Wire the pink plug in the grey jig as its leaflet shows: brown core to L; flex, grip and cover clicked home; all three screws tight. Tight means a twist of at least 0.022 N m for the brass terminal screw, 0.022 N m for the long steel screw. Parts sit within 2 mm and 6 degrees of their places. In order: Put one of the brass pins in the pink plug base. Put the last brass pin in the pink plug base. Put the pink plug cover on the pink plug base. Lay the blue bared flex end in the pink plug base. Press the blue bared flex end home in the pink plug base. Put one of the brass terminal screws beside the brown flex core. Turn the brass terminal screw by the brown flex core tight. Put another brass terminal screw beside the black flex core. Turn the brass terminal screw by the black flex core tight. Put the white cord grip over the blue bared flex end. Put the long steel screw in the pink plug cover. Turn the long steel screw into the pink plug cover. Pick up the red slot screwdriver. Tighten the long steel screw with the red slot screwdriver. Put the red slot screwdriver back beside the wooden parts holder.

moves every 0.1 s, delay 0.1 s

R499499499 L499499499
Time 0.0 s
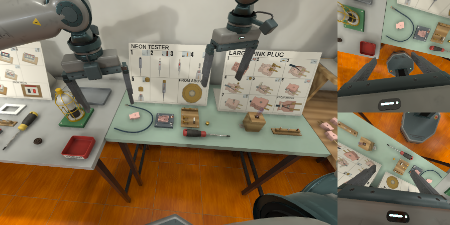C548 R550581360500600500404500471128e615486311 L454588336500600500596500529128e379532298

B500502495
B499507483
L500499498 B498513466
R499498497 B497519450
B497523439
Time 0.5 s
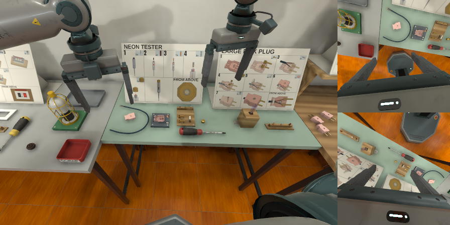C548 R550581360500600499404500471128e614486314 L454588335500600500596500529128e378532296

B497525433
B497525432
B497524435
B497521444
B498516458
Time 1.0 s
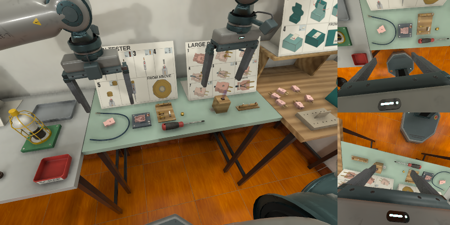C548 R550581360500600500404500471128e616487312 L454588336500600500596500529128e379532298

B499509474
hold
hold
hold
hold
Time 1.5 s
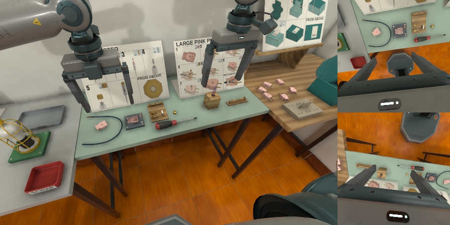C548 R550581360500600500404500471128e615487311 L454588336500600500596500529128e379532298

hold
hold
hold
hold
R511503491500500500482 L487498496
R523507483 L473497492500498500500
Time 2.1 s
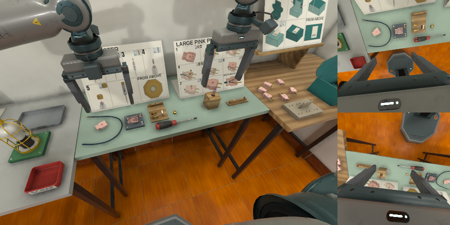C548 R550581360500600500404500471128e616487311 L454588336500600500596500529128e379532298

R537511473 L456496488500496500500
R545514468 L446497485500493500500
R551516464 L439498484500492500500
R553517463 L436500483500491500500e458505454
R553517463 L435500484500490500500e461506453
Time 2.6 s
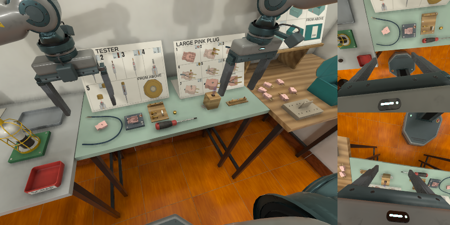C548 R567586349499600500404499471110e636497298 L435587331500600500593500536128e363535283

R552517464 L438499484500491500500
R542514470 L449499486500492501500
R531511478 L463499490500494501500
R522507485e519534487 L474500493500496501500
R518506488e517538492 L478500495500497501500
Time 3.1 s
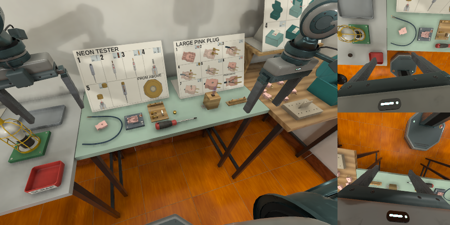C548 R585593338499600500404499471110e653517285 L414587326500600500589500546128e352537269

R517505488e517546494 L480500495500497500500
R517504488e515543493 L480499494500497500500
R517504487e512533489 L481499493500497500500
R519506485e508508479 L476499493500497501500
R523508482500501499500e504483467 L471500492500496501500
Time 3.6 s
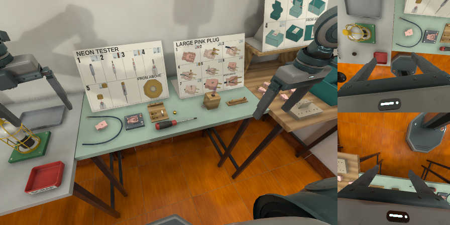C548 R591595334499600500404499471110e659532282 L406587324500600500587500550128e349538263

R527509479500502499500e502470458 L466499491500495500500
R524510479500504499500 L463499490500495500500
R501510489500509500500 L457499488500494500500
R474511501500514500500 L451500487500493500500
R461509509500515500500 L453500489500493500500
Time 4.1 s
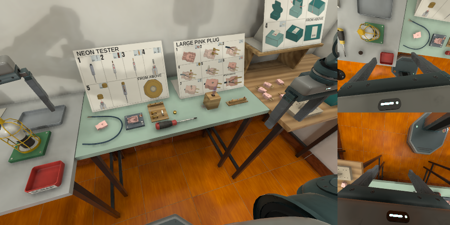C548 R598599327500600500403500477110e660526272 L390587321500600500583500556128e343540252

R466508509500513500500e497577558 L462501492500494500500
R475505506500510500500e493592553 L473500493500496501500e495500482
R480503504500508500500e486594551 L479498492500496501500
R480502505500507500500e479580550 L480497492
R480502506500507500500e475559545 L479499494500497500500
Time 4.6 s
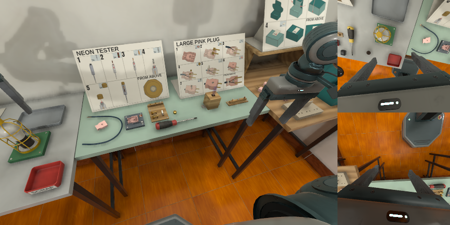C548 R586602330500600500400500494110e657559293 L376587317500600500578500562128e341541242

R475503507500508500500e472548544 L476500494500497500500
R466504510500512500500e466536549 L471500492500496500500
R457505512500515499500e462526555 L466499490500496500500
R448506515500518499500e455515560 L464499490
R441507517500520500500e449510560 L466499491
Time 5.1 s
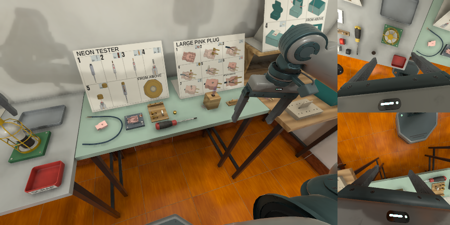C548 R575604334500600500400500508110e647572308 L367587315500600500576500566128e340542237

R436508518500522500500e447503558 L475499493501499501500
R434508519500523501500e447494553 L486499496
R434508519501523500500e449484549
R435508519501523501500e451478543
R434508519501524501500e450473540
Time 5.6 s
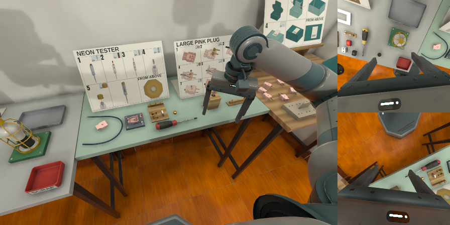C548 R546608342501600499409501541110e622571336 L357587313500600500574500567128e339543232

R434508519501524501500e451470536
R434509520501524501500e448467533
R435509520501523501500e446475529
R435509520501523502500e441486526
R435509520500523502500
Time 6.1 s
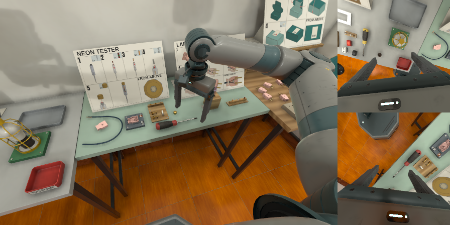C548 R522611350502600500426501567110e604560348 L357587313500600500574500567128e339543232

R434509519500524502500
R434508520500524501500
R434508519501523501500
R435509519501523501500
R438509518501520502500
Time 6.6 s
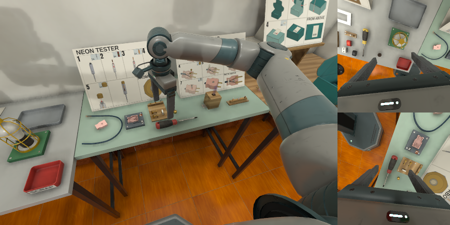C548 R494613358502600499452501588110e577558356 L357586312500600500574500567128e339542232

R443508517501515502500
R452507515501509502500
R461506512
R474507508
R487508504
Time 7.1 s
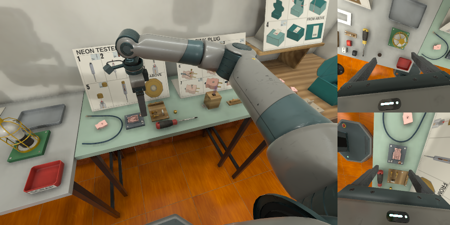C548 R471617365501600500471500596110e555560357 L358586312500600500574500567128e340542232

R496507501500500501500
hold
hold
R501500499
hold
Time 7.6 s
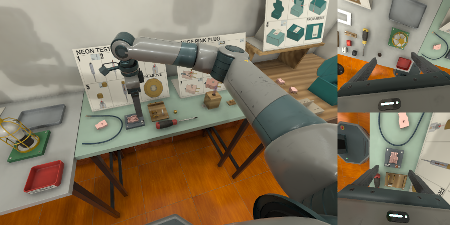C548 R468619367500600500471500596110e551561357 L358586312500600500574500567128e339542232

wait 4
R502499499 L503498499
R503498499 L503497499
hold
hold
hold
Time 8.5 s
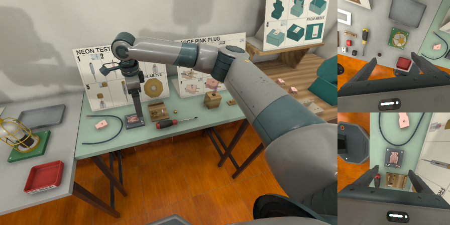C548 R468619366500600500471500596110e552562357 L358585312500600500574500567128e340542233

R502500500500500500460
R509503503500500500460
R518508508500500500460
R526512512500500500460 L502499499
R530513514500500500475
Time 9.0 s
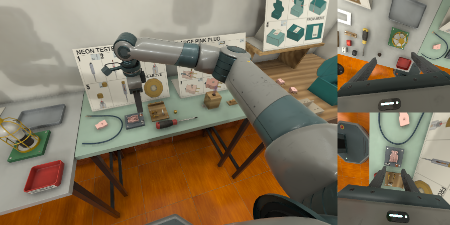C548 R471621368500600500471500596034e556563357 L358585312500600500574500567128e340542233

R529513514
R526511512
R519512509
R513513505
R508513502
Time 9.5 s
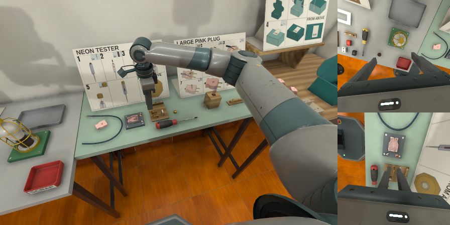C548 R481626373500600500471500596024e564566357 L358585312500600500574500567128e339542232

R505510501
R503506500
hold
hold
hold
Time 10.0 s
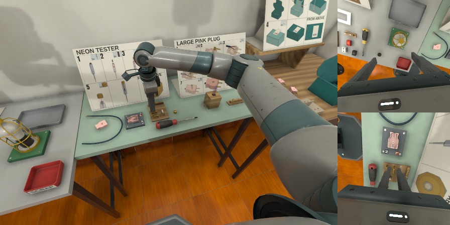C548 R482630374500600500471500596024e565568356 L358585312500600500574500567128e339542232

hold
R503506501500501500491
R504511501
R504515501
R503513500
R501514500
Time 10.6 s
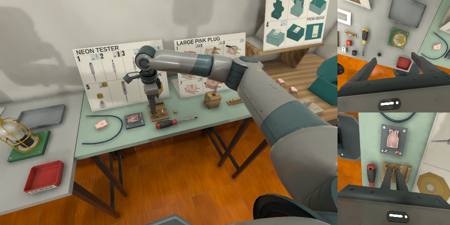C548 R483634374501600500472501596015e566571356 L358585312500600500574500567128e339542232

R501515499e499506499
R501514499
R501510499
R501507500
R501505500
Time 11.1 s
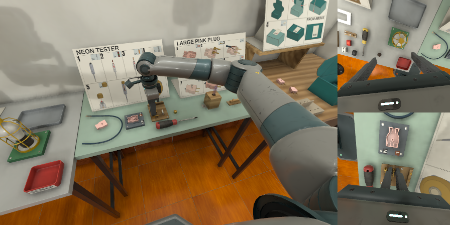C548 R483639374501600500472501596015e566573356 L358585312500600500574500567128e339542232

hold
hold
hold
R501493499
R501486499
R501484499
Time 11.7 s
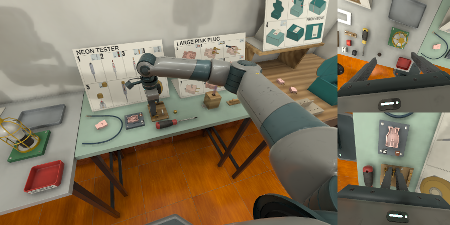C548 R483639374501600500472500596015e566572356 L358586312500600500574500567128e339542233

hold
hold
hold
R501499500500500500485
hold
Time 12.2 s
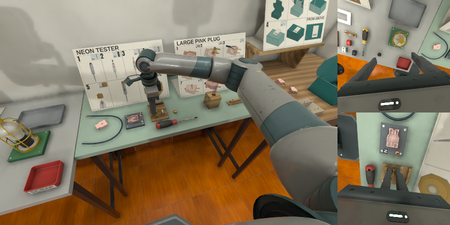C548 R483636374501600500472500596015e566571356 L358585312500600500574500567128e339542233

hold
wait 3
R501495499
R501490499
R497482497
R492478495
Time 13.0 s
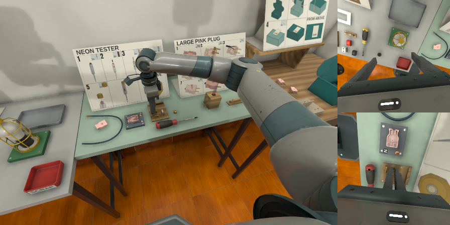C548 R483635374501600500472500596007e566570356 L358585312500600500574500567128e339542232

R479480490
R468487485
R461494482e462497500
R462498482e463498499
R469502485501499501500
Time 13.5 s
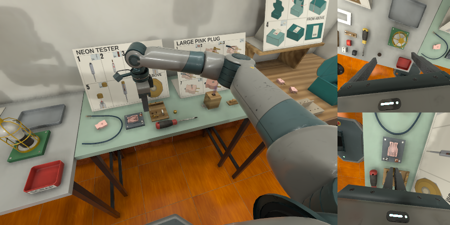C548 R474629370501600500472501596007e557568357 L358585312500600500574500567128e339542232

R478506489
R488510493
R495511497
R499508498
R501504499
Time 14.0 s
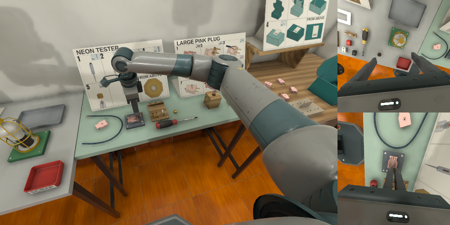C548 R465632366500600500471500596007e549569356 L358585312500600500574500567128e340542233

hold
hold
hold
R501501500493500498500
R500503500487501496500
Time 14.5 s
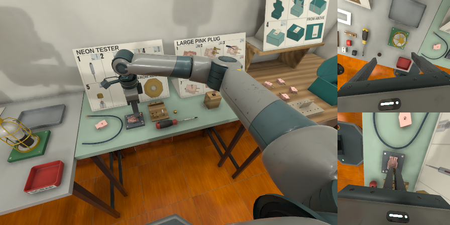C548 R465633366500600500471500596007e549569356 L358585312500600500574500567128e340542233

R500504500483501495500
R500504500485500496500
R501503500490500497500
R502502500
hold
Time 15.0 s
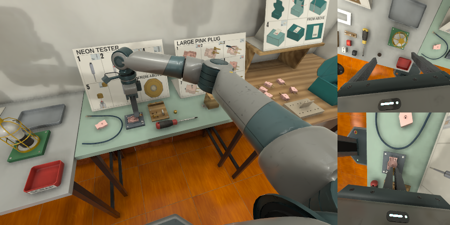C548 R464634366506598480472520594007e543571355 L358586312500600500574500567128e340542232

R502500501
hold
R501500502501500501500
R501499501505500502500
R501499500509500503500
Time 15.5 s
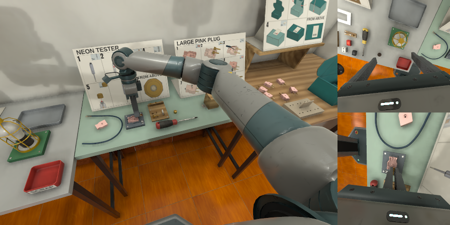C548 R464635367506598480472521594007e542571355 L358585312500600500574500567128e340542233

R502500499515500504500
R502500499517500505500
R502500498513500504500e513498502
hold
hold
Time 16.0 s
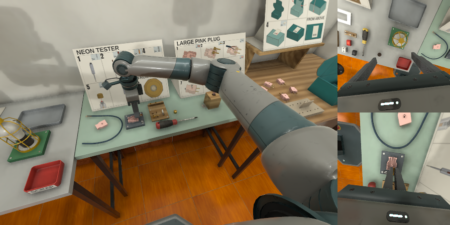C548 R464635367500600500471500596007e549571356 L358585312500600500574500567128e339542233

hold
hold
hold
hold
R502500499
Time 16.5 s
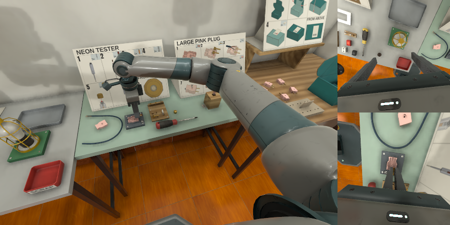C548 R465635367500600500472500596007e549571356 L358585312500600500574500567128e340542233

R502501499
hold
R502502500
hold
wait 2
R502500500
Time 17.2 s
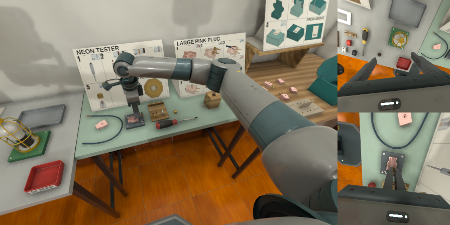C548 R465636367500600500471500596007e549571356 L358585312500600500574500567128e340542233

R501499499500500500510
R501499499500500500504
R501498499
R501496499
R501494499
R501490499
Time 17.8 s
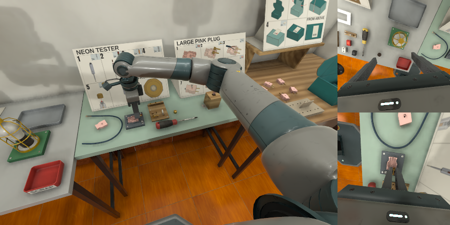C548 R465635367500600500472500596011e549571356 L358585312500600500574500567128e340542233

R501488499
R501489500
hold
hold
hold
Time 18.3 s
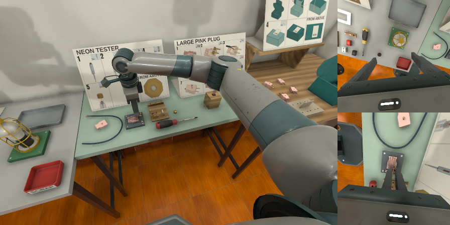C548 R464632367500600500471500596011e549569356 L358585312500600500574500567128e340542233

hold
R509490499500500500513
R518482499
R533481499
R544486498e541493502
R548492498e543494501
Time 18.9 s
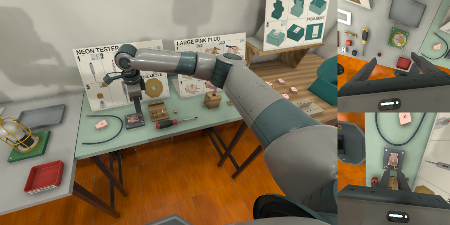C548 R469628367500600500471500596024e554567356 L358586312500600500574500567128e340542233

R543496499e540498499
R530503500e527503498
R518509501
R509512501
R506510500
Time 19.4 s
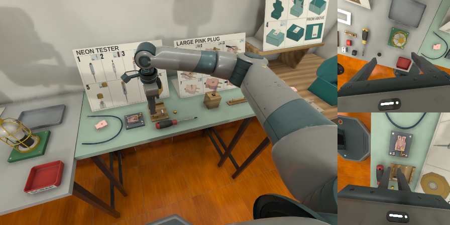C548 R484627367499600500472500596024e568567356 L358586312500600500574500567128e339543233

R504506500
hold
hold
hold
hold
R501505499500500500491
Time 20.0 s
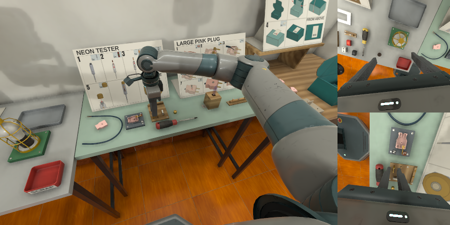C548 R485630367500600500471500596024e570569356 L358586312500600500574500567128e339543232

R501511499
R501515499
R501513500
R501509500
R501506499
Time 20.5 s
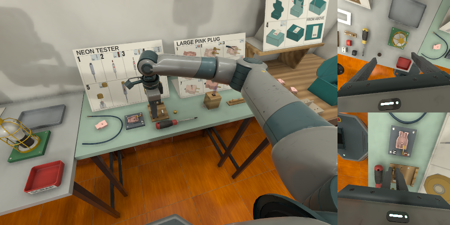C548 R485635367500600500471500596015e569571356 L358586312500600500574500567128e339543232

R501503499
hold
hold
R501500500500501500485
hold
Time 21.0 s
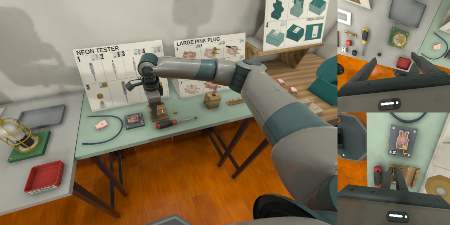C548 R485636367500600500471500596015e570572355 L358586312500600500574500567128e339543232

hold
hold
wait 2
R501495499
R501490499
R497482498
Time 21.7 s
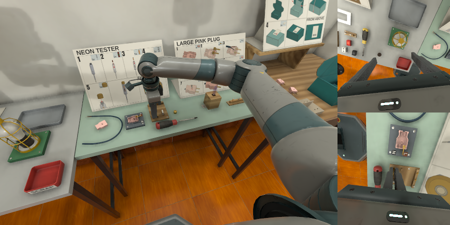C548 R485636367500600500472501596007e569572355 L358586312500600500574500567128e339543232

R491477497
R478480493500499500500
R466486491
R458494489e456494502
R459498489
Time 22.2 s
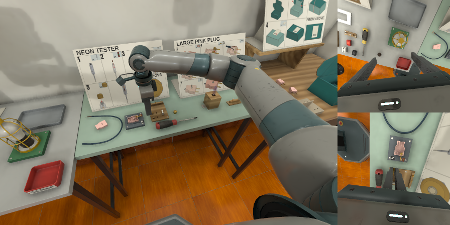C548 R477629365500600499472501596008e563569356 L358586312500600500574500567128e339542232

R467503490
R476506493
R487510496
R495511498
R499508498
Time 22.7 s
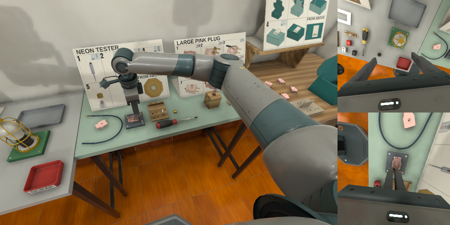C548 R466630363500600499472501596007e550568356 L358585312500600500574500567128e340542233

hold
hold
hold
hold
R501501500507500502500 Le500496502
R502503500513500504500
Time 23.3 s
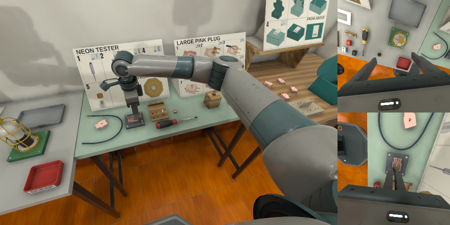C548 R465632362500600500472500596007e550569356 L358585312500600500574500567128e340542233

R502504498517499505500
R502505498516499505500e510516498
Re505520497
R502502500505500502500
R502501499
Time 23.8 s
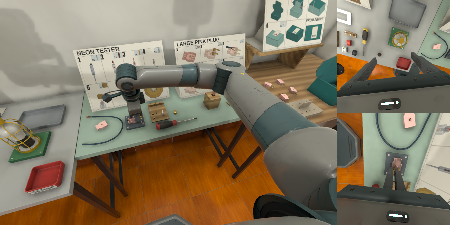C548 R465636362494598519471480594007e554573356 L358587312500600500574500567128e339543233

R502500498
R502500497
R502500497499500500500
R502499498495500499500
R502499498491500497500
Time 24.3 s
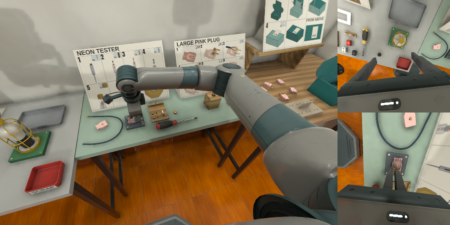C548 R466636362494598519472480594007e555575355 L358587312500600500574500567128e339543232

R501500499486500495500
R501500499483500495500
R501500500487500496500
R501500500493500498500
hold
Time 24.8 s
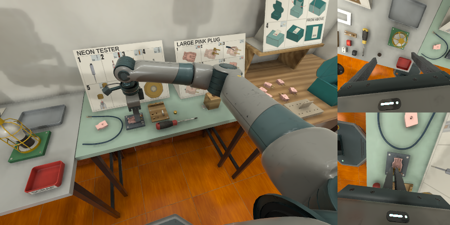C548 R466636362500600501471499596007e551575355 L358587312500600500574500567128e340543232

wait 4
R502500499
hold
R502501499
R502502499
hold
hold
R502500499
R502499499499500500510
R502499499499500500504
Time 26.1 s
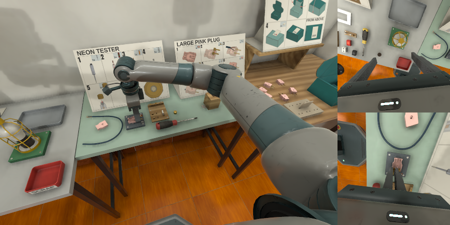C548 R466637362500600500471500596007e551576355 L358587312500600500574500567128e339543233

R501499500500500500500
R500497500
R500494500
R501489499
R501487499
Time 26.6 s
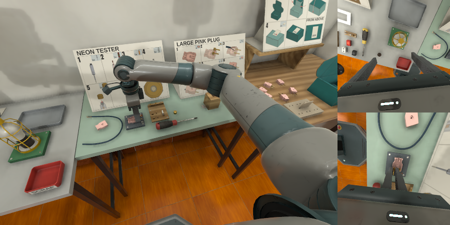C548 R466636362500600500471500596011e550575355 L358587312500600500574500567128e339543232

R502489499
hold
hold
hold
R493490498500498500500
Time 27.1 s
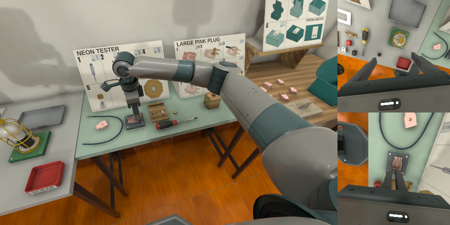C548 R466633362500600500471500596011e550574355 L358587312500600500574500567128e339543232

R483482497500494500540
R466481494500490500540
R452486492500486500528
R440492490500484500500
R435495489501482500500
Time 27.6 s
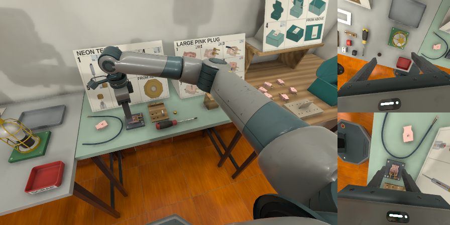C548 R454628360500600499460501592060e541570355 L358586312500600500574500567128e339543232

R435496489501483501500
R439497489501484501500e437488478
R448497491501488501500
R458498493501491501500
R475503497
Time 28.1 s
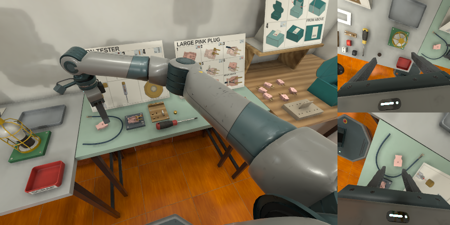C548 R427626356501600500440501580060e511566345 L358587312500600500574500567128e340543233

R490509500
R500511502
R503509503
R503505502
hold
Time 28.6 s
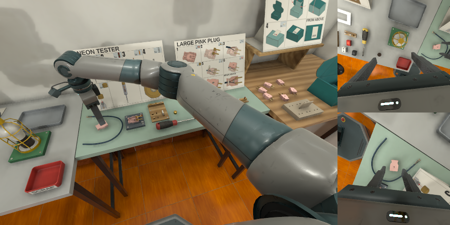C548 R425630357500600500438500579060e509567344 L358587312500600500574500567128e340543233

hold
hold
hold
R501506499500499500488
R501513499500497500500
R500518499
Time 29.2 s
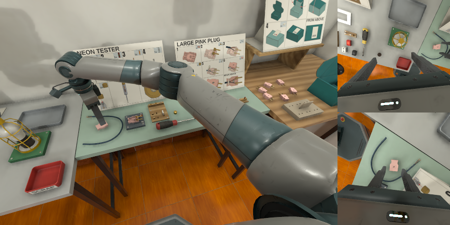C548 R425631357500600500438500579048e509568344 L358587312500600500574500567128e340543233

R500517499500497500500
R500516499
R501515499
R502513499
R502510499
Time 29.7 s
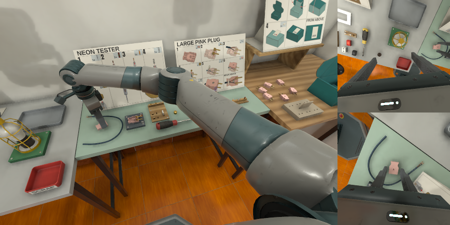C548 R424638357500600500436500576048e508572343 L358587312500600500574500567128e340543233

hold
R501502500
hold
R501499499500500500460
R501499499500500500460
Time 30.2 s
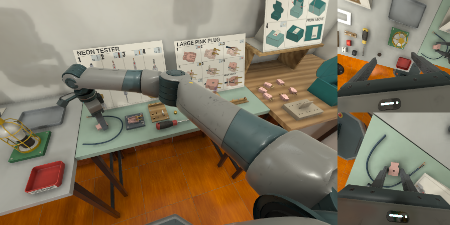C548 R424641357500600500436500576047e508574342 L358587312500600500574500567128e340543233

R501499499500500500464
hold
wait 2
R502484499
R502469499500499501500 L503499501500500500460
R502450500500494501500e499470505 L511499509500497500460
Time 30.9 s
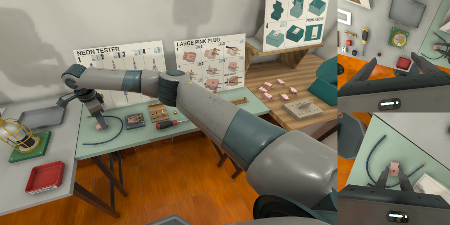C548 R424639357500600500436500576035e509572343 L358587312500600500574500567128e340543233

R502440499500488500500 L521498520500491500460
R501433499500481500500 L531499531500474500460
R504431499500478500500 L536499538500456500460
R514434501500476500500 L539500540500443500460e515491548
R528441502500476500500 L540499541500438500467e517488547
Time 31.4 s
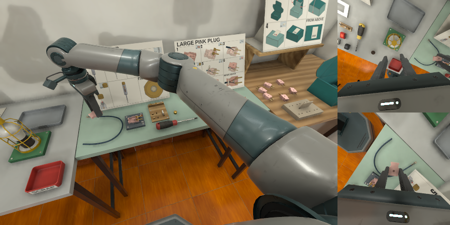C548 R425617357500600500423500564035e509560345 L366587321500600500556500583046e342541243

R546459505500476499500e541472518 L541499540500436500500
R561477507500476499500e555479522 L541498541501436500500
R570491508499476499500e565487523 L541499541501435500500
R573498508498476499500 L540500541501435500500
R573499508498476499500 L539499541501435500500
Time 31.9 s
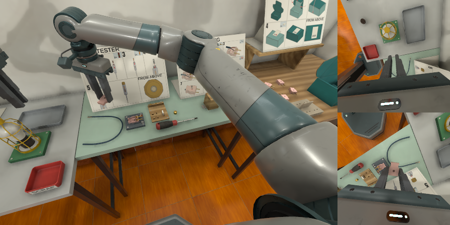C548 R445601360499600501405499530035e532548354 L384587340500600499461501592013e352535266

R573501507499476499500e569495512 L539500540500436500500
R573501507500475499500e570492508 L540500540500436500500
R574500508500475499500e571492504 L540499541501436500500
R574500508499476500500 L540501541501435501500
R574500508499476499500 L539505539501435501500
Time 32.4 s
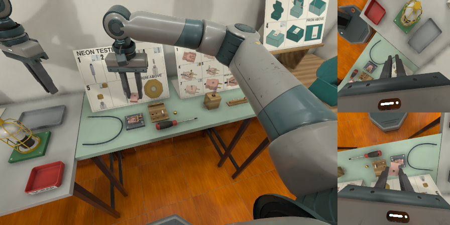C548 R471601363500600501400500498035e556546357 L398587356500600499405501532013e362533280

R573500508499476499500 L535517535501436501500
R572500508499476499500 L528530528501436500500
R572500508500476499500 L517543517501436500500
R571499508500476499500 L508550508501435500500
R571499508500476499500 L503554502501435500500e501522506
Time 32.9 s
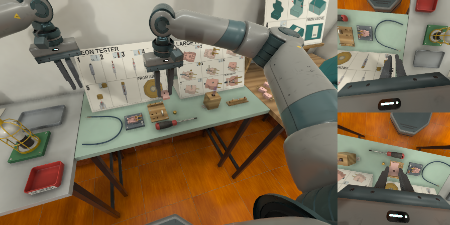C548 R501601366499600500407500464035e584549354 L411596369500600499417500444013e373535293

R571499508500476499500 L501555499500437500500
R571499508500476500500 L500555499500443500500
R572499508500475500500e557501471 L500554499500452500500
R572499508500475499500 L500549499501468500500
R571499508500476499500 L500542499
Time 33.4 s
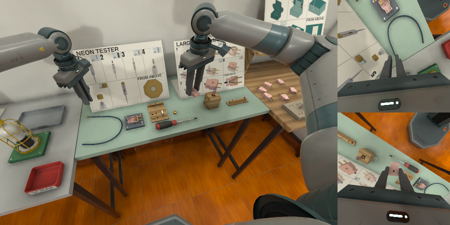C548 R531601371499600500425500434035e610551344 L411619370500600499489499401013e373545295

R570499507500476499500 L502532498
R570499507500477499500 L504523498
R566499507500484499500 L505516498500500500500
R560499506 L504510498
R550499505 L502506498
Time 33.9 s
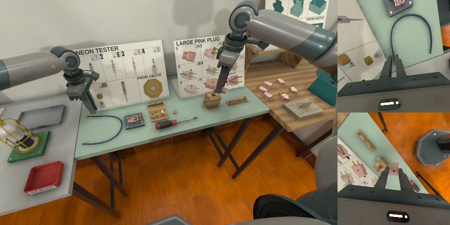C548 R562600375500600500451500413035e633552327 L412632370500600500503500400013e373552296

R539499504
R524499502e510497489
hold
R503498499
R500498499
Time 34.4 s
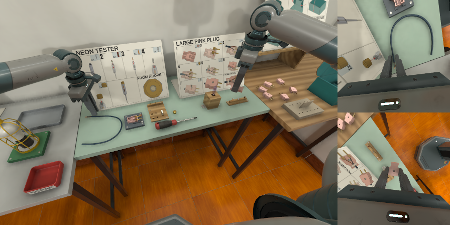C548 R575601376500600500452500412035e638551322 L413634370500600500503500400013e373552296

hold
hold
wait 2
R498499498 L498499499
R497498498 L497500498
R497498498500499500500
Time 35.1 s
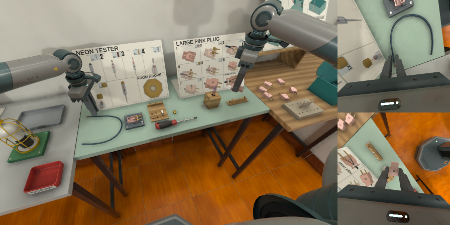C548 R575600376500600500452500412035e638551322 L413634370500600500503500400013e373552296

hold
hold
hold
L498507500
L496515501
L496519501
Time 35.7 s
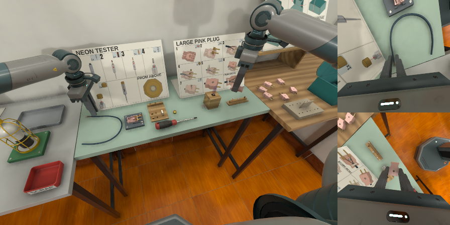C548 R575600376500600500453500412035e638551322 L412635370500600500503500400013e373554296

L498517500
L500513499
L500508498
L499505499
L499504499
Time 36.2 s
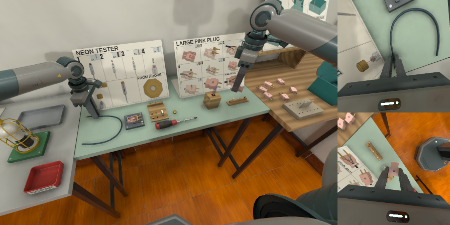C548 R575600376500600500453500412035e638551322 L412641370500600500503500400013e373556296

L499503499
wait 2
L500500499
hold
L500499499
L500499499500501500487
hold
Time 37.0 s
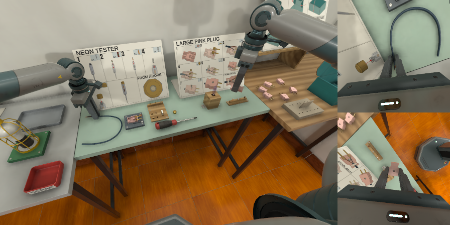C548 R575600376500600500453500412035e638551322 L411642371500600500503500400013e373557296

hold
hold
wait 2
L499486498
L499471498
L499453499e499475499
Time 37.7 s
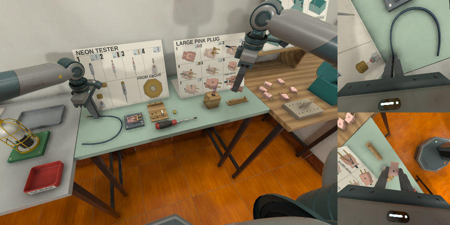C548 R575600376500600500453500412035e638551322 L411641370500600500502500400005e373557296

Re498500502 L500443499e501468500
L500435499
L500432498
L499430498
L499430498
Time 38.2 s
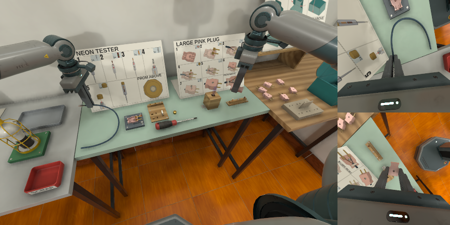C548 R575601376500600500453500412035e638551322 L412616371500600500502500400005e372541294

L499431498
L500431499500502500500
L501437498499513501500
L503444497499527502500
L508454495498543503500
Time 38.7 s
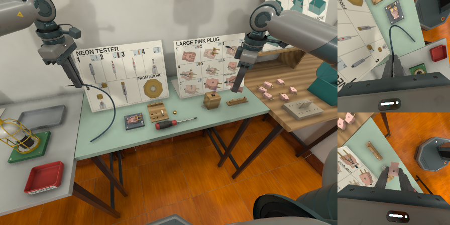C548 R575601376500600500453500412035e638551322 L411591371500600500499500400005e374530294

L513462493498554503500
L520470491497560503500
L526478489496562503500
L530485487495562503500e519482508
L533491486494562503500e520483509
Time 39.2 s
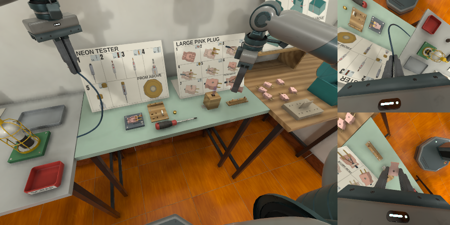C548 R575601376500600500453500412035e638551322 L418575368495600498432495427005e380523296

L534495486493562503500e520484508
L535498486493562502500e521486509
L534501486492562502500e521490510
L533503486491562501500e521494511
L531509486490561501500e521494511
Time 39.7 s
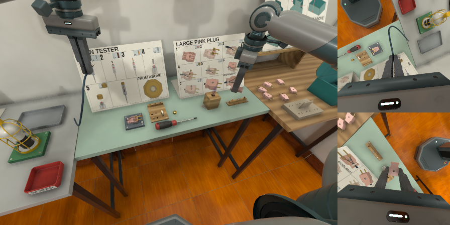C548 R575601376500600500453500412035e638551322 L433574363487599497402488517005e389516299

L529516487489561501500e520499512
L524523489488561501500e517509514
L518530491488559501500
L511541494490547500500
R499499499 L506550496493533500500
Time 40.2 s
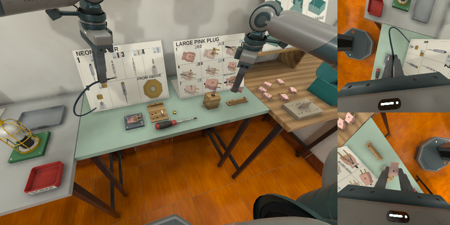C548 R575601376500600500453500412035e638551322 L443581359482598494444494583005e394517303

L502559497
L500564498499508500500
L499567498
L499567499
L500563498
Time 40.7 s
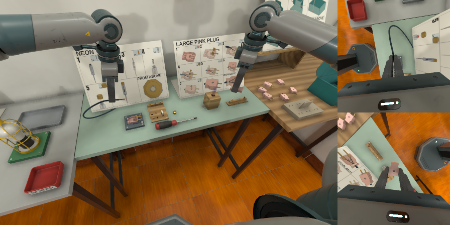C548 R575601376500600500453500412035e638551322 L445608358480598493471500596005e393535308

L500556498
L500547498
L499537499e503521504
L499528499
L499519499
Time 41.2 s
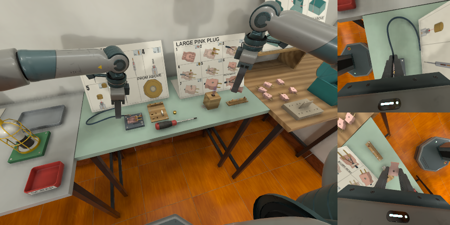C548 R575601376500600500453500412035e638551322 L445628358480598494471500596005e394545310

L500511499
hold
hold
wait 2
L499500498
L499502499
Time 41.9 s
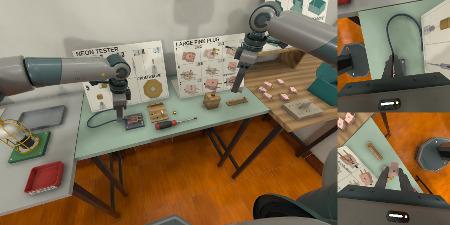C548 R575601376500600500453500412035e638551322 L445633358480598494471500596005e394548310

L500504499
L500505499
L501504500
L503503500
L505501501
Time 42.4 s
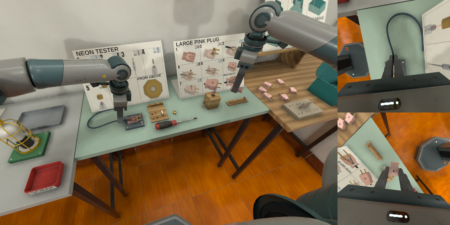C548 R575601376500600500453500412035e638551322 L445635358480598494471500596005e394549311

L506500501
L506499501
L505499501
L504499500
hold
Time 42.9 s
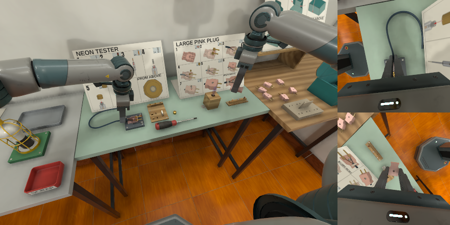C548 R575601376500600500453500412035e638551322 L448636359480598494471500596005e396549311

hold
hold
L500498497
L501498496
L500499496
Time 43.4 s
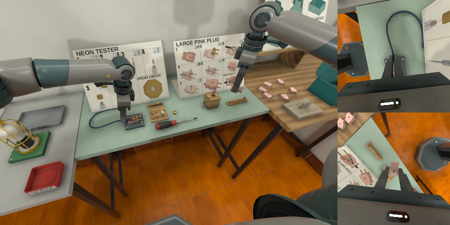C548 R575601376500600500453500412035e638551322 L448635359480598494471500596005e397549312

hold
hold
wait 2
L499498500
L498498502
L498498504
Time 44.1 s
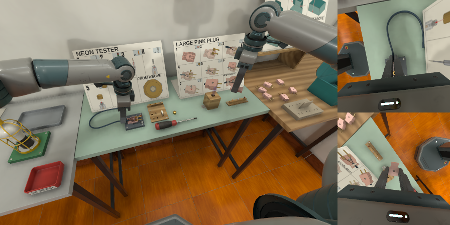C548 R575601376500600500453500412035e638551322 L448636359480598494471500596005e397549312

L498499505
hold
hold
hold
L499499499
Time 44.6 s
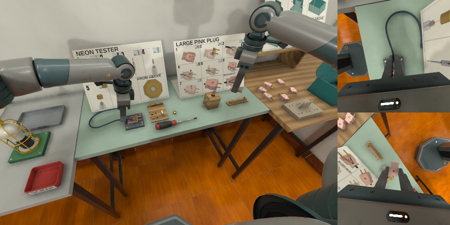C548 R575601376500600500453500412035e638551322 L448635360480598494471500596005e397549312

hold
hold
L500498497501500498500
L501498496502500495500
L502499496503500489500
L502500497504500484500
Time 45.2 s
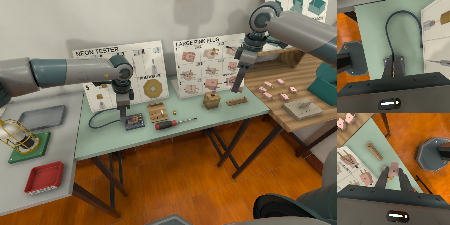C548 R575601376500600500453500412035e638551322 L448635360483598495471500596005e396549311

L503502499504500484500
L503503500504500488500
L504502500
hold
hold
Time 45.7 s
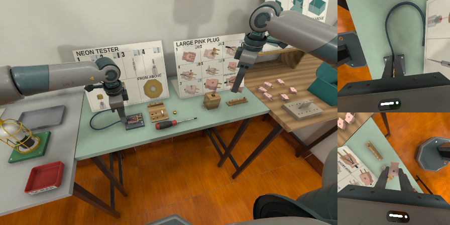C548 R575601376500600500453500412035e638551322 L450636360499600500471500596005e386553306

hold
hold
hold
L499501499
L499502499
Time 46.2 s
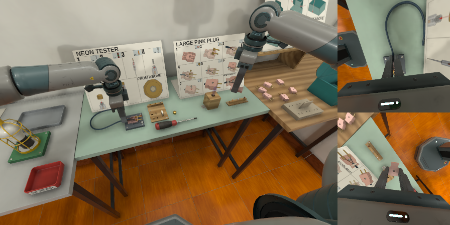C548 R575601376500600500453500412035e638551322 L450636360500600500471500596005e386553306

L499504499
L499504498
L500504498
L500504498
hold
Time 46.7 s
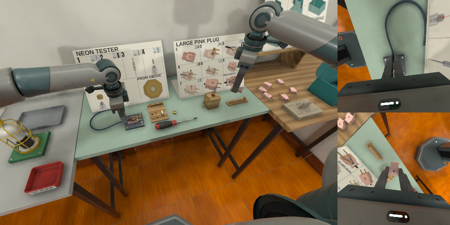C548 R575601376500600500453500412035e638551322 L450638360500600500471500596005e386554306

L499501499
hold
hold
L499501499500500500510
L499501499500500500509
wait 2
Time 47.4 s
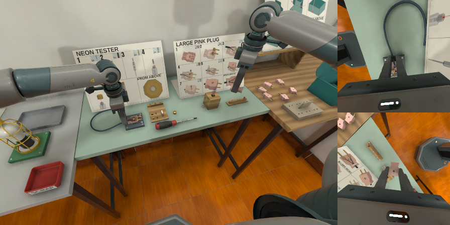C548 R575601376500600500453500412035e638551322 L450638360500600500471500596015e386555306

L499499499
L499494499
L498490502499500504500
L497485508497500510500
L500486510495500516500
L504490509494500520500
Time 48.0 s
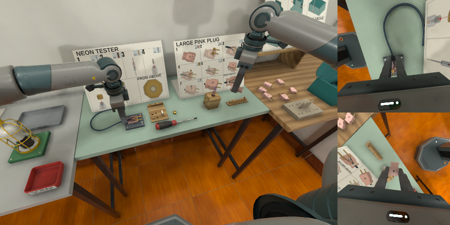C548 R575601376500600500453500412035e638551322 L449636362494600498471500596014e392551309

L507496505495500518500
L505502502497500512500
L501505500
L498507498
L499507498
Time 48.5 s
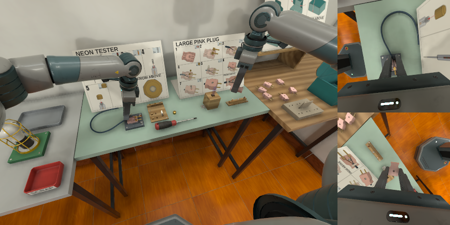C548 R574601376500600500453500412035e637551322 L451635364475597492471500596014e404550315

L500507499
L501505499
L500505499
hold
hold
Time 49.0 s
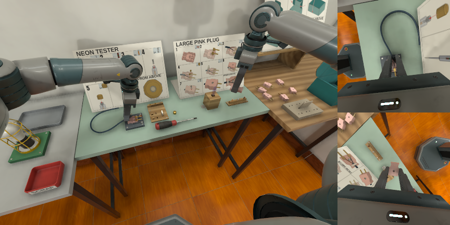C548 R575601376500600500453500412035e638551323 L451637364475596492471500596014e404551316

L500505499
L500506499
hold
hold
hold
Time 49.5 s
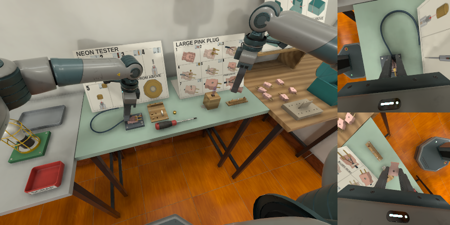C548 R575601376500600500453500412035e638551323 L451637364475596492471500596014e405551316

L499507498
hold
hold
L499503498
L499499498
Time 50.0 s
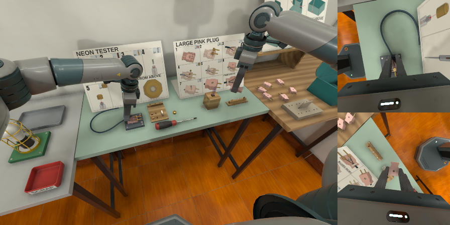C548 R575601377500600500453500412035e637551323 L451637364475596492471500596014e405551316

L499492498
L499487498
L499486499
hold
hold
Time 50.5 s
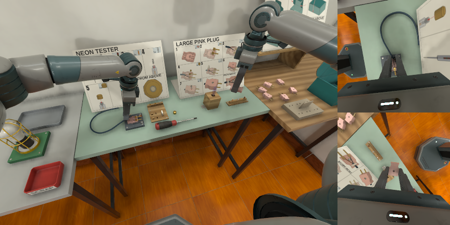C548 R575601376500600500453500412035e638551322 L451634363475597492471500596014e404549315

L500499499
hold
hold
L497500495505493494500
L493500493509487487500e462502483
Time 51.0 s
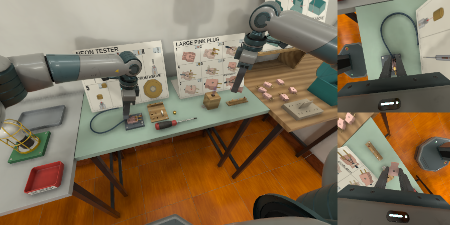C548 R575601376500600500453500412035e638551322 L451633364475597492471500596014e403549314

L489500491512481481500
L489500491512479478500
L490500491510479478500
L492499492508481480500
L495499494505487486500
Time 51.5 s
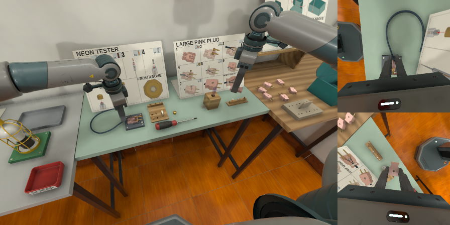C548 R575601376500600500453500412035e638551322 L448634361499600504448496586014e384551305

hold
L499499498
L499499499500500499500
hold
hold
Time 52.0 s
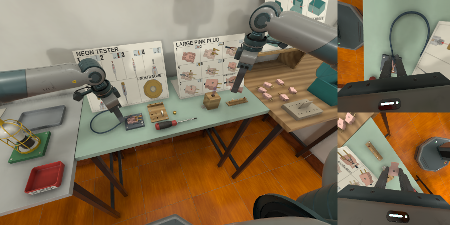C548 R575601376500600500453500412035e638551322 L447634360511599508439500579014e376554298

hold
hold
hold
L500505498503499499500
L501510498506499498500
L501513498506499498500
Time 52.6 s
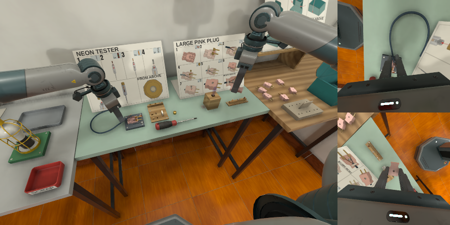C548 R575601376500600500453500412035e638551322 L447635360511599510439499579014e375555297

L501511499
hold
hold
L500501499
L500500499500500500486
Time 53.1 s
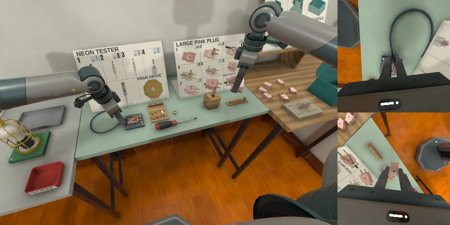C548 R575601376500600500453500412035e638551322 L447638360512598514438497579014e374557297

hold
L499499499
hold
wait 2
L499497499
L500494498500501500500
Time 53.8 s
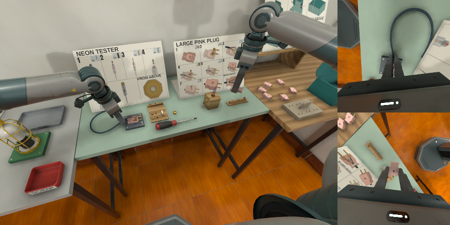C548 R575601376500600500453500412035e638551322 L447638360512598514438497579005e374557297

L501493498498505502500
L502494498495510504500
L503495499493514506500
L503496499492516507500
L503496499494516507500
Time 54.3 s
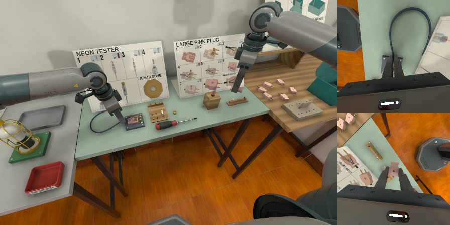C548 R575601376500600500453500412035e638551322 L448636360509599507448499585005e379555301

L504497499496516506500
L503498499497515506500
L503499499498514506500
L502500499499510504500
L502501499
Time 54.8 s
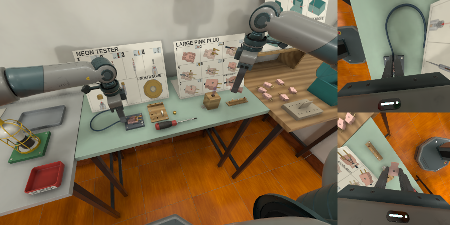C548 R575601376500600500453500412035e638551322 L449636360502600500466500594005e384553305

L500501499
hold
hold
hold
hold
L496496497498501506500
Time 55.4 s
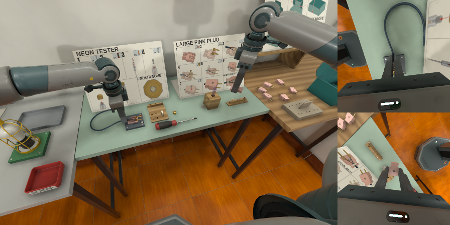C548 R575601376500600500453500412035e638551322 L450636360500600500470500595005e386553305

L494494496496501511500
L494494495495501517500
L496496496494501520500
L498498496496500516500
L499498497
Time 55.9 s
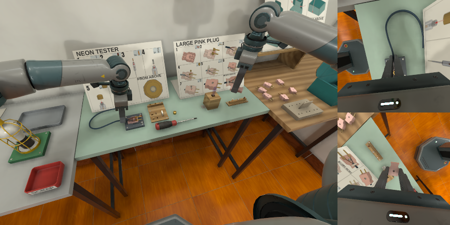C548 R575601376500600500453500412035e638551322 L448635359480598494471500596005e396549312

L499499496e509495504
L500499495e503496501
Le502500501
hold
hold
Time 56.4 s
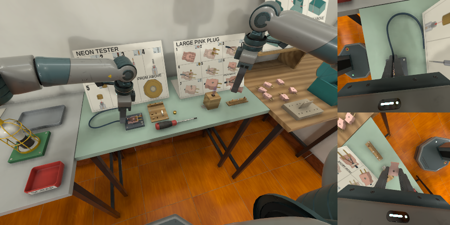C548 R575601376500600500453500412035e638551322 L448635358477597493471500596005e398548312

hold
hold
L498499501501501497500
L498498503502502494500
L499499504502502491500
L500500503503501488500
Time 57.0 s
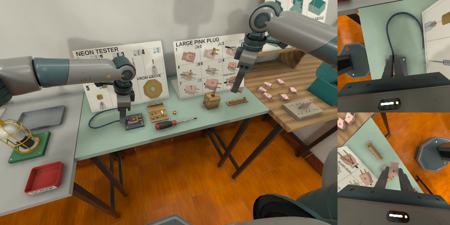C548 R575601376500600500453500412035e638551322 L448635358479598494472500596005e396548312

L502502501503500487500
L502502501504500487500
L504503501504500489500
L504504501503500491500
L504503500
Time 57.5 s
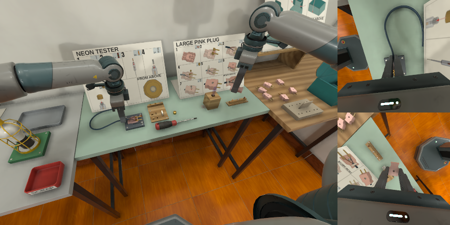C548 R575601376500600500453500412035e638551322 L449636360497600499473500596005e387553306

hold
hold
hold
hold
L499499498500500501500
L500500498499501502500
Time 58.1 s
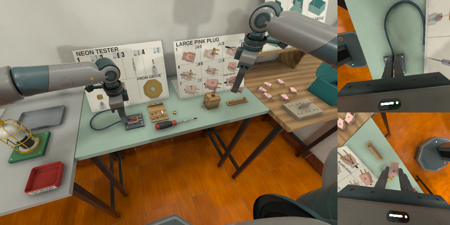C548 R575601376500600500453500412035e638551322 L450637360500600500473500596005e386553306

L500502498
L500503499
L500505499500500501500
L499505499
hold
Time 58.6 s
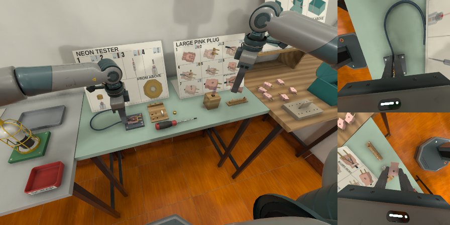C548 R575601376500600500453500412035e638551322 L450638360498600499473500596005e387554307

hold
hold
L500501498500500500515
hold
hold
hold
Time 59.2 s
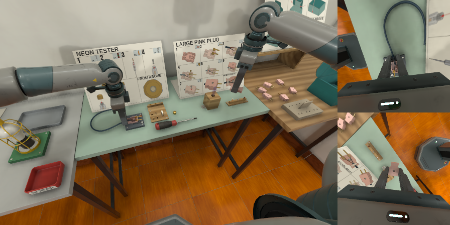C548 R575601376500600500453500412035e638551322 L450638360498600499473500596020e387554307

L499498499
L499492499
L498488503499499503500
L498485510498498509500
L500488513496498514500
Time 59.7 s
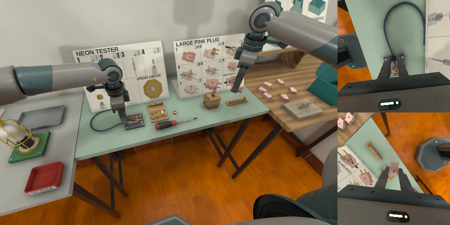C548 R575601376500600500453500412035e638551322 L450637360497600499473500596020e388553307

L504492511495499518500
L505497506495500517500
L503500502
L500501500
hold
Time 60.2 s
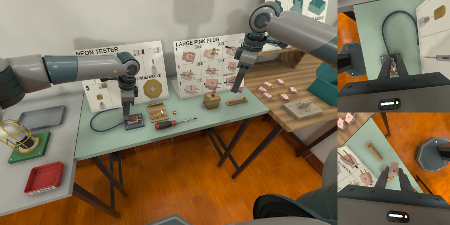C548 R575602376500600500453500412035e637551322 L451634364477597492471501596020e403549315

L499501498
hold
hold
L500499499
hold
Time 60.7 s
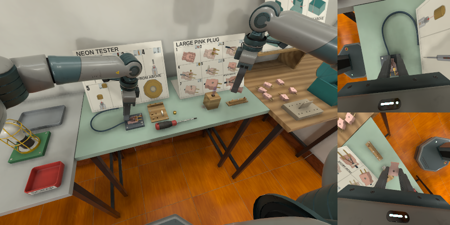C548 R575601376500600500453500412035e638551322 L451635364475597492472500596020e404549315

L499500499
L499502499
L499504499
L500506499
L500506499
L500506498
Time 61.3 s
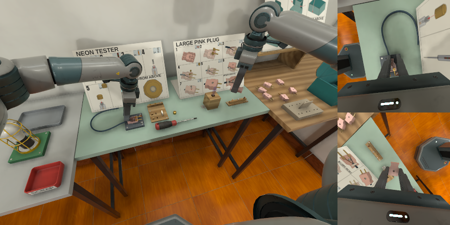C548 R575601376500600500453500412035e638551322 L451636364475597492472500596020e405550315

L499506498
hold
hold
hold
hold
L500501498
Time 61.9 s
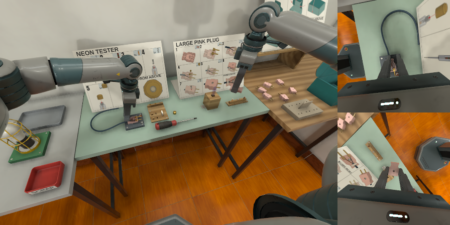C548 R575601376500600500453500412035e638551323 L451637365475597492472500596020e404551316

L500496498
L500490498
L500484499
L499485499
hold
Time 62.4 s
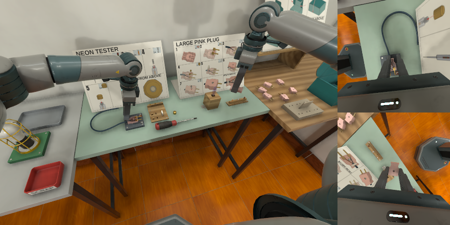C548 R575601376500600500453500412035e638551322 L451634364475597492472500596020e404549315

L499497498
hold
hold
L500495499
L500490499501498500500
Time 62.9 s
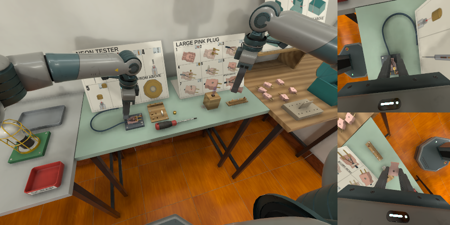C548 R575601376500600500453500412035e638551322 L451633364475597492472500596020e404548315

L503487502504487500500
L507487506507474500500e509492503
L511490510510459500500
L513493512512450500500
L514496512513445499500
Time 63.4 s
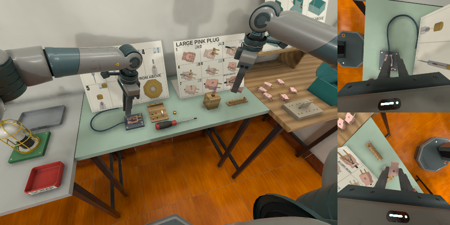C548 R575601376500600500453500412035e638551322 L453628367478597493443493582020e406545315

L514498513514443499500
L514498513513442499500
L514499513512441498500
L515498513511441498500
L514499513510441498500
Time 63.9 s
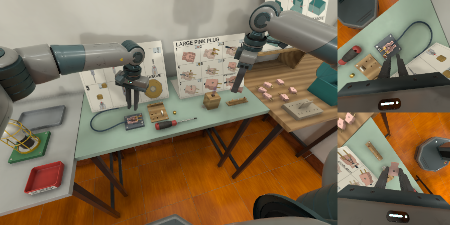C548 R575601376500600500453500412035e638551322 L459628372484599495402485511020e410546317

L515498513510441498500
L515498513509441498500
L514498513508441497500
L514498513507441497500
L514498513506441497500
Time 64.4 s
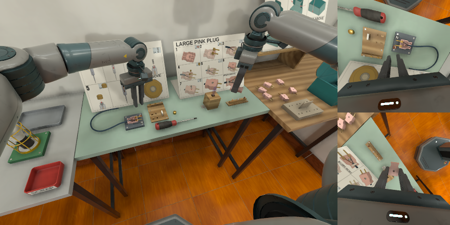C548 R575601376500600500453500412035e638551322 L466627378491600497427491432020e414546318

L515498513506441497500e516499504
L514498513505441496500
L515498513504443496500
L515498514503451496500
L516499515502462497500
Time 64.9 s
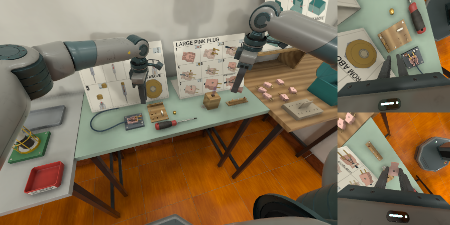C548 R575601376500600500453500412035e638551322 L472627384498600499502499400020e419546319

L513504511501477498500
L510509506
L506511501
L503509499
L501505499
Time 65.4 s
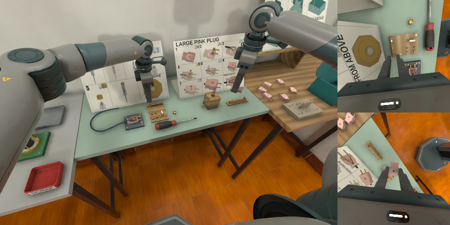C548 R574601376500600500453500412035e638551322 L477630388500600500529499404020e425549321

hold
L500500499
hold
hold
L500505498500500500496
L500511498
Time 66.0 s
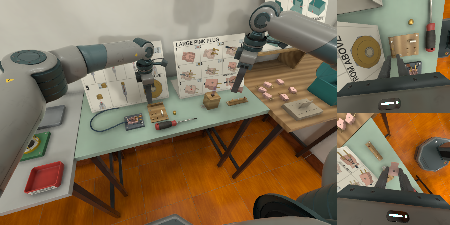C548 R574601376500600500453500412035e638551322 L477631388500600500529500404020e426550321

L500514498500500500496
L499513499
L499510498
L499507498
hold
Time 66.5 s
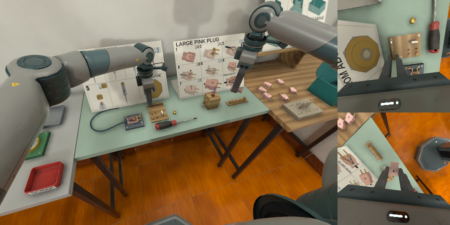C548 R574601376500600500453500412035e638551322 L477636388500600500529500404014e426553321

hold
hold
L499499499500500500496
hold
L500499499500500500497
L500499498
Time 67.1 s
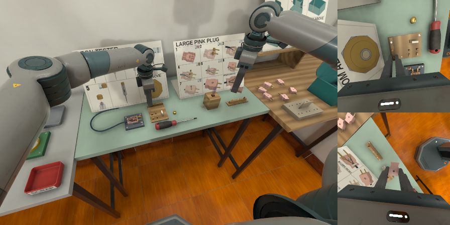C548 R575601376500600500453500412035e638551322 L477637388500600499529499404007e427553321

L500499498501500500497
hold
hold
hold
L499496499
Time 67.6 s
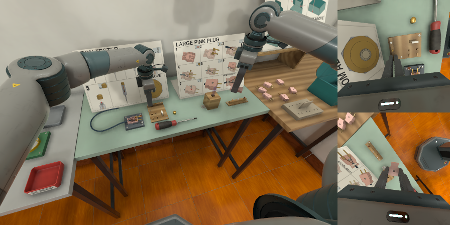C548 R575601376500600500453500412035e638551322 L477637388500600500529500404006e426553321

L499493499
L499488499
L498485497
L494484490500501500500
L487485481500503500500
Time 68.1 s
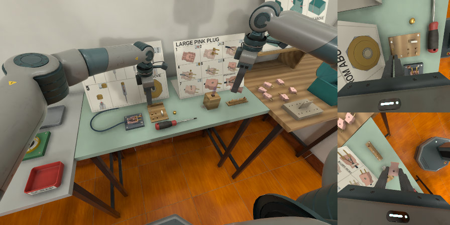C548 R574601376500600500453500412035e638551322 L477633388500600500528500404006e425551321

L478488469500504500500
L472492460500505500500
L470497455499505500500
L471499456499505499500
L475502463499504500500
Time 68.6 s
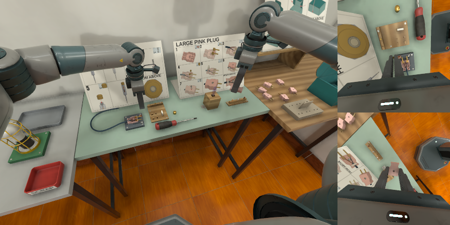C548 R575601376500600500453500412035e638551322 L468630375500600501523501403006e410546317

L481504471499503500500
L488506482
L494506491
L497506496
L499505498
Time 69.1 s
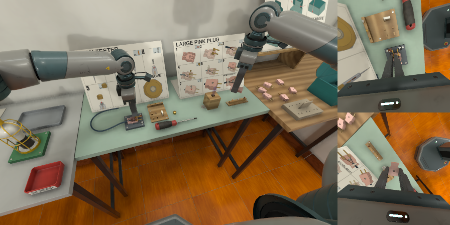C548 R575601376500600500453500412035e638551322 L462632366500600500519500402006e398545312

hold
hold
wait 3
L500500499
L500503499
L500505499
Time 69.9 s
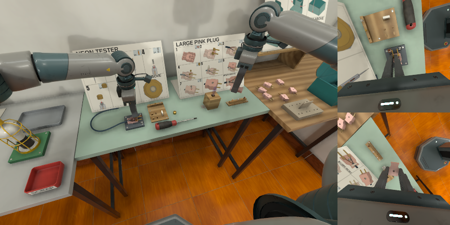C548 R575601376500600500453500412035e638551322 L462634366500600500519500402006e398546312

L499506499500501500500
L499505499
hold
hold
hold
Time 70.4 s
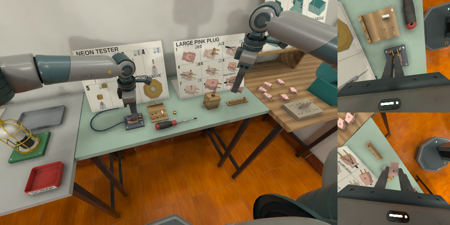C548 R575601376500600500453500412035e638551322 L462636366500600500519500402006e399547313

L500500498500522500500
L500500498500545499500
L500500498500563499500
L500500499500568499500
L500500499500570500500
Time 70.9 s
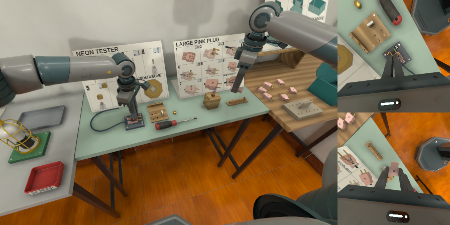C548 R575601376500600500453500412035e638551322 L462636366500600500461500408006e398549312

L500500499500570500500e501503500
L500500499500570500500
L500500498500570500500
L499500498500570500500
L499500498500570499500
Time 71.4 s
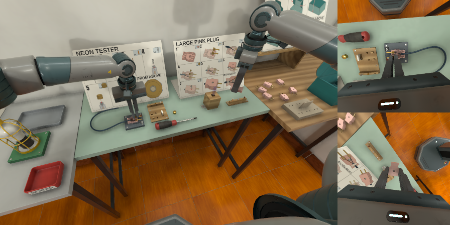C548 R575601376500600500453500412035e638551322 L462635366499600500403499474006e399549313

L499500499500570499500
L499500499500570499500
L499500499500571500500
L499500499500571500500e502503501
L499500499500570500500
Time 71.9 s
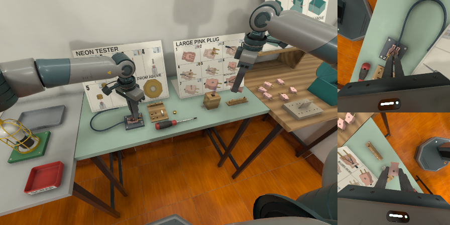C548 R575601376500600500453500412035e638551322 L462636366500600500427500568006e398551312

L499500499500570500500
L499500499500570500500
L499500499500570500500
L499500499500570500500
L499500499500570500500
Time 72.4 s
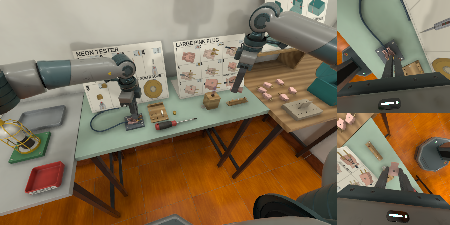C548 R575602376500600500453500412035e638551322 L462636366500600500519500598006e398553312

L499499499500570500500
L499499499500570500500e501501501
L499500499500570500500
L499500499501570500500
L500500499501570500500
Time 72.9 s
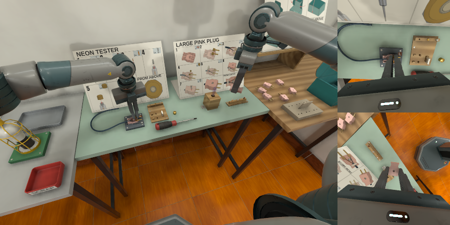C548 R575602376500600500453500412035e638552322 L462636366500600500593500536006e398554312

L500499499500571500500
L500499499500571500500
L500499499500567500500
L500500499500548500500
hold
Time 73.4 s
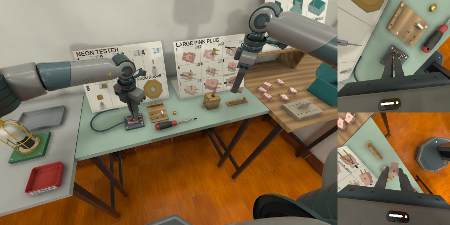C548 R575602376500600500453500412035e638552322 L462636366500600500578500437006e397555312

hold
hold
hold
hold
L500499499500500499506
hold
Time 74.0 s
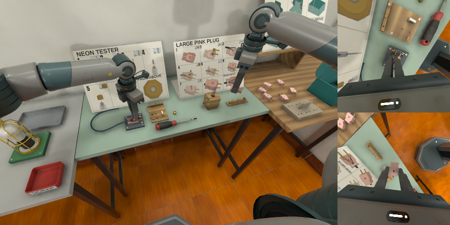C548 R575602376500600500453500412035e638552322 L462636366500600500572500431008e398555312

L499499499
hold
L499499499501488500500
L499499499500468500500e502498502
L499499499500449500500
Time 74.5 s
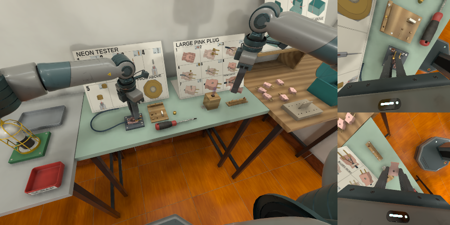C548 R575602376500600500453500412035e638551322 L462637366500600500574500433012e397555312

L499499499500439500500
L500499499500435500500
L500499498500434500500
L500499498500434500500
L499498499500434500500
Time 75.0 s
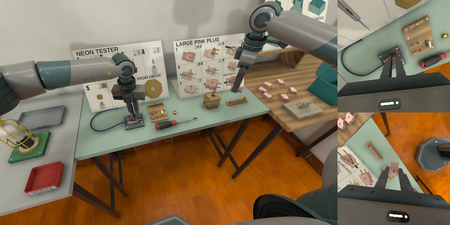C548 R575601376500600500453500412035e638551322 L462636366500600500600500508012e397553312

L499498499500434500500e503496501
L499499499500433500500
L500499499500433500500
L500499498500433500500
L499499499500434500500
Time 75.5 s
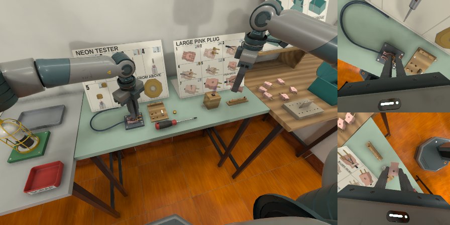C548 R575600376500600500453500412035e638551322 L462635366500600500542500591012e398551312

L499499498500434500500
L499499499500434500500
L500499499501434500500
L500499499501434500500
L500499498501434500500
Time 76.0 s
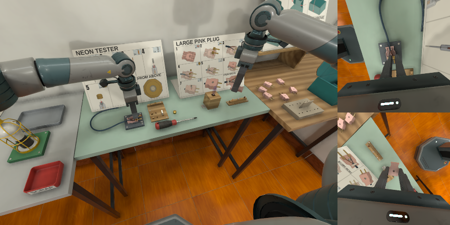C548 R575600376500600500453500412035e638551322 L462635366500600499459500591012e398551312

L499498498500433500500e502498501
L499499499500433500500
L499499499500433500500
L500499499500434500500
L500499499500434500500e503496501
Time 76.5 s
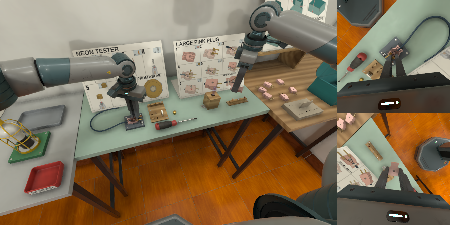C548 R575601376500600500453500412035e638551322 L462636366500600500400500509012e398551312

L499498499500434500500
L499499499500434500500
L499498499500434500500
L499499498500433500500
L499499498500433500500
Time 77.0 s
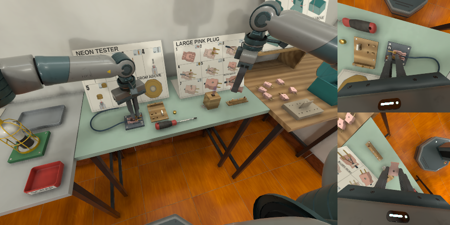C548 R575601376500600500453500412035e638551322 L462635366500600500435500424012e398548312

L500499498500433500500
L500499499500434500500
L500499499500445500497
L500499499500466500500
L499499499500484500497
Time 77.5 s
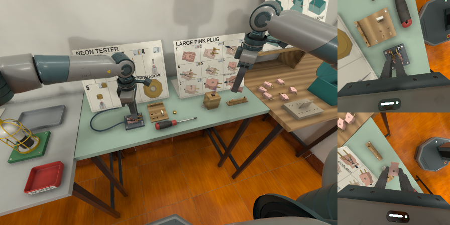C548 R575601376500600500453500412035e638551322 L462635366500600500513500401008e398547312

hold
hold
hold
L500499498500512500500
L500499498500532500506e502501501
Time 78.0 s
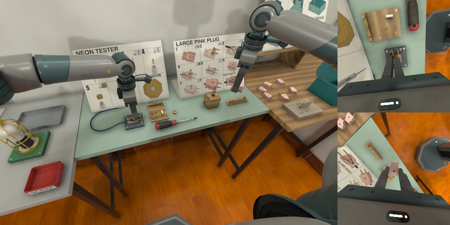C548 R575601376500600500453500412035e638551322 L462635366500600500526500404006e398547312

L499499498500551500500
L499499499500562500500
L499499499501565500500
L499499499501566500500
L499499499501566500500
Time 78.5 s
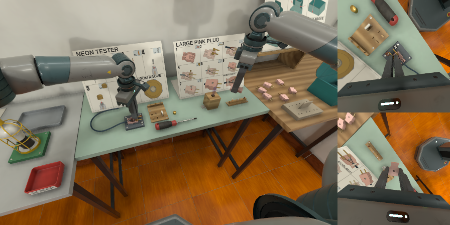C548 R575602376500600500453500412035e638551322 L462636366500600500454500411006e398549312

L499499499500567500500
L500499499500567500500
L500499499500566500500
L500500499500566500500e501502500
L499500499500566500500
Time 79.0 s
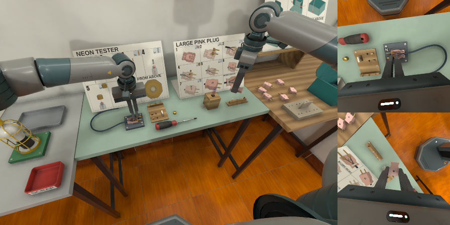C548 R575602376500600500453500412035e638551322 L462636366500600499403500478006e398551312

L499500499500567500500
L499499499500567499500
L500499499500566499500
L500499499500566499500
L500499499500566500500
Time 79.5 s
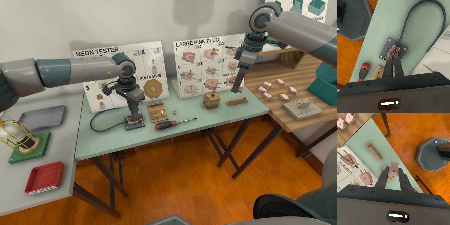C548 R575602376500600500453500412035e638551322 L462636366500600500426500567006e398551312

L500499499500567500500
L500500499500567500500
L500500499500566499500e501500500
L500500499500566499500
L500499498500566499500
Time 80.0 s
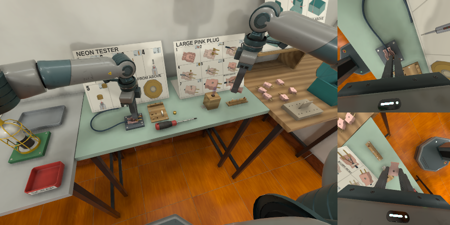C548 R575601376500600500453500412035e638551322 L462636366500600500521500598006e398552312

L500499498500567500500
L500500498500566500500
L500500499500566500500
L499500499500566500500
L499500499500555500500
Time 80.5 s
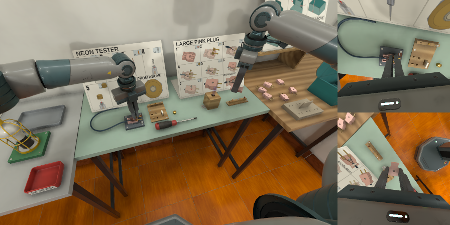C548 R575601376500600500453500412035e638551322 L462636366500600500588500548006e398553312

L499499499500535500500
hold
hold
hold
hold
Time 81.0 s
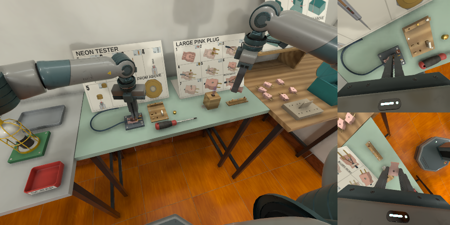C548 R575601376500600500453500412035e638551322 L462636366500600500600500500006e398553312

L500500498501521500500
L500500498501543500500
L499500498500559500500
L499500499500561500500
L499500499499544500500
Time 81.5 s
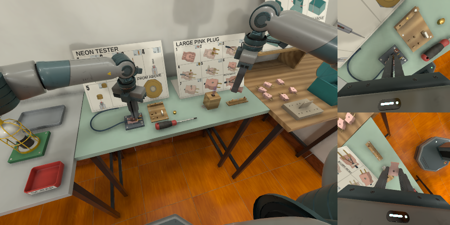C548 R575601376500600500453500412035e638551322 L462636366500600500590500456006e397554312

L499500499500525500500
hold
hold
hold
hold
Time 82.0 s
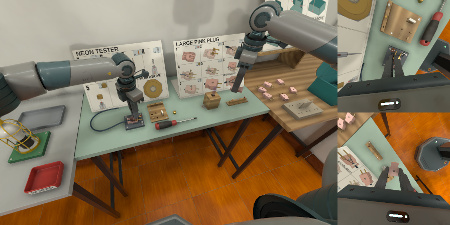C548 R575601376500600500453500412035e638551322 L462636366500600500572500431006e397554312

L499499499500500500510
L499499499500500500506
hold
L500499498
L500499498500488500500e502498501
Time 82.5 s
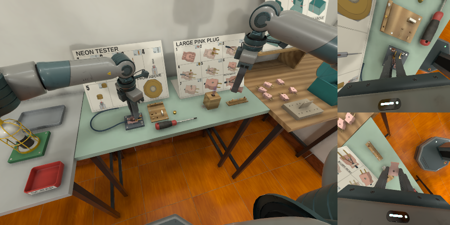C548 R575601376500600500453500412035e638551322 L462636366500600500572500431012e397554312

L500499498500468500500
L500499499500449500500
L500499499500438500500
L499499499500435500500
L499498499500434500500
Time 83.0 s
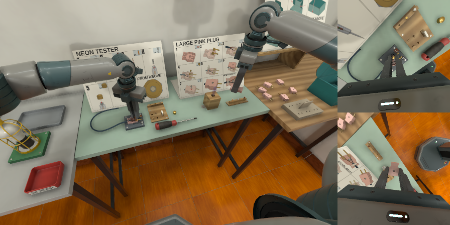C548 R575601376500600500453500412035e638551322 L462636366500600500598500480012e398554312

L499498499501434500500e501498500
L500498499501434500500
L500499499501434500500
L500499499500433500500
L499499499500433499500
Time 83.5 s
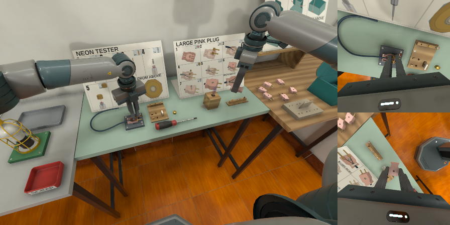C548 R575601376500600500453500412035e638551322 L462636366499600500573500568012e398553312

L499499498500433499500e502497501
L499499498500434500500
L499499498500434500500
L500499499500434500500
L500499499500434500500
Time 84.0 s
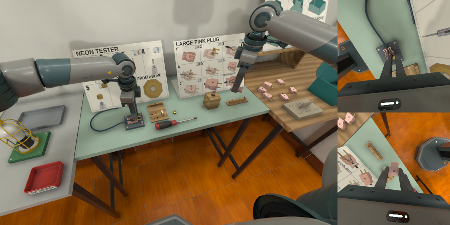C548 R575601376500600500453500412035e638551322 L462636366500600500486500599012e398551312

L499499499500434500500
L499499499500433500500
L499499499501433500500
L500499499501433500500
L500499498500434500500e504497502
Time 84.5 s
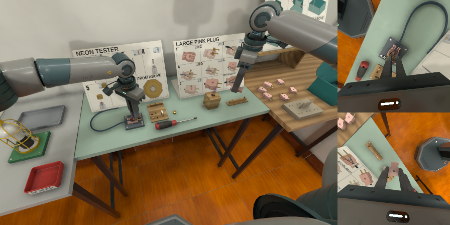C548 R575601376500600500453500412035e638551322 L462636366500600500407500537012e398551312

L500499498500434500500
L499498499500434500500
L499498499500434500500
L499498499500434500500
L499499499500434500500
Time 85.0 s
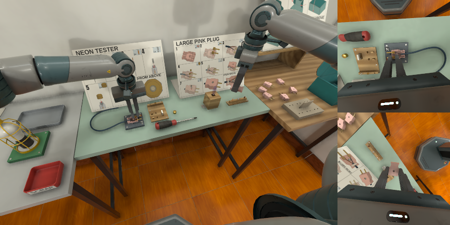C548 R575600376500600500453500412035e638551322 L462635366500600500411500454012e398549312

L500499499500433500500
L500499499500433500500
L500499498500433500500
L499499498500434500500e504495502
L499499498500445500497
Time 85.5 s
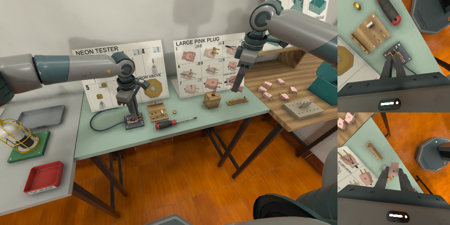C548 R575601376500600500453500412035e638551322 L462635366500600500487500401012e398548312

L499499499500466500500
L500499499500485500497
hold
L499499499500499500500
hold
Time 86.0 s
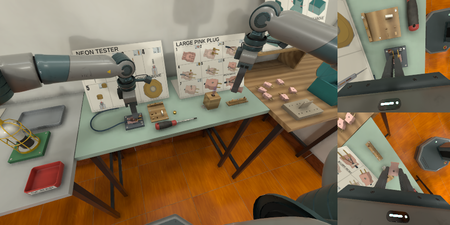C548 R575601376500600500453500412035e638551322 L462636366500600500526500403006e399547312

L499499499500511500500
L499499499500532500506
L500499499500551500500
L500499499500562500500
L500499499501565500500
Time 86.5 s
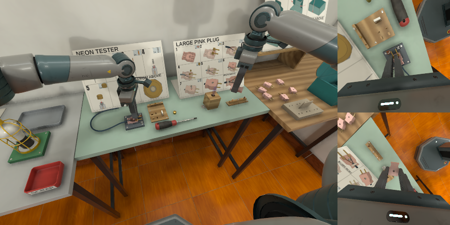C548 R575601376500600500453500412035e638551322 L462635366500600499489499401006e399548313

L499499499501566500500
L499500498501566500500
L499500498500566500500
L499499498500566500500
L500499499500566500500e502504501
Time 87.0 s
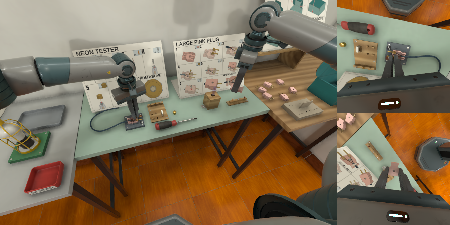C548 R575601376500600500453500412035e638551322 L462636366500600500413500451006e398550312

L500499499500567500500
L500499499500567500500
L500499499500567500500
L499499499500566500500
L499499499500566499500
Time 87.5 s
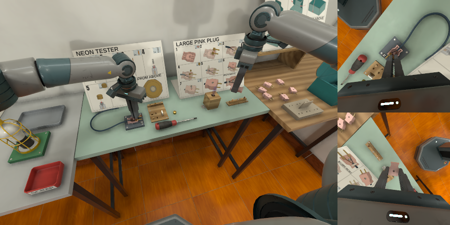C548 R575601376500600500453500412035e638551322 L462636366499600500414499551006e398551312

L499500499500566499500e500502500
L499500499500566500500
L500499499500566500500
L500499499500567500500
L500499498500567500500
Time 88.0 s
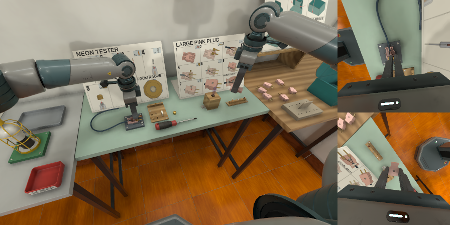C548 R575602376500600500453500412035e638551322 L462636366500600500492500600006e398552312

L500499498500567500500
L499500498500566500500
L499500499500566500500
L499500499500566500500
L499499499500566500500
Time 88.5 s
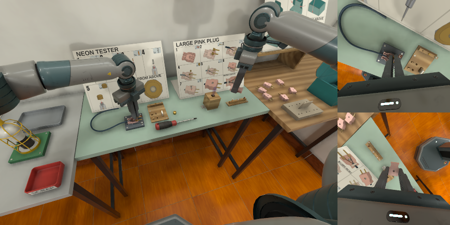C548 R575602376500600500453500412035e638551322 L462636366500600500571500571006e397553312

L499499499500566500500
L499499499500555500500
L500500499500535500500
hold
hold
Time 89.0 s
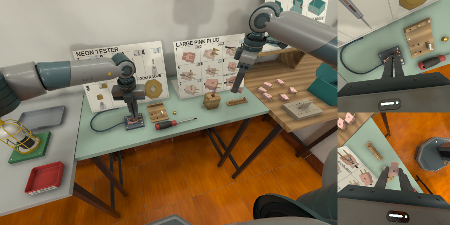C548 R575602376500600500453500412035e638551322 L462636366500600500600500502006e397554312

hold
hold
L499499499500521500500
L499499499500543500500e501499501
L499500499500559500500
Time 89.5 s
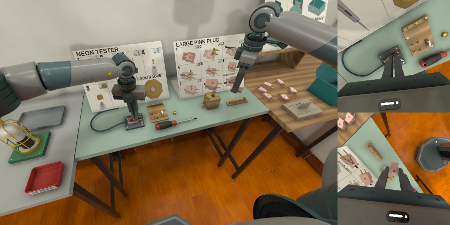C548 R575602376500600500453500412035e638551322 L462636366500600500598500481006e397554312

L499500499501561500500
L500500498501544500500
L500499498500525500500
L500499499500509500500
hold
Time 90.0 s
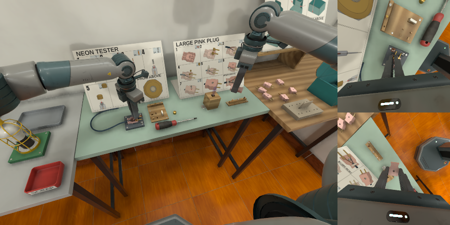C548 R575601376500600500453500412035e638551322 L462636366500600500572500431006e397554312

hold
hold
L499500499500500500510
L499500499500500500506
hold
hold
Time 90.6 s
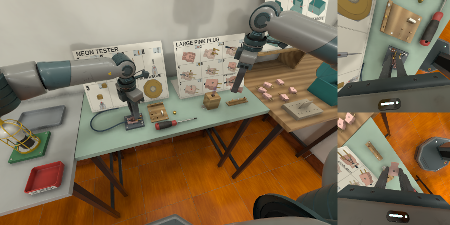C548 R575601376500600500453500412035e638551322 L462636366500600500572500431012e398554312

L499498498500498499500
L499498498500482499500
L499499498500461500500
L500499499500443500500
L500499499500435500500
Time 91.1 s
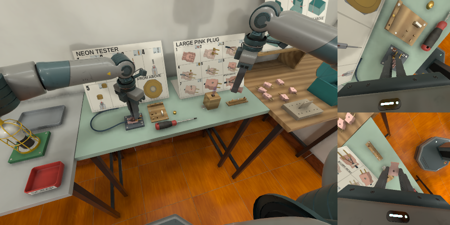C548 R575601376500600500453500412035e638551322 L462636366500600500591500459012e397554312

L500499499500432500500e502498502
L499499499500432500500
L499499499500431500500
L499499499500431500500
L500499499500431500500
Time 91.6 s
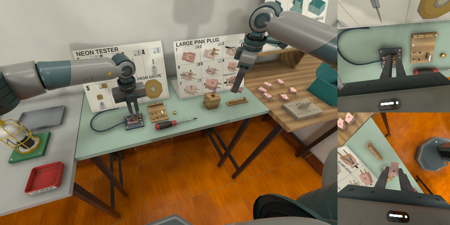C548 R575602376500600500453500412035e638551322 L462636366500600500585500553012e397553312

L500499498500432500500
L500499498500432500500e503497501
L499499498500432500500
L499499499500431500500
L499499499500431500500
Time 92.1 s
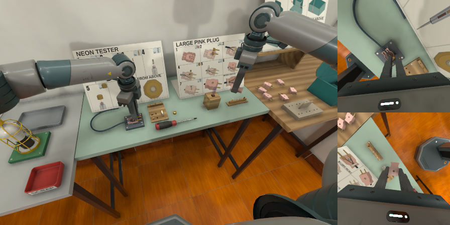C548 R575602376500600500453500412035e638551322 L462636366500600500512500599012e398553312

L500499499500431500500
L500499499500432500500
L500499499501432500500
L499499499501433500496
L499499499500449500500e501497500
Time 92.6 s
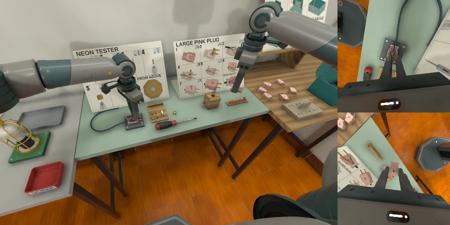C548 R575602376500600500453500412035e638551322 L462636366500600500418500557010e398552312

L499499498500471500497
L500499498500489500497
hold
hold
L499499499500501500504
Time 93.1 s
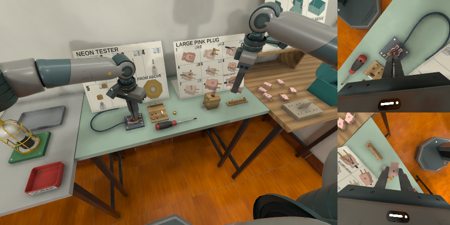C548 R575602376500600500453500412035e638551322 L462636366500600500406500534006e398551312

L499499499500518500500
L499499499500539500500
L499499498500557500500
L499499498500565500500
L499499498500567500500
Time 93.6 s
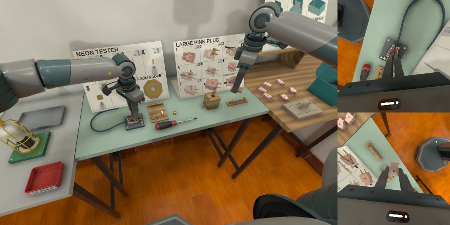C548 R575602376500600500453500412035e638551322 L462636366500600500430500571006e398552312

L500500499500568500500
L499500499500568500500
L499500499500569500500
L499500499500569500500
L499500499500569500500
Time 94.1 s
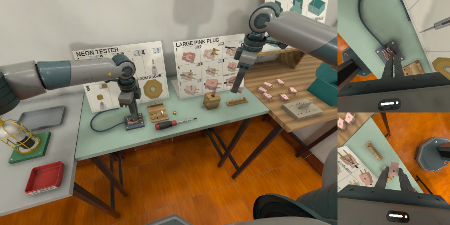C548 R575602376500600500453500412035e638551322 L462637366500600500530500595006e397554312

L499500499500568500500
L499500499500568500500e502501502
L500500499500568500500
L500500499500569500500
L500500499500569500500
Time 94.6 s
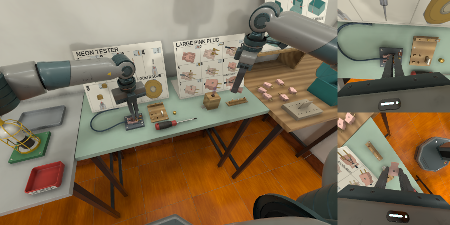C548 R575602376500600500453500412035e638551322 L462636366500600500596500528006e397554312

L499500499501569500500
L500501499501569500500
L500501499500567500500
L500501499500551500500
L499501498500530500500
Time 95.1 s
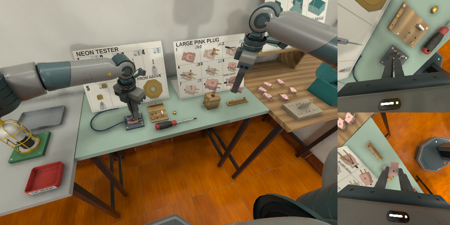C548 R575602376500600500453500412035e638551322 L462636366500600500583500444006e397554312

L499501498
hold
hold
hold
hold
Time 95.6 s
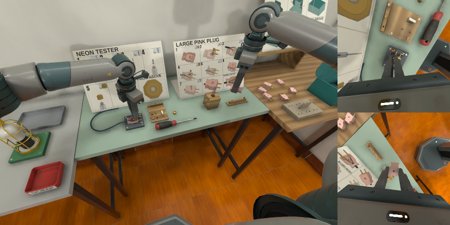C548 R575602376500600500453500412035e638551322 L462636366500600500572500430006e397555312

L499500499500491500500
L499499499500484500510
L500499499500484500506
hold
L500499498
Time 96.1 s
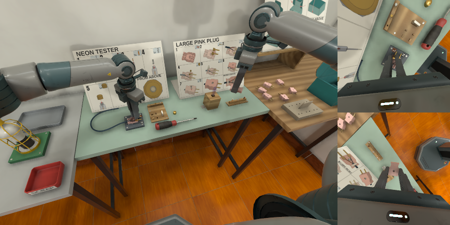C548 R575602376500600500453500412035e638551322 L462636366500600500581500441012e397555312

hold
hold
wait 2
L499499499500496500500
L499499499500478500500e502498502
L499499499500457500500
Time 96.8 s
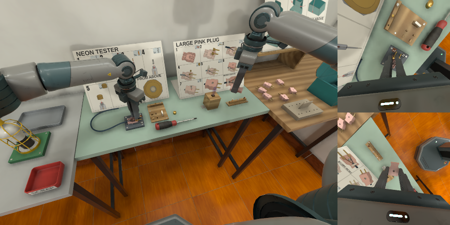C548 R575602376500600500453500412035e638551322 L462636366500600500582500443012e397555312

L499499499500440500500
L500499499500433500500
L499499499500431500500
L499499499500434500496
L499499499501453500500
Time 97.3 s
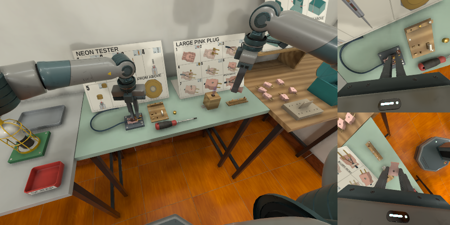C548 R575601376500600500453500412035e638551322 L462636366500600500599500517012e398554312

L499499499501474500497
hold
L499499499500501499500
L500500499500522499500e501500501
L500500499500544500500
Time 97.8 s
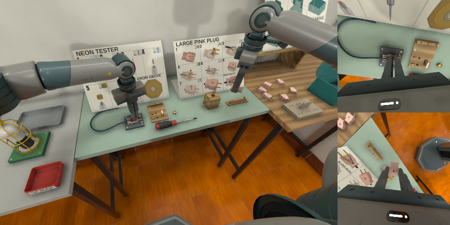C548 R575601376500600500453500412035e638551322 L462636366500600500584500554006e397554312

L500500498500560500500
L499500498500567500500
L499500498500569500500
L499500499500566500500
L499500499500548500500
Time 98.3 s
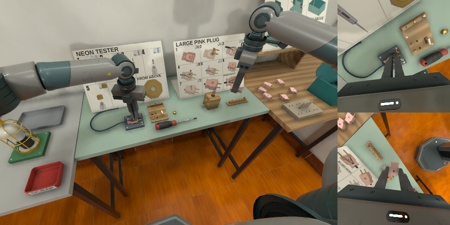C548 R575601376500600500453500412035e638551322 L462636366500600500598500481006e397554312

hold
hold
hold
hold
L499500499501500500504
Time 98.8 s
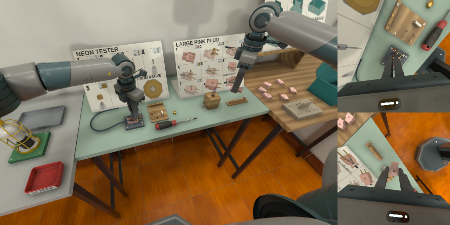C548 R575601376500600500453500412035e638551322 L462636366500600500582499443006e397555312

hold
hold
hold
L499500499500492500500
L499499499500485500510
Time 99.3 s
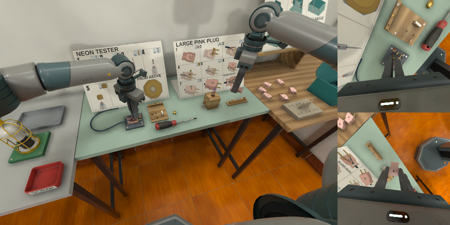C548 R575601376500600500453500412035e638551322 L462636366500600500583500444006e397555312

L499499499500485500506
hold
L500498498
hold
hold
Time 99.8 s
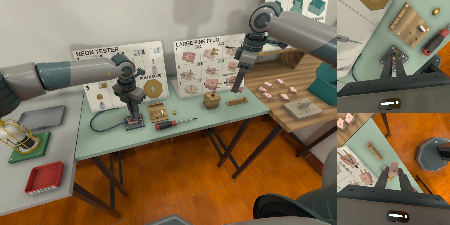C548 R575601376500600500453500412035e638551322 L462636366500600500589500455012e397555312

hold
L499495499
L499490499500498500500
L500485499500486500500
L500482499500472500500e504488502
L501484501500456500500e505487502
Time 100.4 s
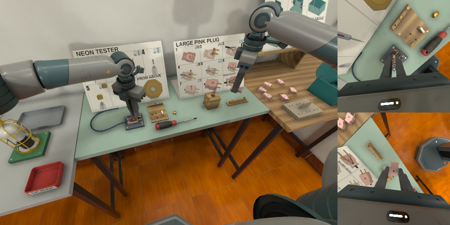C548 R575601376500600500453500412035e638551322 L462633366500600500595500467012e397552312

L503486503500446500500
L505491505500441500500
L506493507500439500510
L507495507500438500500
L507496507500437500500
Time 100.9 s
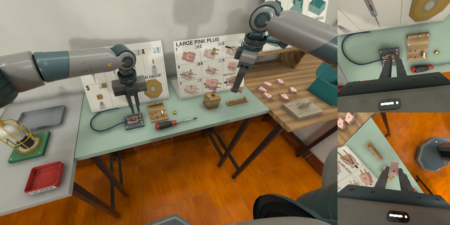C548 R575601376500600500453500412035e638551322 L464629368500600500592500539022e399548313

L507496508500437500500
L507497508500437500500
L508497508501438500500
L508498508501438500500e514497505
L508498508501438500500e516496506
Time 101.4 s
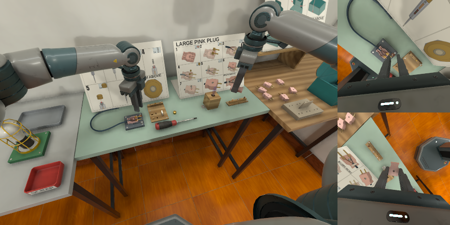C548 R575601376500600500453500412035e638551322 L467628372499600500526500596022e404548315

L507498508500437500500e514496504
L507498508500437500500
L507498508501437500500
L508498508501438500500
L507498508501438500500
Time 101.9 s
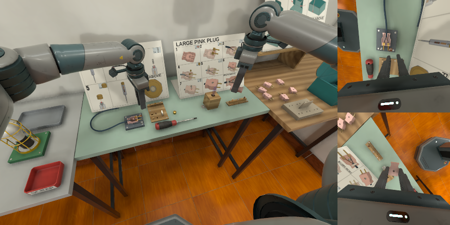C548 R575601376500600500453500412035e638551322 L470627376499600499440500580022e410546317

L508499508501438500500
L507499508500437500500
L507499508500437500500
L508498508500438500500
L508498508501438500500
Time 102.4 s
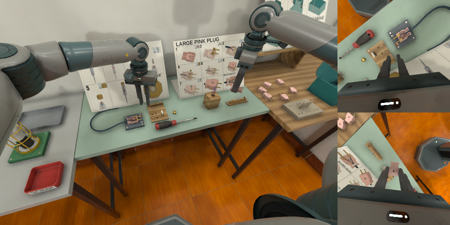C548 R575601376500600500453500412035e638551322 L473627380500600499400500503022e415545318

L508498508501438500500e518496504
L507498508501437500500
L507498509500437500500
L507498508500437500500
L507498508500438500500
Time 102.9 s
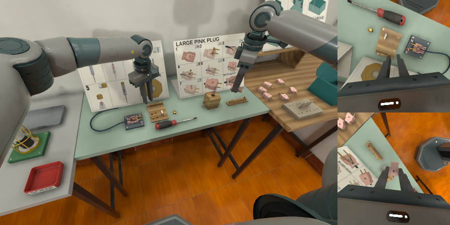C548 R575601376500600500453500412035e638551322 L477627384500600500436500423022e421543320

L507498508500438500500
L508498508501440500500
L509498510500448500500
L512499512500460500500
L511504510500476500500
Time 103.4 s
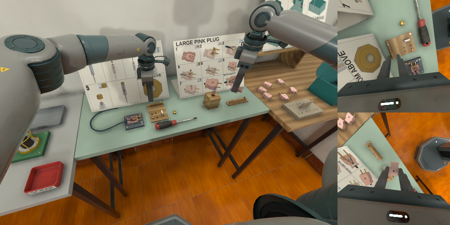C548 R575601376500600500453500412035e638551322 L481626388500600500514500401022e428542321

L509509505
L505511501
L503509500
L501505499
hold
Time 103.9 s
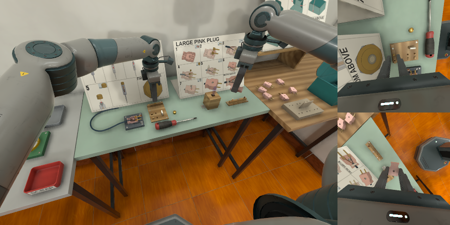C548 R574601376500600500453500412035e638551322 L484630391500600500529500404022e435545322

hold
hold
hold
L503506499500500500496
L506512500
L506515500500500500496
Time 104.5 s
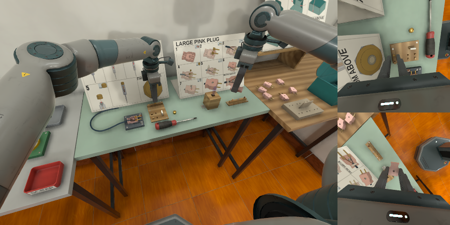C548 R574601376500600500453500412035e638551322 L484631391500600500529500404018e435546322

L504512500
L501509499
L500506498
L499504498
hold
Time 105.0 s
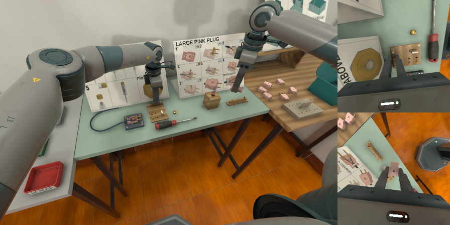C548 R574601376500600500453500412035e638551322 L486636391500600500529499404014e438550322

hold
L499499499501500500496
hold
L499498499500500500497
L499498498500500500497
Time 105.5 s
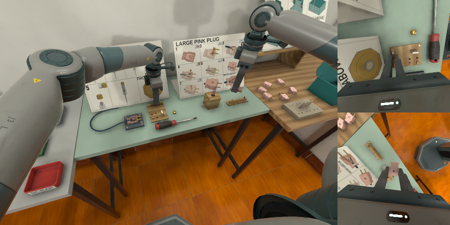C548 R574601376500600500453500412035e637551322 L486637391500600500529500404010e438550322

hold
hold
hold
L499499498500500500497
hold
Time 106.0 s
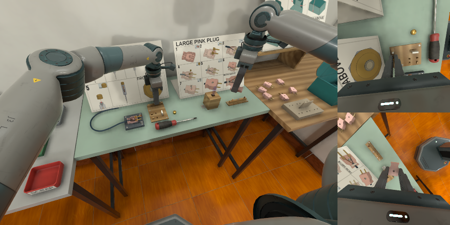C548 R574601376500600500453500412035e637551322 L486637391500600500529500404006e438550322

hold
L500496499
L500493499
L500488499
L498485497
L493484490500503500500
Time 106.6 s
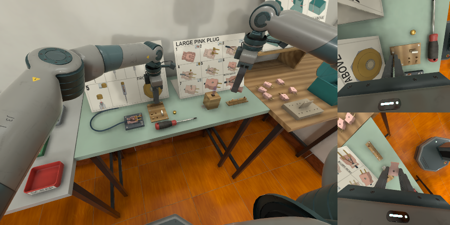C548 R574601376500600500453500412035e637551322 L486635391500600500529500404006e438549322

L487485482500507500500
L479488470500511500500
L473493461500513500500
L468496453500515500500
L466498450499516499500
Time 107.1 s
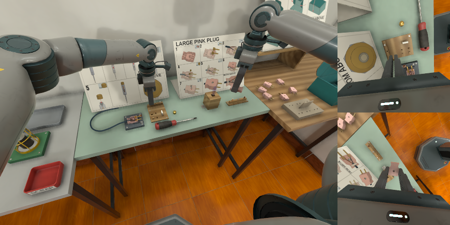C548 R574601376500600500453500412035e637551322 L479630382500600501517501401006e425542320

L467499452499515499500
L471500456499514499500e457489484
L476502465499512500500
L482503473499509500500
L489506483499506500500
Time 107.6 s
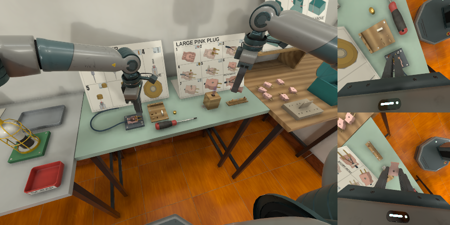C548 R575601376500600500453500412035e638551322 L467630364500600501497501400006e405536314

L494506491
L498506496
L499505498
hold
hold
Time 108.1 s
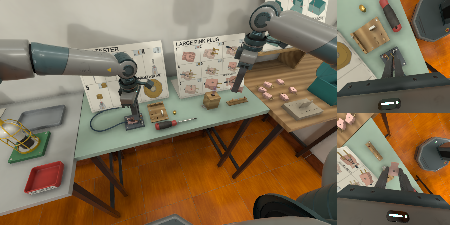C548 R575601376500600500453500412035e638551322 L465633361500600500493500400006e401536312

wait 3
L499500498
L499502498
L499505498
L500506499
L500505499
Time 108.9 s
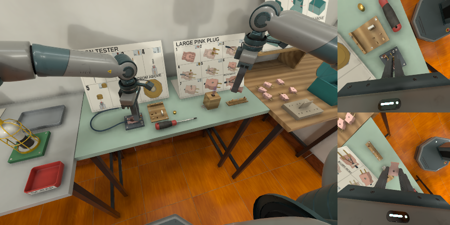C548 R575601376500600500453500412035e638551322 L465635361500600500493500400006e401537312

hold
hold
hold
hold
L499500497500522500500
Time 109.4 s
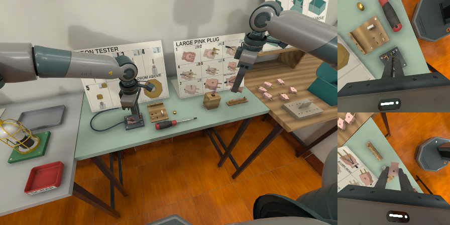C548 R575601376500600500453500412035e638551322 L465636361500600500493500400006e401538313

L498500495500544500500
L498500494500561500500
L497500494500567500500
L496500495500568500500
L495500496500569500500
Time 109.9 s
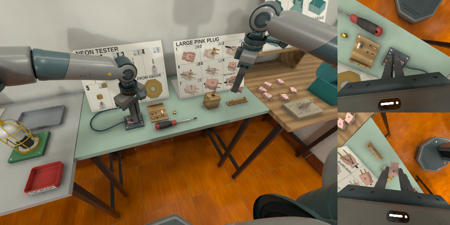C548 R575601376500600500453500412035e638551322 L465636360500600500432500427006e400540312

L495500496500568500500e496507499
L495500497500568500500e498506500
L495500498500568500500e498507500
L495500499500569500500e498507500
L495500500500569500500
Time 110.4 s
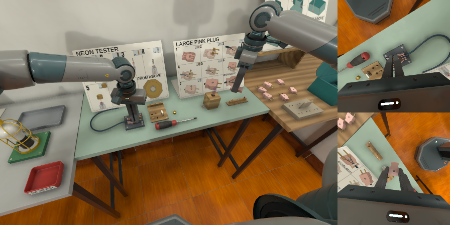C548 R575601376500600500453500412035e638551322 L463636359500600500403500526006e397543311

L495500501500565500500
L496500501500547500500
hold
hold
hold
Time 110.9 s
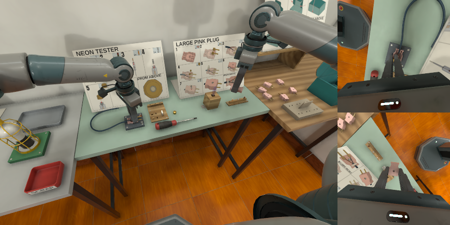C548 R575601376500600500453500412035e638551322 L462636360500600500436500577006e396545311

hold
hold
L499500499500500500506
hold
hold
hold
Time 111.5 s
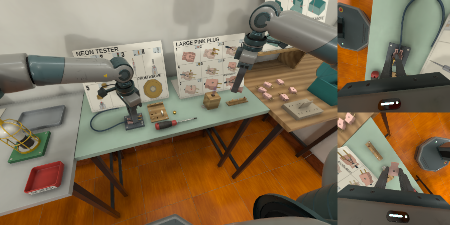C548 R575601376500600500453500412035e638551322 L462636360500600500436500577012e396545311

L500498498500488500500
L501498497500467500500
L503498497500447500500
L504499497500436500500
L504499498500432500500e506493502
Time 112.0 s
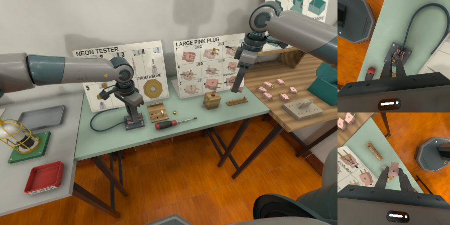C548 R575601376500600500453500412035e638551322 L462636360500600500417500556012e396545311

L504499498500431500500
L504498499500431501500
L504498500500432500500
L503498501500432500500
L503499502500432500500
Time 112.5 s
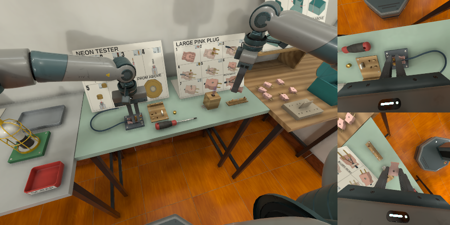C548 R575601376500600500453500412035e638551322 L464636360500600500408500462012e398541312

L502498502500431500500
L502498503500431500500e511492504
L500498503500443500497
L500499501500464500500
L500499500500484500497
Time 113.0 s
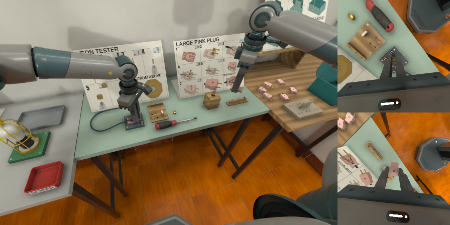C548 R575601376500600500453500412035e638551322 L465635361500600500479500402009e401538313

hold
hold
hold
L499499498500512500500
L499499496500533500500
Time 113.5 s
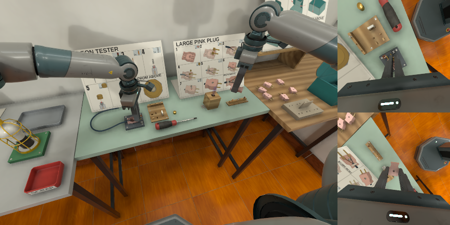C548 R575601376500600500453500412035e638551322 L465635361500600500493500400006e402538313

L498500495500552500500
L497500494501564500500
L497500495501567500500
L496500495500568500500
L495500497500569500500
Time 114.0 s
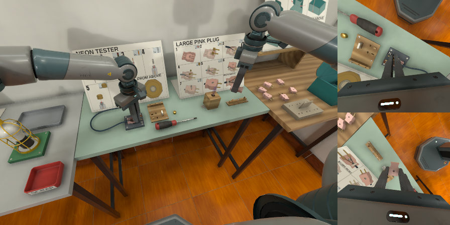C548 R575601376500600500453500412035e638551322 L465635360500600500432500427006e399540312

L495500497500569500500e496507499
L495500498500569500500e498506500
L495500499500569500500
L495500500500569500500
L495500501500568500500
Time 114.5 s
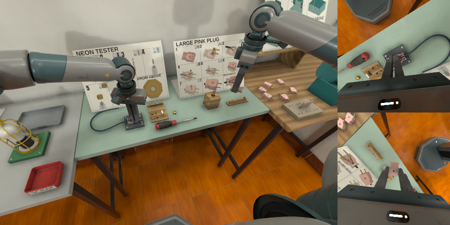C548 R575601376500600500453500412035e638551322 L463636360500600500401500517006e397543311

L496500501500556500500
L497500500500536500500
hold
L499500499
hold
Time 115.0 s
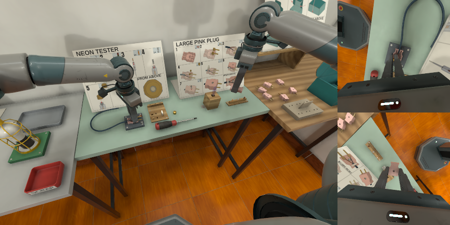C548 R575601376500600500453500412035e638551322 L462636360500600500436500577006e396545311

hold
L499500499500499500506
hold
hold
L500499499500500500500
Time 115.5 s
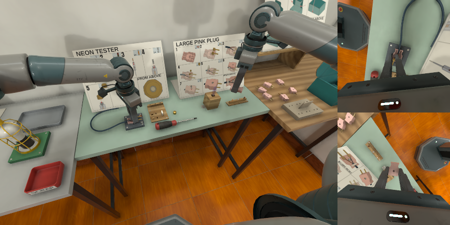C548 R575601376500600500453500412035e638551322 L462636360500600500436500577012e396545311

L500498498500497500500
L501498497500478500500
L502499497500457500500e505496502
L503499497500441500500
L504499497500434500500
L504498498500432500500
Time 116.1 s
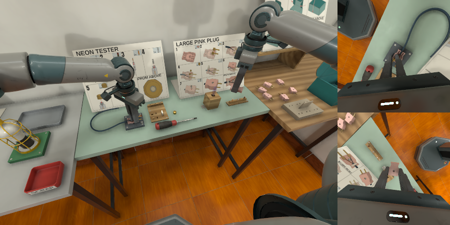C548 R575601376500600500453500412035e638551322 L463636360500600500408500539012e397543311

L504498499500431500500
L504499500500431500500e508494503
L504499500500431500500
L503499501500432500500
L503498502501432500500
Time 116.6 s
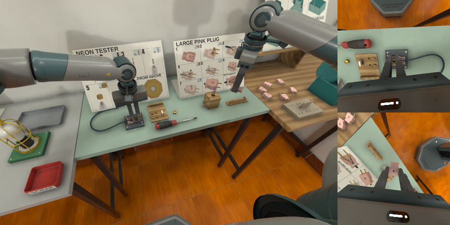C548 R575601376500600500453500412035e638551322 L464636360500600499417500444012e399541312

L502498503501431500500
L501499503500435500497
L500499502500453500500
L500499500500474500497
L500499499500491500500
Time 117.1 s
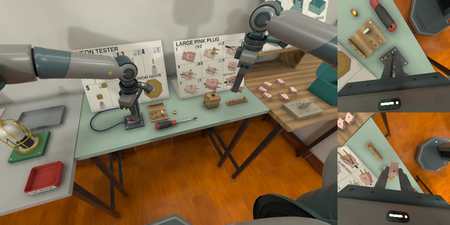C548 R575601376500600500453500412035e638551322 L465635361500600500489500401006e401539313

L500499498500502500500
L499499497500522500500
L499499496500543500500e499503500
L498499495500559500500
L497500495500566500500
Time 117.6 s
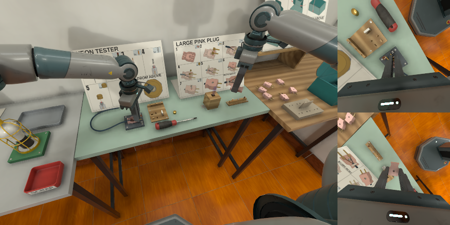C548 R575601376500600500453500412035e638551322 L465635361500600500465500406006e400539312

L496500495500568500500
L495500496500569500500
L495499497500569500500
L495500498500569500500
L495500498500569500500e496508499
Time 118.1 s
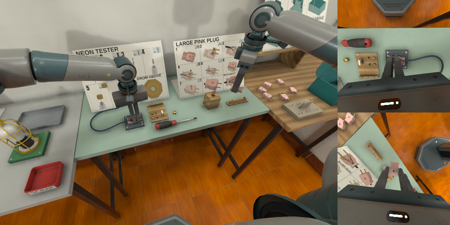C548 R575601376500600500453500412035e638551322 L464635360500600500405500468006e398542312

L495500499500569500500e497505499
L495500500500568500500
L495500501500565500500
L497500501500546500500
L498500500500526500500
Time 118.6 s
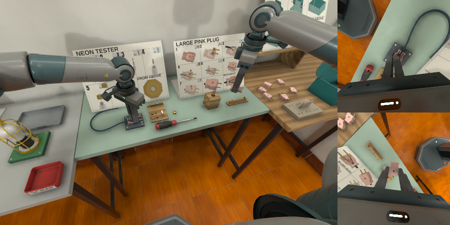C548 R575601376500600500453500412035e638551322 L462636360500600500421500561006e396544311

hold
hold
hold
hold
L499500498500499500506
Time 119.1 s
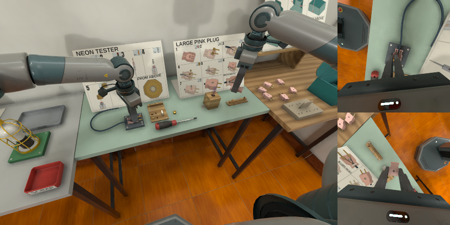C548 R575601376500600500453500412035e638551322 L462636360500600500436500577006e396545311

hold
hold
hold
L500498499500488500500
L501498498500467500500
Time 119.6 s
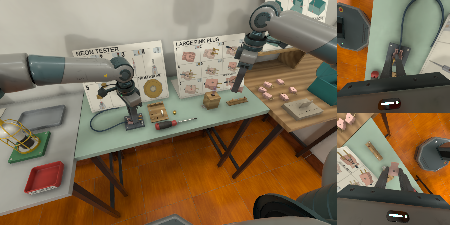C548 R575601376500600500453500412035e638551322 L462636360500600500436500576012e396545311

L503499497500448500500
L504499497500437500500e505496502
L504499497500433500500e506493502
L504498498500432500500
L504499499501431500500
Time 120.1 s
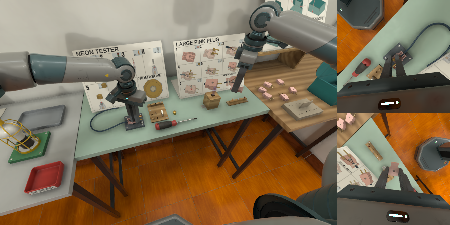C548 R575601376500600500453500412035e638551322 L463636359500600499402500520012e397544311

L504499500500431500500
L503499501500431500500
L503499502500431500500
L502499503501432500500
L502499503501432500500e507493502
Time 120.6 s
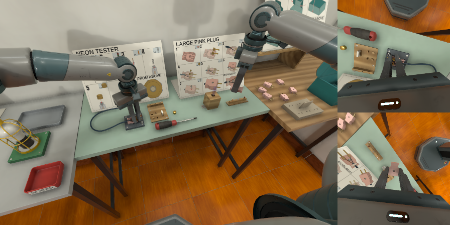C548 R575601376500600500453500412035e638551322 L465636360500600499430500429012e399541312

L501498502500443500497
L500499501500464500500
L500499500500484500497
hold
L499499499500499500500
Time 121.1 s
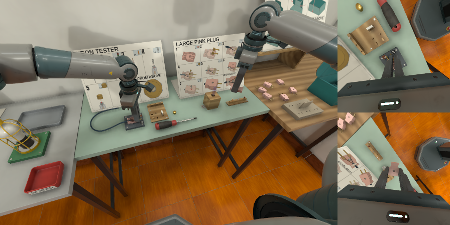C548 R575601376500600500453500412035e638551322 L465636361500600500492500400006e401539313

hold
L499499498500512500500
L499499496500533500506
L498500495500553500500
L498500494500564500500
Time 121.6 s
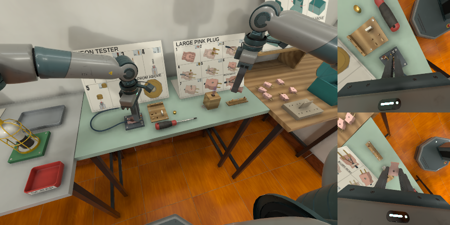C548 R575601376500600500453500412035e638551322 L465636361500600500480500402006e401539313

L497500495500567500500
L496500495500568500500e494507498
L495500496500568499500e496505499
L495500497500568499500e496506499
L495500498500569500500
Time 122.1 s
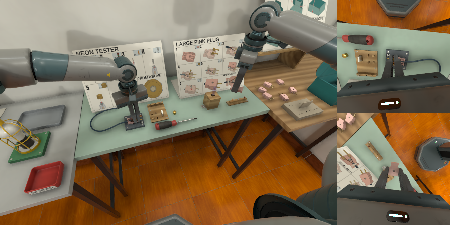C548 R575601376500600500453500412035e638551322 L464636360500600500409500459006e398542312

L495500499500569500500
L495500500500569500500
L495500501500568500500
L496500501500557500500
L497500500500536500500
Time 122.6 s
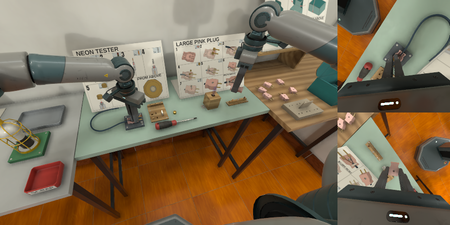C548 R575601376500600500453500412035e638551322 L462636360500600500415500553006e396544311

hold
hold
hold
hold
L499500499500500500510
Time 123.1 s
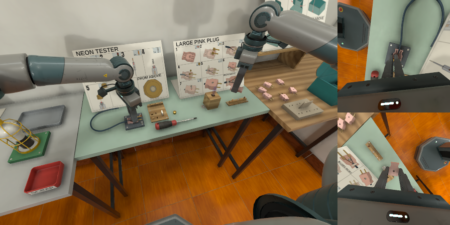C548 R575601376500600500453500412035e638551322 L462636360500600500436500577006e396545311

L499500499500500500506
L500500499500496500500
L501499498500478500500
L503498497500457500500e505495502
L503498497500441500500
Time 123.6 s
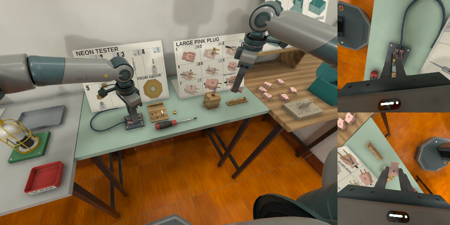C548 R575601376500600500453500412035e638551322 L462636360500600500431500573012e396546311

L504498497500434500500
L504499497500432500500
L504499499500431500500
L504499500500431500500e508494503
L503498501500431500500
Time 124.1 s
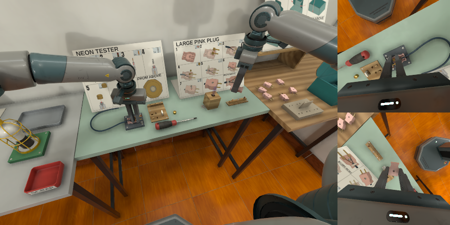C548 R575601376500600500453500412035e638551322 L464636359500600500402500481012e398543312

L503498501500431500500
L503499502500431500500
L502499503500432500500
L501499503500435500497
L500499502500453500500
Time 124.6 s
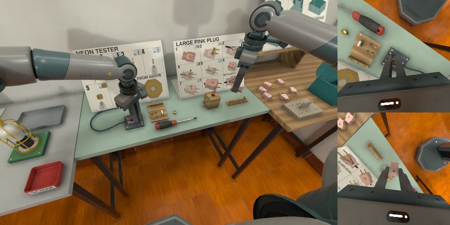C548 R575601376500600500453500412035e638551322 L465636361501600500462500408011e400540312

L500499500500474500497
hold
L500499498500502500500
L499499497500522500500
L499499496500544500500
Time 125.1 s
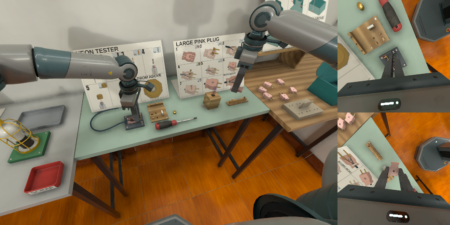C548 R575601376500600500453500412035e638551322 L465636361500600500492500400006e401539313

L498499495500560500506e498506500
L497499495500566500500e498505500
L496499495500568500500
L495500496500568500500
L495500497501568500500
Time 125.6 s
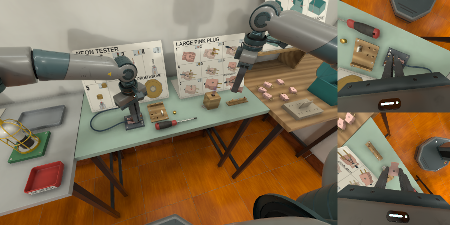C548 R575601376500600500453500412035e638551322 L465636360500600499425500434006e399541312

L495500497500568500500
L495500498500569500500
L495500499500569500500
L495500500500569499500e497505499
L495500501500565500500e499505500
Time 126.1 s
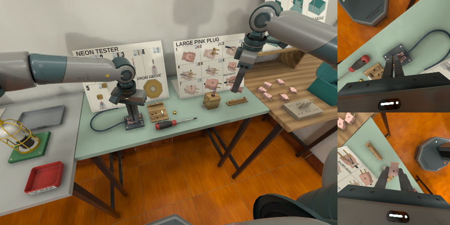C548 R575601376500600500453500412035e638551322 L463636360499600500403500526006e397544311

L497500501500547500500
L498500500
hold
hold
hold
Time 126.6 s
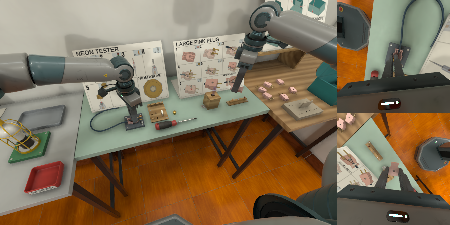C548 R575601376500600500453500412035e638551322 L462636360500600500436500577006e396545311

hold
L499500499500500500510
L499500499500500500506
hold
hold
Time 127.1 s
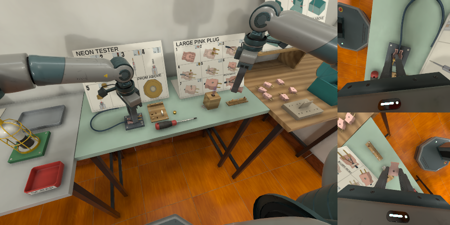C548 R575601376500600500453500412035e638551322 L462636360500600500436500577012e396545311

L501498498500488500500
L502498497500467500500
L503499496500448500500
L503499496500437500500
L503499497500433500500e507494503
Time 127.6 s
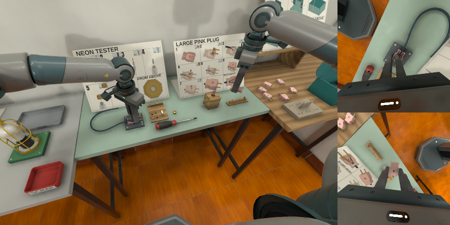C548 R575601376500600500453500412035e638551322 L463636360500600500408500539012e396545311

L504498498500431500500
L504498500500431500500
L504498501501431500500
L503499501500431500500
L503499501500431500500
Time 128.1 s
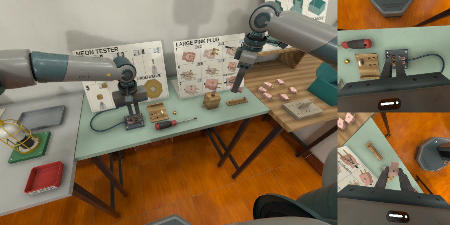C548 R575601376500600500453500412035e638551322 L464636360500600500412500453012e398542312

L502499502500432500500
L502499503500432500500e509493503
L501499503500443500497
L500498501500464500500
L500499500500484500497
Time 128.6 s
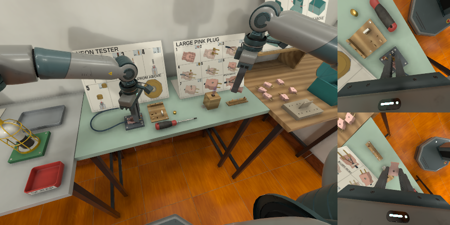C548 R575601376500600500453500412035e638551322 L465636361500600500485500401008e401539313

hold
hold
hold
L499499498500512500497
L499499496501533500500
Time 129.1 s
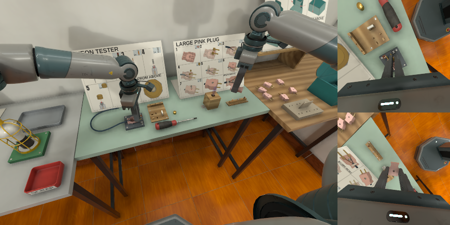C548 R575601376500600500453500412035e638551322 L465636361500600500490500400006e401539313

L498499495501552500500
L497499494500564500506
L496500495500567500500
L496500496500568500500
L496499497500568500500
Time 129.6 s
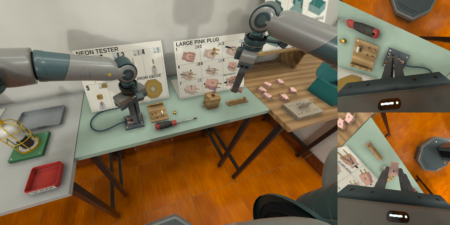C548 R575601376500600500453500412035e638551322 L464636360500600500425500434006e399541312

L495500497500569500500e497505499
L495500498500569500500
L495500499500569500500
L495500500500568500500
L495500501500568500500
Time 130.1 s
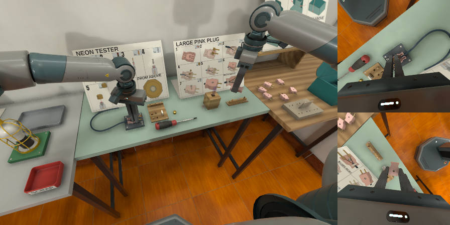C548 R575601376500600500453500412035e638551322 L463636360500600500404500526006e397543311

L496500501500557500500
L497500500500536500500
hold
hold
hold
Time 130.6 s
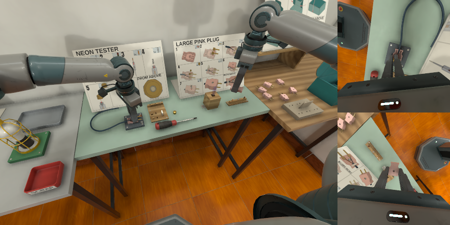C548 R575601376500600500453500412035e638551322 L462636360500600500436500576006e396545311

hold
L500500498500500500510
L500500498500500500506
hold
hold
L500498499500497500500
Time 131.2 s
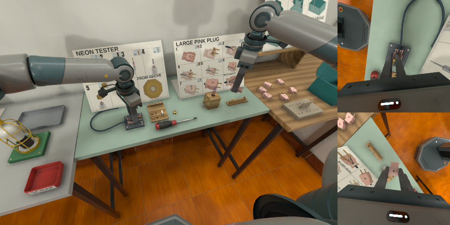C548 R575601376500600500453500412035e638551322 L462636360500600500436500577012e396546311

L500498498500478500500
L502498497500457500500e503496501
L503499497500441500500
L504499497500434500500
L503499498500432500500
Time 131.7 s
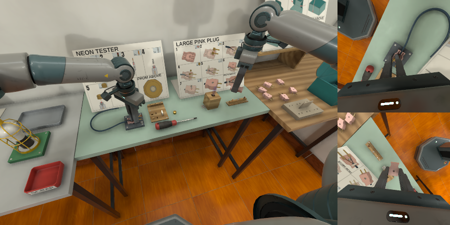C548 R575601376500600500453500412035e638551322 L463636360500600500412500548012e397545311

L503498499500431500500e506493502
L504498500501431500500
L504498501501431500500
L504499501500432500500
L503499502500432500500
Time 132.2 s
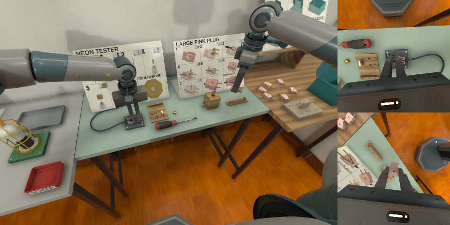C548 R575601376500600500453500412035e638551322 L464636360500600500412500453012e399542312

L502499503500431500500
L501499503500435500497
L500499502500453500500
L500499500500475500497
hold
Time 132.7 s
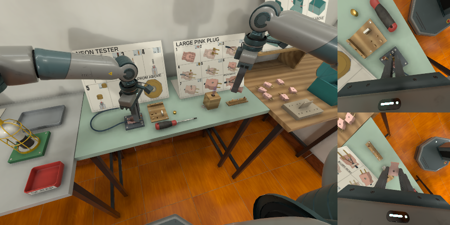C548 R575601376500600500453500412035e638551322 L465636361500600500485500401008e401540313

L499499498500501500500
L499499497500521500500e500501500
L498499496500543500500
L498499495500560500506
L497499495500566500500
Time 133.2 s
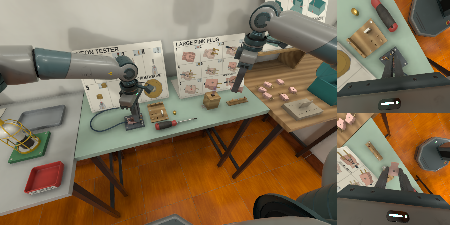C548 R575601376500600500453500412035e638551322 L465636361500600500473500404006e401540313

L496499495500568500500
L496499496500568499500
L495500497500569499500e495505498
L495500497500569500500e497505499
L495500498501569500500e497504499
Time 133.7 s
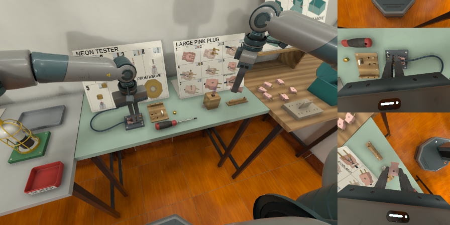C548 R575601376500600500453500412035e638551322 L464636360500600499405500467006e398543312

L495500499500569500500
L495500501500568500500
L496500501500565500500
L497500501500547500500
hold
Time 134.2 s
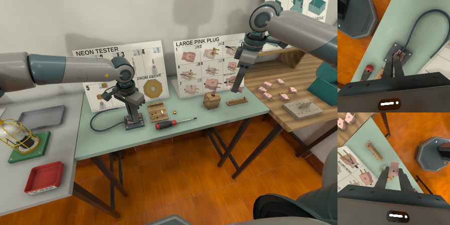C548 R575601376500600500453500412035e638551322 L462636360500600500421500561006e396545311

hold
hold
hold
hold
L499499499500500500510
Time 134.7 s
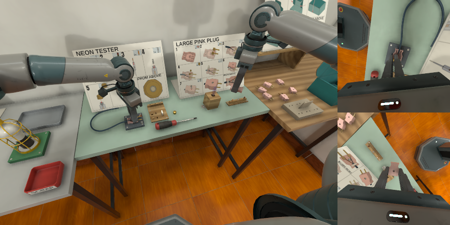C548 R575601376500600500453500412035e638551322 L462636360500600500436500577006e396545311

L499499499500500500506
hold
hold
L500499498500488500500
L502499497500467500500
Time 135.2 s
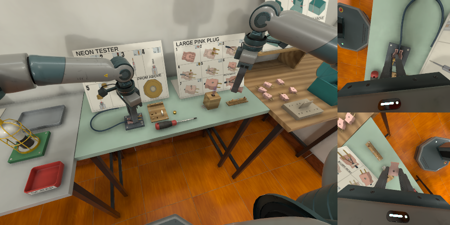C548 R575601376500600500453500412035e638551322 L462636360499600500436500577012e396545311

L503499496500448500500
L504499497501437500500e505495502
L503499497501433500500e505495502
L504499498501431500500
L504498499500431500500
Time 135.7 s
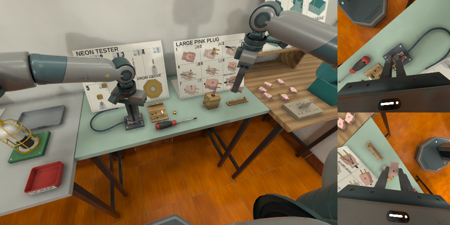C548 R575601376500600500453500412035e638551322 L463636359500600500401500511012e397544311

L504498500500431500500e508494503
L503498501500432500500
L503499502500432500500
L502499502500431500500
L502499503500431500500
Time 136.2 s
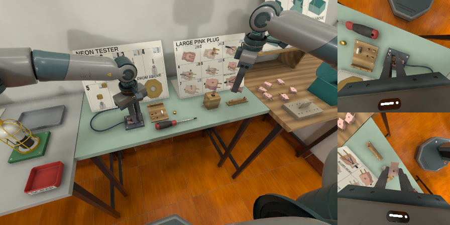C548 R575601376500600500453500412035e638551322 L465636360500600499444499417012e400541312

L501499503501443500497
L500499501500464500500
L499499500500484500497
hold
hold
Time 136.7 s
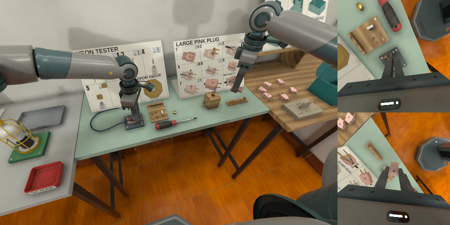C548 R575601376500600500453500412035e638551322 L465636361500600500493500400006e401540313

L500499498
L499499497500512500500
L499499496500533500500
L498499495500552500500e499503500
L497499495500564500500
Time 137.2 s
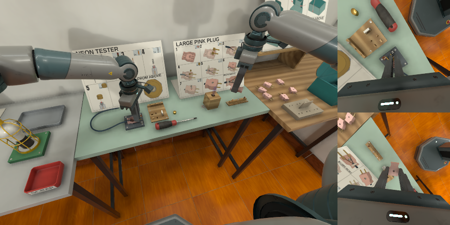C548 R575601376500600500453500412035e638551322 L465636361500600499473499404006e400540313

L497499495501567500500
L496499496500568499500
L495500497500568499500
L495500497500569500500
L495500498500569500500
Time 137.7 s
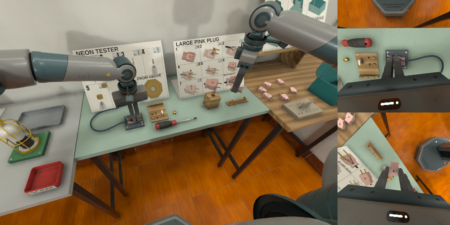C548 R575601376500600500453500412035e638551322 L464636360500600499405500467006e398542312

L495499499501569500500
L495500500500569500500e497506499
L495500501500568500500e499505500
L496500501500557500500e501504501
L498500500500536500500
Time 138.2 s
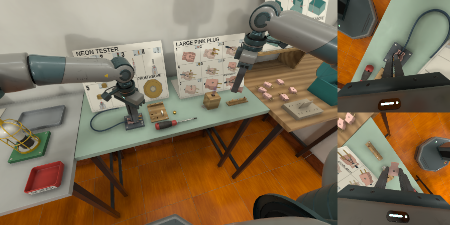C548 R575601376500600500453500412035e638551322 L462636360500600500426500567006e396545311

hold
hold
hold
hold
L499500499500500500510
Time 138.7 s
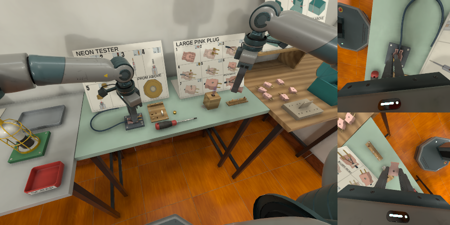C548 R575601376500600500453500412035e638551322 L462636360500600500436500577006e396545311

L499500499500500500506
L499499499500496500500
L501498498500479500500
L502498497500460500500
L503499496500445500500
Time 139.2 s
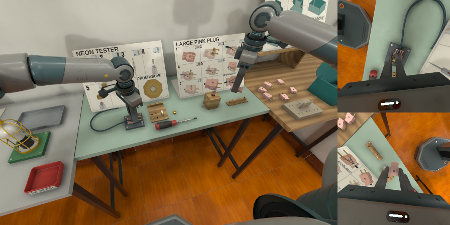C548 R575601376500600500453500412035e638551322 L462636360500600500428500569012e396545311

L503499497500438500500
L503499497500436500500
L504499498500436500500e506493502
L504499499501436500500e506493502
L504498500501437500500e506494502
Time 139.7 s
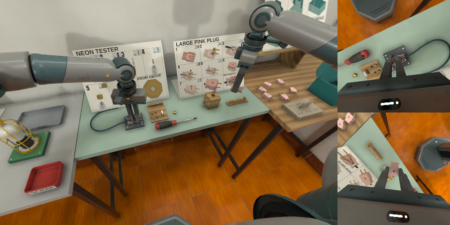C548 R575601376500600500453500412035e638551322 L464636359500600499402500479012e398543312

L503498501500436500500e507497503
L503499502500436500500
L502499502500436500500
L502499502500440500496
L500499502500457500500
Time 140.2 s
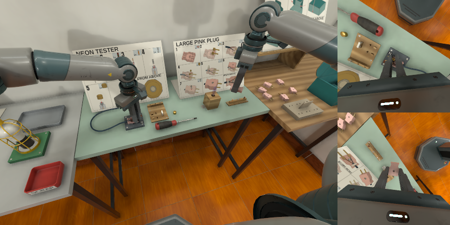C548 R575601376500600500453500412035e638551322 L465636360500600500449500414008e400541312

L500499501500476500497
hold
L499499499500501500500
L499499497500520500504
L498499496500540500500e499504500
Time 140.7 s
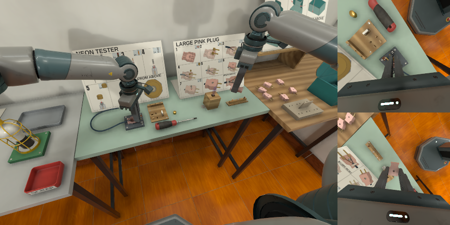C548 R575601376500600500453500412035e638551322 L465636361500600499475500403006e400541313

L497499495501556500500e497503499
L497499495501562500500
L496499496500563500500
L496500497500564500500
L495500498500564500500
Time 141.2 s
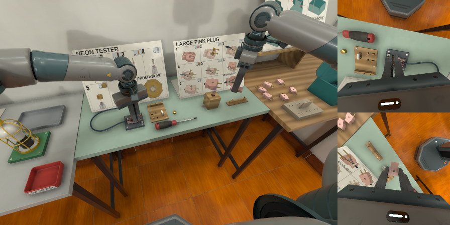C548 R575601376500600500453500412035e638551322 L464636360500600500413500450006e399542312

L495500498500564500500
L495500499500564500500
L496500500500564500500
L496500500500564499500e497505499
L496500500500561499500
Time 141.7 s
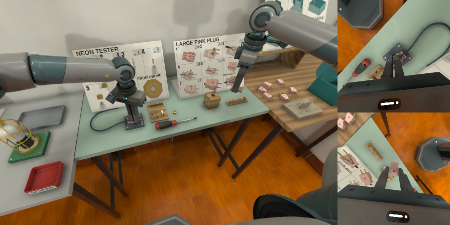C548 R575601376500600500453500412035e638551322 L463636360499600500408499539006e397545311

L497500500500544500500
hold
hold
hold
hold
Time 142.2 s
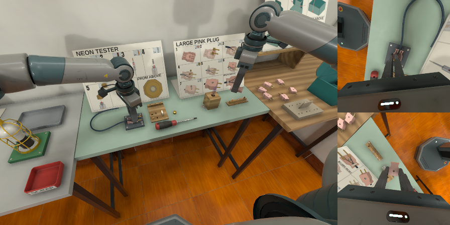C548 R575601376500600500453500412035e638551322 L462636360500600500436500577006e396545311

hold
L500499498500492500500
L501499498500485500510
L501499498500485500506
hold
hold
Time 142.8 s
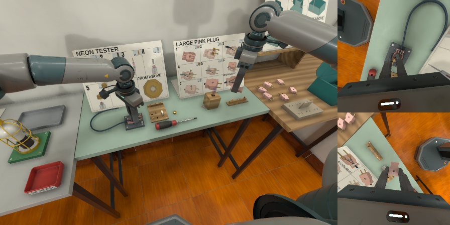C548 R575601376500600500453500412035e638551322 L462636360499600500426500567012e396545311

hold
hold
L499495499
L499490499500498500522
L501482499500487499500
L504478501500472499500
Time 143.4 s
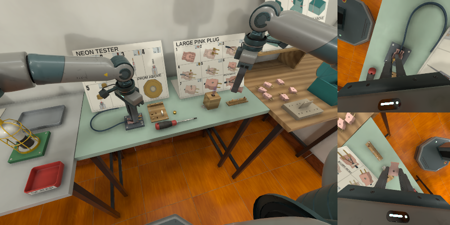C548 R575601376500600500453500412035e638551322 L462634360499600500424500565012e396544311

L511479504500456500500
L517484507500446500500
L522490508500440500500e527490511
L524493510500438500500
L525495510500437500500
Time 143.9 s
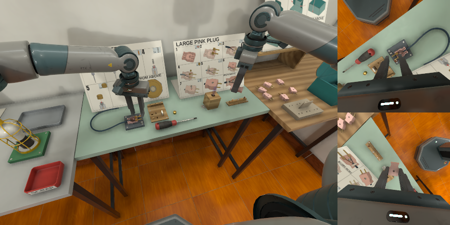C548 R575601376500600500453500412035e638551322 L469627363500600500400500495034e403538313

L525496510500437500500
L525496510500437500500
L524497510501437500500
L525497510501437500500
L525497510500437500500
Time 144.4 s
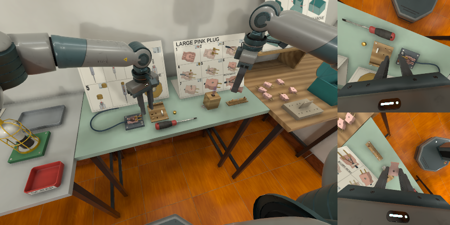C548 R575601376500600500453500412035e638551322 L478626367500600500435500424034e412537316

L525496510500437500500
L525497510500439500500e535495507
L526497510501449500500e535495506
L526497510501461500500
L520502507500477500500
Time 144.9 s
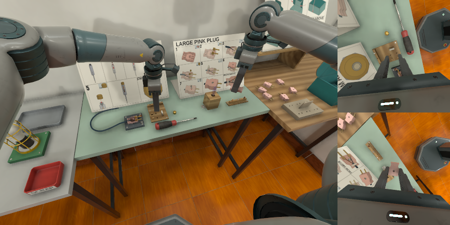C548 R574601376500600500453500412035e638551322 L490625373500600500519500402034e427534319

L513508504500489500500
L506511501
L503510499
L501505499
hold
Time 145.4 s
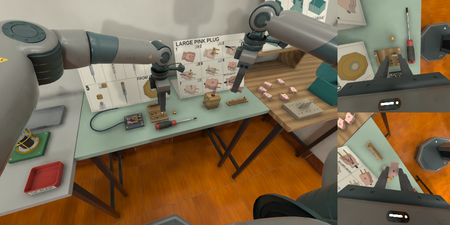C548 R574601376500600500453500412035e637551322 L494629374500600500528500404034e432536320

hold
hold
hold
L499506497500504500495
L498513496500508500500
L498517496
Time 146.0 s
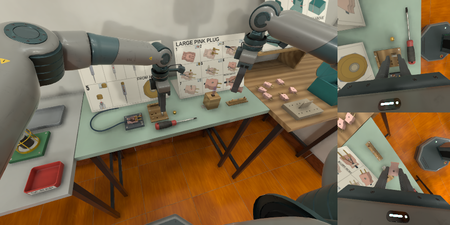C548 R574601376500600500453500412035e637551322 L494630374500600500526500404029e432536321

L498515498
L499511499
L500507499
L500504499
hold
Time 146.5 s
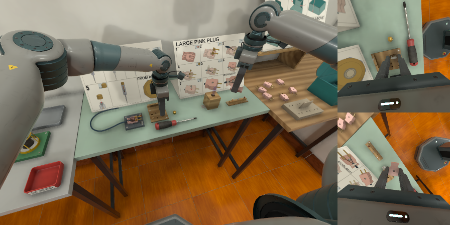C548 R574601376500600500453500412035e637551322 L494636373500600499521499402029e432540321

hold
L499499498501500500471
hold
hold
hold
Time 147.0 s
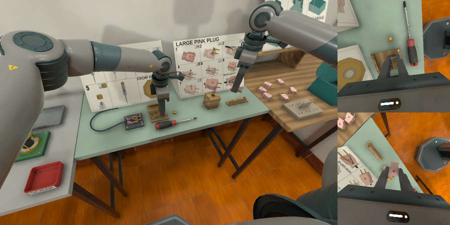C548 R574601376500600500453500412035e637551322 L494636373500600500522500402020e432540321

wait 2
L500495499
L500491499
L500486499
L498483498
L489483495
L478484492500499500500
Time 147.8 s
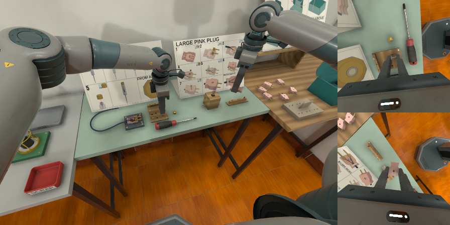C548 R574601376500600500453500412035e637551322 L494633373500600500522500402020e432538321

L463489488499497500500
L452494484499496499500
L444497482499495500500
L441498481500495500500
L443499481500496500500
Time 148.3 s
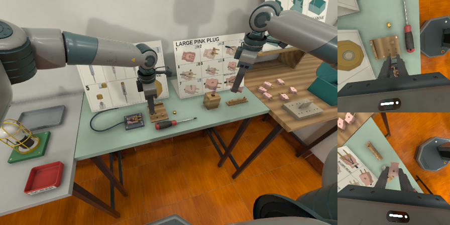C548 R574601376500600500453500412035e638551322 L479629369500600500525500403020e417533317

L448499482499496500500
L458500486499497500500
L467502489
L480507493
L490511496
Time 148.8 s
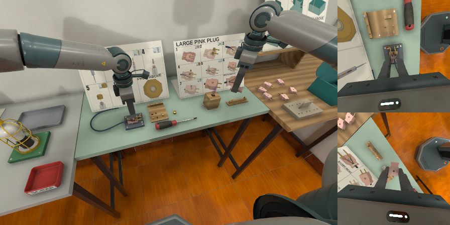C548 R575601376500600500453500412035e638551322 L460629363500600500530500405020e400531310

L497510497
hold
hold
hold
L499499499
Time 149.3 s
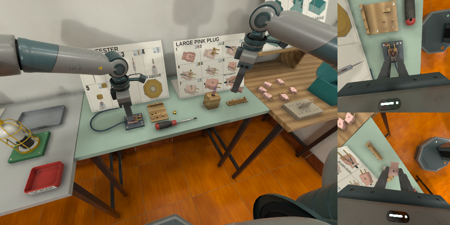C548 R575601376500600500453500412035e638551322 L457632362500600500530500405020e398532310

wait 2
L499501499
L499503499501499500500
L499505499501498500500
L499505499
L498503498
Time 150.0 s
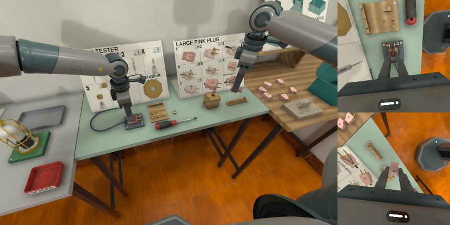C548 R575601376500600500453500412035e638551322 L457634362500600500532500405020e398533310

L496501498
L499499499
L500500499
hold
hold
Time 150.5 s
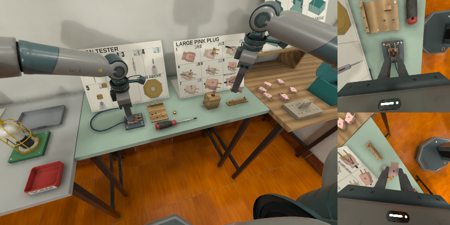C548 R575601376500600500453500412035e638551322 L457634362500600500532500405020e398533310

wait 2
L500500499
L498499498
L496499497
L494498496
L493498496
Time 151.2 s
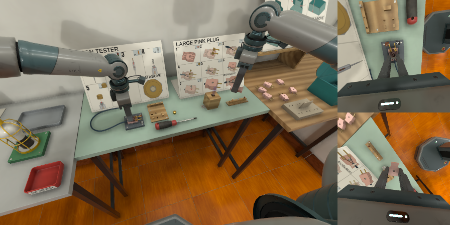C548 R575601376500600500453500412035e638551322 L456634362500600500532500405020e397533310

L494499497
L497501498
L499502498
L500503499
L499504499
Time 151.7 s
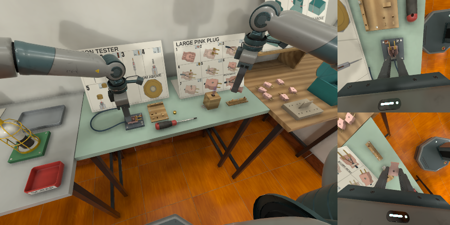C548 R575601376500600500453500412035e638551322 L455634361500600501532500405020e396533309

L499499499
hold
hold
hold
hold
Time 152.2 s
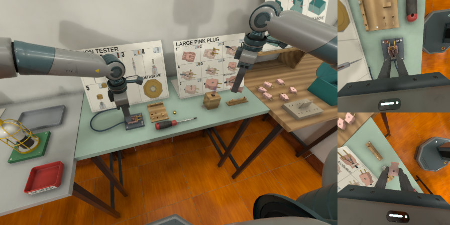C548 R575601376500600500453500412035e638551322 L455634361500600500532500405020e395533309

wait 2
L500499498
L500498498
L500499498
L500500498
L500502499
L499503499
L499504499
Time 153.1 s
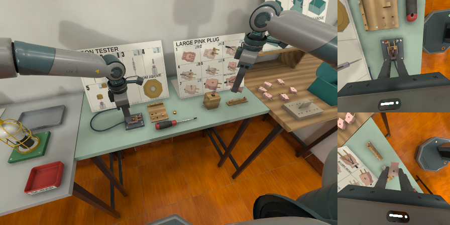C548 R575601376500600500453500412035e638551322 L455635361500600500532500405020e396533309

L499504499
hold
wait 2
L500501498
L499503498
L499505499
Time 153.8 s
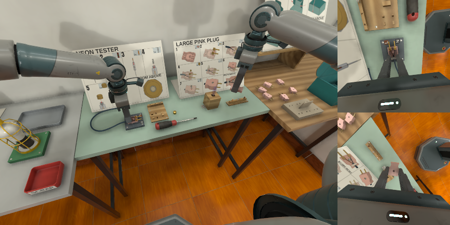C548 R575601376500600500453500412035e638551322 L455636361500600500532500405020e396534309

L499507499
hold
hold
hold
hold
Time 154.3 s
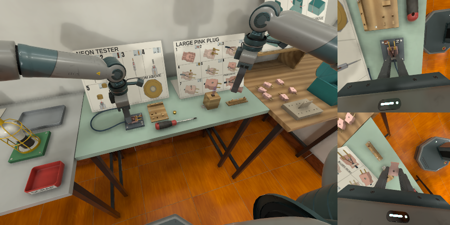C548 R575601377500600500453500412035e638551323 L455636362500600500532500405020e396535310

L499503499
L499500499500500500510
hold
hold
hold
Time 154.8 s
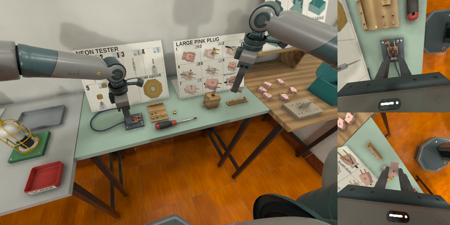C548 R575601376500600500453500412035e638551322 L455637361500600500532500405030e396535309

L499497498
L499492498
L499488499
L500489499
L500493499
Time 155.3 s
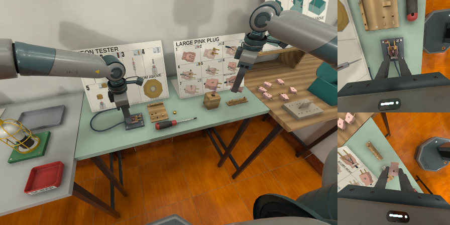C548 R575601376500600500453500412035e638551322 L454634361500600500532500405030e395534309

hold
hold
hold
R499494499 L498486498
R497490498 L494473495
R485490497 L482464489
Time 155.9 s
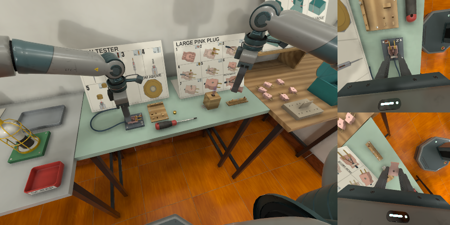C548 R575600376500600500453500412035e638551322 L454632361500600500532500405030e395532309

R470494495500503500500 L469463481
R453498493499512499500 L457466474
R441499493499524499500 L450469470499501500500
R434500492499533499500 L447471468
R431500491498537499500e454495536 L447471468
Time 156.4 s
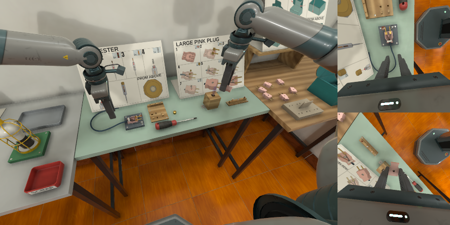C548 R559599375501600499439500421035e630550330 L440617353500600500532500405030e383523298

R430501490498538499500 L447471467500501500500e460486456
R430500490498539499500 L447471467500501500500e461487453
R429500490499539499500 L447472467
R428500490499540499500 L446472467499501500500
R428501491499540498500 L446472468
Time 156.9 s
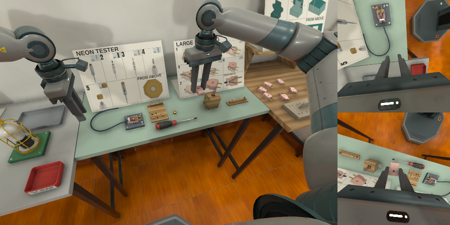C548 R528599371502600496405500470035e605548347 L416605339500600501530501405030e363517274

R429501491499539498500 L446472468499501500500
R430501491499539498500 L447472468
R430501491500539498500 L449472468499501501500e476500452
R430501491500539497500 L453474470e480500455
R430501491500539497500 L457476473e484501461
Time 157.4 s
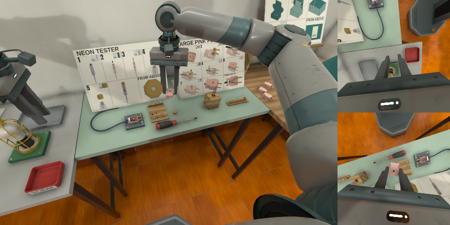C548 R501600368503600493402504521035e584547354 L397594327501600500529500404030e353517257

R430501491499539497500 L464481478e488503468
R430501491500540497500e430495503 L472484483
R432506491500540497500e433495499 L483490489
R436513492500539497500 L493494494
R451531494500539497500
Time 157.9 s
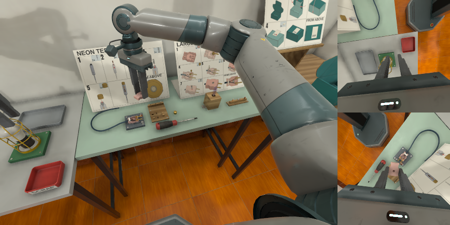C548 R472602365504599490429510570035e556544357 L384588320500600500529500404030e348517243

R467547496500537497500
R484557497501530497500
R495557498501521498500
R500549499501512499500
R502539499
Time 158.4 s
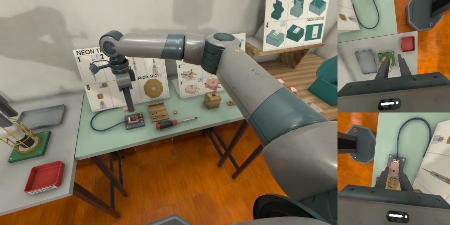C548 R460621363504599488467513593035e542552356 L384587319500600500529500404030e348517242

R502529500
R502521499
R502512500
hold
R501501499
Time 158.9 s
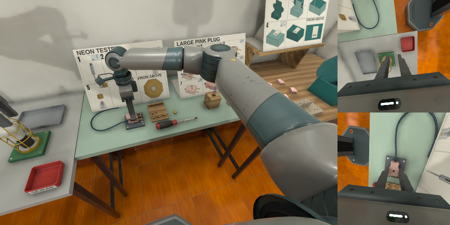C548 R461632363504599488469512594035e542560356 L384587319500600500529500404030e348517242

hold
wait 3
R503499500 L502498500
L503498500
hold
hold
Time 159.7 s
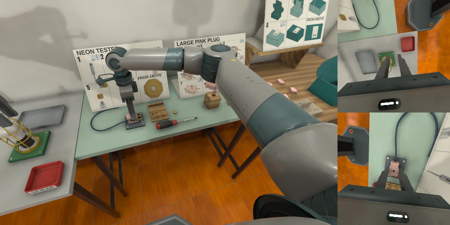C548 R461632363504599488469512594035e542560356 L384587319500600500529500404030e348517243

hold
L501499499
hold
R501501499
R501503500
R501504500
R501504500
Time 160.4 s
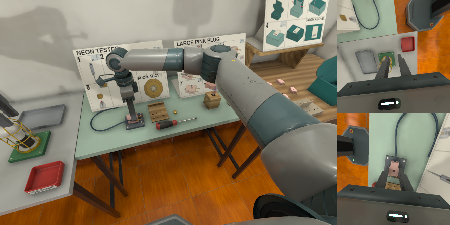C548 R461633364504599488469512594035e542561356 L384587319500600500529500404030e348517243

R501503499
Re497498500
R502500498
R502499498
R503499497502500501500
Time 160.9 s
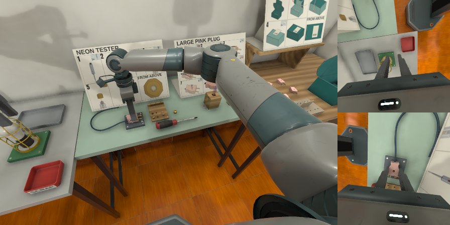C548 R461633363504599489469512594035e542560356 L384586319500600500529500404030e348517242

R502500498505500502500
R502500498508500503500
R501501499509500503500
R501501499507500502500
hold
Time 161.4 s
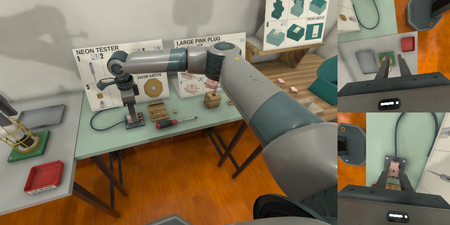C548 R461634363500600498469502595035e546559356 L384586319500600500529500404030e348517242

R501502500
R501502500
R501502499
R501501499
hold
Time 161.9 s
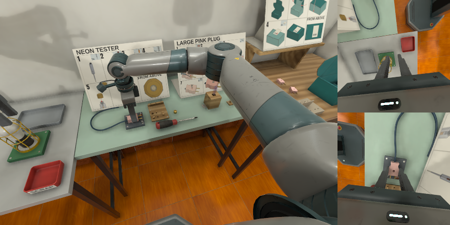C548 R461635363500600499469501595035e546559356 L384586319500600500529500404030e348517242

hold
R501502499
R501505499
R501507499
R501509499
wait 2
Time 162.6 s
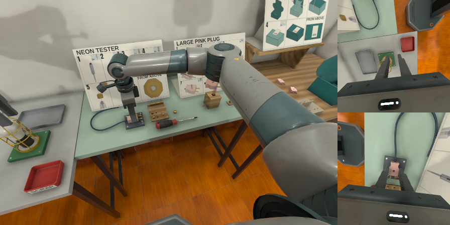C548 R461635364500600500469500595035e545560357 L384586320500600500529500404030e347517243

R501508499
hold
hold
R501504499
R501501499500500501510
R501500499
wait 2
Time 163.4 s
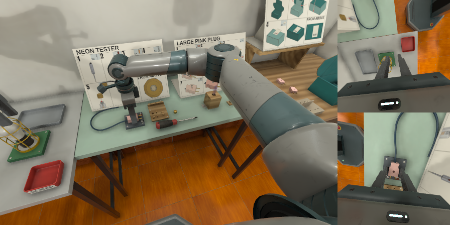C548 R461636363500600499469501595045e546560356 L384586320500600499529500404030e348517242

hold
hold
hold
R501495500
R502490500
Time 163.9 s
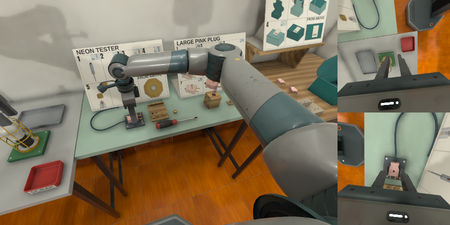C548 R461635363500600500469500595045e546560356 L384586319500600500529500404030e348517242

R505480503
R511474509500500500477
R523476521
R535483532500501500500
R545490541e534492503
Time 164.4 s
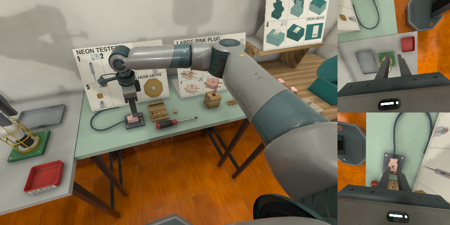C548 R464628366500600500469500595022e549556357 L384586319500600500529500404030e348517243

R548493545
R548494545500501500500
R545495542
R539496536
R533498530
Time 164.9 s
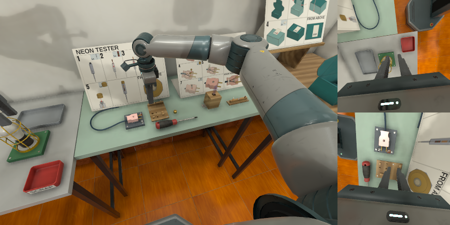C548 R482625384499600499471500596022e563554357 L384586319500600500529500404030e348517242

R523503519
R515508511
R508511504
R505510502
hold
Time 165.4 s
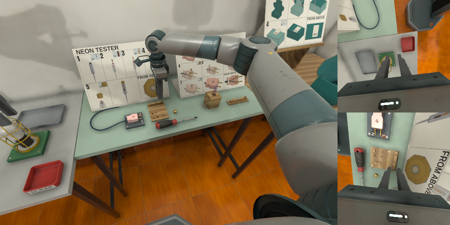C548 R491626392500600499471501596022e569555357 L384586319500600500529500404030e347517242

R502502500
hold
hold
hold
R502506499500500500496
R502511499
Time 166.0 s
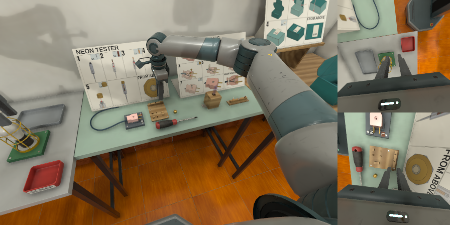C548 R492628393500600500471500596022e569556357 L384586319500600500529500404030e348517242

R502515499500500500496
R502513500
R501510500
R501506500e496502500
R501503499
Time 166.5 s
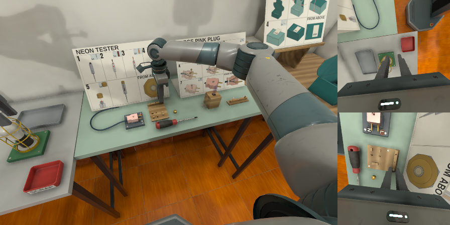C548 R492634393500600499471500596014e569559357 L384586319500600500529500404030e347517242

hold
hold
hold
R501499499501500500496
hold
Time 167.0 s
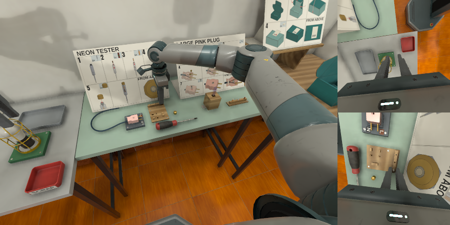C548 R492636393500600500471500596011e569561357 L384588319500600500529500404030e347518242

R501499499500500500497
hold
R501499500500500500497
hold
hold
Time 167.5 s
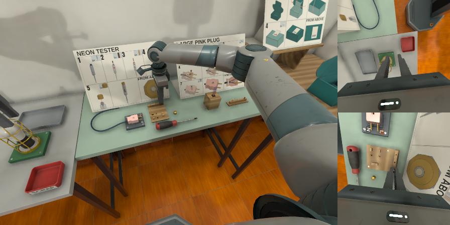C548 R492636393500600500471500596006e569561357 L384588319500600500529500404030e347518242

R501499499500500500506
hold
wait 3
R501496499
R501493499
R501488499
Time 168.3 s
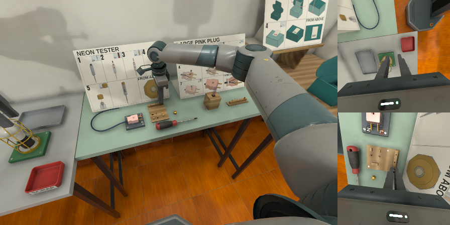C548 R492636393500600500471500596006e569561357 L384588319500600500529500404030e347518242

R501485499500497500500
R501483499500480500500
R500483498500460500500
R496485494500444500500e494493501
R492488491500438500500e492493501
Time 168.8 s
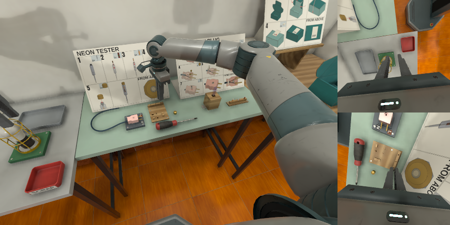C548 R492629392500600500439500579006e569557357 L384588319500600500529500404030e347518242

R489492488500436500500e490495501
R488495487500436500500e490496501
R488497486499436500500
R488498486499436500500
R488498486499435500500
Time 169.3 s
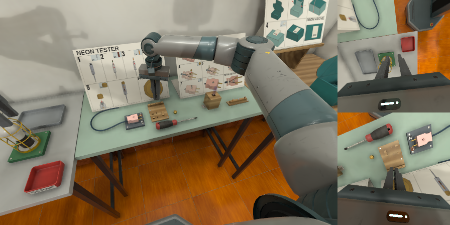C548 R486626387500600500400500499006e566555357 L384587319500600500529500404030e347517242

R488499486500435500500e488500501
R488499486500435500500e489499500
R487499486500436500500e489498500
R487499486500436500500
R487500486500436501500
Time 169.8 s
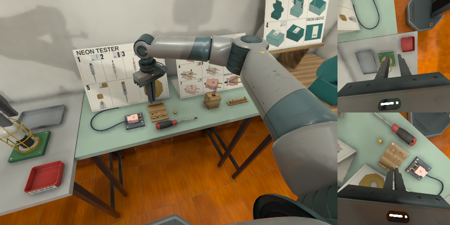C548 R481626383501600500434500425006e563555357 L384587319500600500529500404030e347517242

R488500487500435501500
R488499487500435501500e490502500
R488499487500435500500e487500500
R487498486500436500500e486497500
R488499486500436500500
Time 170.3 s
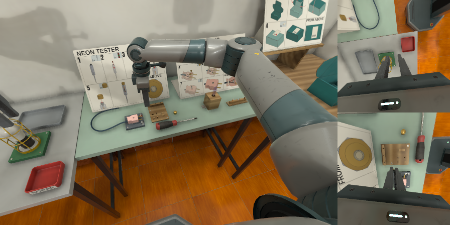C548 R476627377500600500521500402006e559556357 L384588319500600500529500404030e347517242

R488499486500436500500
R488499486500435501500
R488499486500435501500e488500500
R488499487500435501500
R488499487500436500500
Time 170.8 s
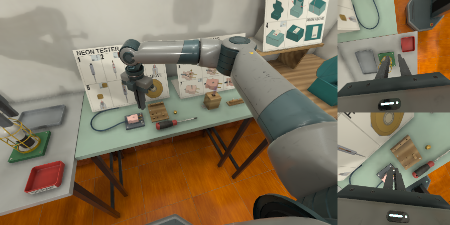C548 R470626372500600500591500458006e555555357 L384587319500600500529500404030e347517242

R487499486500436500500
R487499486500435500500e485500499
R488500486500435501500e486499499
R488500486500435501500
R489501487500436501500
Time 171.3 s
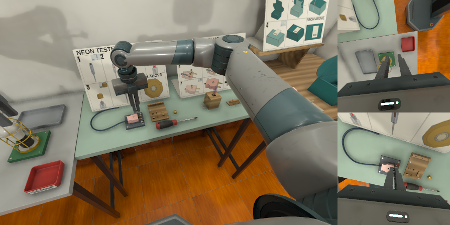C548 R465626366500600500588500548006e550554357 L384587319500600500529500404030e348517242

R490503488500439501500
R493504492500456500500
R497506496500476500500
R500505499
R501505499
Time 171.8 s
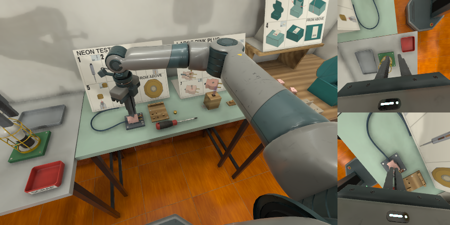C548 R461629363500600500540500592006e546556357 L384587319500600500529500404030e348517243

hold
R501501499
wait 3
R501500499
R501502499
R501504499
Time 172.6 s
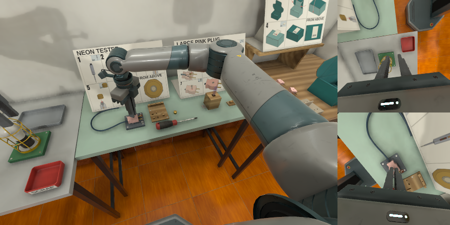C548 R461630363500600500539500592006e546557357 L384587319500600500529500404030e348517243

R501505500
R501505500500499500500
R501505500
R501505499
R501504500
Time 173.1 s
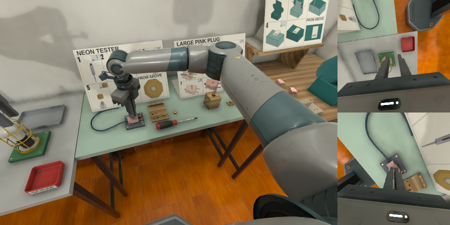C548 R461632363500600500538500592006e546559356 L384587319500600500529500404030e348517243

R502503500
hold
hold
R501500499
hold
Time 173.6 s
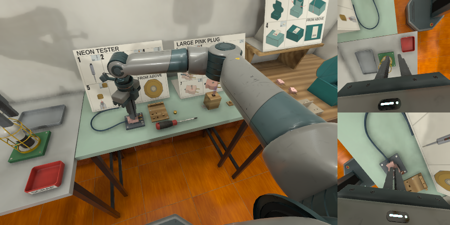C548 R461634363500600500538500592006e546559357 L384587320500600500529500404030e348517243

hold
R501500499500522500500e497498500
R501500499500545500500
R501500499500563500500
R501500499500569500500
R501500499500570500500
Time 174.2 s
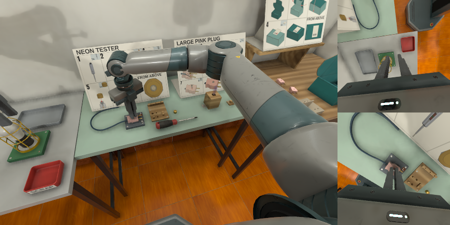C548 R461632363500600500577500564006e546558357 L384586320500600500529500404030e348517243

R501500499500570500500e499504499
R501500499500570500500
R501500499500570500500
R501500499500570500500e498502500
R501500499500570500500
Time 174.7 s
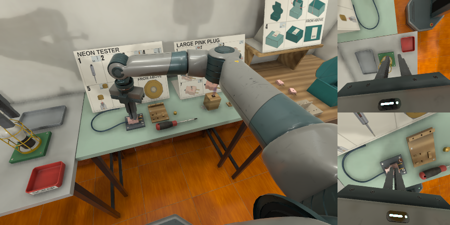C548 R461635363500600500595500469006e546562356 L384589320500600500529500404030e347518243

R501500499500570500500
R501500499500570500500
R502500499500570500500
R502500499500570500500e499504499
R502500499500570500500
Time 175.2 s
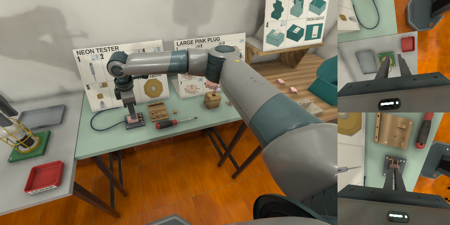C548 R461633363500600500524500403006e546561356 L384587320500600500529500404030e348517243

R501500499500570500500
R501500499500570500500e498505499
R501500499500570500500
R501500499500570500500e497502500
R501500499500570500500
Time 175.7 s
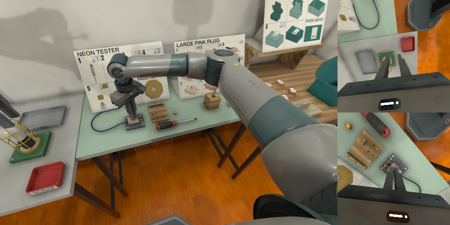C548 R461635363501600500424501435006e546564356 L384588320500600500529500404030e347518243

R501500499500570501500
R501500499500570501500
R501500499500570501500e501507499
R501500499500570500500
R501500499500570500500
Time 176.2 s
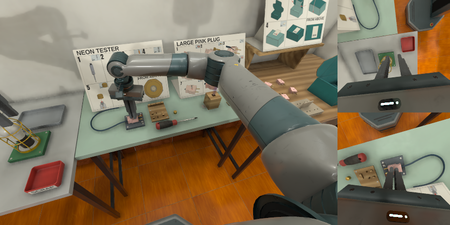C548 R461634363500600500405500530006e546565356 L384587320500600500529500404030e348517243

R501500499500570500500e499506499
R501500499500570501500
R501500499500567501500
R501499499500548501500
R501499499500526500500
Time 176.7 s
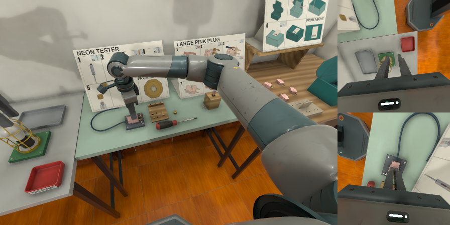C548 R461634363500600500463500593006e546567356 L384587320500600500529500404030e347517243

hold
hold
hold
hold
R501500499500500500510
R501500499500500500506
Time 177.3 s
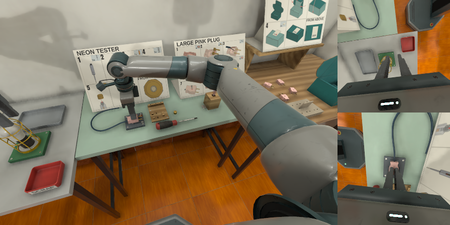C548 R461634363500600500477500597006e546568356 L384587319500600500529500404030e348517243

hold
R501499500
R501499500500489501500
R501499500500468501500e499494501
R502499499500448500500
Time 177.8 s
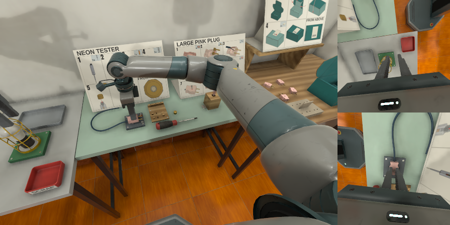C548 R461634363500600500474500597012e546568356 L384587319500600500529500404030e348517243

R501499499500437500500
R501499499500433500500
R501499499500432500500
R502499499500432500500e499495500
R502499499500432500500
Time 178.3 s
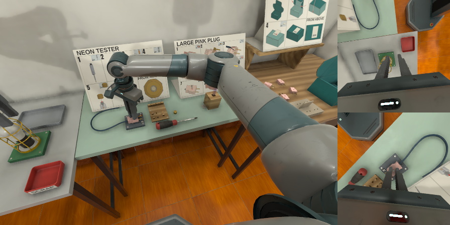C548 R461634363500600500407500536012e546565356 L384587319500600500529500404030e348517243

R501499500500432500500
R501499500500432500500
R501499500500432500500e498496500
R501499499500432500500
R501499499500432500500
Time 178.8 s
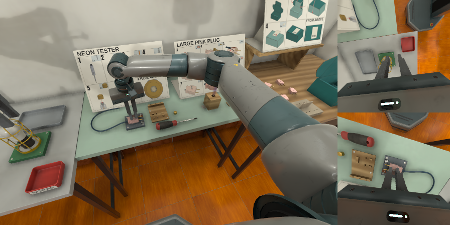C548 R461635363500600500418500443012e546564356 L384588319500600500529500404030e347518243

R501499499500432500500e499496500
R501499499500432500500
R501499499500432500500
R501499499500432500500
R501499499500431500500e499497500
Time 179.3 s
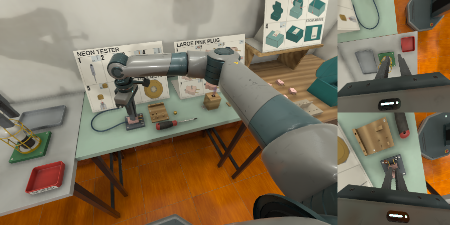C548 R461635363500600500492500400012e546563356 L384588319500600500529500404030e347518243

R501499500500431500500
R502499500500432500500
R501499499500432500500e500497500
R501499499500432500500
R501499499500432500500
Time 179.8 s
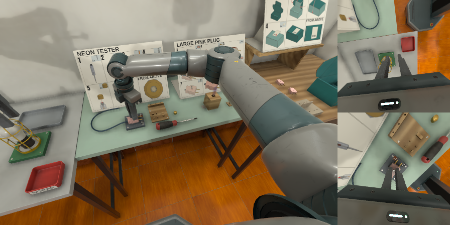C548 R461634363500600500578500438012e546562356 L384588319500600500529500404030e347518243

R501499499500432500500e498497500
R501499499500432501500
R501499499500432501500
R501499500500432501500
R502499500500432500500e497497500
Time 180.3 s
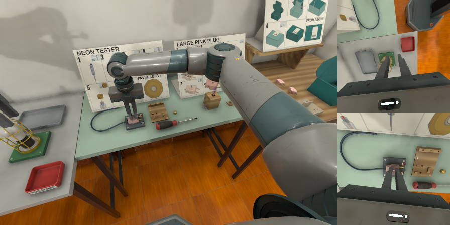C548 R461634363500600500595500531012e546560356 L384587319500600500529500404030e348517243

R501499499500443500500
R501499499500464500500
R501499499
hold
hold
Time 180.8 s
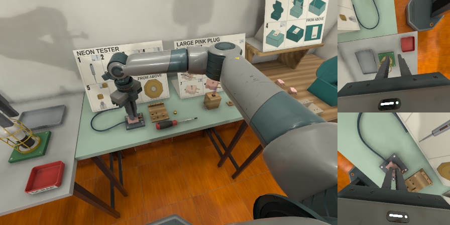C548 R461634363500600500552500585012e546559356 L384587319500600500529500404030e348517243

hold
R501499499500500500497
hold
R501499499500500500497
hold
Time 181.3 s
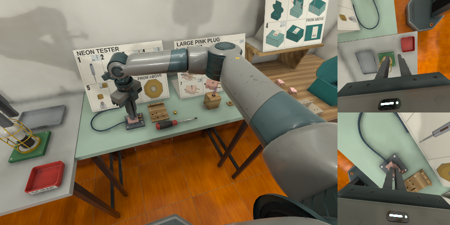C548 R461634363500600500552500585007e546559356 L384587319500600500529500404030e348517243

R501499499500504500500
R501499499500522500500
R501499500500543500500
R502499500500559500500
R502499500500566500500e499501500
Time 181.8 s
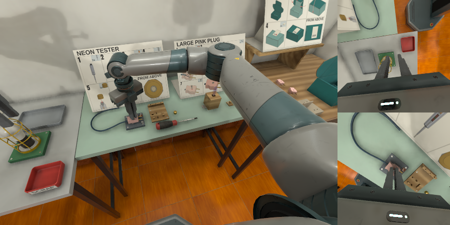C548 R461634363500600500574500567006e546559356 L384587319500600500529500404030e348517243

R501499499500568500500
R501499499501568500500
R501499499501568500500
R501499499500568500500
R501499499500568500500e499504499
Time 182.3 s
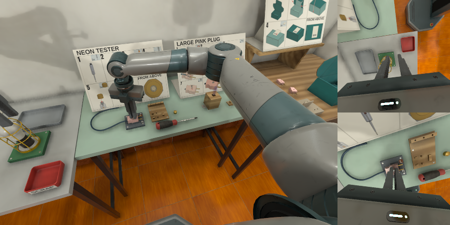C548 R461633363500600500594500467006e546560356 L384587319500600500529500404030e348517243

R501500499500568500500
R501500499500568500500
R501500499500568500500e497502500
R501499499500568500500
R501499499500569500500
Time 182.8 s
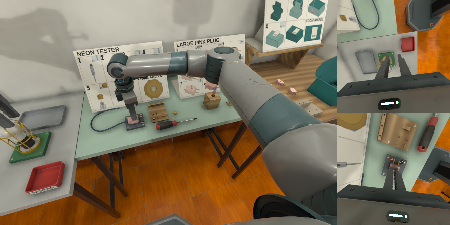C548 R461633363500600500526500403006e545561356 L384587319500600500529500404030e347517243

R501500499500569500500
R501500499500569500500
R501500499500568500500e499505499
R501500499500568500500
R501500499500568500500
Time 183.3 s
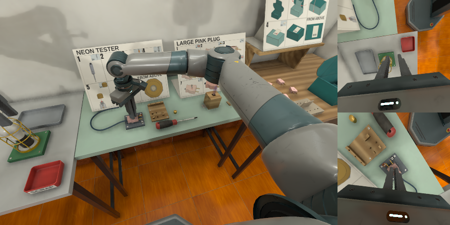C548 R461634363501600500434500425006e546563356 L384587320500600500529500404030e348517243

R501500499500568500500
R501500499500568500500e500506499
R501500499500569500500
R501500499500569500500
R501500499500569500500e501506499
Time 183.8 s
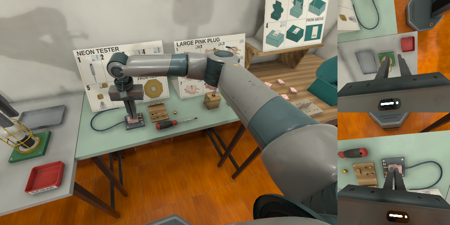C548 R461634363501600500401501514006e546566356 L384588320500600500529500404030e347517243

R501500499500568501500
R501500499500568501500
R501500499500568500500e500506499
R501500499500565500500
R501500499500547500506
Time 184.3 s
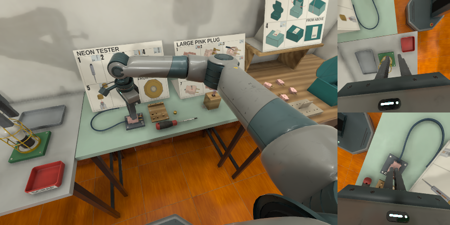C548 R461634363500600500456500590006e546568356 L384588319500600500529500404030e347517243

hold
hold
hold
hold
hold
hold
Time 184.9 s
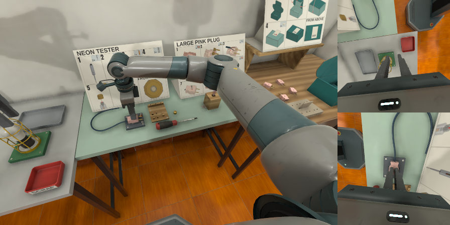C548 R461634363500600500477500597006e546568356 L384588320500600500529500404030e348517243

hold
R501500499500500500510
R501500499500500500506
hold
hold
R501500500500487500500
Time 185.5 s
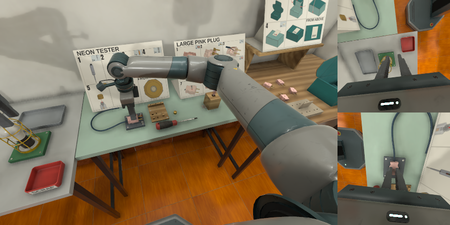C548 R461634363500600500478500597012e546568356 L384588320500600500529500404030e347517243

R501500500500467500500e500497500
R501500499500447500500
R502500499500436500500
R502500499500432500500e498493501
R502500499500432500500
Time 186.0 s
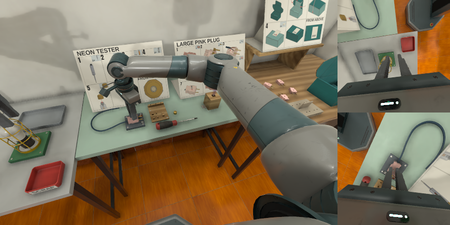C548 R461634363500600500428500569012e546567356 L384588320500600500529500404030e348517243

R502500499500432500500
R501500499500432500500
R501500500500432500500
R501500500500432500500e497495500
R501500500500432500500
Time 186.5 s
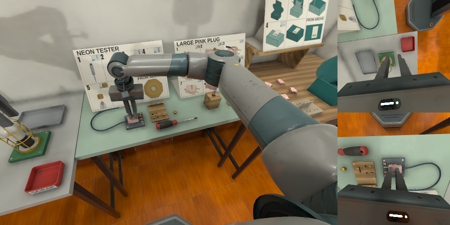C548 R461634363500600500402500479012e546565356 L384587320500600500529500404030e348517243

R501500499500431500500
R501500499500431500500
R501499499500431500500e498497500
R501499499500432500500
R501499499500432500500
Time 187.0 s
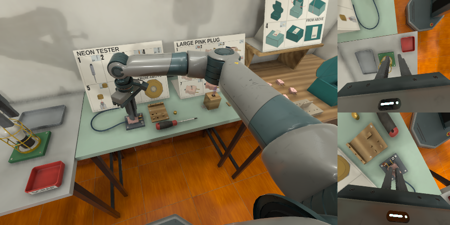C548 R461634363500600500464500407012e546563356 L384588320500600500529500404030e347517243

R501499499500432500500e498496500
R501499499500432500500
R501499499500432500500
R501499499500432500500
R501499499500432500500e498497500
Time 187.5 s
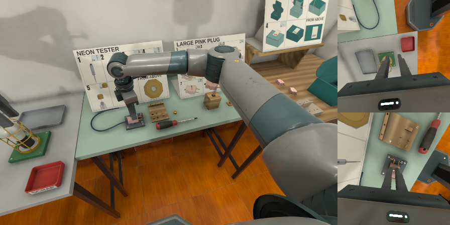C548 R461634363500600500557500418012e546561356 L384588319500600500529500404030e348517243

R501499499500432500500
R501499499500432501500
R501499499500432501500
R501499500500432501500e500499500
R501499500500431500500
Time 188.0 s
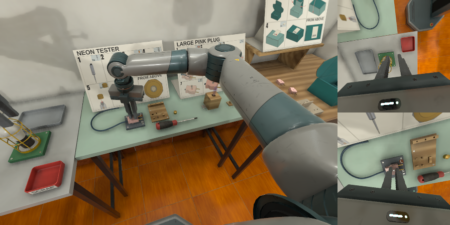C548 R461634363500600500600500502012e546560356 L384587319500600500529500404030e348517243

R501499500500432500500
R501499499500432500500e497496500
R501499499500444500500
R501499499500464500500
hold
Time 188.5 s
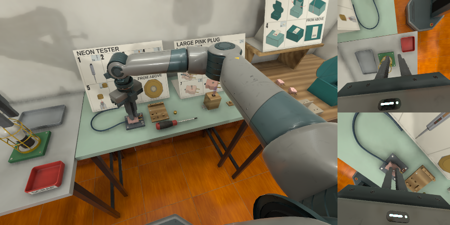C548 R461634363500600500559500581012e546559356 L384587319500600500529500404030e348517243

hold
hold
hold
R502499499500500501497
hold
hold
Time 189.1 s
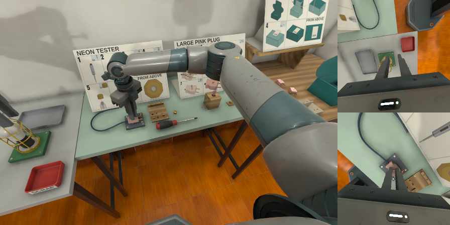C548 R461634363500600500552500585008e546559356 L384587319500600500529500404030e348517243

R501499500500500500497
hold
hold
R501499499500504500500
R501499499500522500500
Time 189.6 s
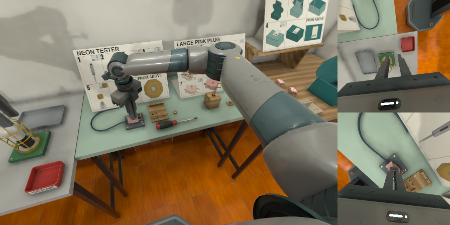C548 R461634363500600500553500585006e546559356 L384587320500600500529500404030e348517243

R501499499500543500500
R501499499501559500500
R501499500501565500500e498502500
R501499500501567500500 Le500501502
R501499500500568500500
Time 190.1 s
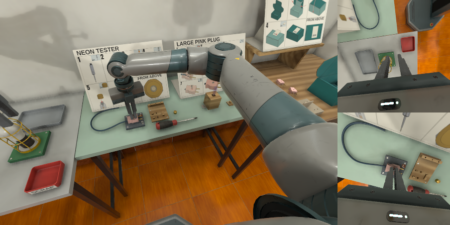C548 R461633363500600500594500535006e546559356 L384587319500600500529500404030e348517243

R501499500500568500500
R501500499500569500500
R501500499500568500500
R501499499500568500500
R502499499500568500500e499503500
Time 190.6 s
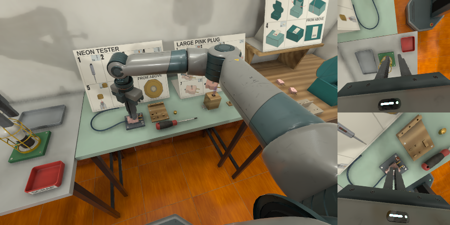C548 R461634363500600500575500434006e546561356 L384587319500600500529500404030e348518243

R502499499500569500500
R502499499501569500500
R502499499500568500500
R502500499500568500500
R502500499500568500500e498505499
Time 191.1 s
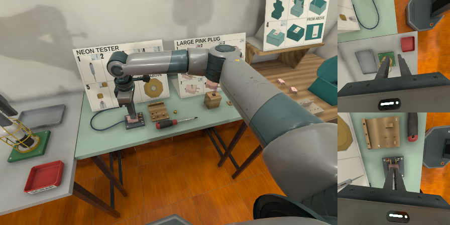C548 R461633363500600500496500400006e546561356 L384586319500600500529500404030e348517242

R501500499500568500500
R501500499500568500500
R501500499499569500500e498505499
R501500499499569500500
R501500499499569500500
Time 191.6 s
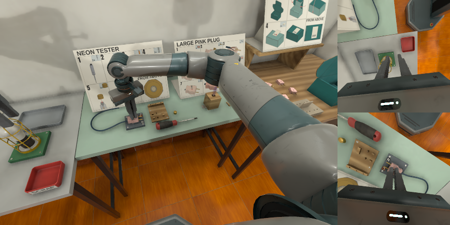C548 R461634363500600500410500457006e546564356 L384588319500600500529500404030e347518243

R501500499500568500500e499505499
R501500499500568500500
R501500499500568500500
R501500499500568500500e500506499
R501500499500568500500
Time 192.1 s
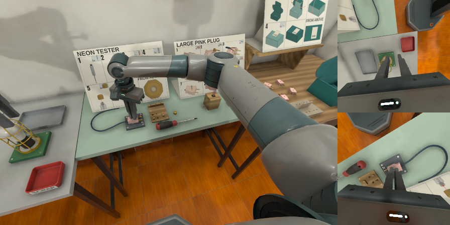C548 R461635363500600500409500542006e546566356 L384588320500600500529500404030e347518243

R501500499500568500500
R501500499500565500500e499507499
R501500499500547500500
R501500499500526500500
hold
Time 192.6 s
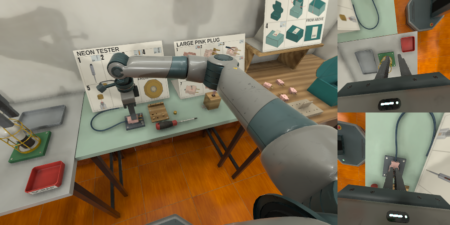C548 R461634363500600500475500597006e546568356 L384588320500600500529500404030e347518243

hold
hold
hold
R501500499500500501520
hold
hold
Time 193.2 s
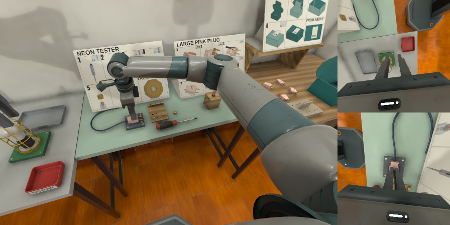C548 R461634363500600500477500597008e546568356 L384588320500600500529500404030e347518243

R501500500500499500500
R501498500
R501494499
R501492499
R501492499
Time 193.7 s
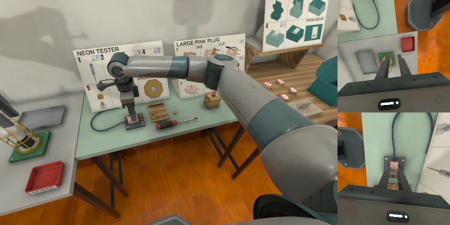C548 R461633363500600500477500597026e546568356 L384588319500600500529500404030e348518243

hold
hold
hold
hold
R507491499500500500538 L501485499500501500522
R516484498 L501470499500503500500
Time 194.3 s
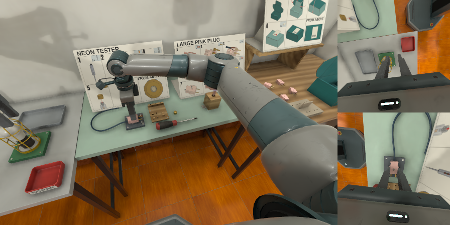C548 R461632363500600500477500597026e546567356 L384588319500600500529500404030e347518243

R531481497500499500500 L502458499501516500500
R544485495e541493503 L503454499500532500500
R554489495500499500500e551494502 L503455499500548500500
R559491495500498500500e554493500 L504456500500558500500
R561493495 L508460502500563500500
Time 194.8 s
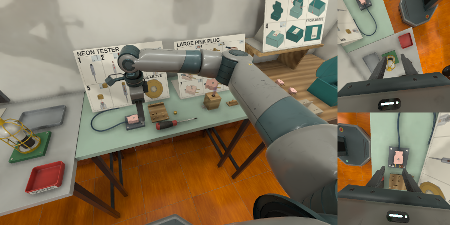C548 R473627362500600500476500597064e559564357 L384573320500600500500500400052e349514242

R561492494499498500500 L514463504500565500500e509490514
R558493494 L522471508500565501500e512490522
R554493495499498500500 L530480511500565501500e513492527
R547494495 L536489514500565500500e513496531
R538496496 L538495515500565500500e514499533
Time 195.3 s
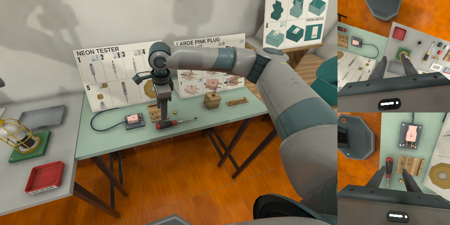C548 R499623360499600500473500596064e586562354 L391558323500600500415500448052e353509250

R526502498 L539499515500565500500e514501533
R516509500 L539501514500565500500e514503533
R509511501 L539501514500565500500e515504534
R505510500 L539501515500565499500e516506535
R503506500 L539501515500565499500e517507535
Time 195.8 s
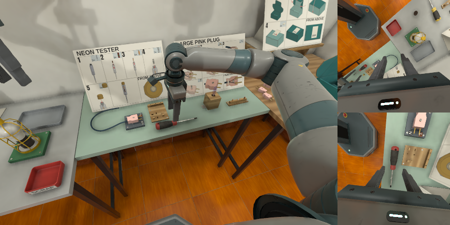C548 R508625360499600500472500596064e593563352 L405558328499600500404500529052e358509261

L539500515500565499500e518508535
L539500515500565500500e520508535
L539500514500565500500e521509535
L539501514500565500500e523502531
L538501515500564499500e524498528
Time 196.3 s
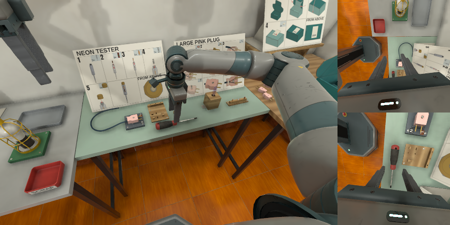C548 R509627360500600500472500596064e593564351 L421559335499600500467500594052e365512275

L538501515500564499500e525499528
L538501514500565500500e526502529
L539500515501565500500e528498526
L538501515501564500500e529499526
L536500514500560499500e527503525
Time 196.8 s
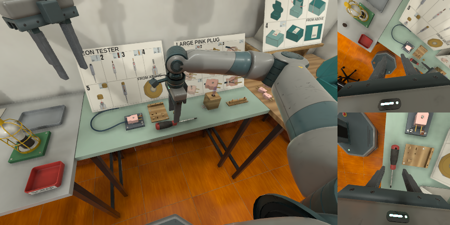C548 R509627360500600500472500596064e593564351 L437559342500600500556501583052e376511286

L531500511500553500500
L521500507500537500500
L511500503
hold
hold
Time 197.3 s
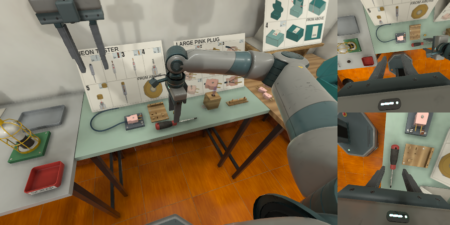C548 R508627360499600500472500596064e593564351 L448560346500600500596501529052e384512294

hold
hold
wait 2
R499499498 L498500498
R498499498
hold
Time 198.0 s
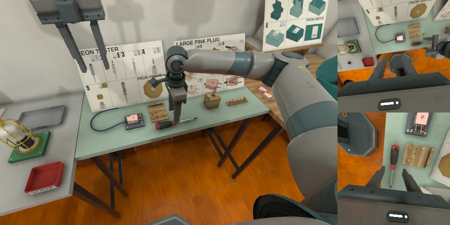C548 R509627360499600500472500596064e593564351 L449560347500600500596500528052e385512294

R499499499
hold
hold
R499508498500499501474
R498517497499498503500
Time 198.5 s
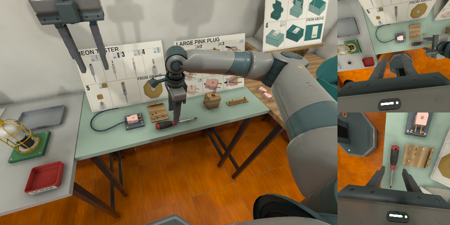C548 R508627360499600500472500596061e593564351 L448560346500600500596500528052e384513294

R497523496499497503500
R497523497499497504500
R498523497
R499524498
R500521498
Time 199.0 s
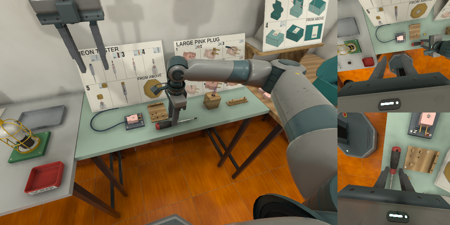C548 R507636359495600498469500595038e594569350 L448560346500600500596500528052e384513294

R500515499
R500508499
hold
hold
hold
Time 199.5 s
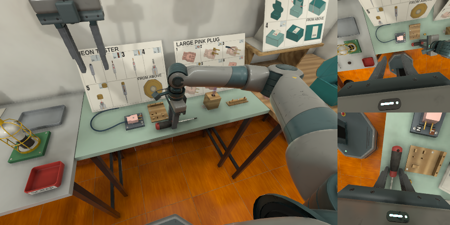C548 R507642359495600498469500595038e595573349 L448560346500600500596500528052e384513294

R500499499500500500462
hold
hold
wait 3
R499492499
R499483499
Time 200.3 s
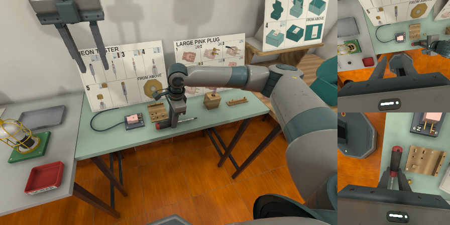C548 R507642359495600498469500595027e595573349 L448560346500600500596500528052e384513294

R499472499
R500463499
R500452499e499474504
R500444499e500470504
R498443498499500504500e503470502
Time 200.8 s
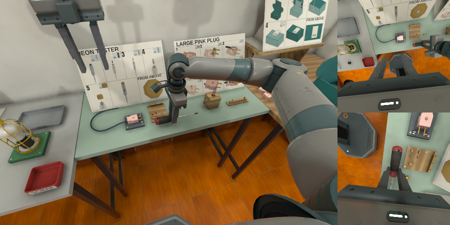C548 R507631359495600498469500595027e595568350 L448560346500600500596500528052e384513294

R497447497497500509500
R495458497495500516500
R492466497493500523500
R491472497491501528500
R490474497491501530500
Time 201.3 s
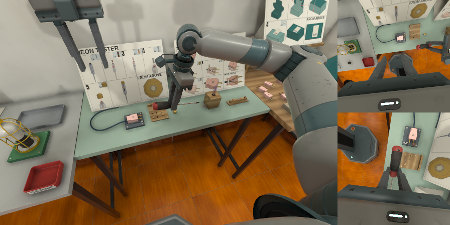C548 R505609358476597493469500595027e605560347 L448559346500600500596500528052e385512294

R489474497491501530500
R489473497491501530500
R488473497491501530500
R487473497491500530500 L501499499
R485474497491500530500 L511499502500498500500
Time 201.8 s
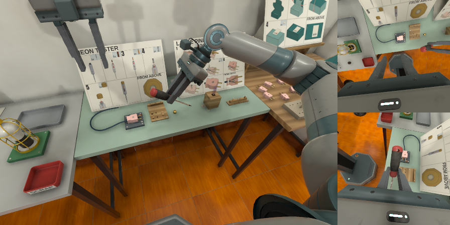C548 R501599357441579482470500595027e617567339 L448559346500600500596500528052e384512294

R482475498491500530500 L525499506500497500500
R480478499491501530500 L539498510500495500500e531493519
R478482499491501530500 L549498513500494500500e541491523
R477487499491501531500 L556498515501493500500
R476490498490500531500 L558499515501492499500
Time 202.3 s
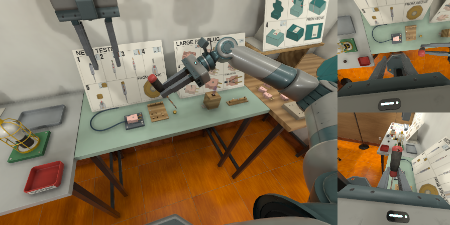C548 R493590357413541474471499596026e622584331 L461559350499600499594501534052e397510302

R476492499490500530500 L555498514501492499500
R478493499491501528500 L549498513501493499500
R484495499494501520500 L541498510501495500500
L533498508501496500500
R497497499 L521498504
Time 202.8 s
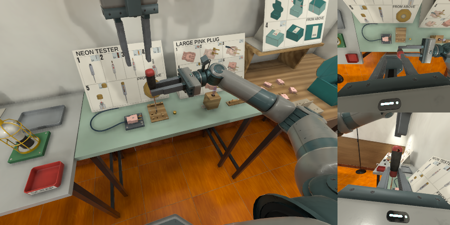C548 R484588357404502471471500596026e615603326 L482559356500600500590500543052e416509308

R499498498500500501500
hold
hold
hold
hold
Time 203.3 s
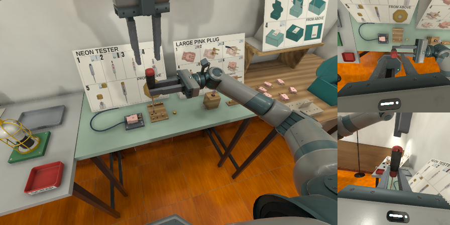C548 R484587357404500471471500596027e615604326 L486559358500600500589500545052e418508309

L500513498500500500492
L499528498
R499499499 L499542499e493521507
L498546499
L499541499
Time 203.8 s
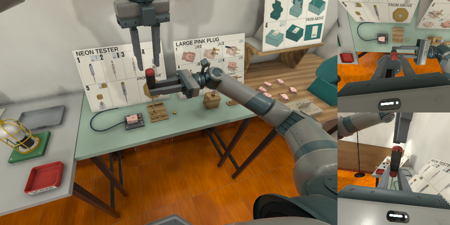C548 R484587357404500471471500596027e615604326 L486566358500600500589500545044e416512311

L500534498
L500524498
L499517498
L499509498
L499504498
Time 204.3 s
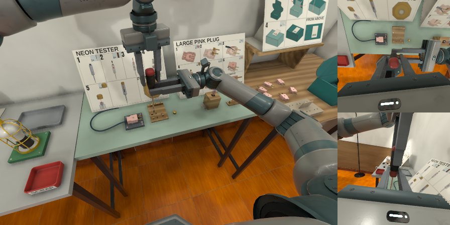C548 R484587357404500471471500596027e615604326 L486580358500600500589500545044e414519312

hold
hold
L499499499500500500460
L499499499500500500460
L499499499500500500460
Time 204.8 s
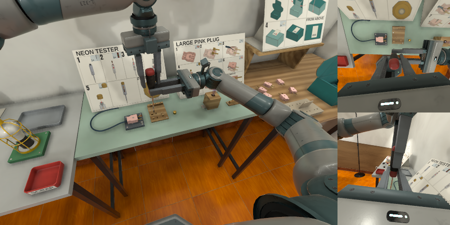C548 R484587357404500471471500596027e615604326 L486582358500600500589500545042e414520313

L499499498500500500490
L499499498500500500490
L499499498500500500490
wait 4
R500499499500500500517
hold
hold
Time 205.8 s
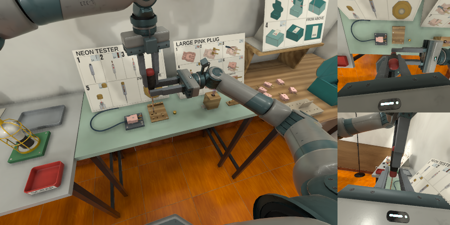C548 R484587357404500471471500596044e615604326 L486582358500600500590500545029e414520313

hold
R504499500500500500540
R514499503500500500540
R525499506500500500516
R534499508
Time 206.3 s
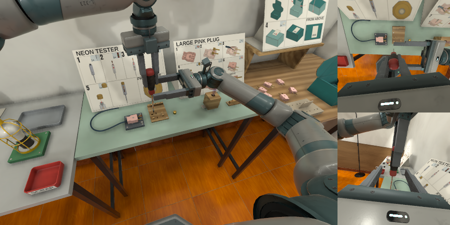C548 R488587358404500471471500596090e617603325 L486582358500600500590500545029e414520313

R537499509
R537498510
R533498509 L495499499501488500500
R528499507e508501492 L488499500501468500500
R520499505e503505494 L482498502500449500500
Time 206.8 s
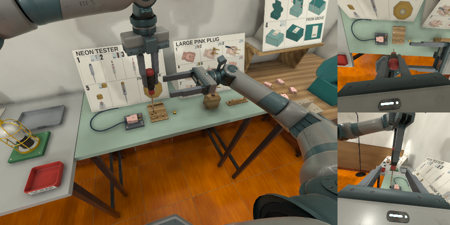C548 R501587362404500471471500596090e623601321 L486582358499600500586500550029e414520313

L478498502500439499500
L477498503500436499500e489486491
R500499499 L476499503500435500500
L476499502500434500500
L477498502500434500500
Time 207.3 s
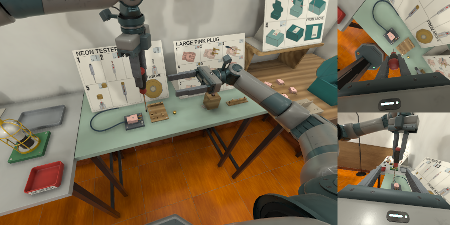C548 R505587364404500471471500596090e625602319 L476582359500600500508500600029e408514308

L477498502501434500500
L477498503501434500500
L477500502500434500500e493486490
L477500502500434500500
L478502502500434500500
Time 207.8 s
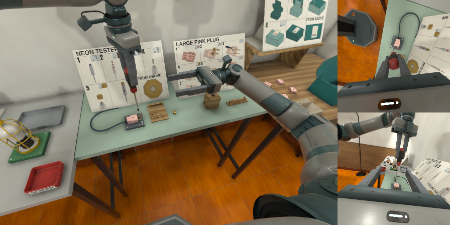C548 R506587364404500471471500596090e625602319 L467582361500600500423500564029e404508304

L478504502500434500500
L481508502500435500500
L487513501500435500500e503490496
L494515500500446500500
L498514499500466501500
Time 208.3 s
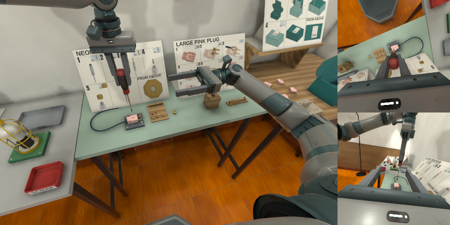C548 R506588364404500471471500596090e625602319 L460586362500600499403500477029e403503301

L499509498
hold
hold
hold
hold
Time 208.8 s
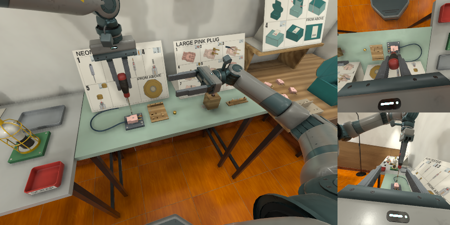C548 R506588364404500471471500596090e625602319 L460589362500600499406499465029e404503301

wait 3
L499505500501508500500
L499511501501516500500
L499515501500522499500
L499514500500524499500
L499511500500524500500
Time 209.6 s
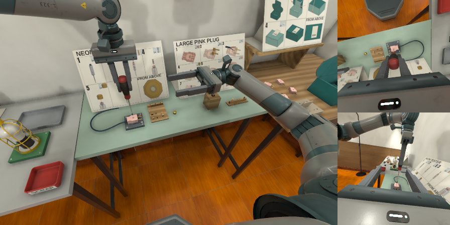C548 R506588364404500471471500596090e625602319 L460593363500600500401500485029e402507303

L499508499500523500500
L499506498500516500500
L499505498
hold
hold
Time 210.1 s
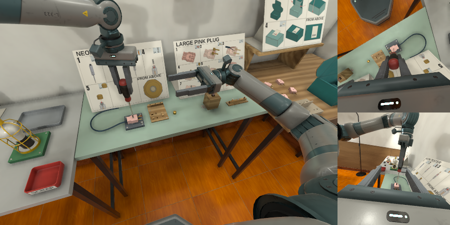C548 R506588364404500471471500596090e625602319 L460596363500600500400500506029e401510304

hold
L499500499
L499498498500496500500
L499497498500477500500
L500497498500458500500
L500497498500460500500
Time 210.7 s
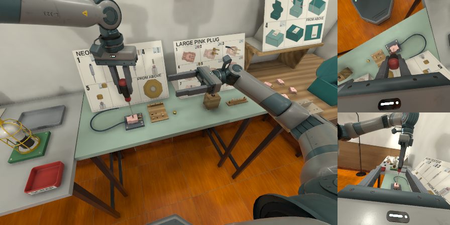C548 R506588364404500471471500596090e625602319 L460595363500600500400500493029e402509303

L500499498
L500501498
L499503499
L499502499
hold
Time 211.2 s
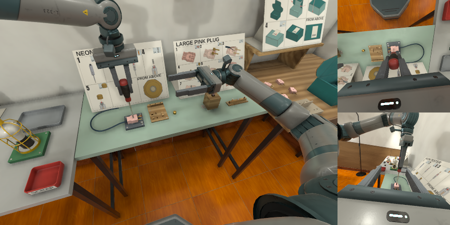C548 R506588364404500471471500596090e625602319 L460596363500600499406500465029e402507303

hold
L498501498
L497500498
L495500497
L495500497
hold
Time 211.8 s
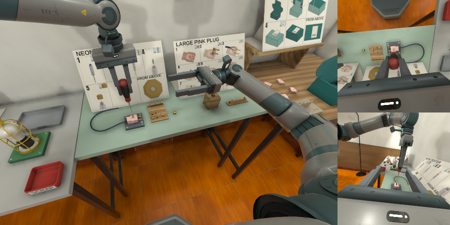C548 R505588364404500471471500596090e625602319 L459595363501600500406501465029e402507303

hold
L499500499
L501501500
L502501500
Le509498503
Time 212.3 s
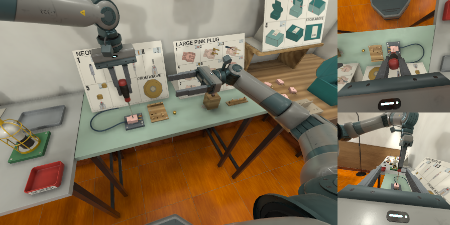C548 R506588364404500471471500596090e625602319 L460596363501600500406501466029e402508303

L501499499
hold
hold
hold
L499499499500520500500
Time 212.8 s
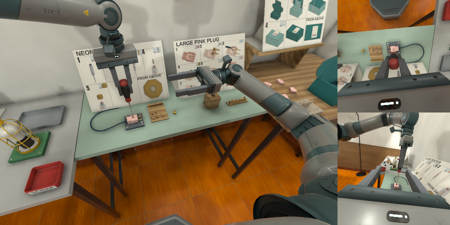C548 R506587364404500471471500596090e625602319 L460596363500600499406500466029e403506303

L499499499500541500500
L499500499500558500500
L498500499500563500500
L498500499500564499500
L498500499500565499500e493518505
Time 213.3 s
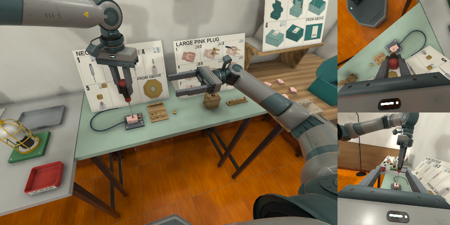C548 R506587364404500471471500596090e625602319 L460596363499600499404500528029e401511304

L499500499500565500500
L499500499500565500500
L499500500500565500500
L499500500500565499500
L499500500500565499500e497516504
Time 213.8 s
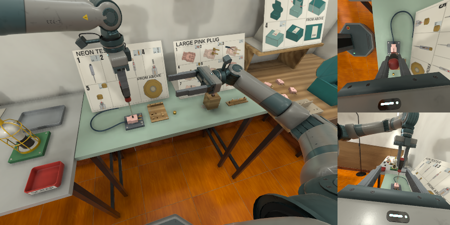C548 R506588364404500471471500596090e625602319 L460596363499600500466500594029e398518306

L499500499500565500500
L500500499501565500500
L500500499501565500500
L500500499500565500500
L500500500500565500500e500512504
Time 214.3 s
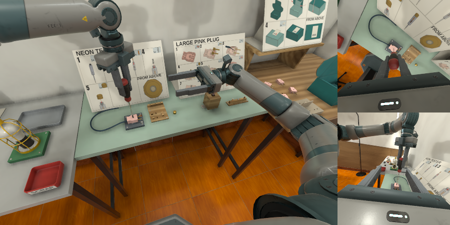C548 R506587364404500471471500596090e625602319 L460596363500600500556500583029e396524307

L500500499500565500500
L501500499500565500500
L501500499500565500500
L500500498500565500500
L500500498500565500500e500510502
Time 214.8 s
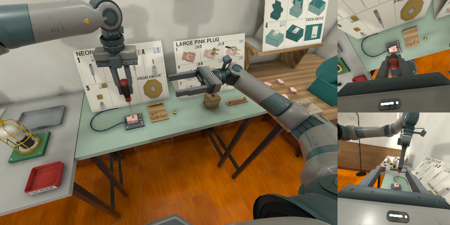C548 R506588364404500471471500596090e625602319 L460596364500600500600500495029e395530308

L500500498500562499500
L500500498500545500500
hold
hold
hold
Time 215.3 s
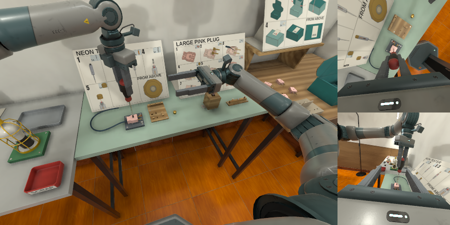C548 R506587364404500471471500596090e625602319 L460596363500600500581500441029e395531308

hold
hold
L499497499
L499495499500496499500
L499494499500478499500
L499495499501456500500
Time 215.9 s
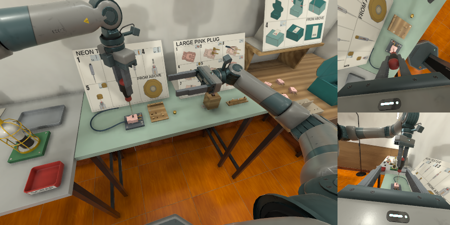C548 R506587364404500471471500596090e625602319 L460595363500600500584500446029e395531308

L499497499500440500500e503489499
L499498499500433500500
L499498499500431500500
L498499499500430500500
L498499498500430500500
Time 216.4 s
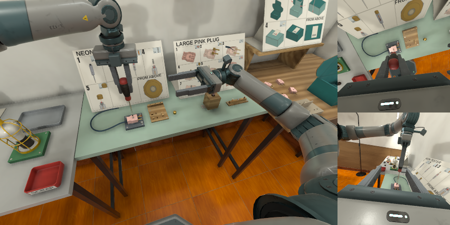C548 R506587364404500471471500596090e625602319 L460595364500600500594500535029e396526307

L498499498500430500500e503489498
L498498498501430500500
L499499498501430500500
L499498498500430500500
L499498498500430500500e505487498
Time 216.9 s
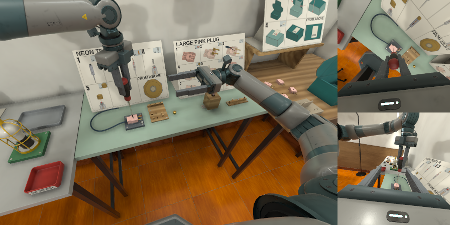C548 R506587364404500471471500596090e625602319 L460595363499600500530500595029e396522306

L499499498500430500500
L499499497501430500500
L500499497501430500500e506486497
L499499497501434500500
L500498498500453500500
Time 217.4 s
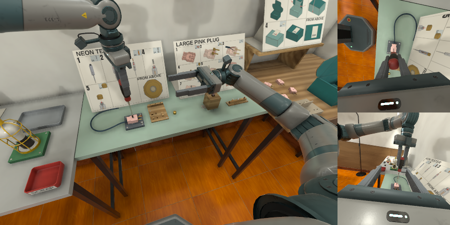C548 R506588364404500471471500596090e625602319 L460595363500600500436500577029e398517305

L500498498500474500500
L499498499
hold
hold
hold
L500500498
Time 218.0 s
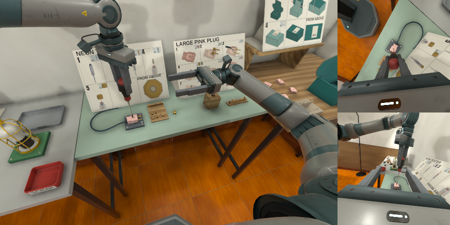C548 R506587364404500471471500596090e625602319 L460595363499600500415500552029e399514304

L500502498500499499500
L500503498
L499503498
L499502499
hold
hold
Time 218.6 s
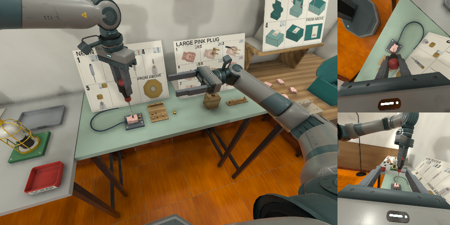C548 R506587364404500471471500596090e625602319 L460596363500600500414500551029e399514304

hold
L498501499
L497500500
L496500500
L495500501
L496500501501500501500
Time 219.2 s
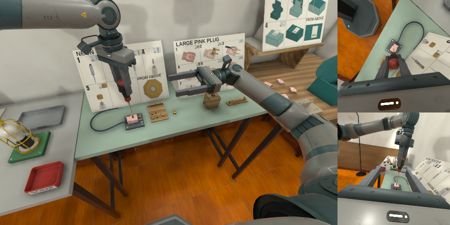C548 R506587364404500471471500596090e625602319 L459596363501600499414501551029e398515304

hold
L499501499
L500501498
L501501497
L501500497e505497501
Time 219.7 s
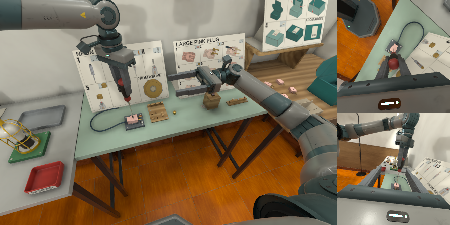C548 R506587364404500471471500596090e625602319 L459596363501600499414501551029e398515305

hold
hold
hold
L500500499500520500500
L499500499500541500500
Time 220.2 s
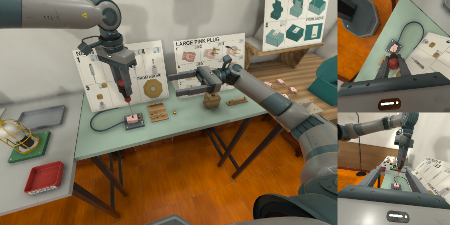C548 R506587364404500471471500596090e625602319 L460596363500600500415500552029e399514304

L499500499500557500500
L499500499500562500500e496516505
L499500500500563500500
L499500500500563500500
L499500500500563500500
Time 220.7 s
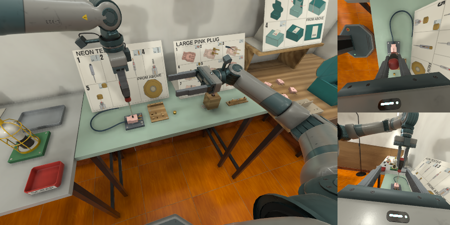C548 R506587364404500471471500596090e625602319 L460596363500600500478500598029e397520306

L500500499500563500500
L500500499500563500500e499513504
L500500499500564500500
L500500499500564500500
L500500499500563500500
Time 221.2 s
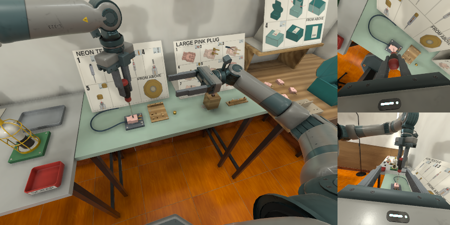C548 R506588364404500471471500596090e625602319 L460596363500600500564500577029e396525307

L500500499500563500500
L500500499500563500500e500511503
L500500499500563500500
L500500498500563500500
L500500498500563500500
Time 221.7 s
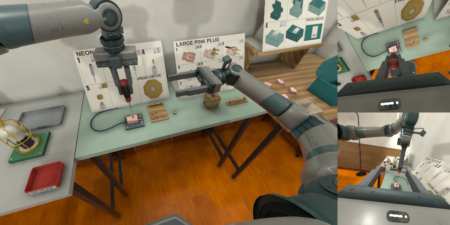C548 R506588364404500471471500596090e625602319 L460596363500600500600500506029e395529308

L500500498500560500500
L500500498500543500500
L499500498500524500500
hold
hold
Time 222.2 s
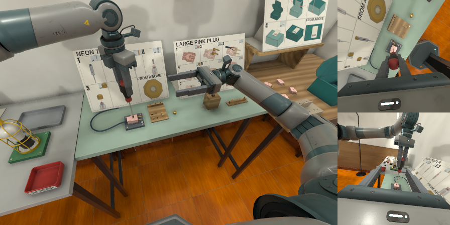C548 R506588364404500471471500596090e625602319 L460596363500600500578500437029e395533308

hold
hold
L499497499
L499495499500496500500
L499494499500477500500e504492500
L500495499500456500500e503491499
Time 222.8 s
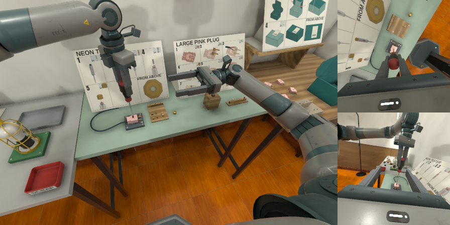C548 R506588364404500471471500596090e625602319 L460596363500600500578500438029e395532308

L499497499500439500500e504488499
L499498499500433500500
L498499499500431500500
L498499499501430500500
L499499499501430500500
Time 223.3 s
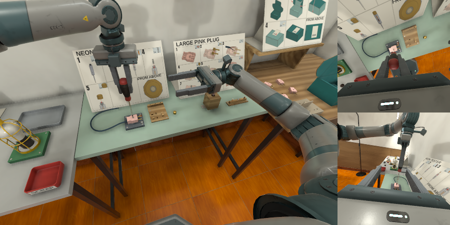C548 R506587364404500471471500596090e625602319 L460595363499600500598501520029e396527308

L499499498501430499500e503488498
L499498498500430499500
L498498498500430499500
L498498498500430500500
L499499498500430500500e505487498
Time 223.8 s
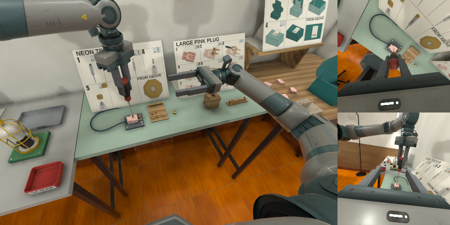C548 R506587364404500471471500596090e625602319 L460595363500600500535500593029e396522306

L499499497500430500500
L500499497500430500500
L500499497500430500500
L499499498500434500500e508484497
L499498498501453500500
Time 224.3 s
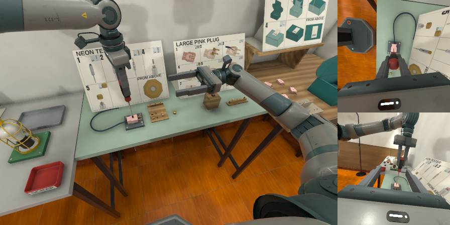C548 R506587364404500471471500596090e625602319 L460595363500600499440500580029e398517305

L499498499501474500500
hold
hold
hold
hold
L499500498
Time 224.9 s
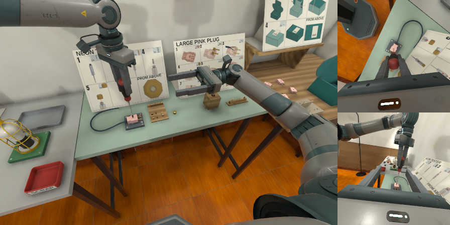C548 R506587364404500471471500596090e625602319 L460595363500600500418500557029e399513304

L499501498
L499502498
L499503499
hold
hold
hold
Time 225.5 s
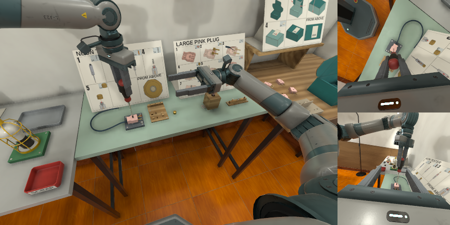C548 R506587364404500471471500596090e625602319 L460596363500600500418500557029e399513304

hold
L499500499500520500500
L499500499500539500500
L499500499500554500500
L499500499500559500500
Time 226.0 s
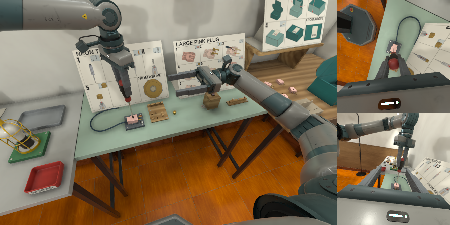C548 R506587364404500471471500596090e625602319 L460596363500600500441500581029e398516305

L498501499500560500500
L499501499500557500500
L499501499500541500500
L499501499500523500500
hold
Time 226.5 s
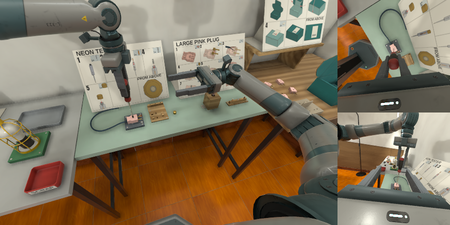C548 R506587364404500471471500596090e625602319 L459596363500600500507500600029e396522306

hold
hold
hold
L499501498500505501500
L499501499500510501500e504500502
L499501499500514501500
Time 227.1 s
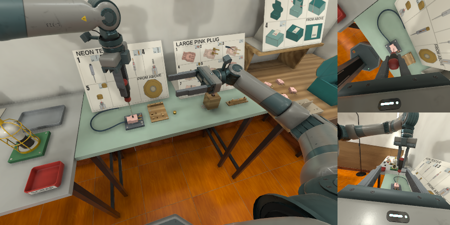C548 R506587364404500471471500596090e625602319 L459596363500600500510500599029e396522306

L499501499500516500500
L499501499500516500500
L499501499500516500500
L500501498500516500500
L500501498500516501500
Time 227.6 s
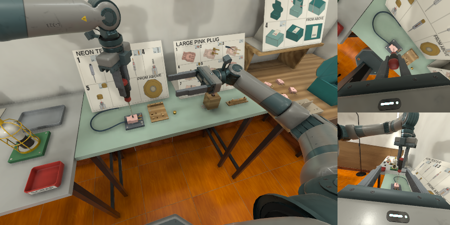C548 R506587364404500471471500596090e625602319 L459596363500600500532500595029e396522306

L500500498500517501500
L500501499500517500500
L499501499500517500500
L499500499500516500500
L499501499500516500500
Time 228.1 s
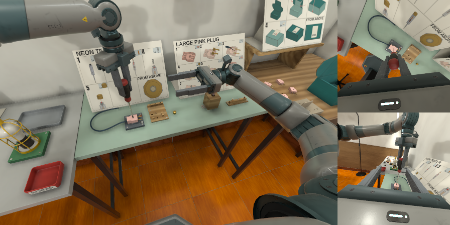C548 R506587364404500471471500596090e625602319 L460596363500600500553500584029e396524307

L499499499500499500500
hold
hold
hold
hold
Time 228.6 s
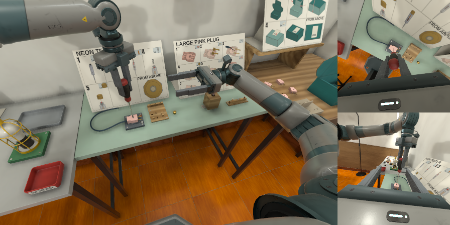C548 R506587364404500471471500596090e625602319 L460596363500600500557500582029e396525307

L499499498500489500500
L499499498500479500500
L499499498500480500500
L499499498500488500500
L500497499
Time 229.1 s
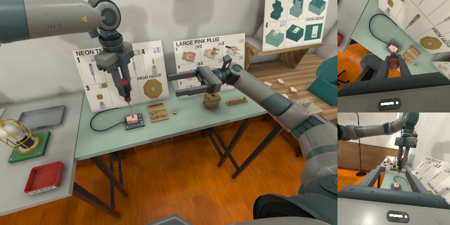C548 R506587364404500471471500596090e625602319 L459596363500600500542500591029e396524306

L500495499
hold
hold
hold
hold
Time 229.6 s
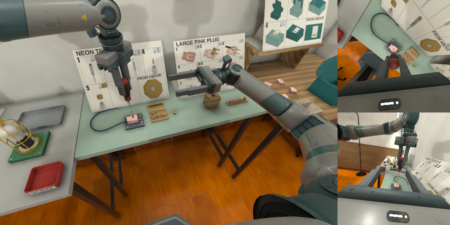C548 R506587364404500471471500596090e625602319 L460595363500600500539500592029e396523306

L499486498501503500500
L500474498501507500500
L508462496501516500500
L519461494500524500500
L535471491500531500500e527487508
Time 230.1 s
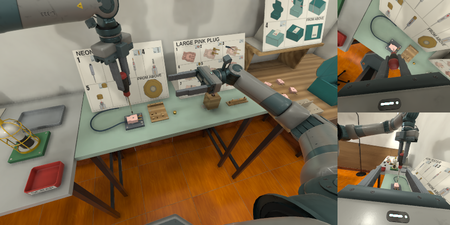C548 R506587364404500471471500596090e625602319 L461587363500600501548499588029e396520306

L547484489500534501500
L551494488500533501500
L548498488500530500500
L540498489500525499500
R497499498500500500460 L531499491501520499500
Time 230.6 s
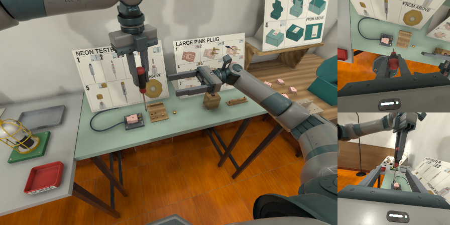C548 R505587364404500471471500596090e624602319 L479581359499600500582500557029e408517310

R488499495 L519499494
R478499492 L510499496500506500500
R467499489 L503499498500502500500
R460498487
R459499486
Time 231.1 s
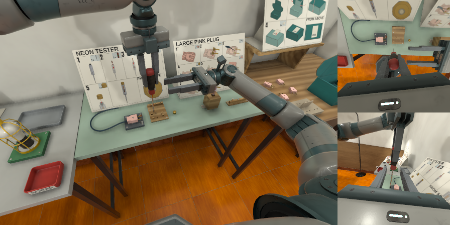C548 R496587361404500471471500596050e620604322 L486581358500600501589500545029e414517312

R463499487
R470499489
R477499492
R485499494
R492499497500500500460
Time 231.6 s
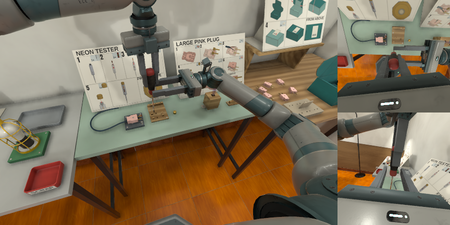C548 R485587357404500471471500596050e614607325 L486581358500600501589500545029e414517312

R497499498500500500460
R499499499500500500465
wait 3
L499499498500500500523
hold
hold
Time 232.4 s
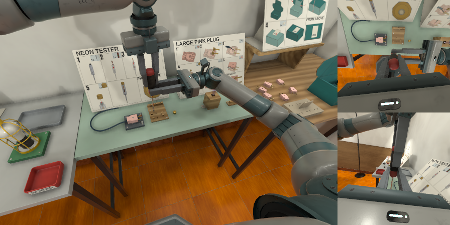C548 R484587357404500471471500596027e613607325 L486581358500600501589500545034e414517312

hold
L499492499
L499480499
L500465498
L500454498
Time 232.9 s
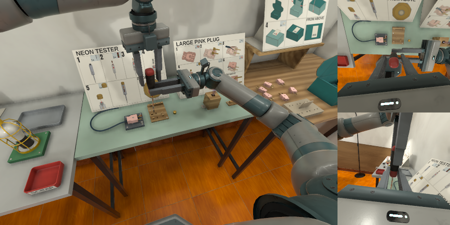C548 R484587357404500471471500596027e613607325 L486577358500600501589500545052e415515311

L494450494
L482455489
L467466481e473483483
L454480475e458490479
R502500498502500494500 L446491471e449496476
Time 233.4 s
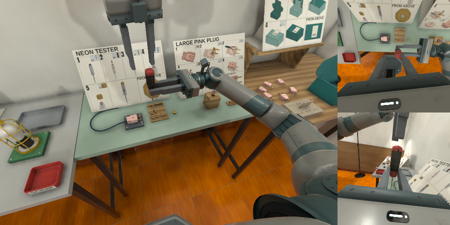C548 R484587357404500471471500596027e613607325 L480561354500600501589500545052e412508307

R509502498505500485500 L444497469e446501474
R517503498508500476500 L444497469
R523505498509500471500 L444497469
R525507499510500469500 L447497470
R525509499510500469500 L450498472
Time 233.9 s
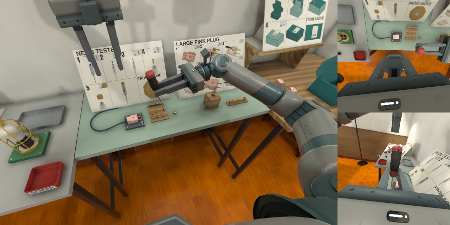C548 R489589357408526472471500596027e619594329 L457559342500600502589499545052e390507296

R523513500510500469500 L458498476e465506474
R521518500510500469500 L465499480e473504478
R519521501510500468500 L475499486
R517524501510499468500 L486499492
R514525501509499468500 L494499496
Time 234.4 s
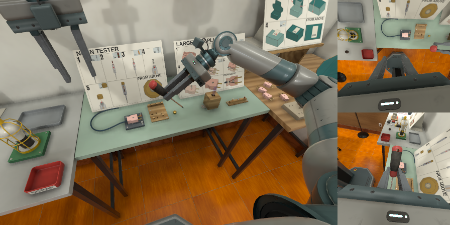C548 R499597357432571479470499596026e619573337 L442559334500600501589499545052e375509284

R513525502509499469500
R512524502510500469500
R511523501510500469500
R510523501510500469500e457478524
R510522501510499469500
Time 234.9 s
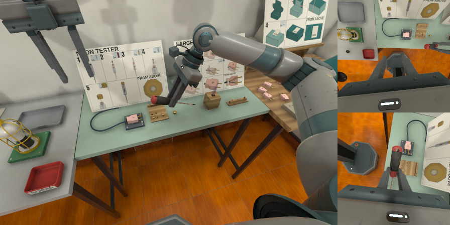C548 R504608358470595490470500595026e605564346 L441559334500600501589500545052e375509284

R509529501508499473500
R506540501506500481500
R504551500503500490500
R502556499502500496500
R502552499
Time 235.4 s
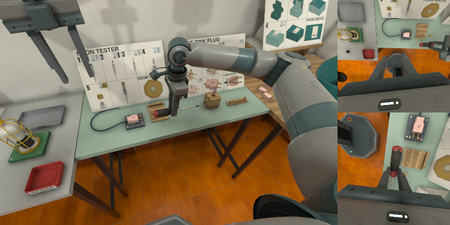C548 R507623359495600498469501595026e594564351 L442559334500600501589500545052e375509284

R500544498
R500533499
R499524498
R500516499
R500510499e498503500
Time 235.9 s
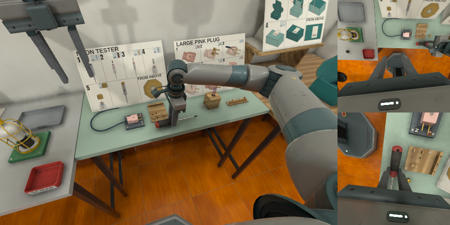C548 R507639359496600498469500595026e594574349 L442559334500600501589500545052e375509284

R500506499
hold
hold
R500500499
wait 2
R500500499500500500511
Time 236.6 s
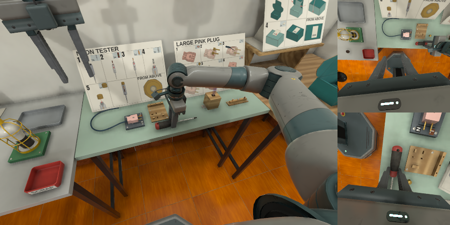C548 R507641359495600498469500595026e594574349 L441559334500600501589500545052e375509284

hold
hold
hold
R500494499
R500485499
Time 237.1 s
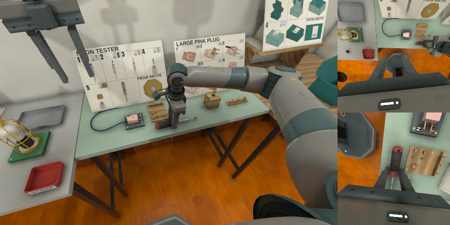C548 R507642359495600498469500595037e594574349 L441559334500600501589500545052e375509284

R500473499
R500462499
R500452499
R500443499
R500439499
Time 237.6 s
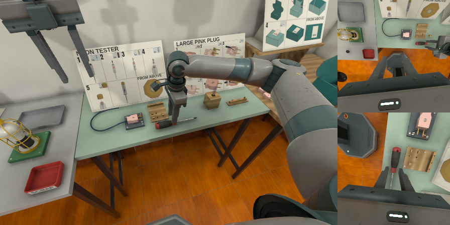C548 R507626359495600498469500595037e594567350 L441559334500600501589500545052e375509284

R500440499e494465505
R500448499e494470504
R500457499
R500469498
R500482498
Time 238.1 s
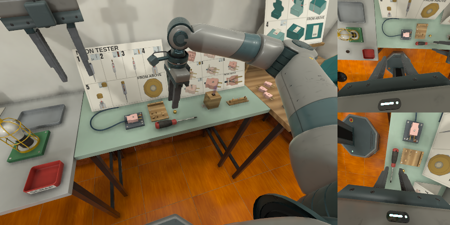C548 R507605359495600498469500595037e593554352 L441558334500600501589500545052e375508284

hold
hold
hold
hold
R500499499
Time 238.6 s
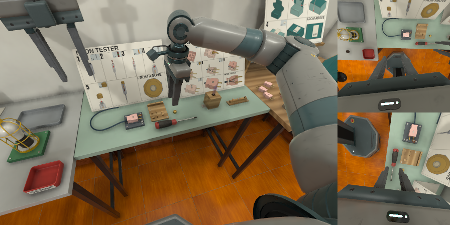C548 R507603359495600498469500595037e593553352 L441558334500600501589500545052e375508284

hold
hold
hold
hold
hold
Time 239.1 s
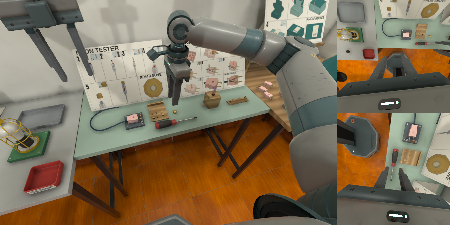C548 R507603359495600498469500595037e593553352 L441558334500600501589500545052e375508284

done
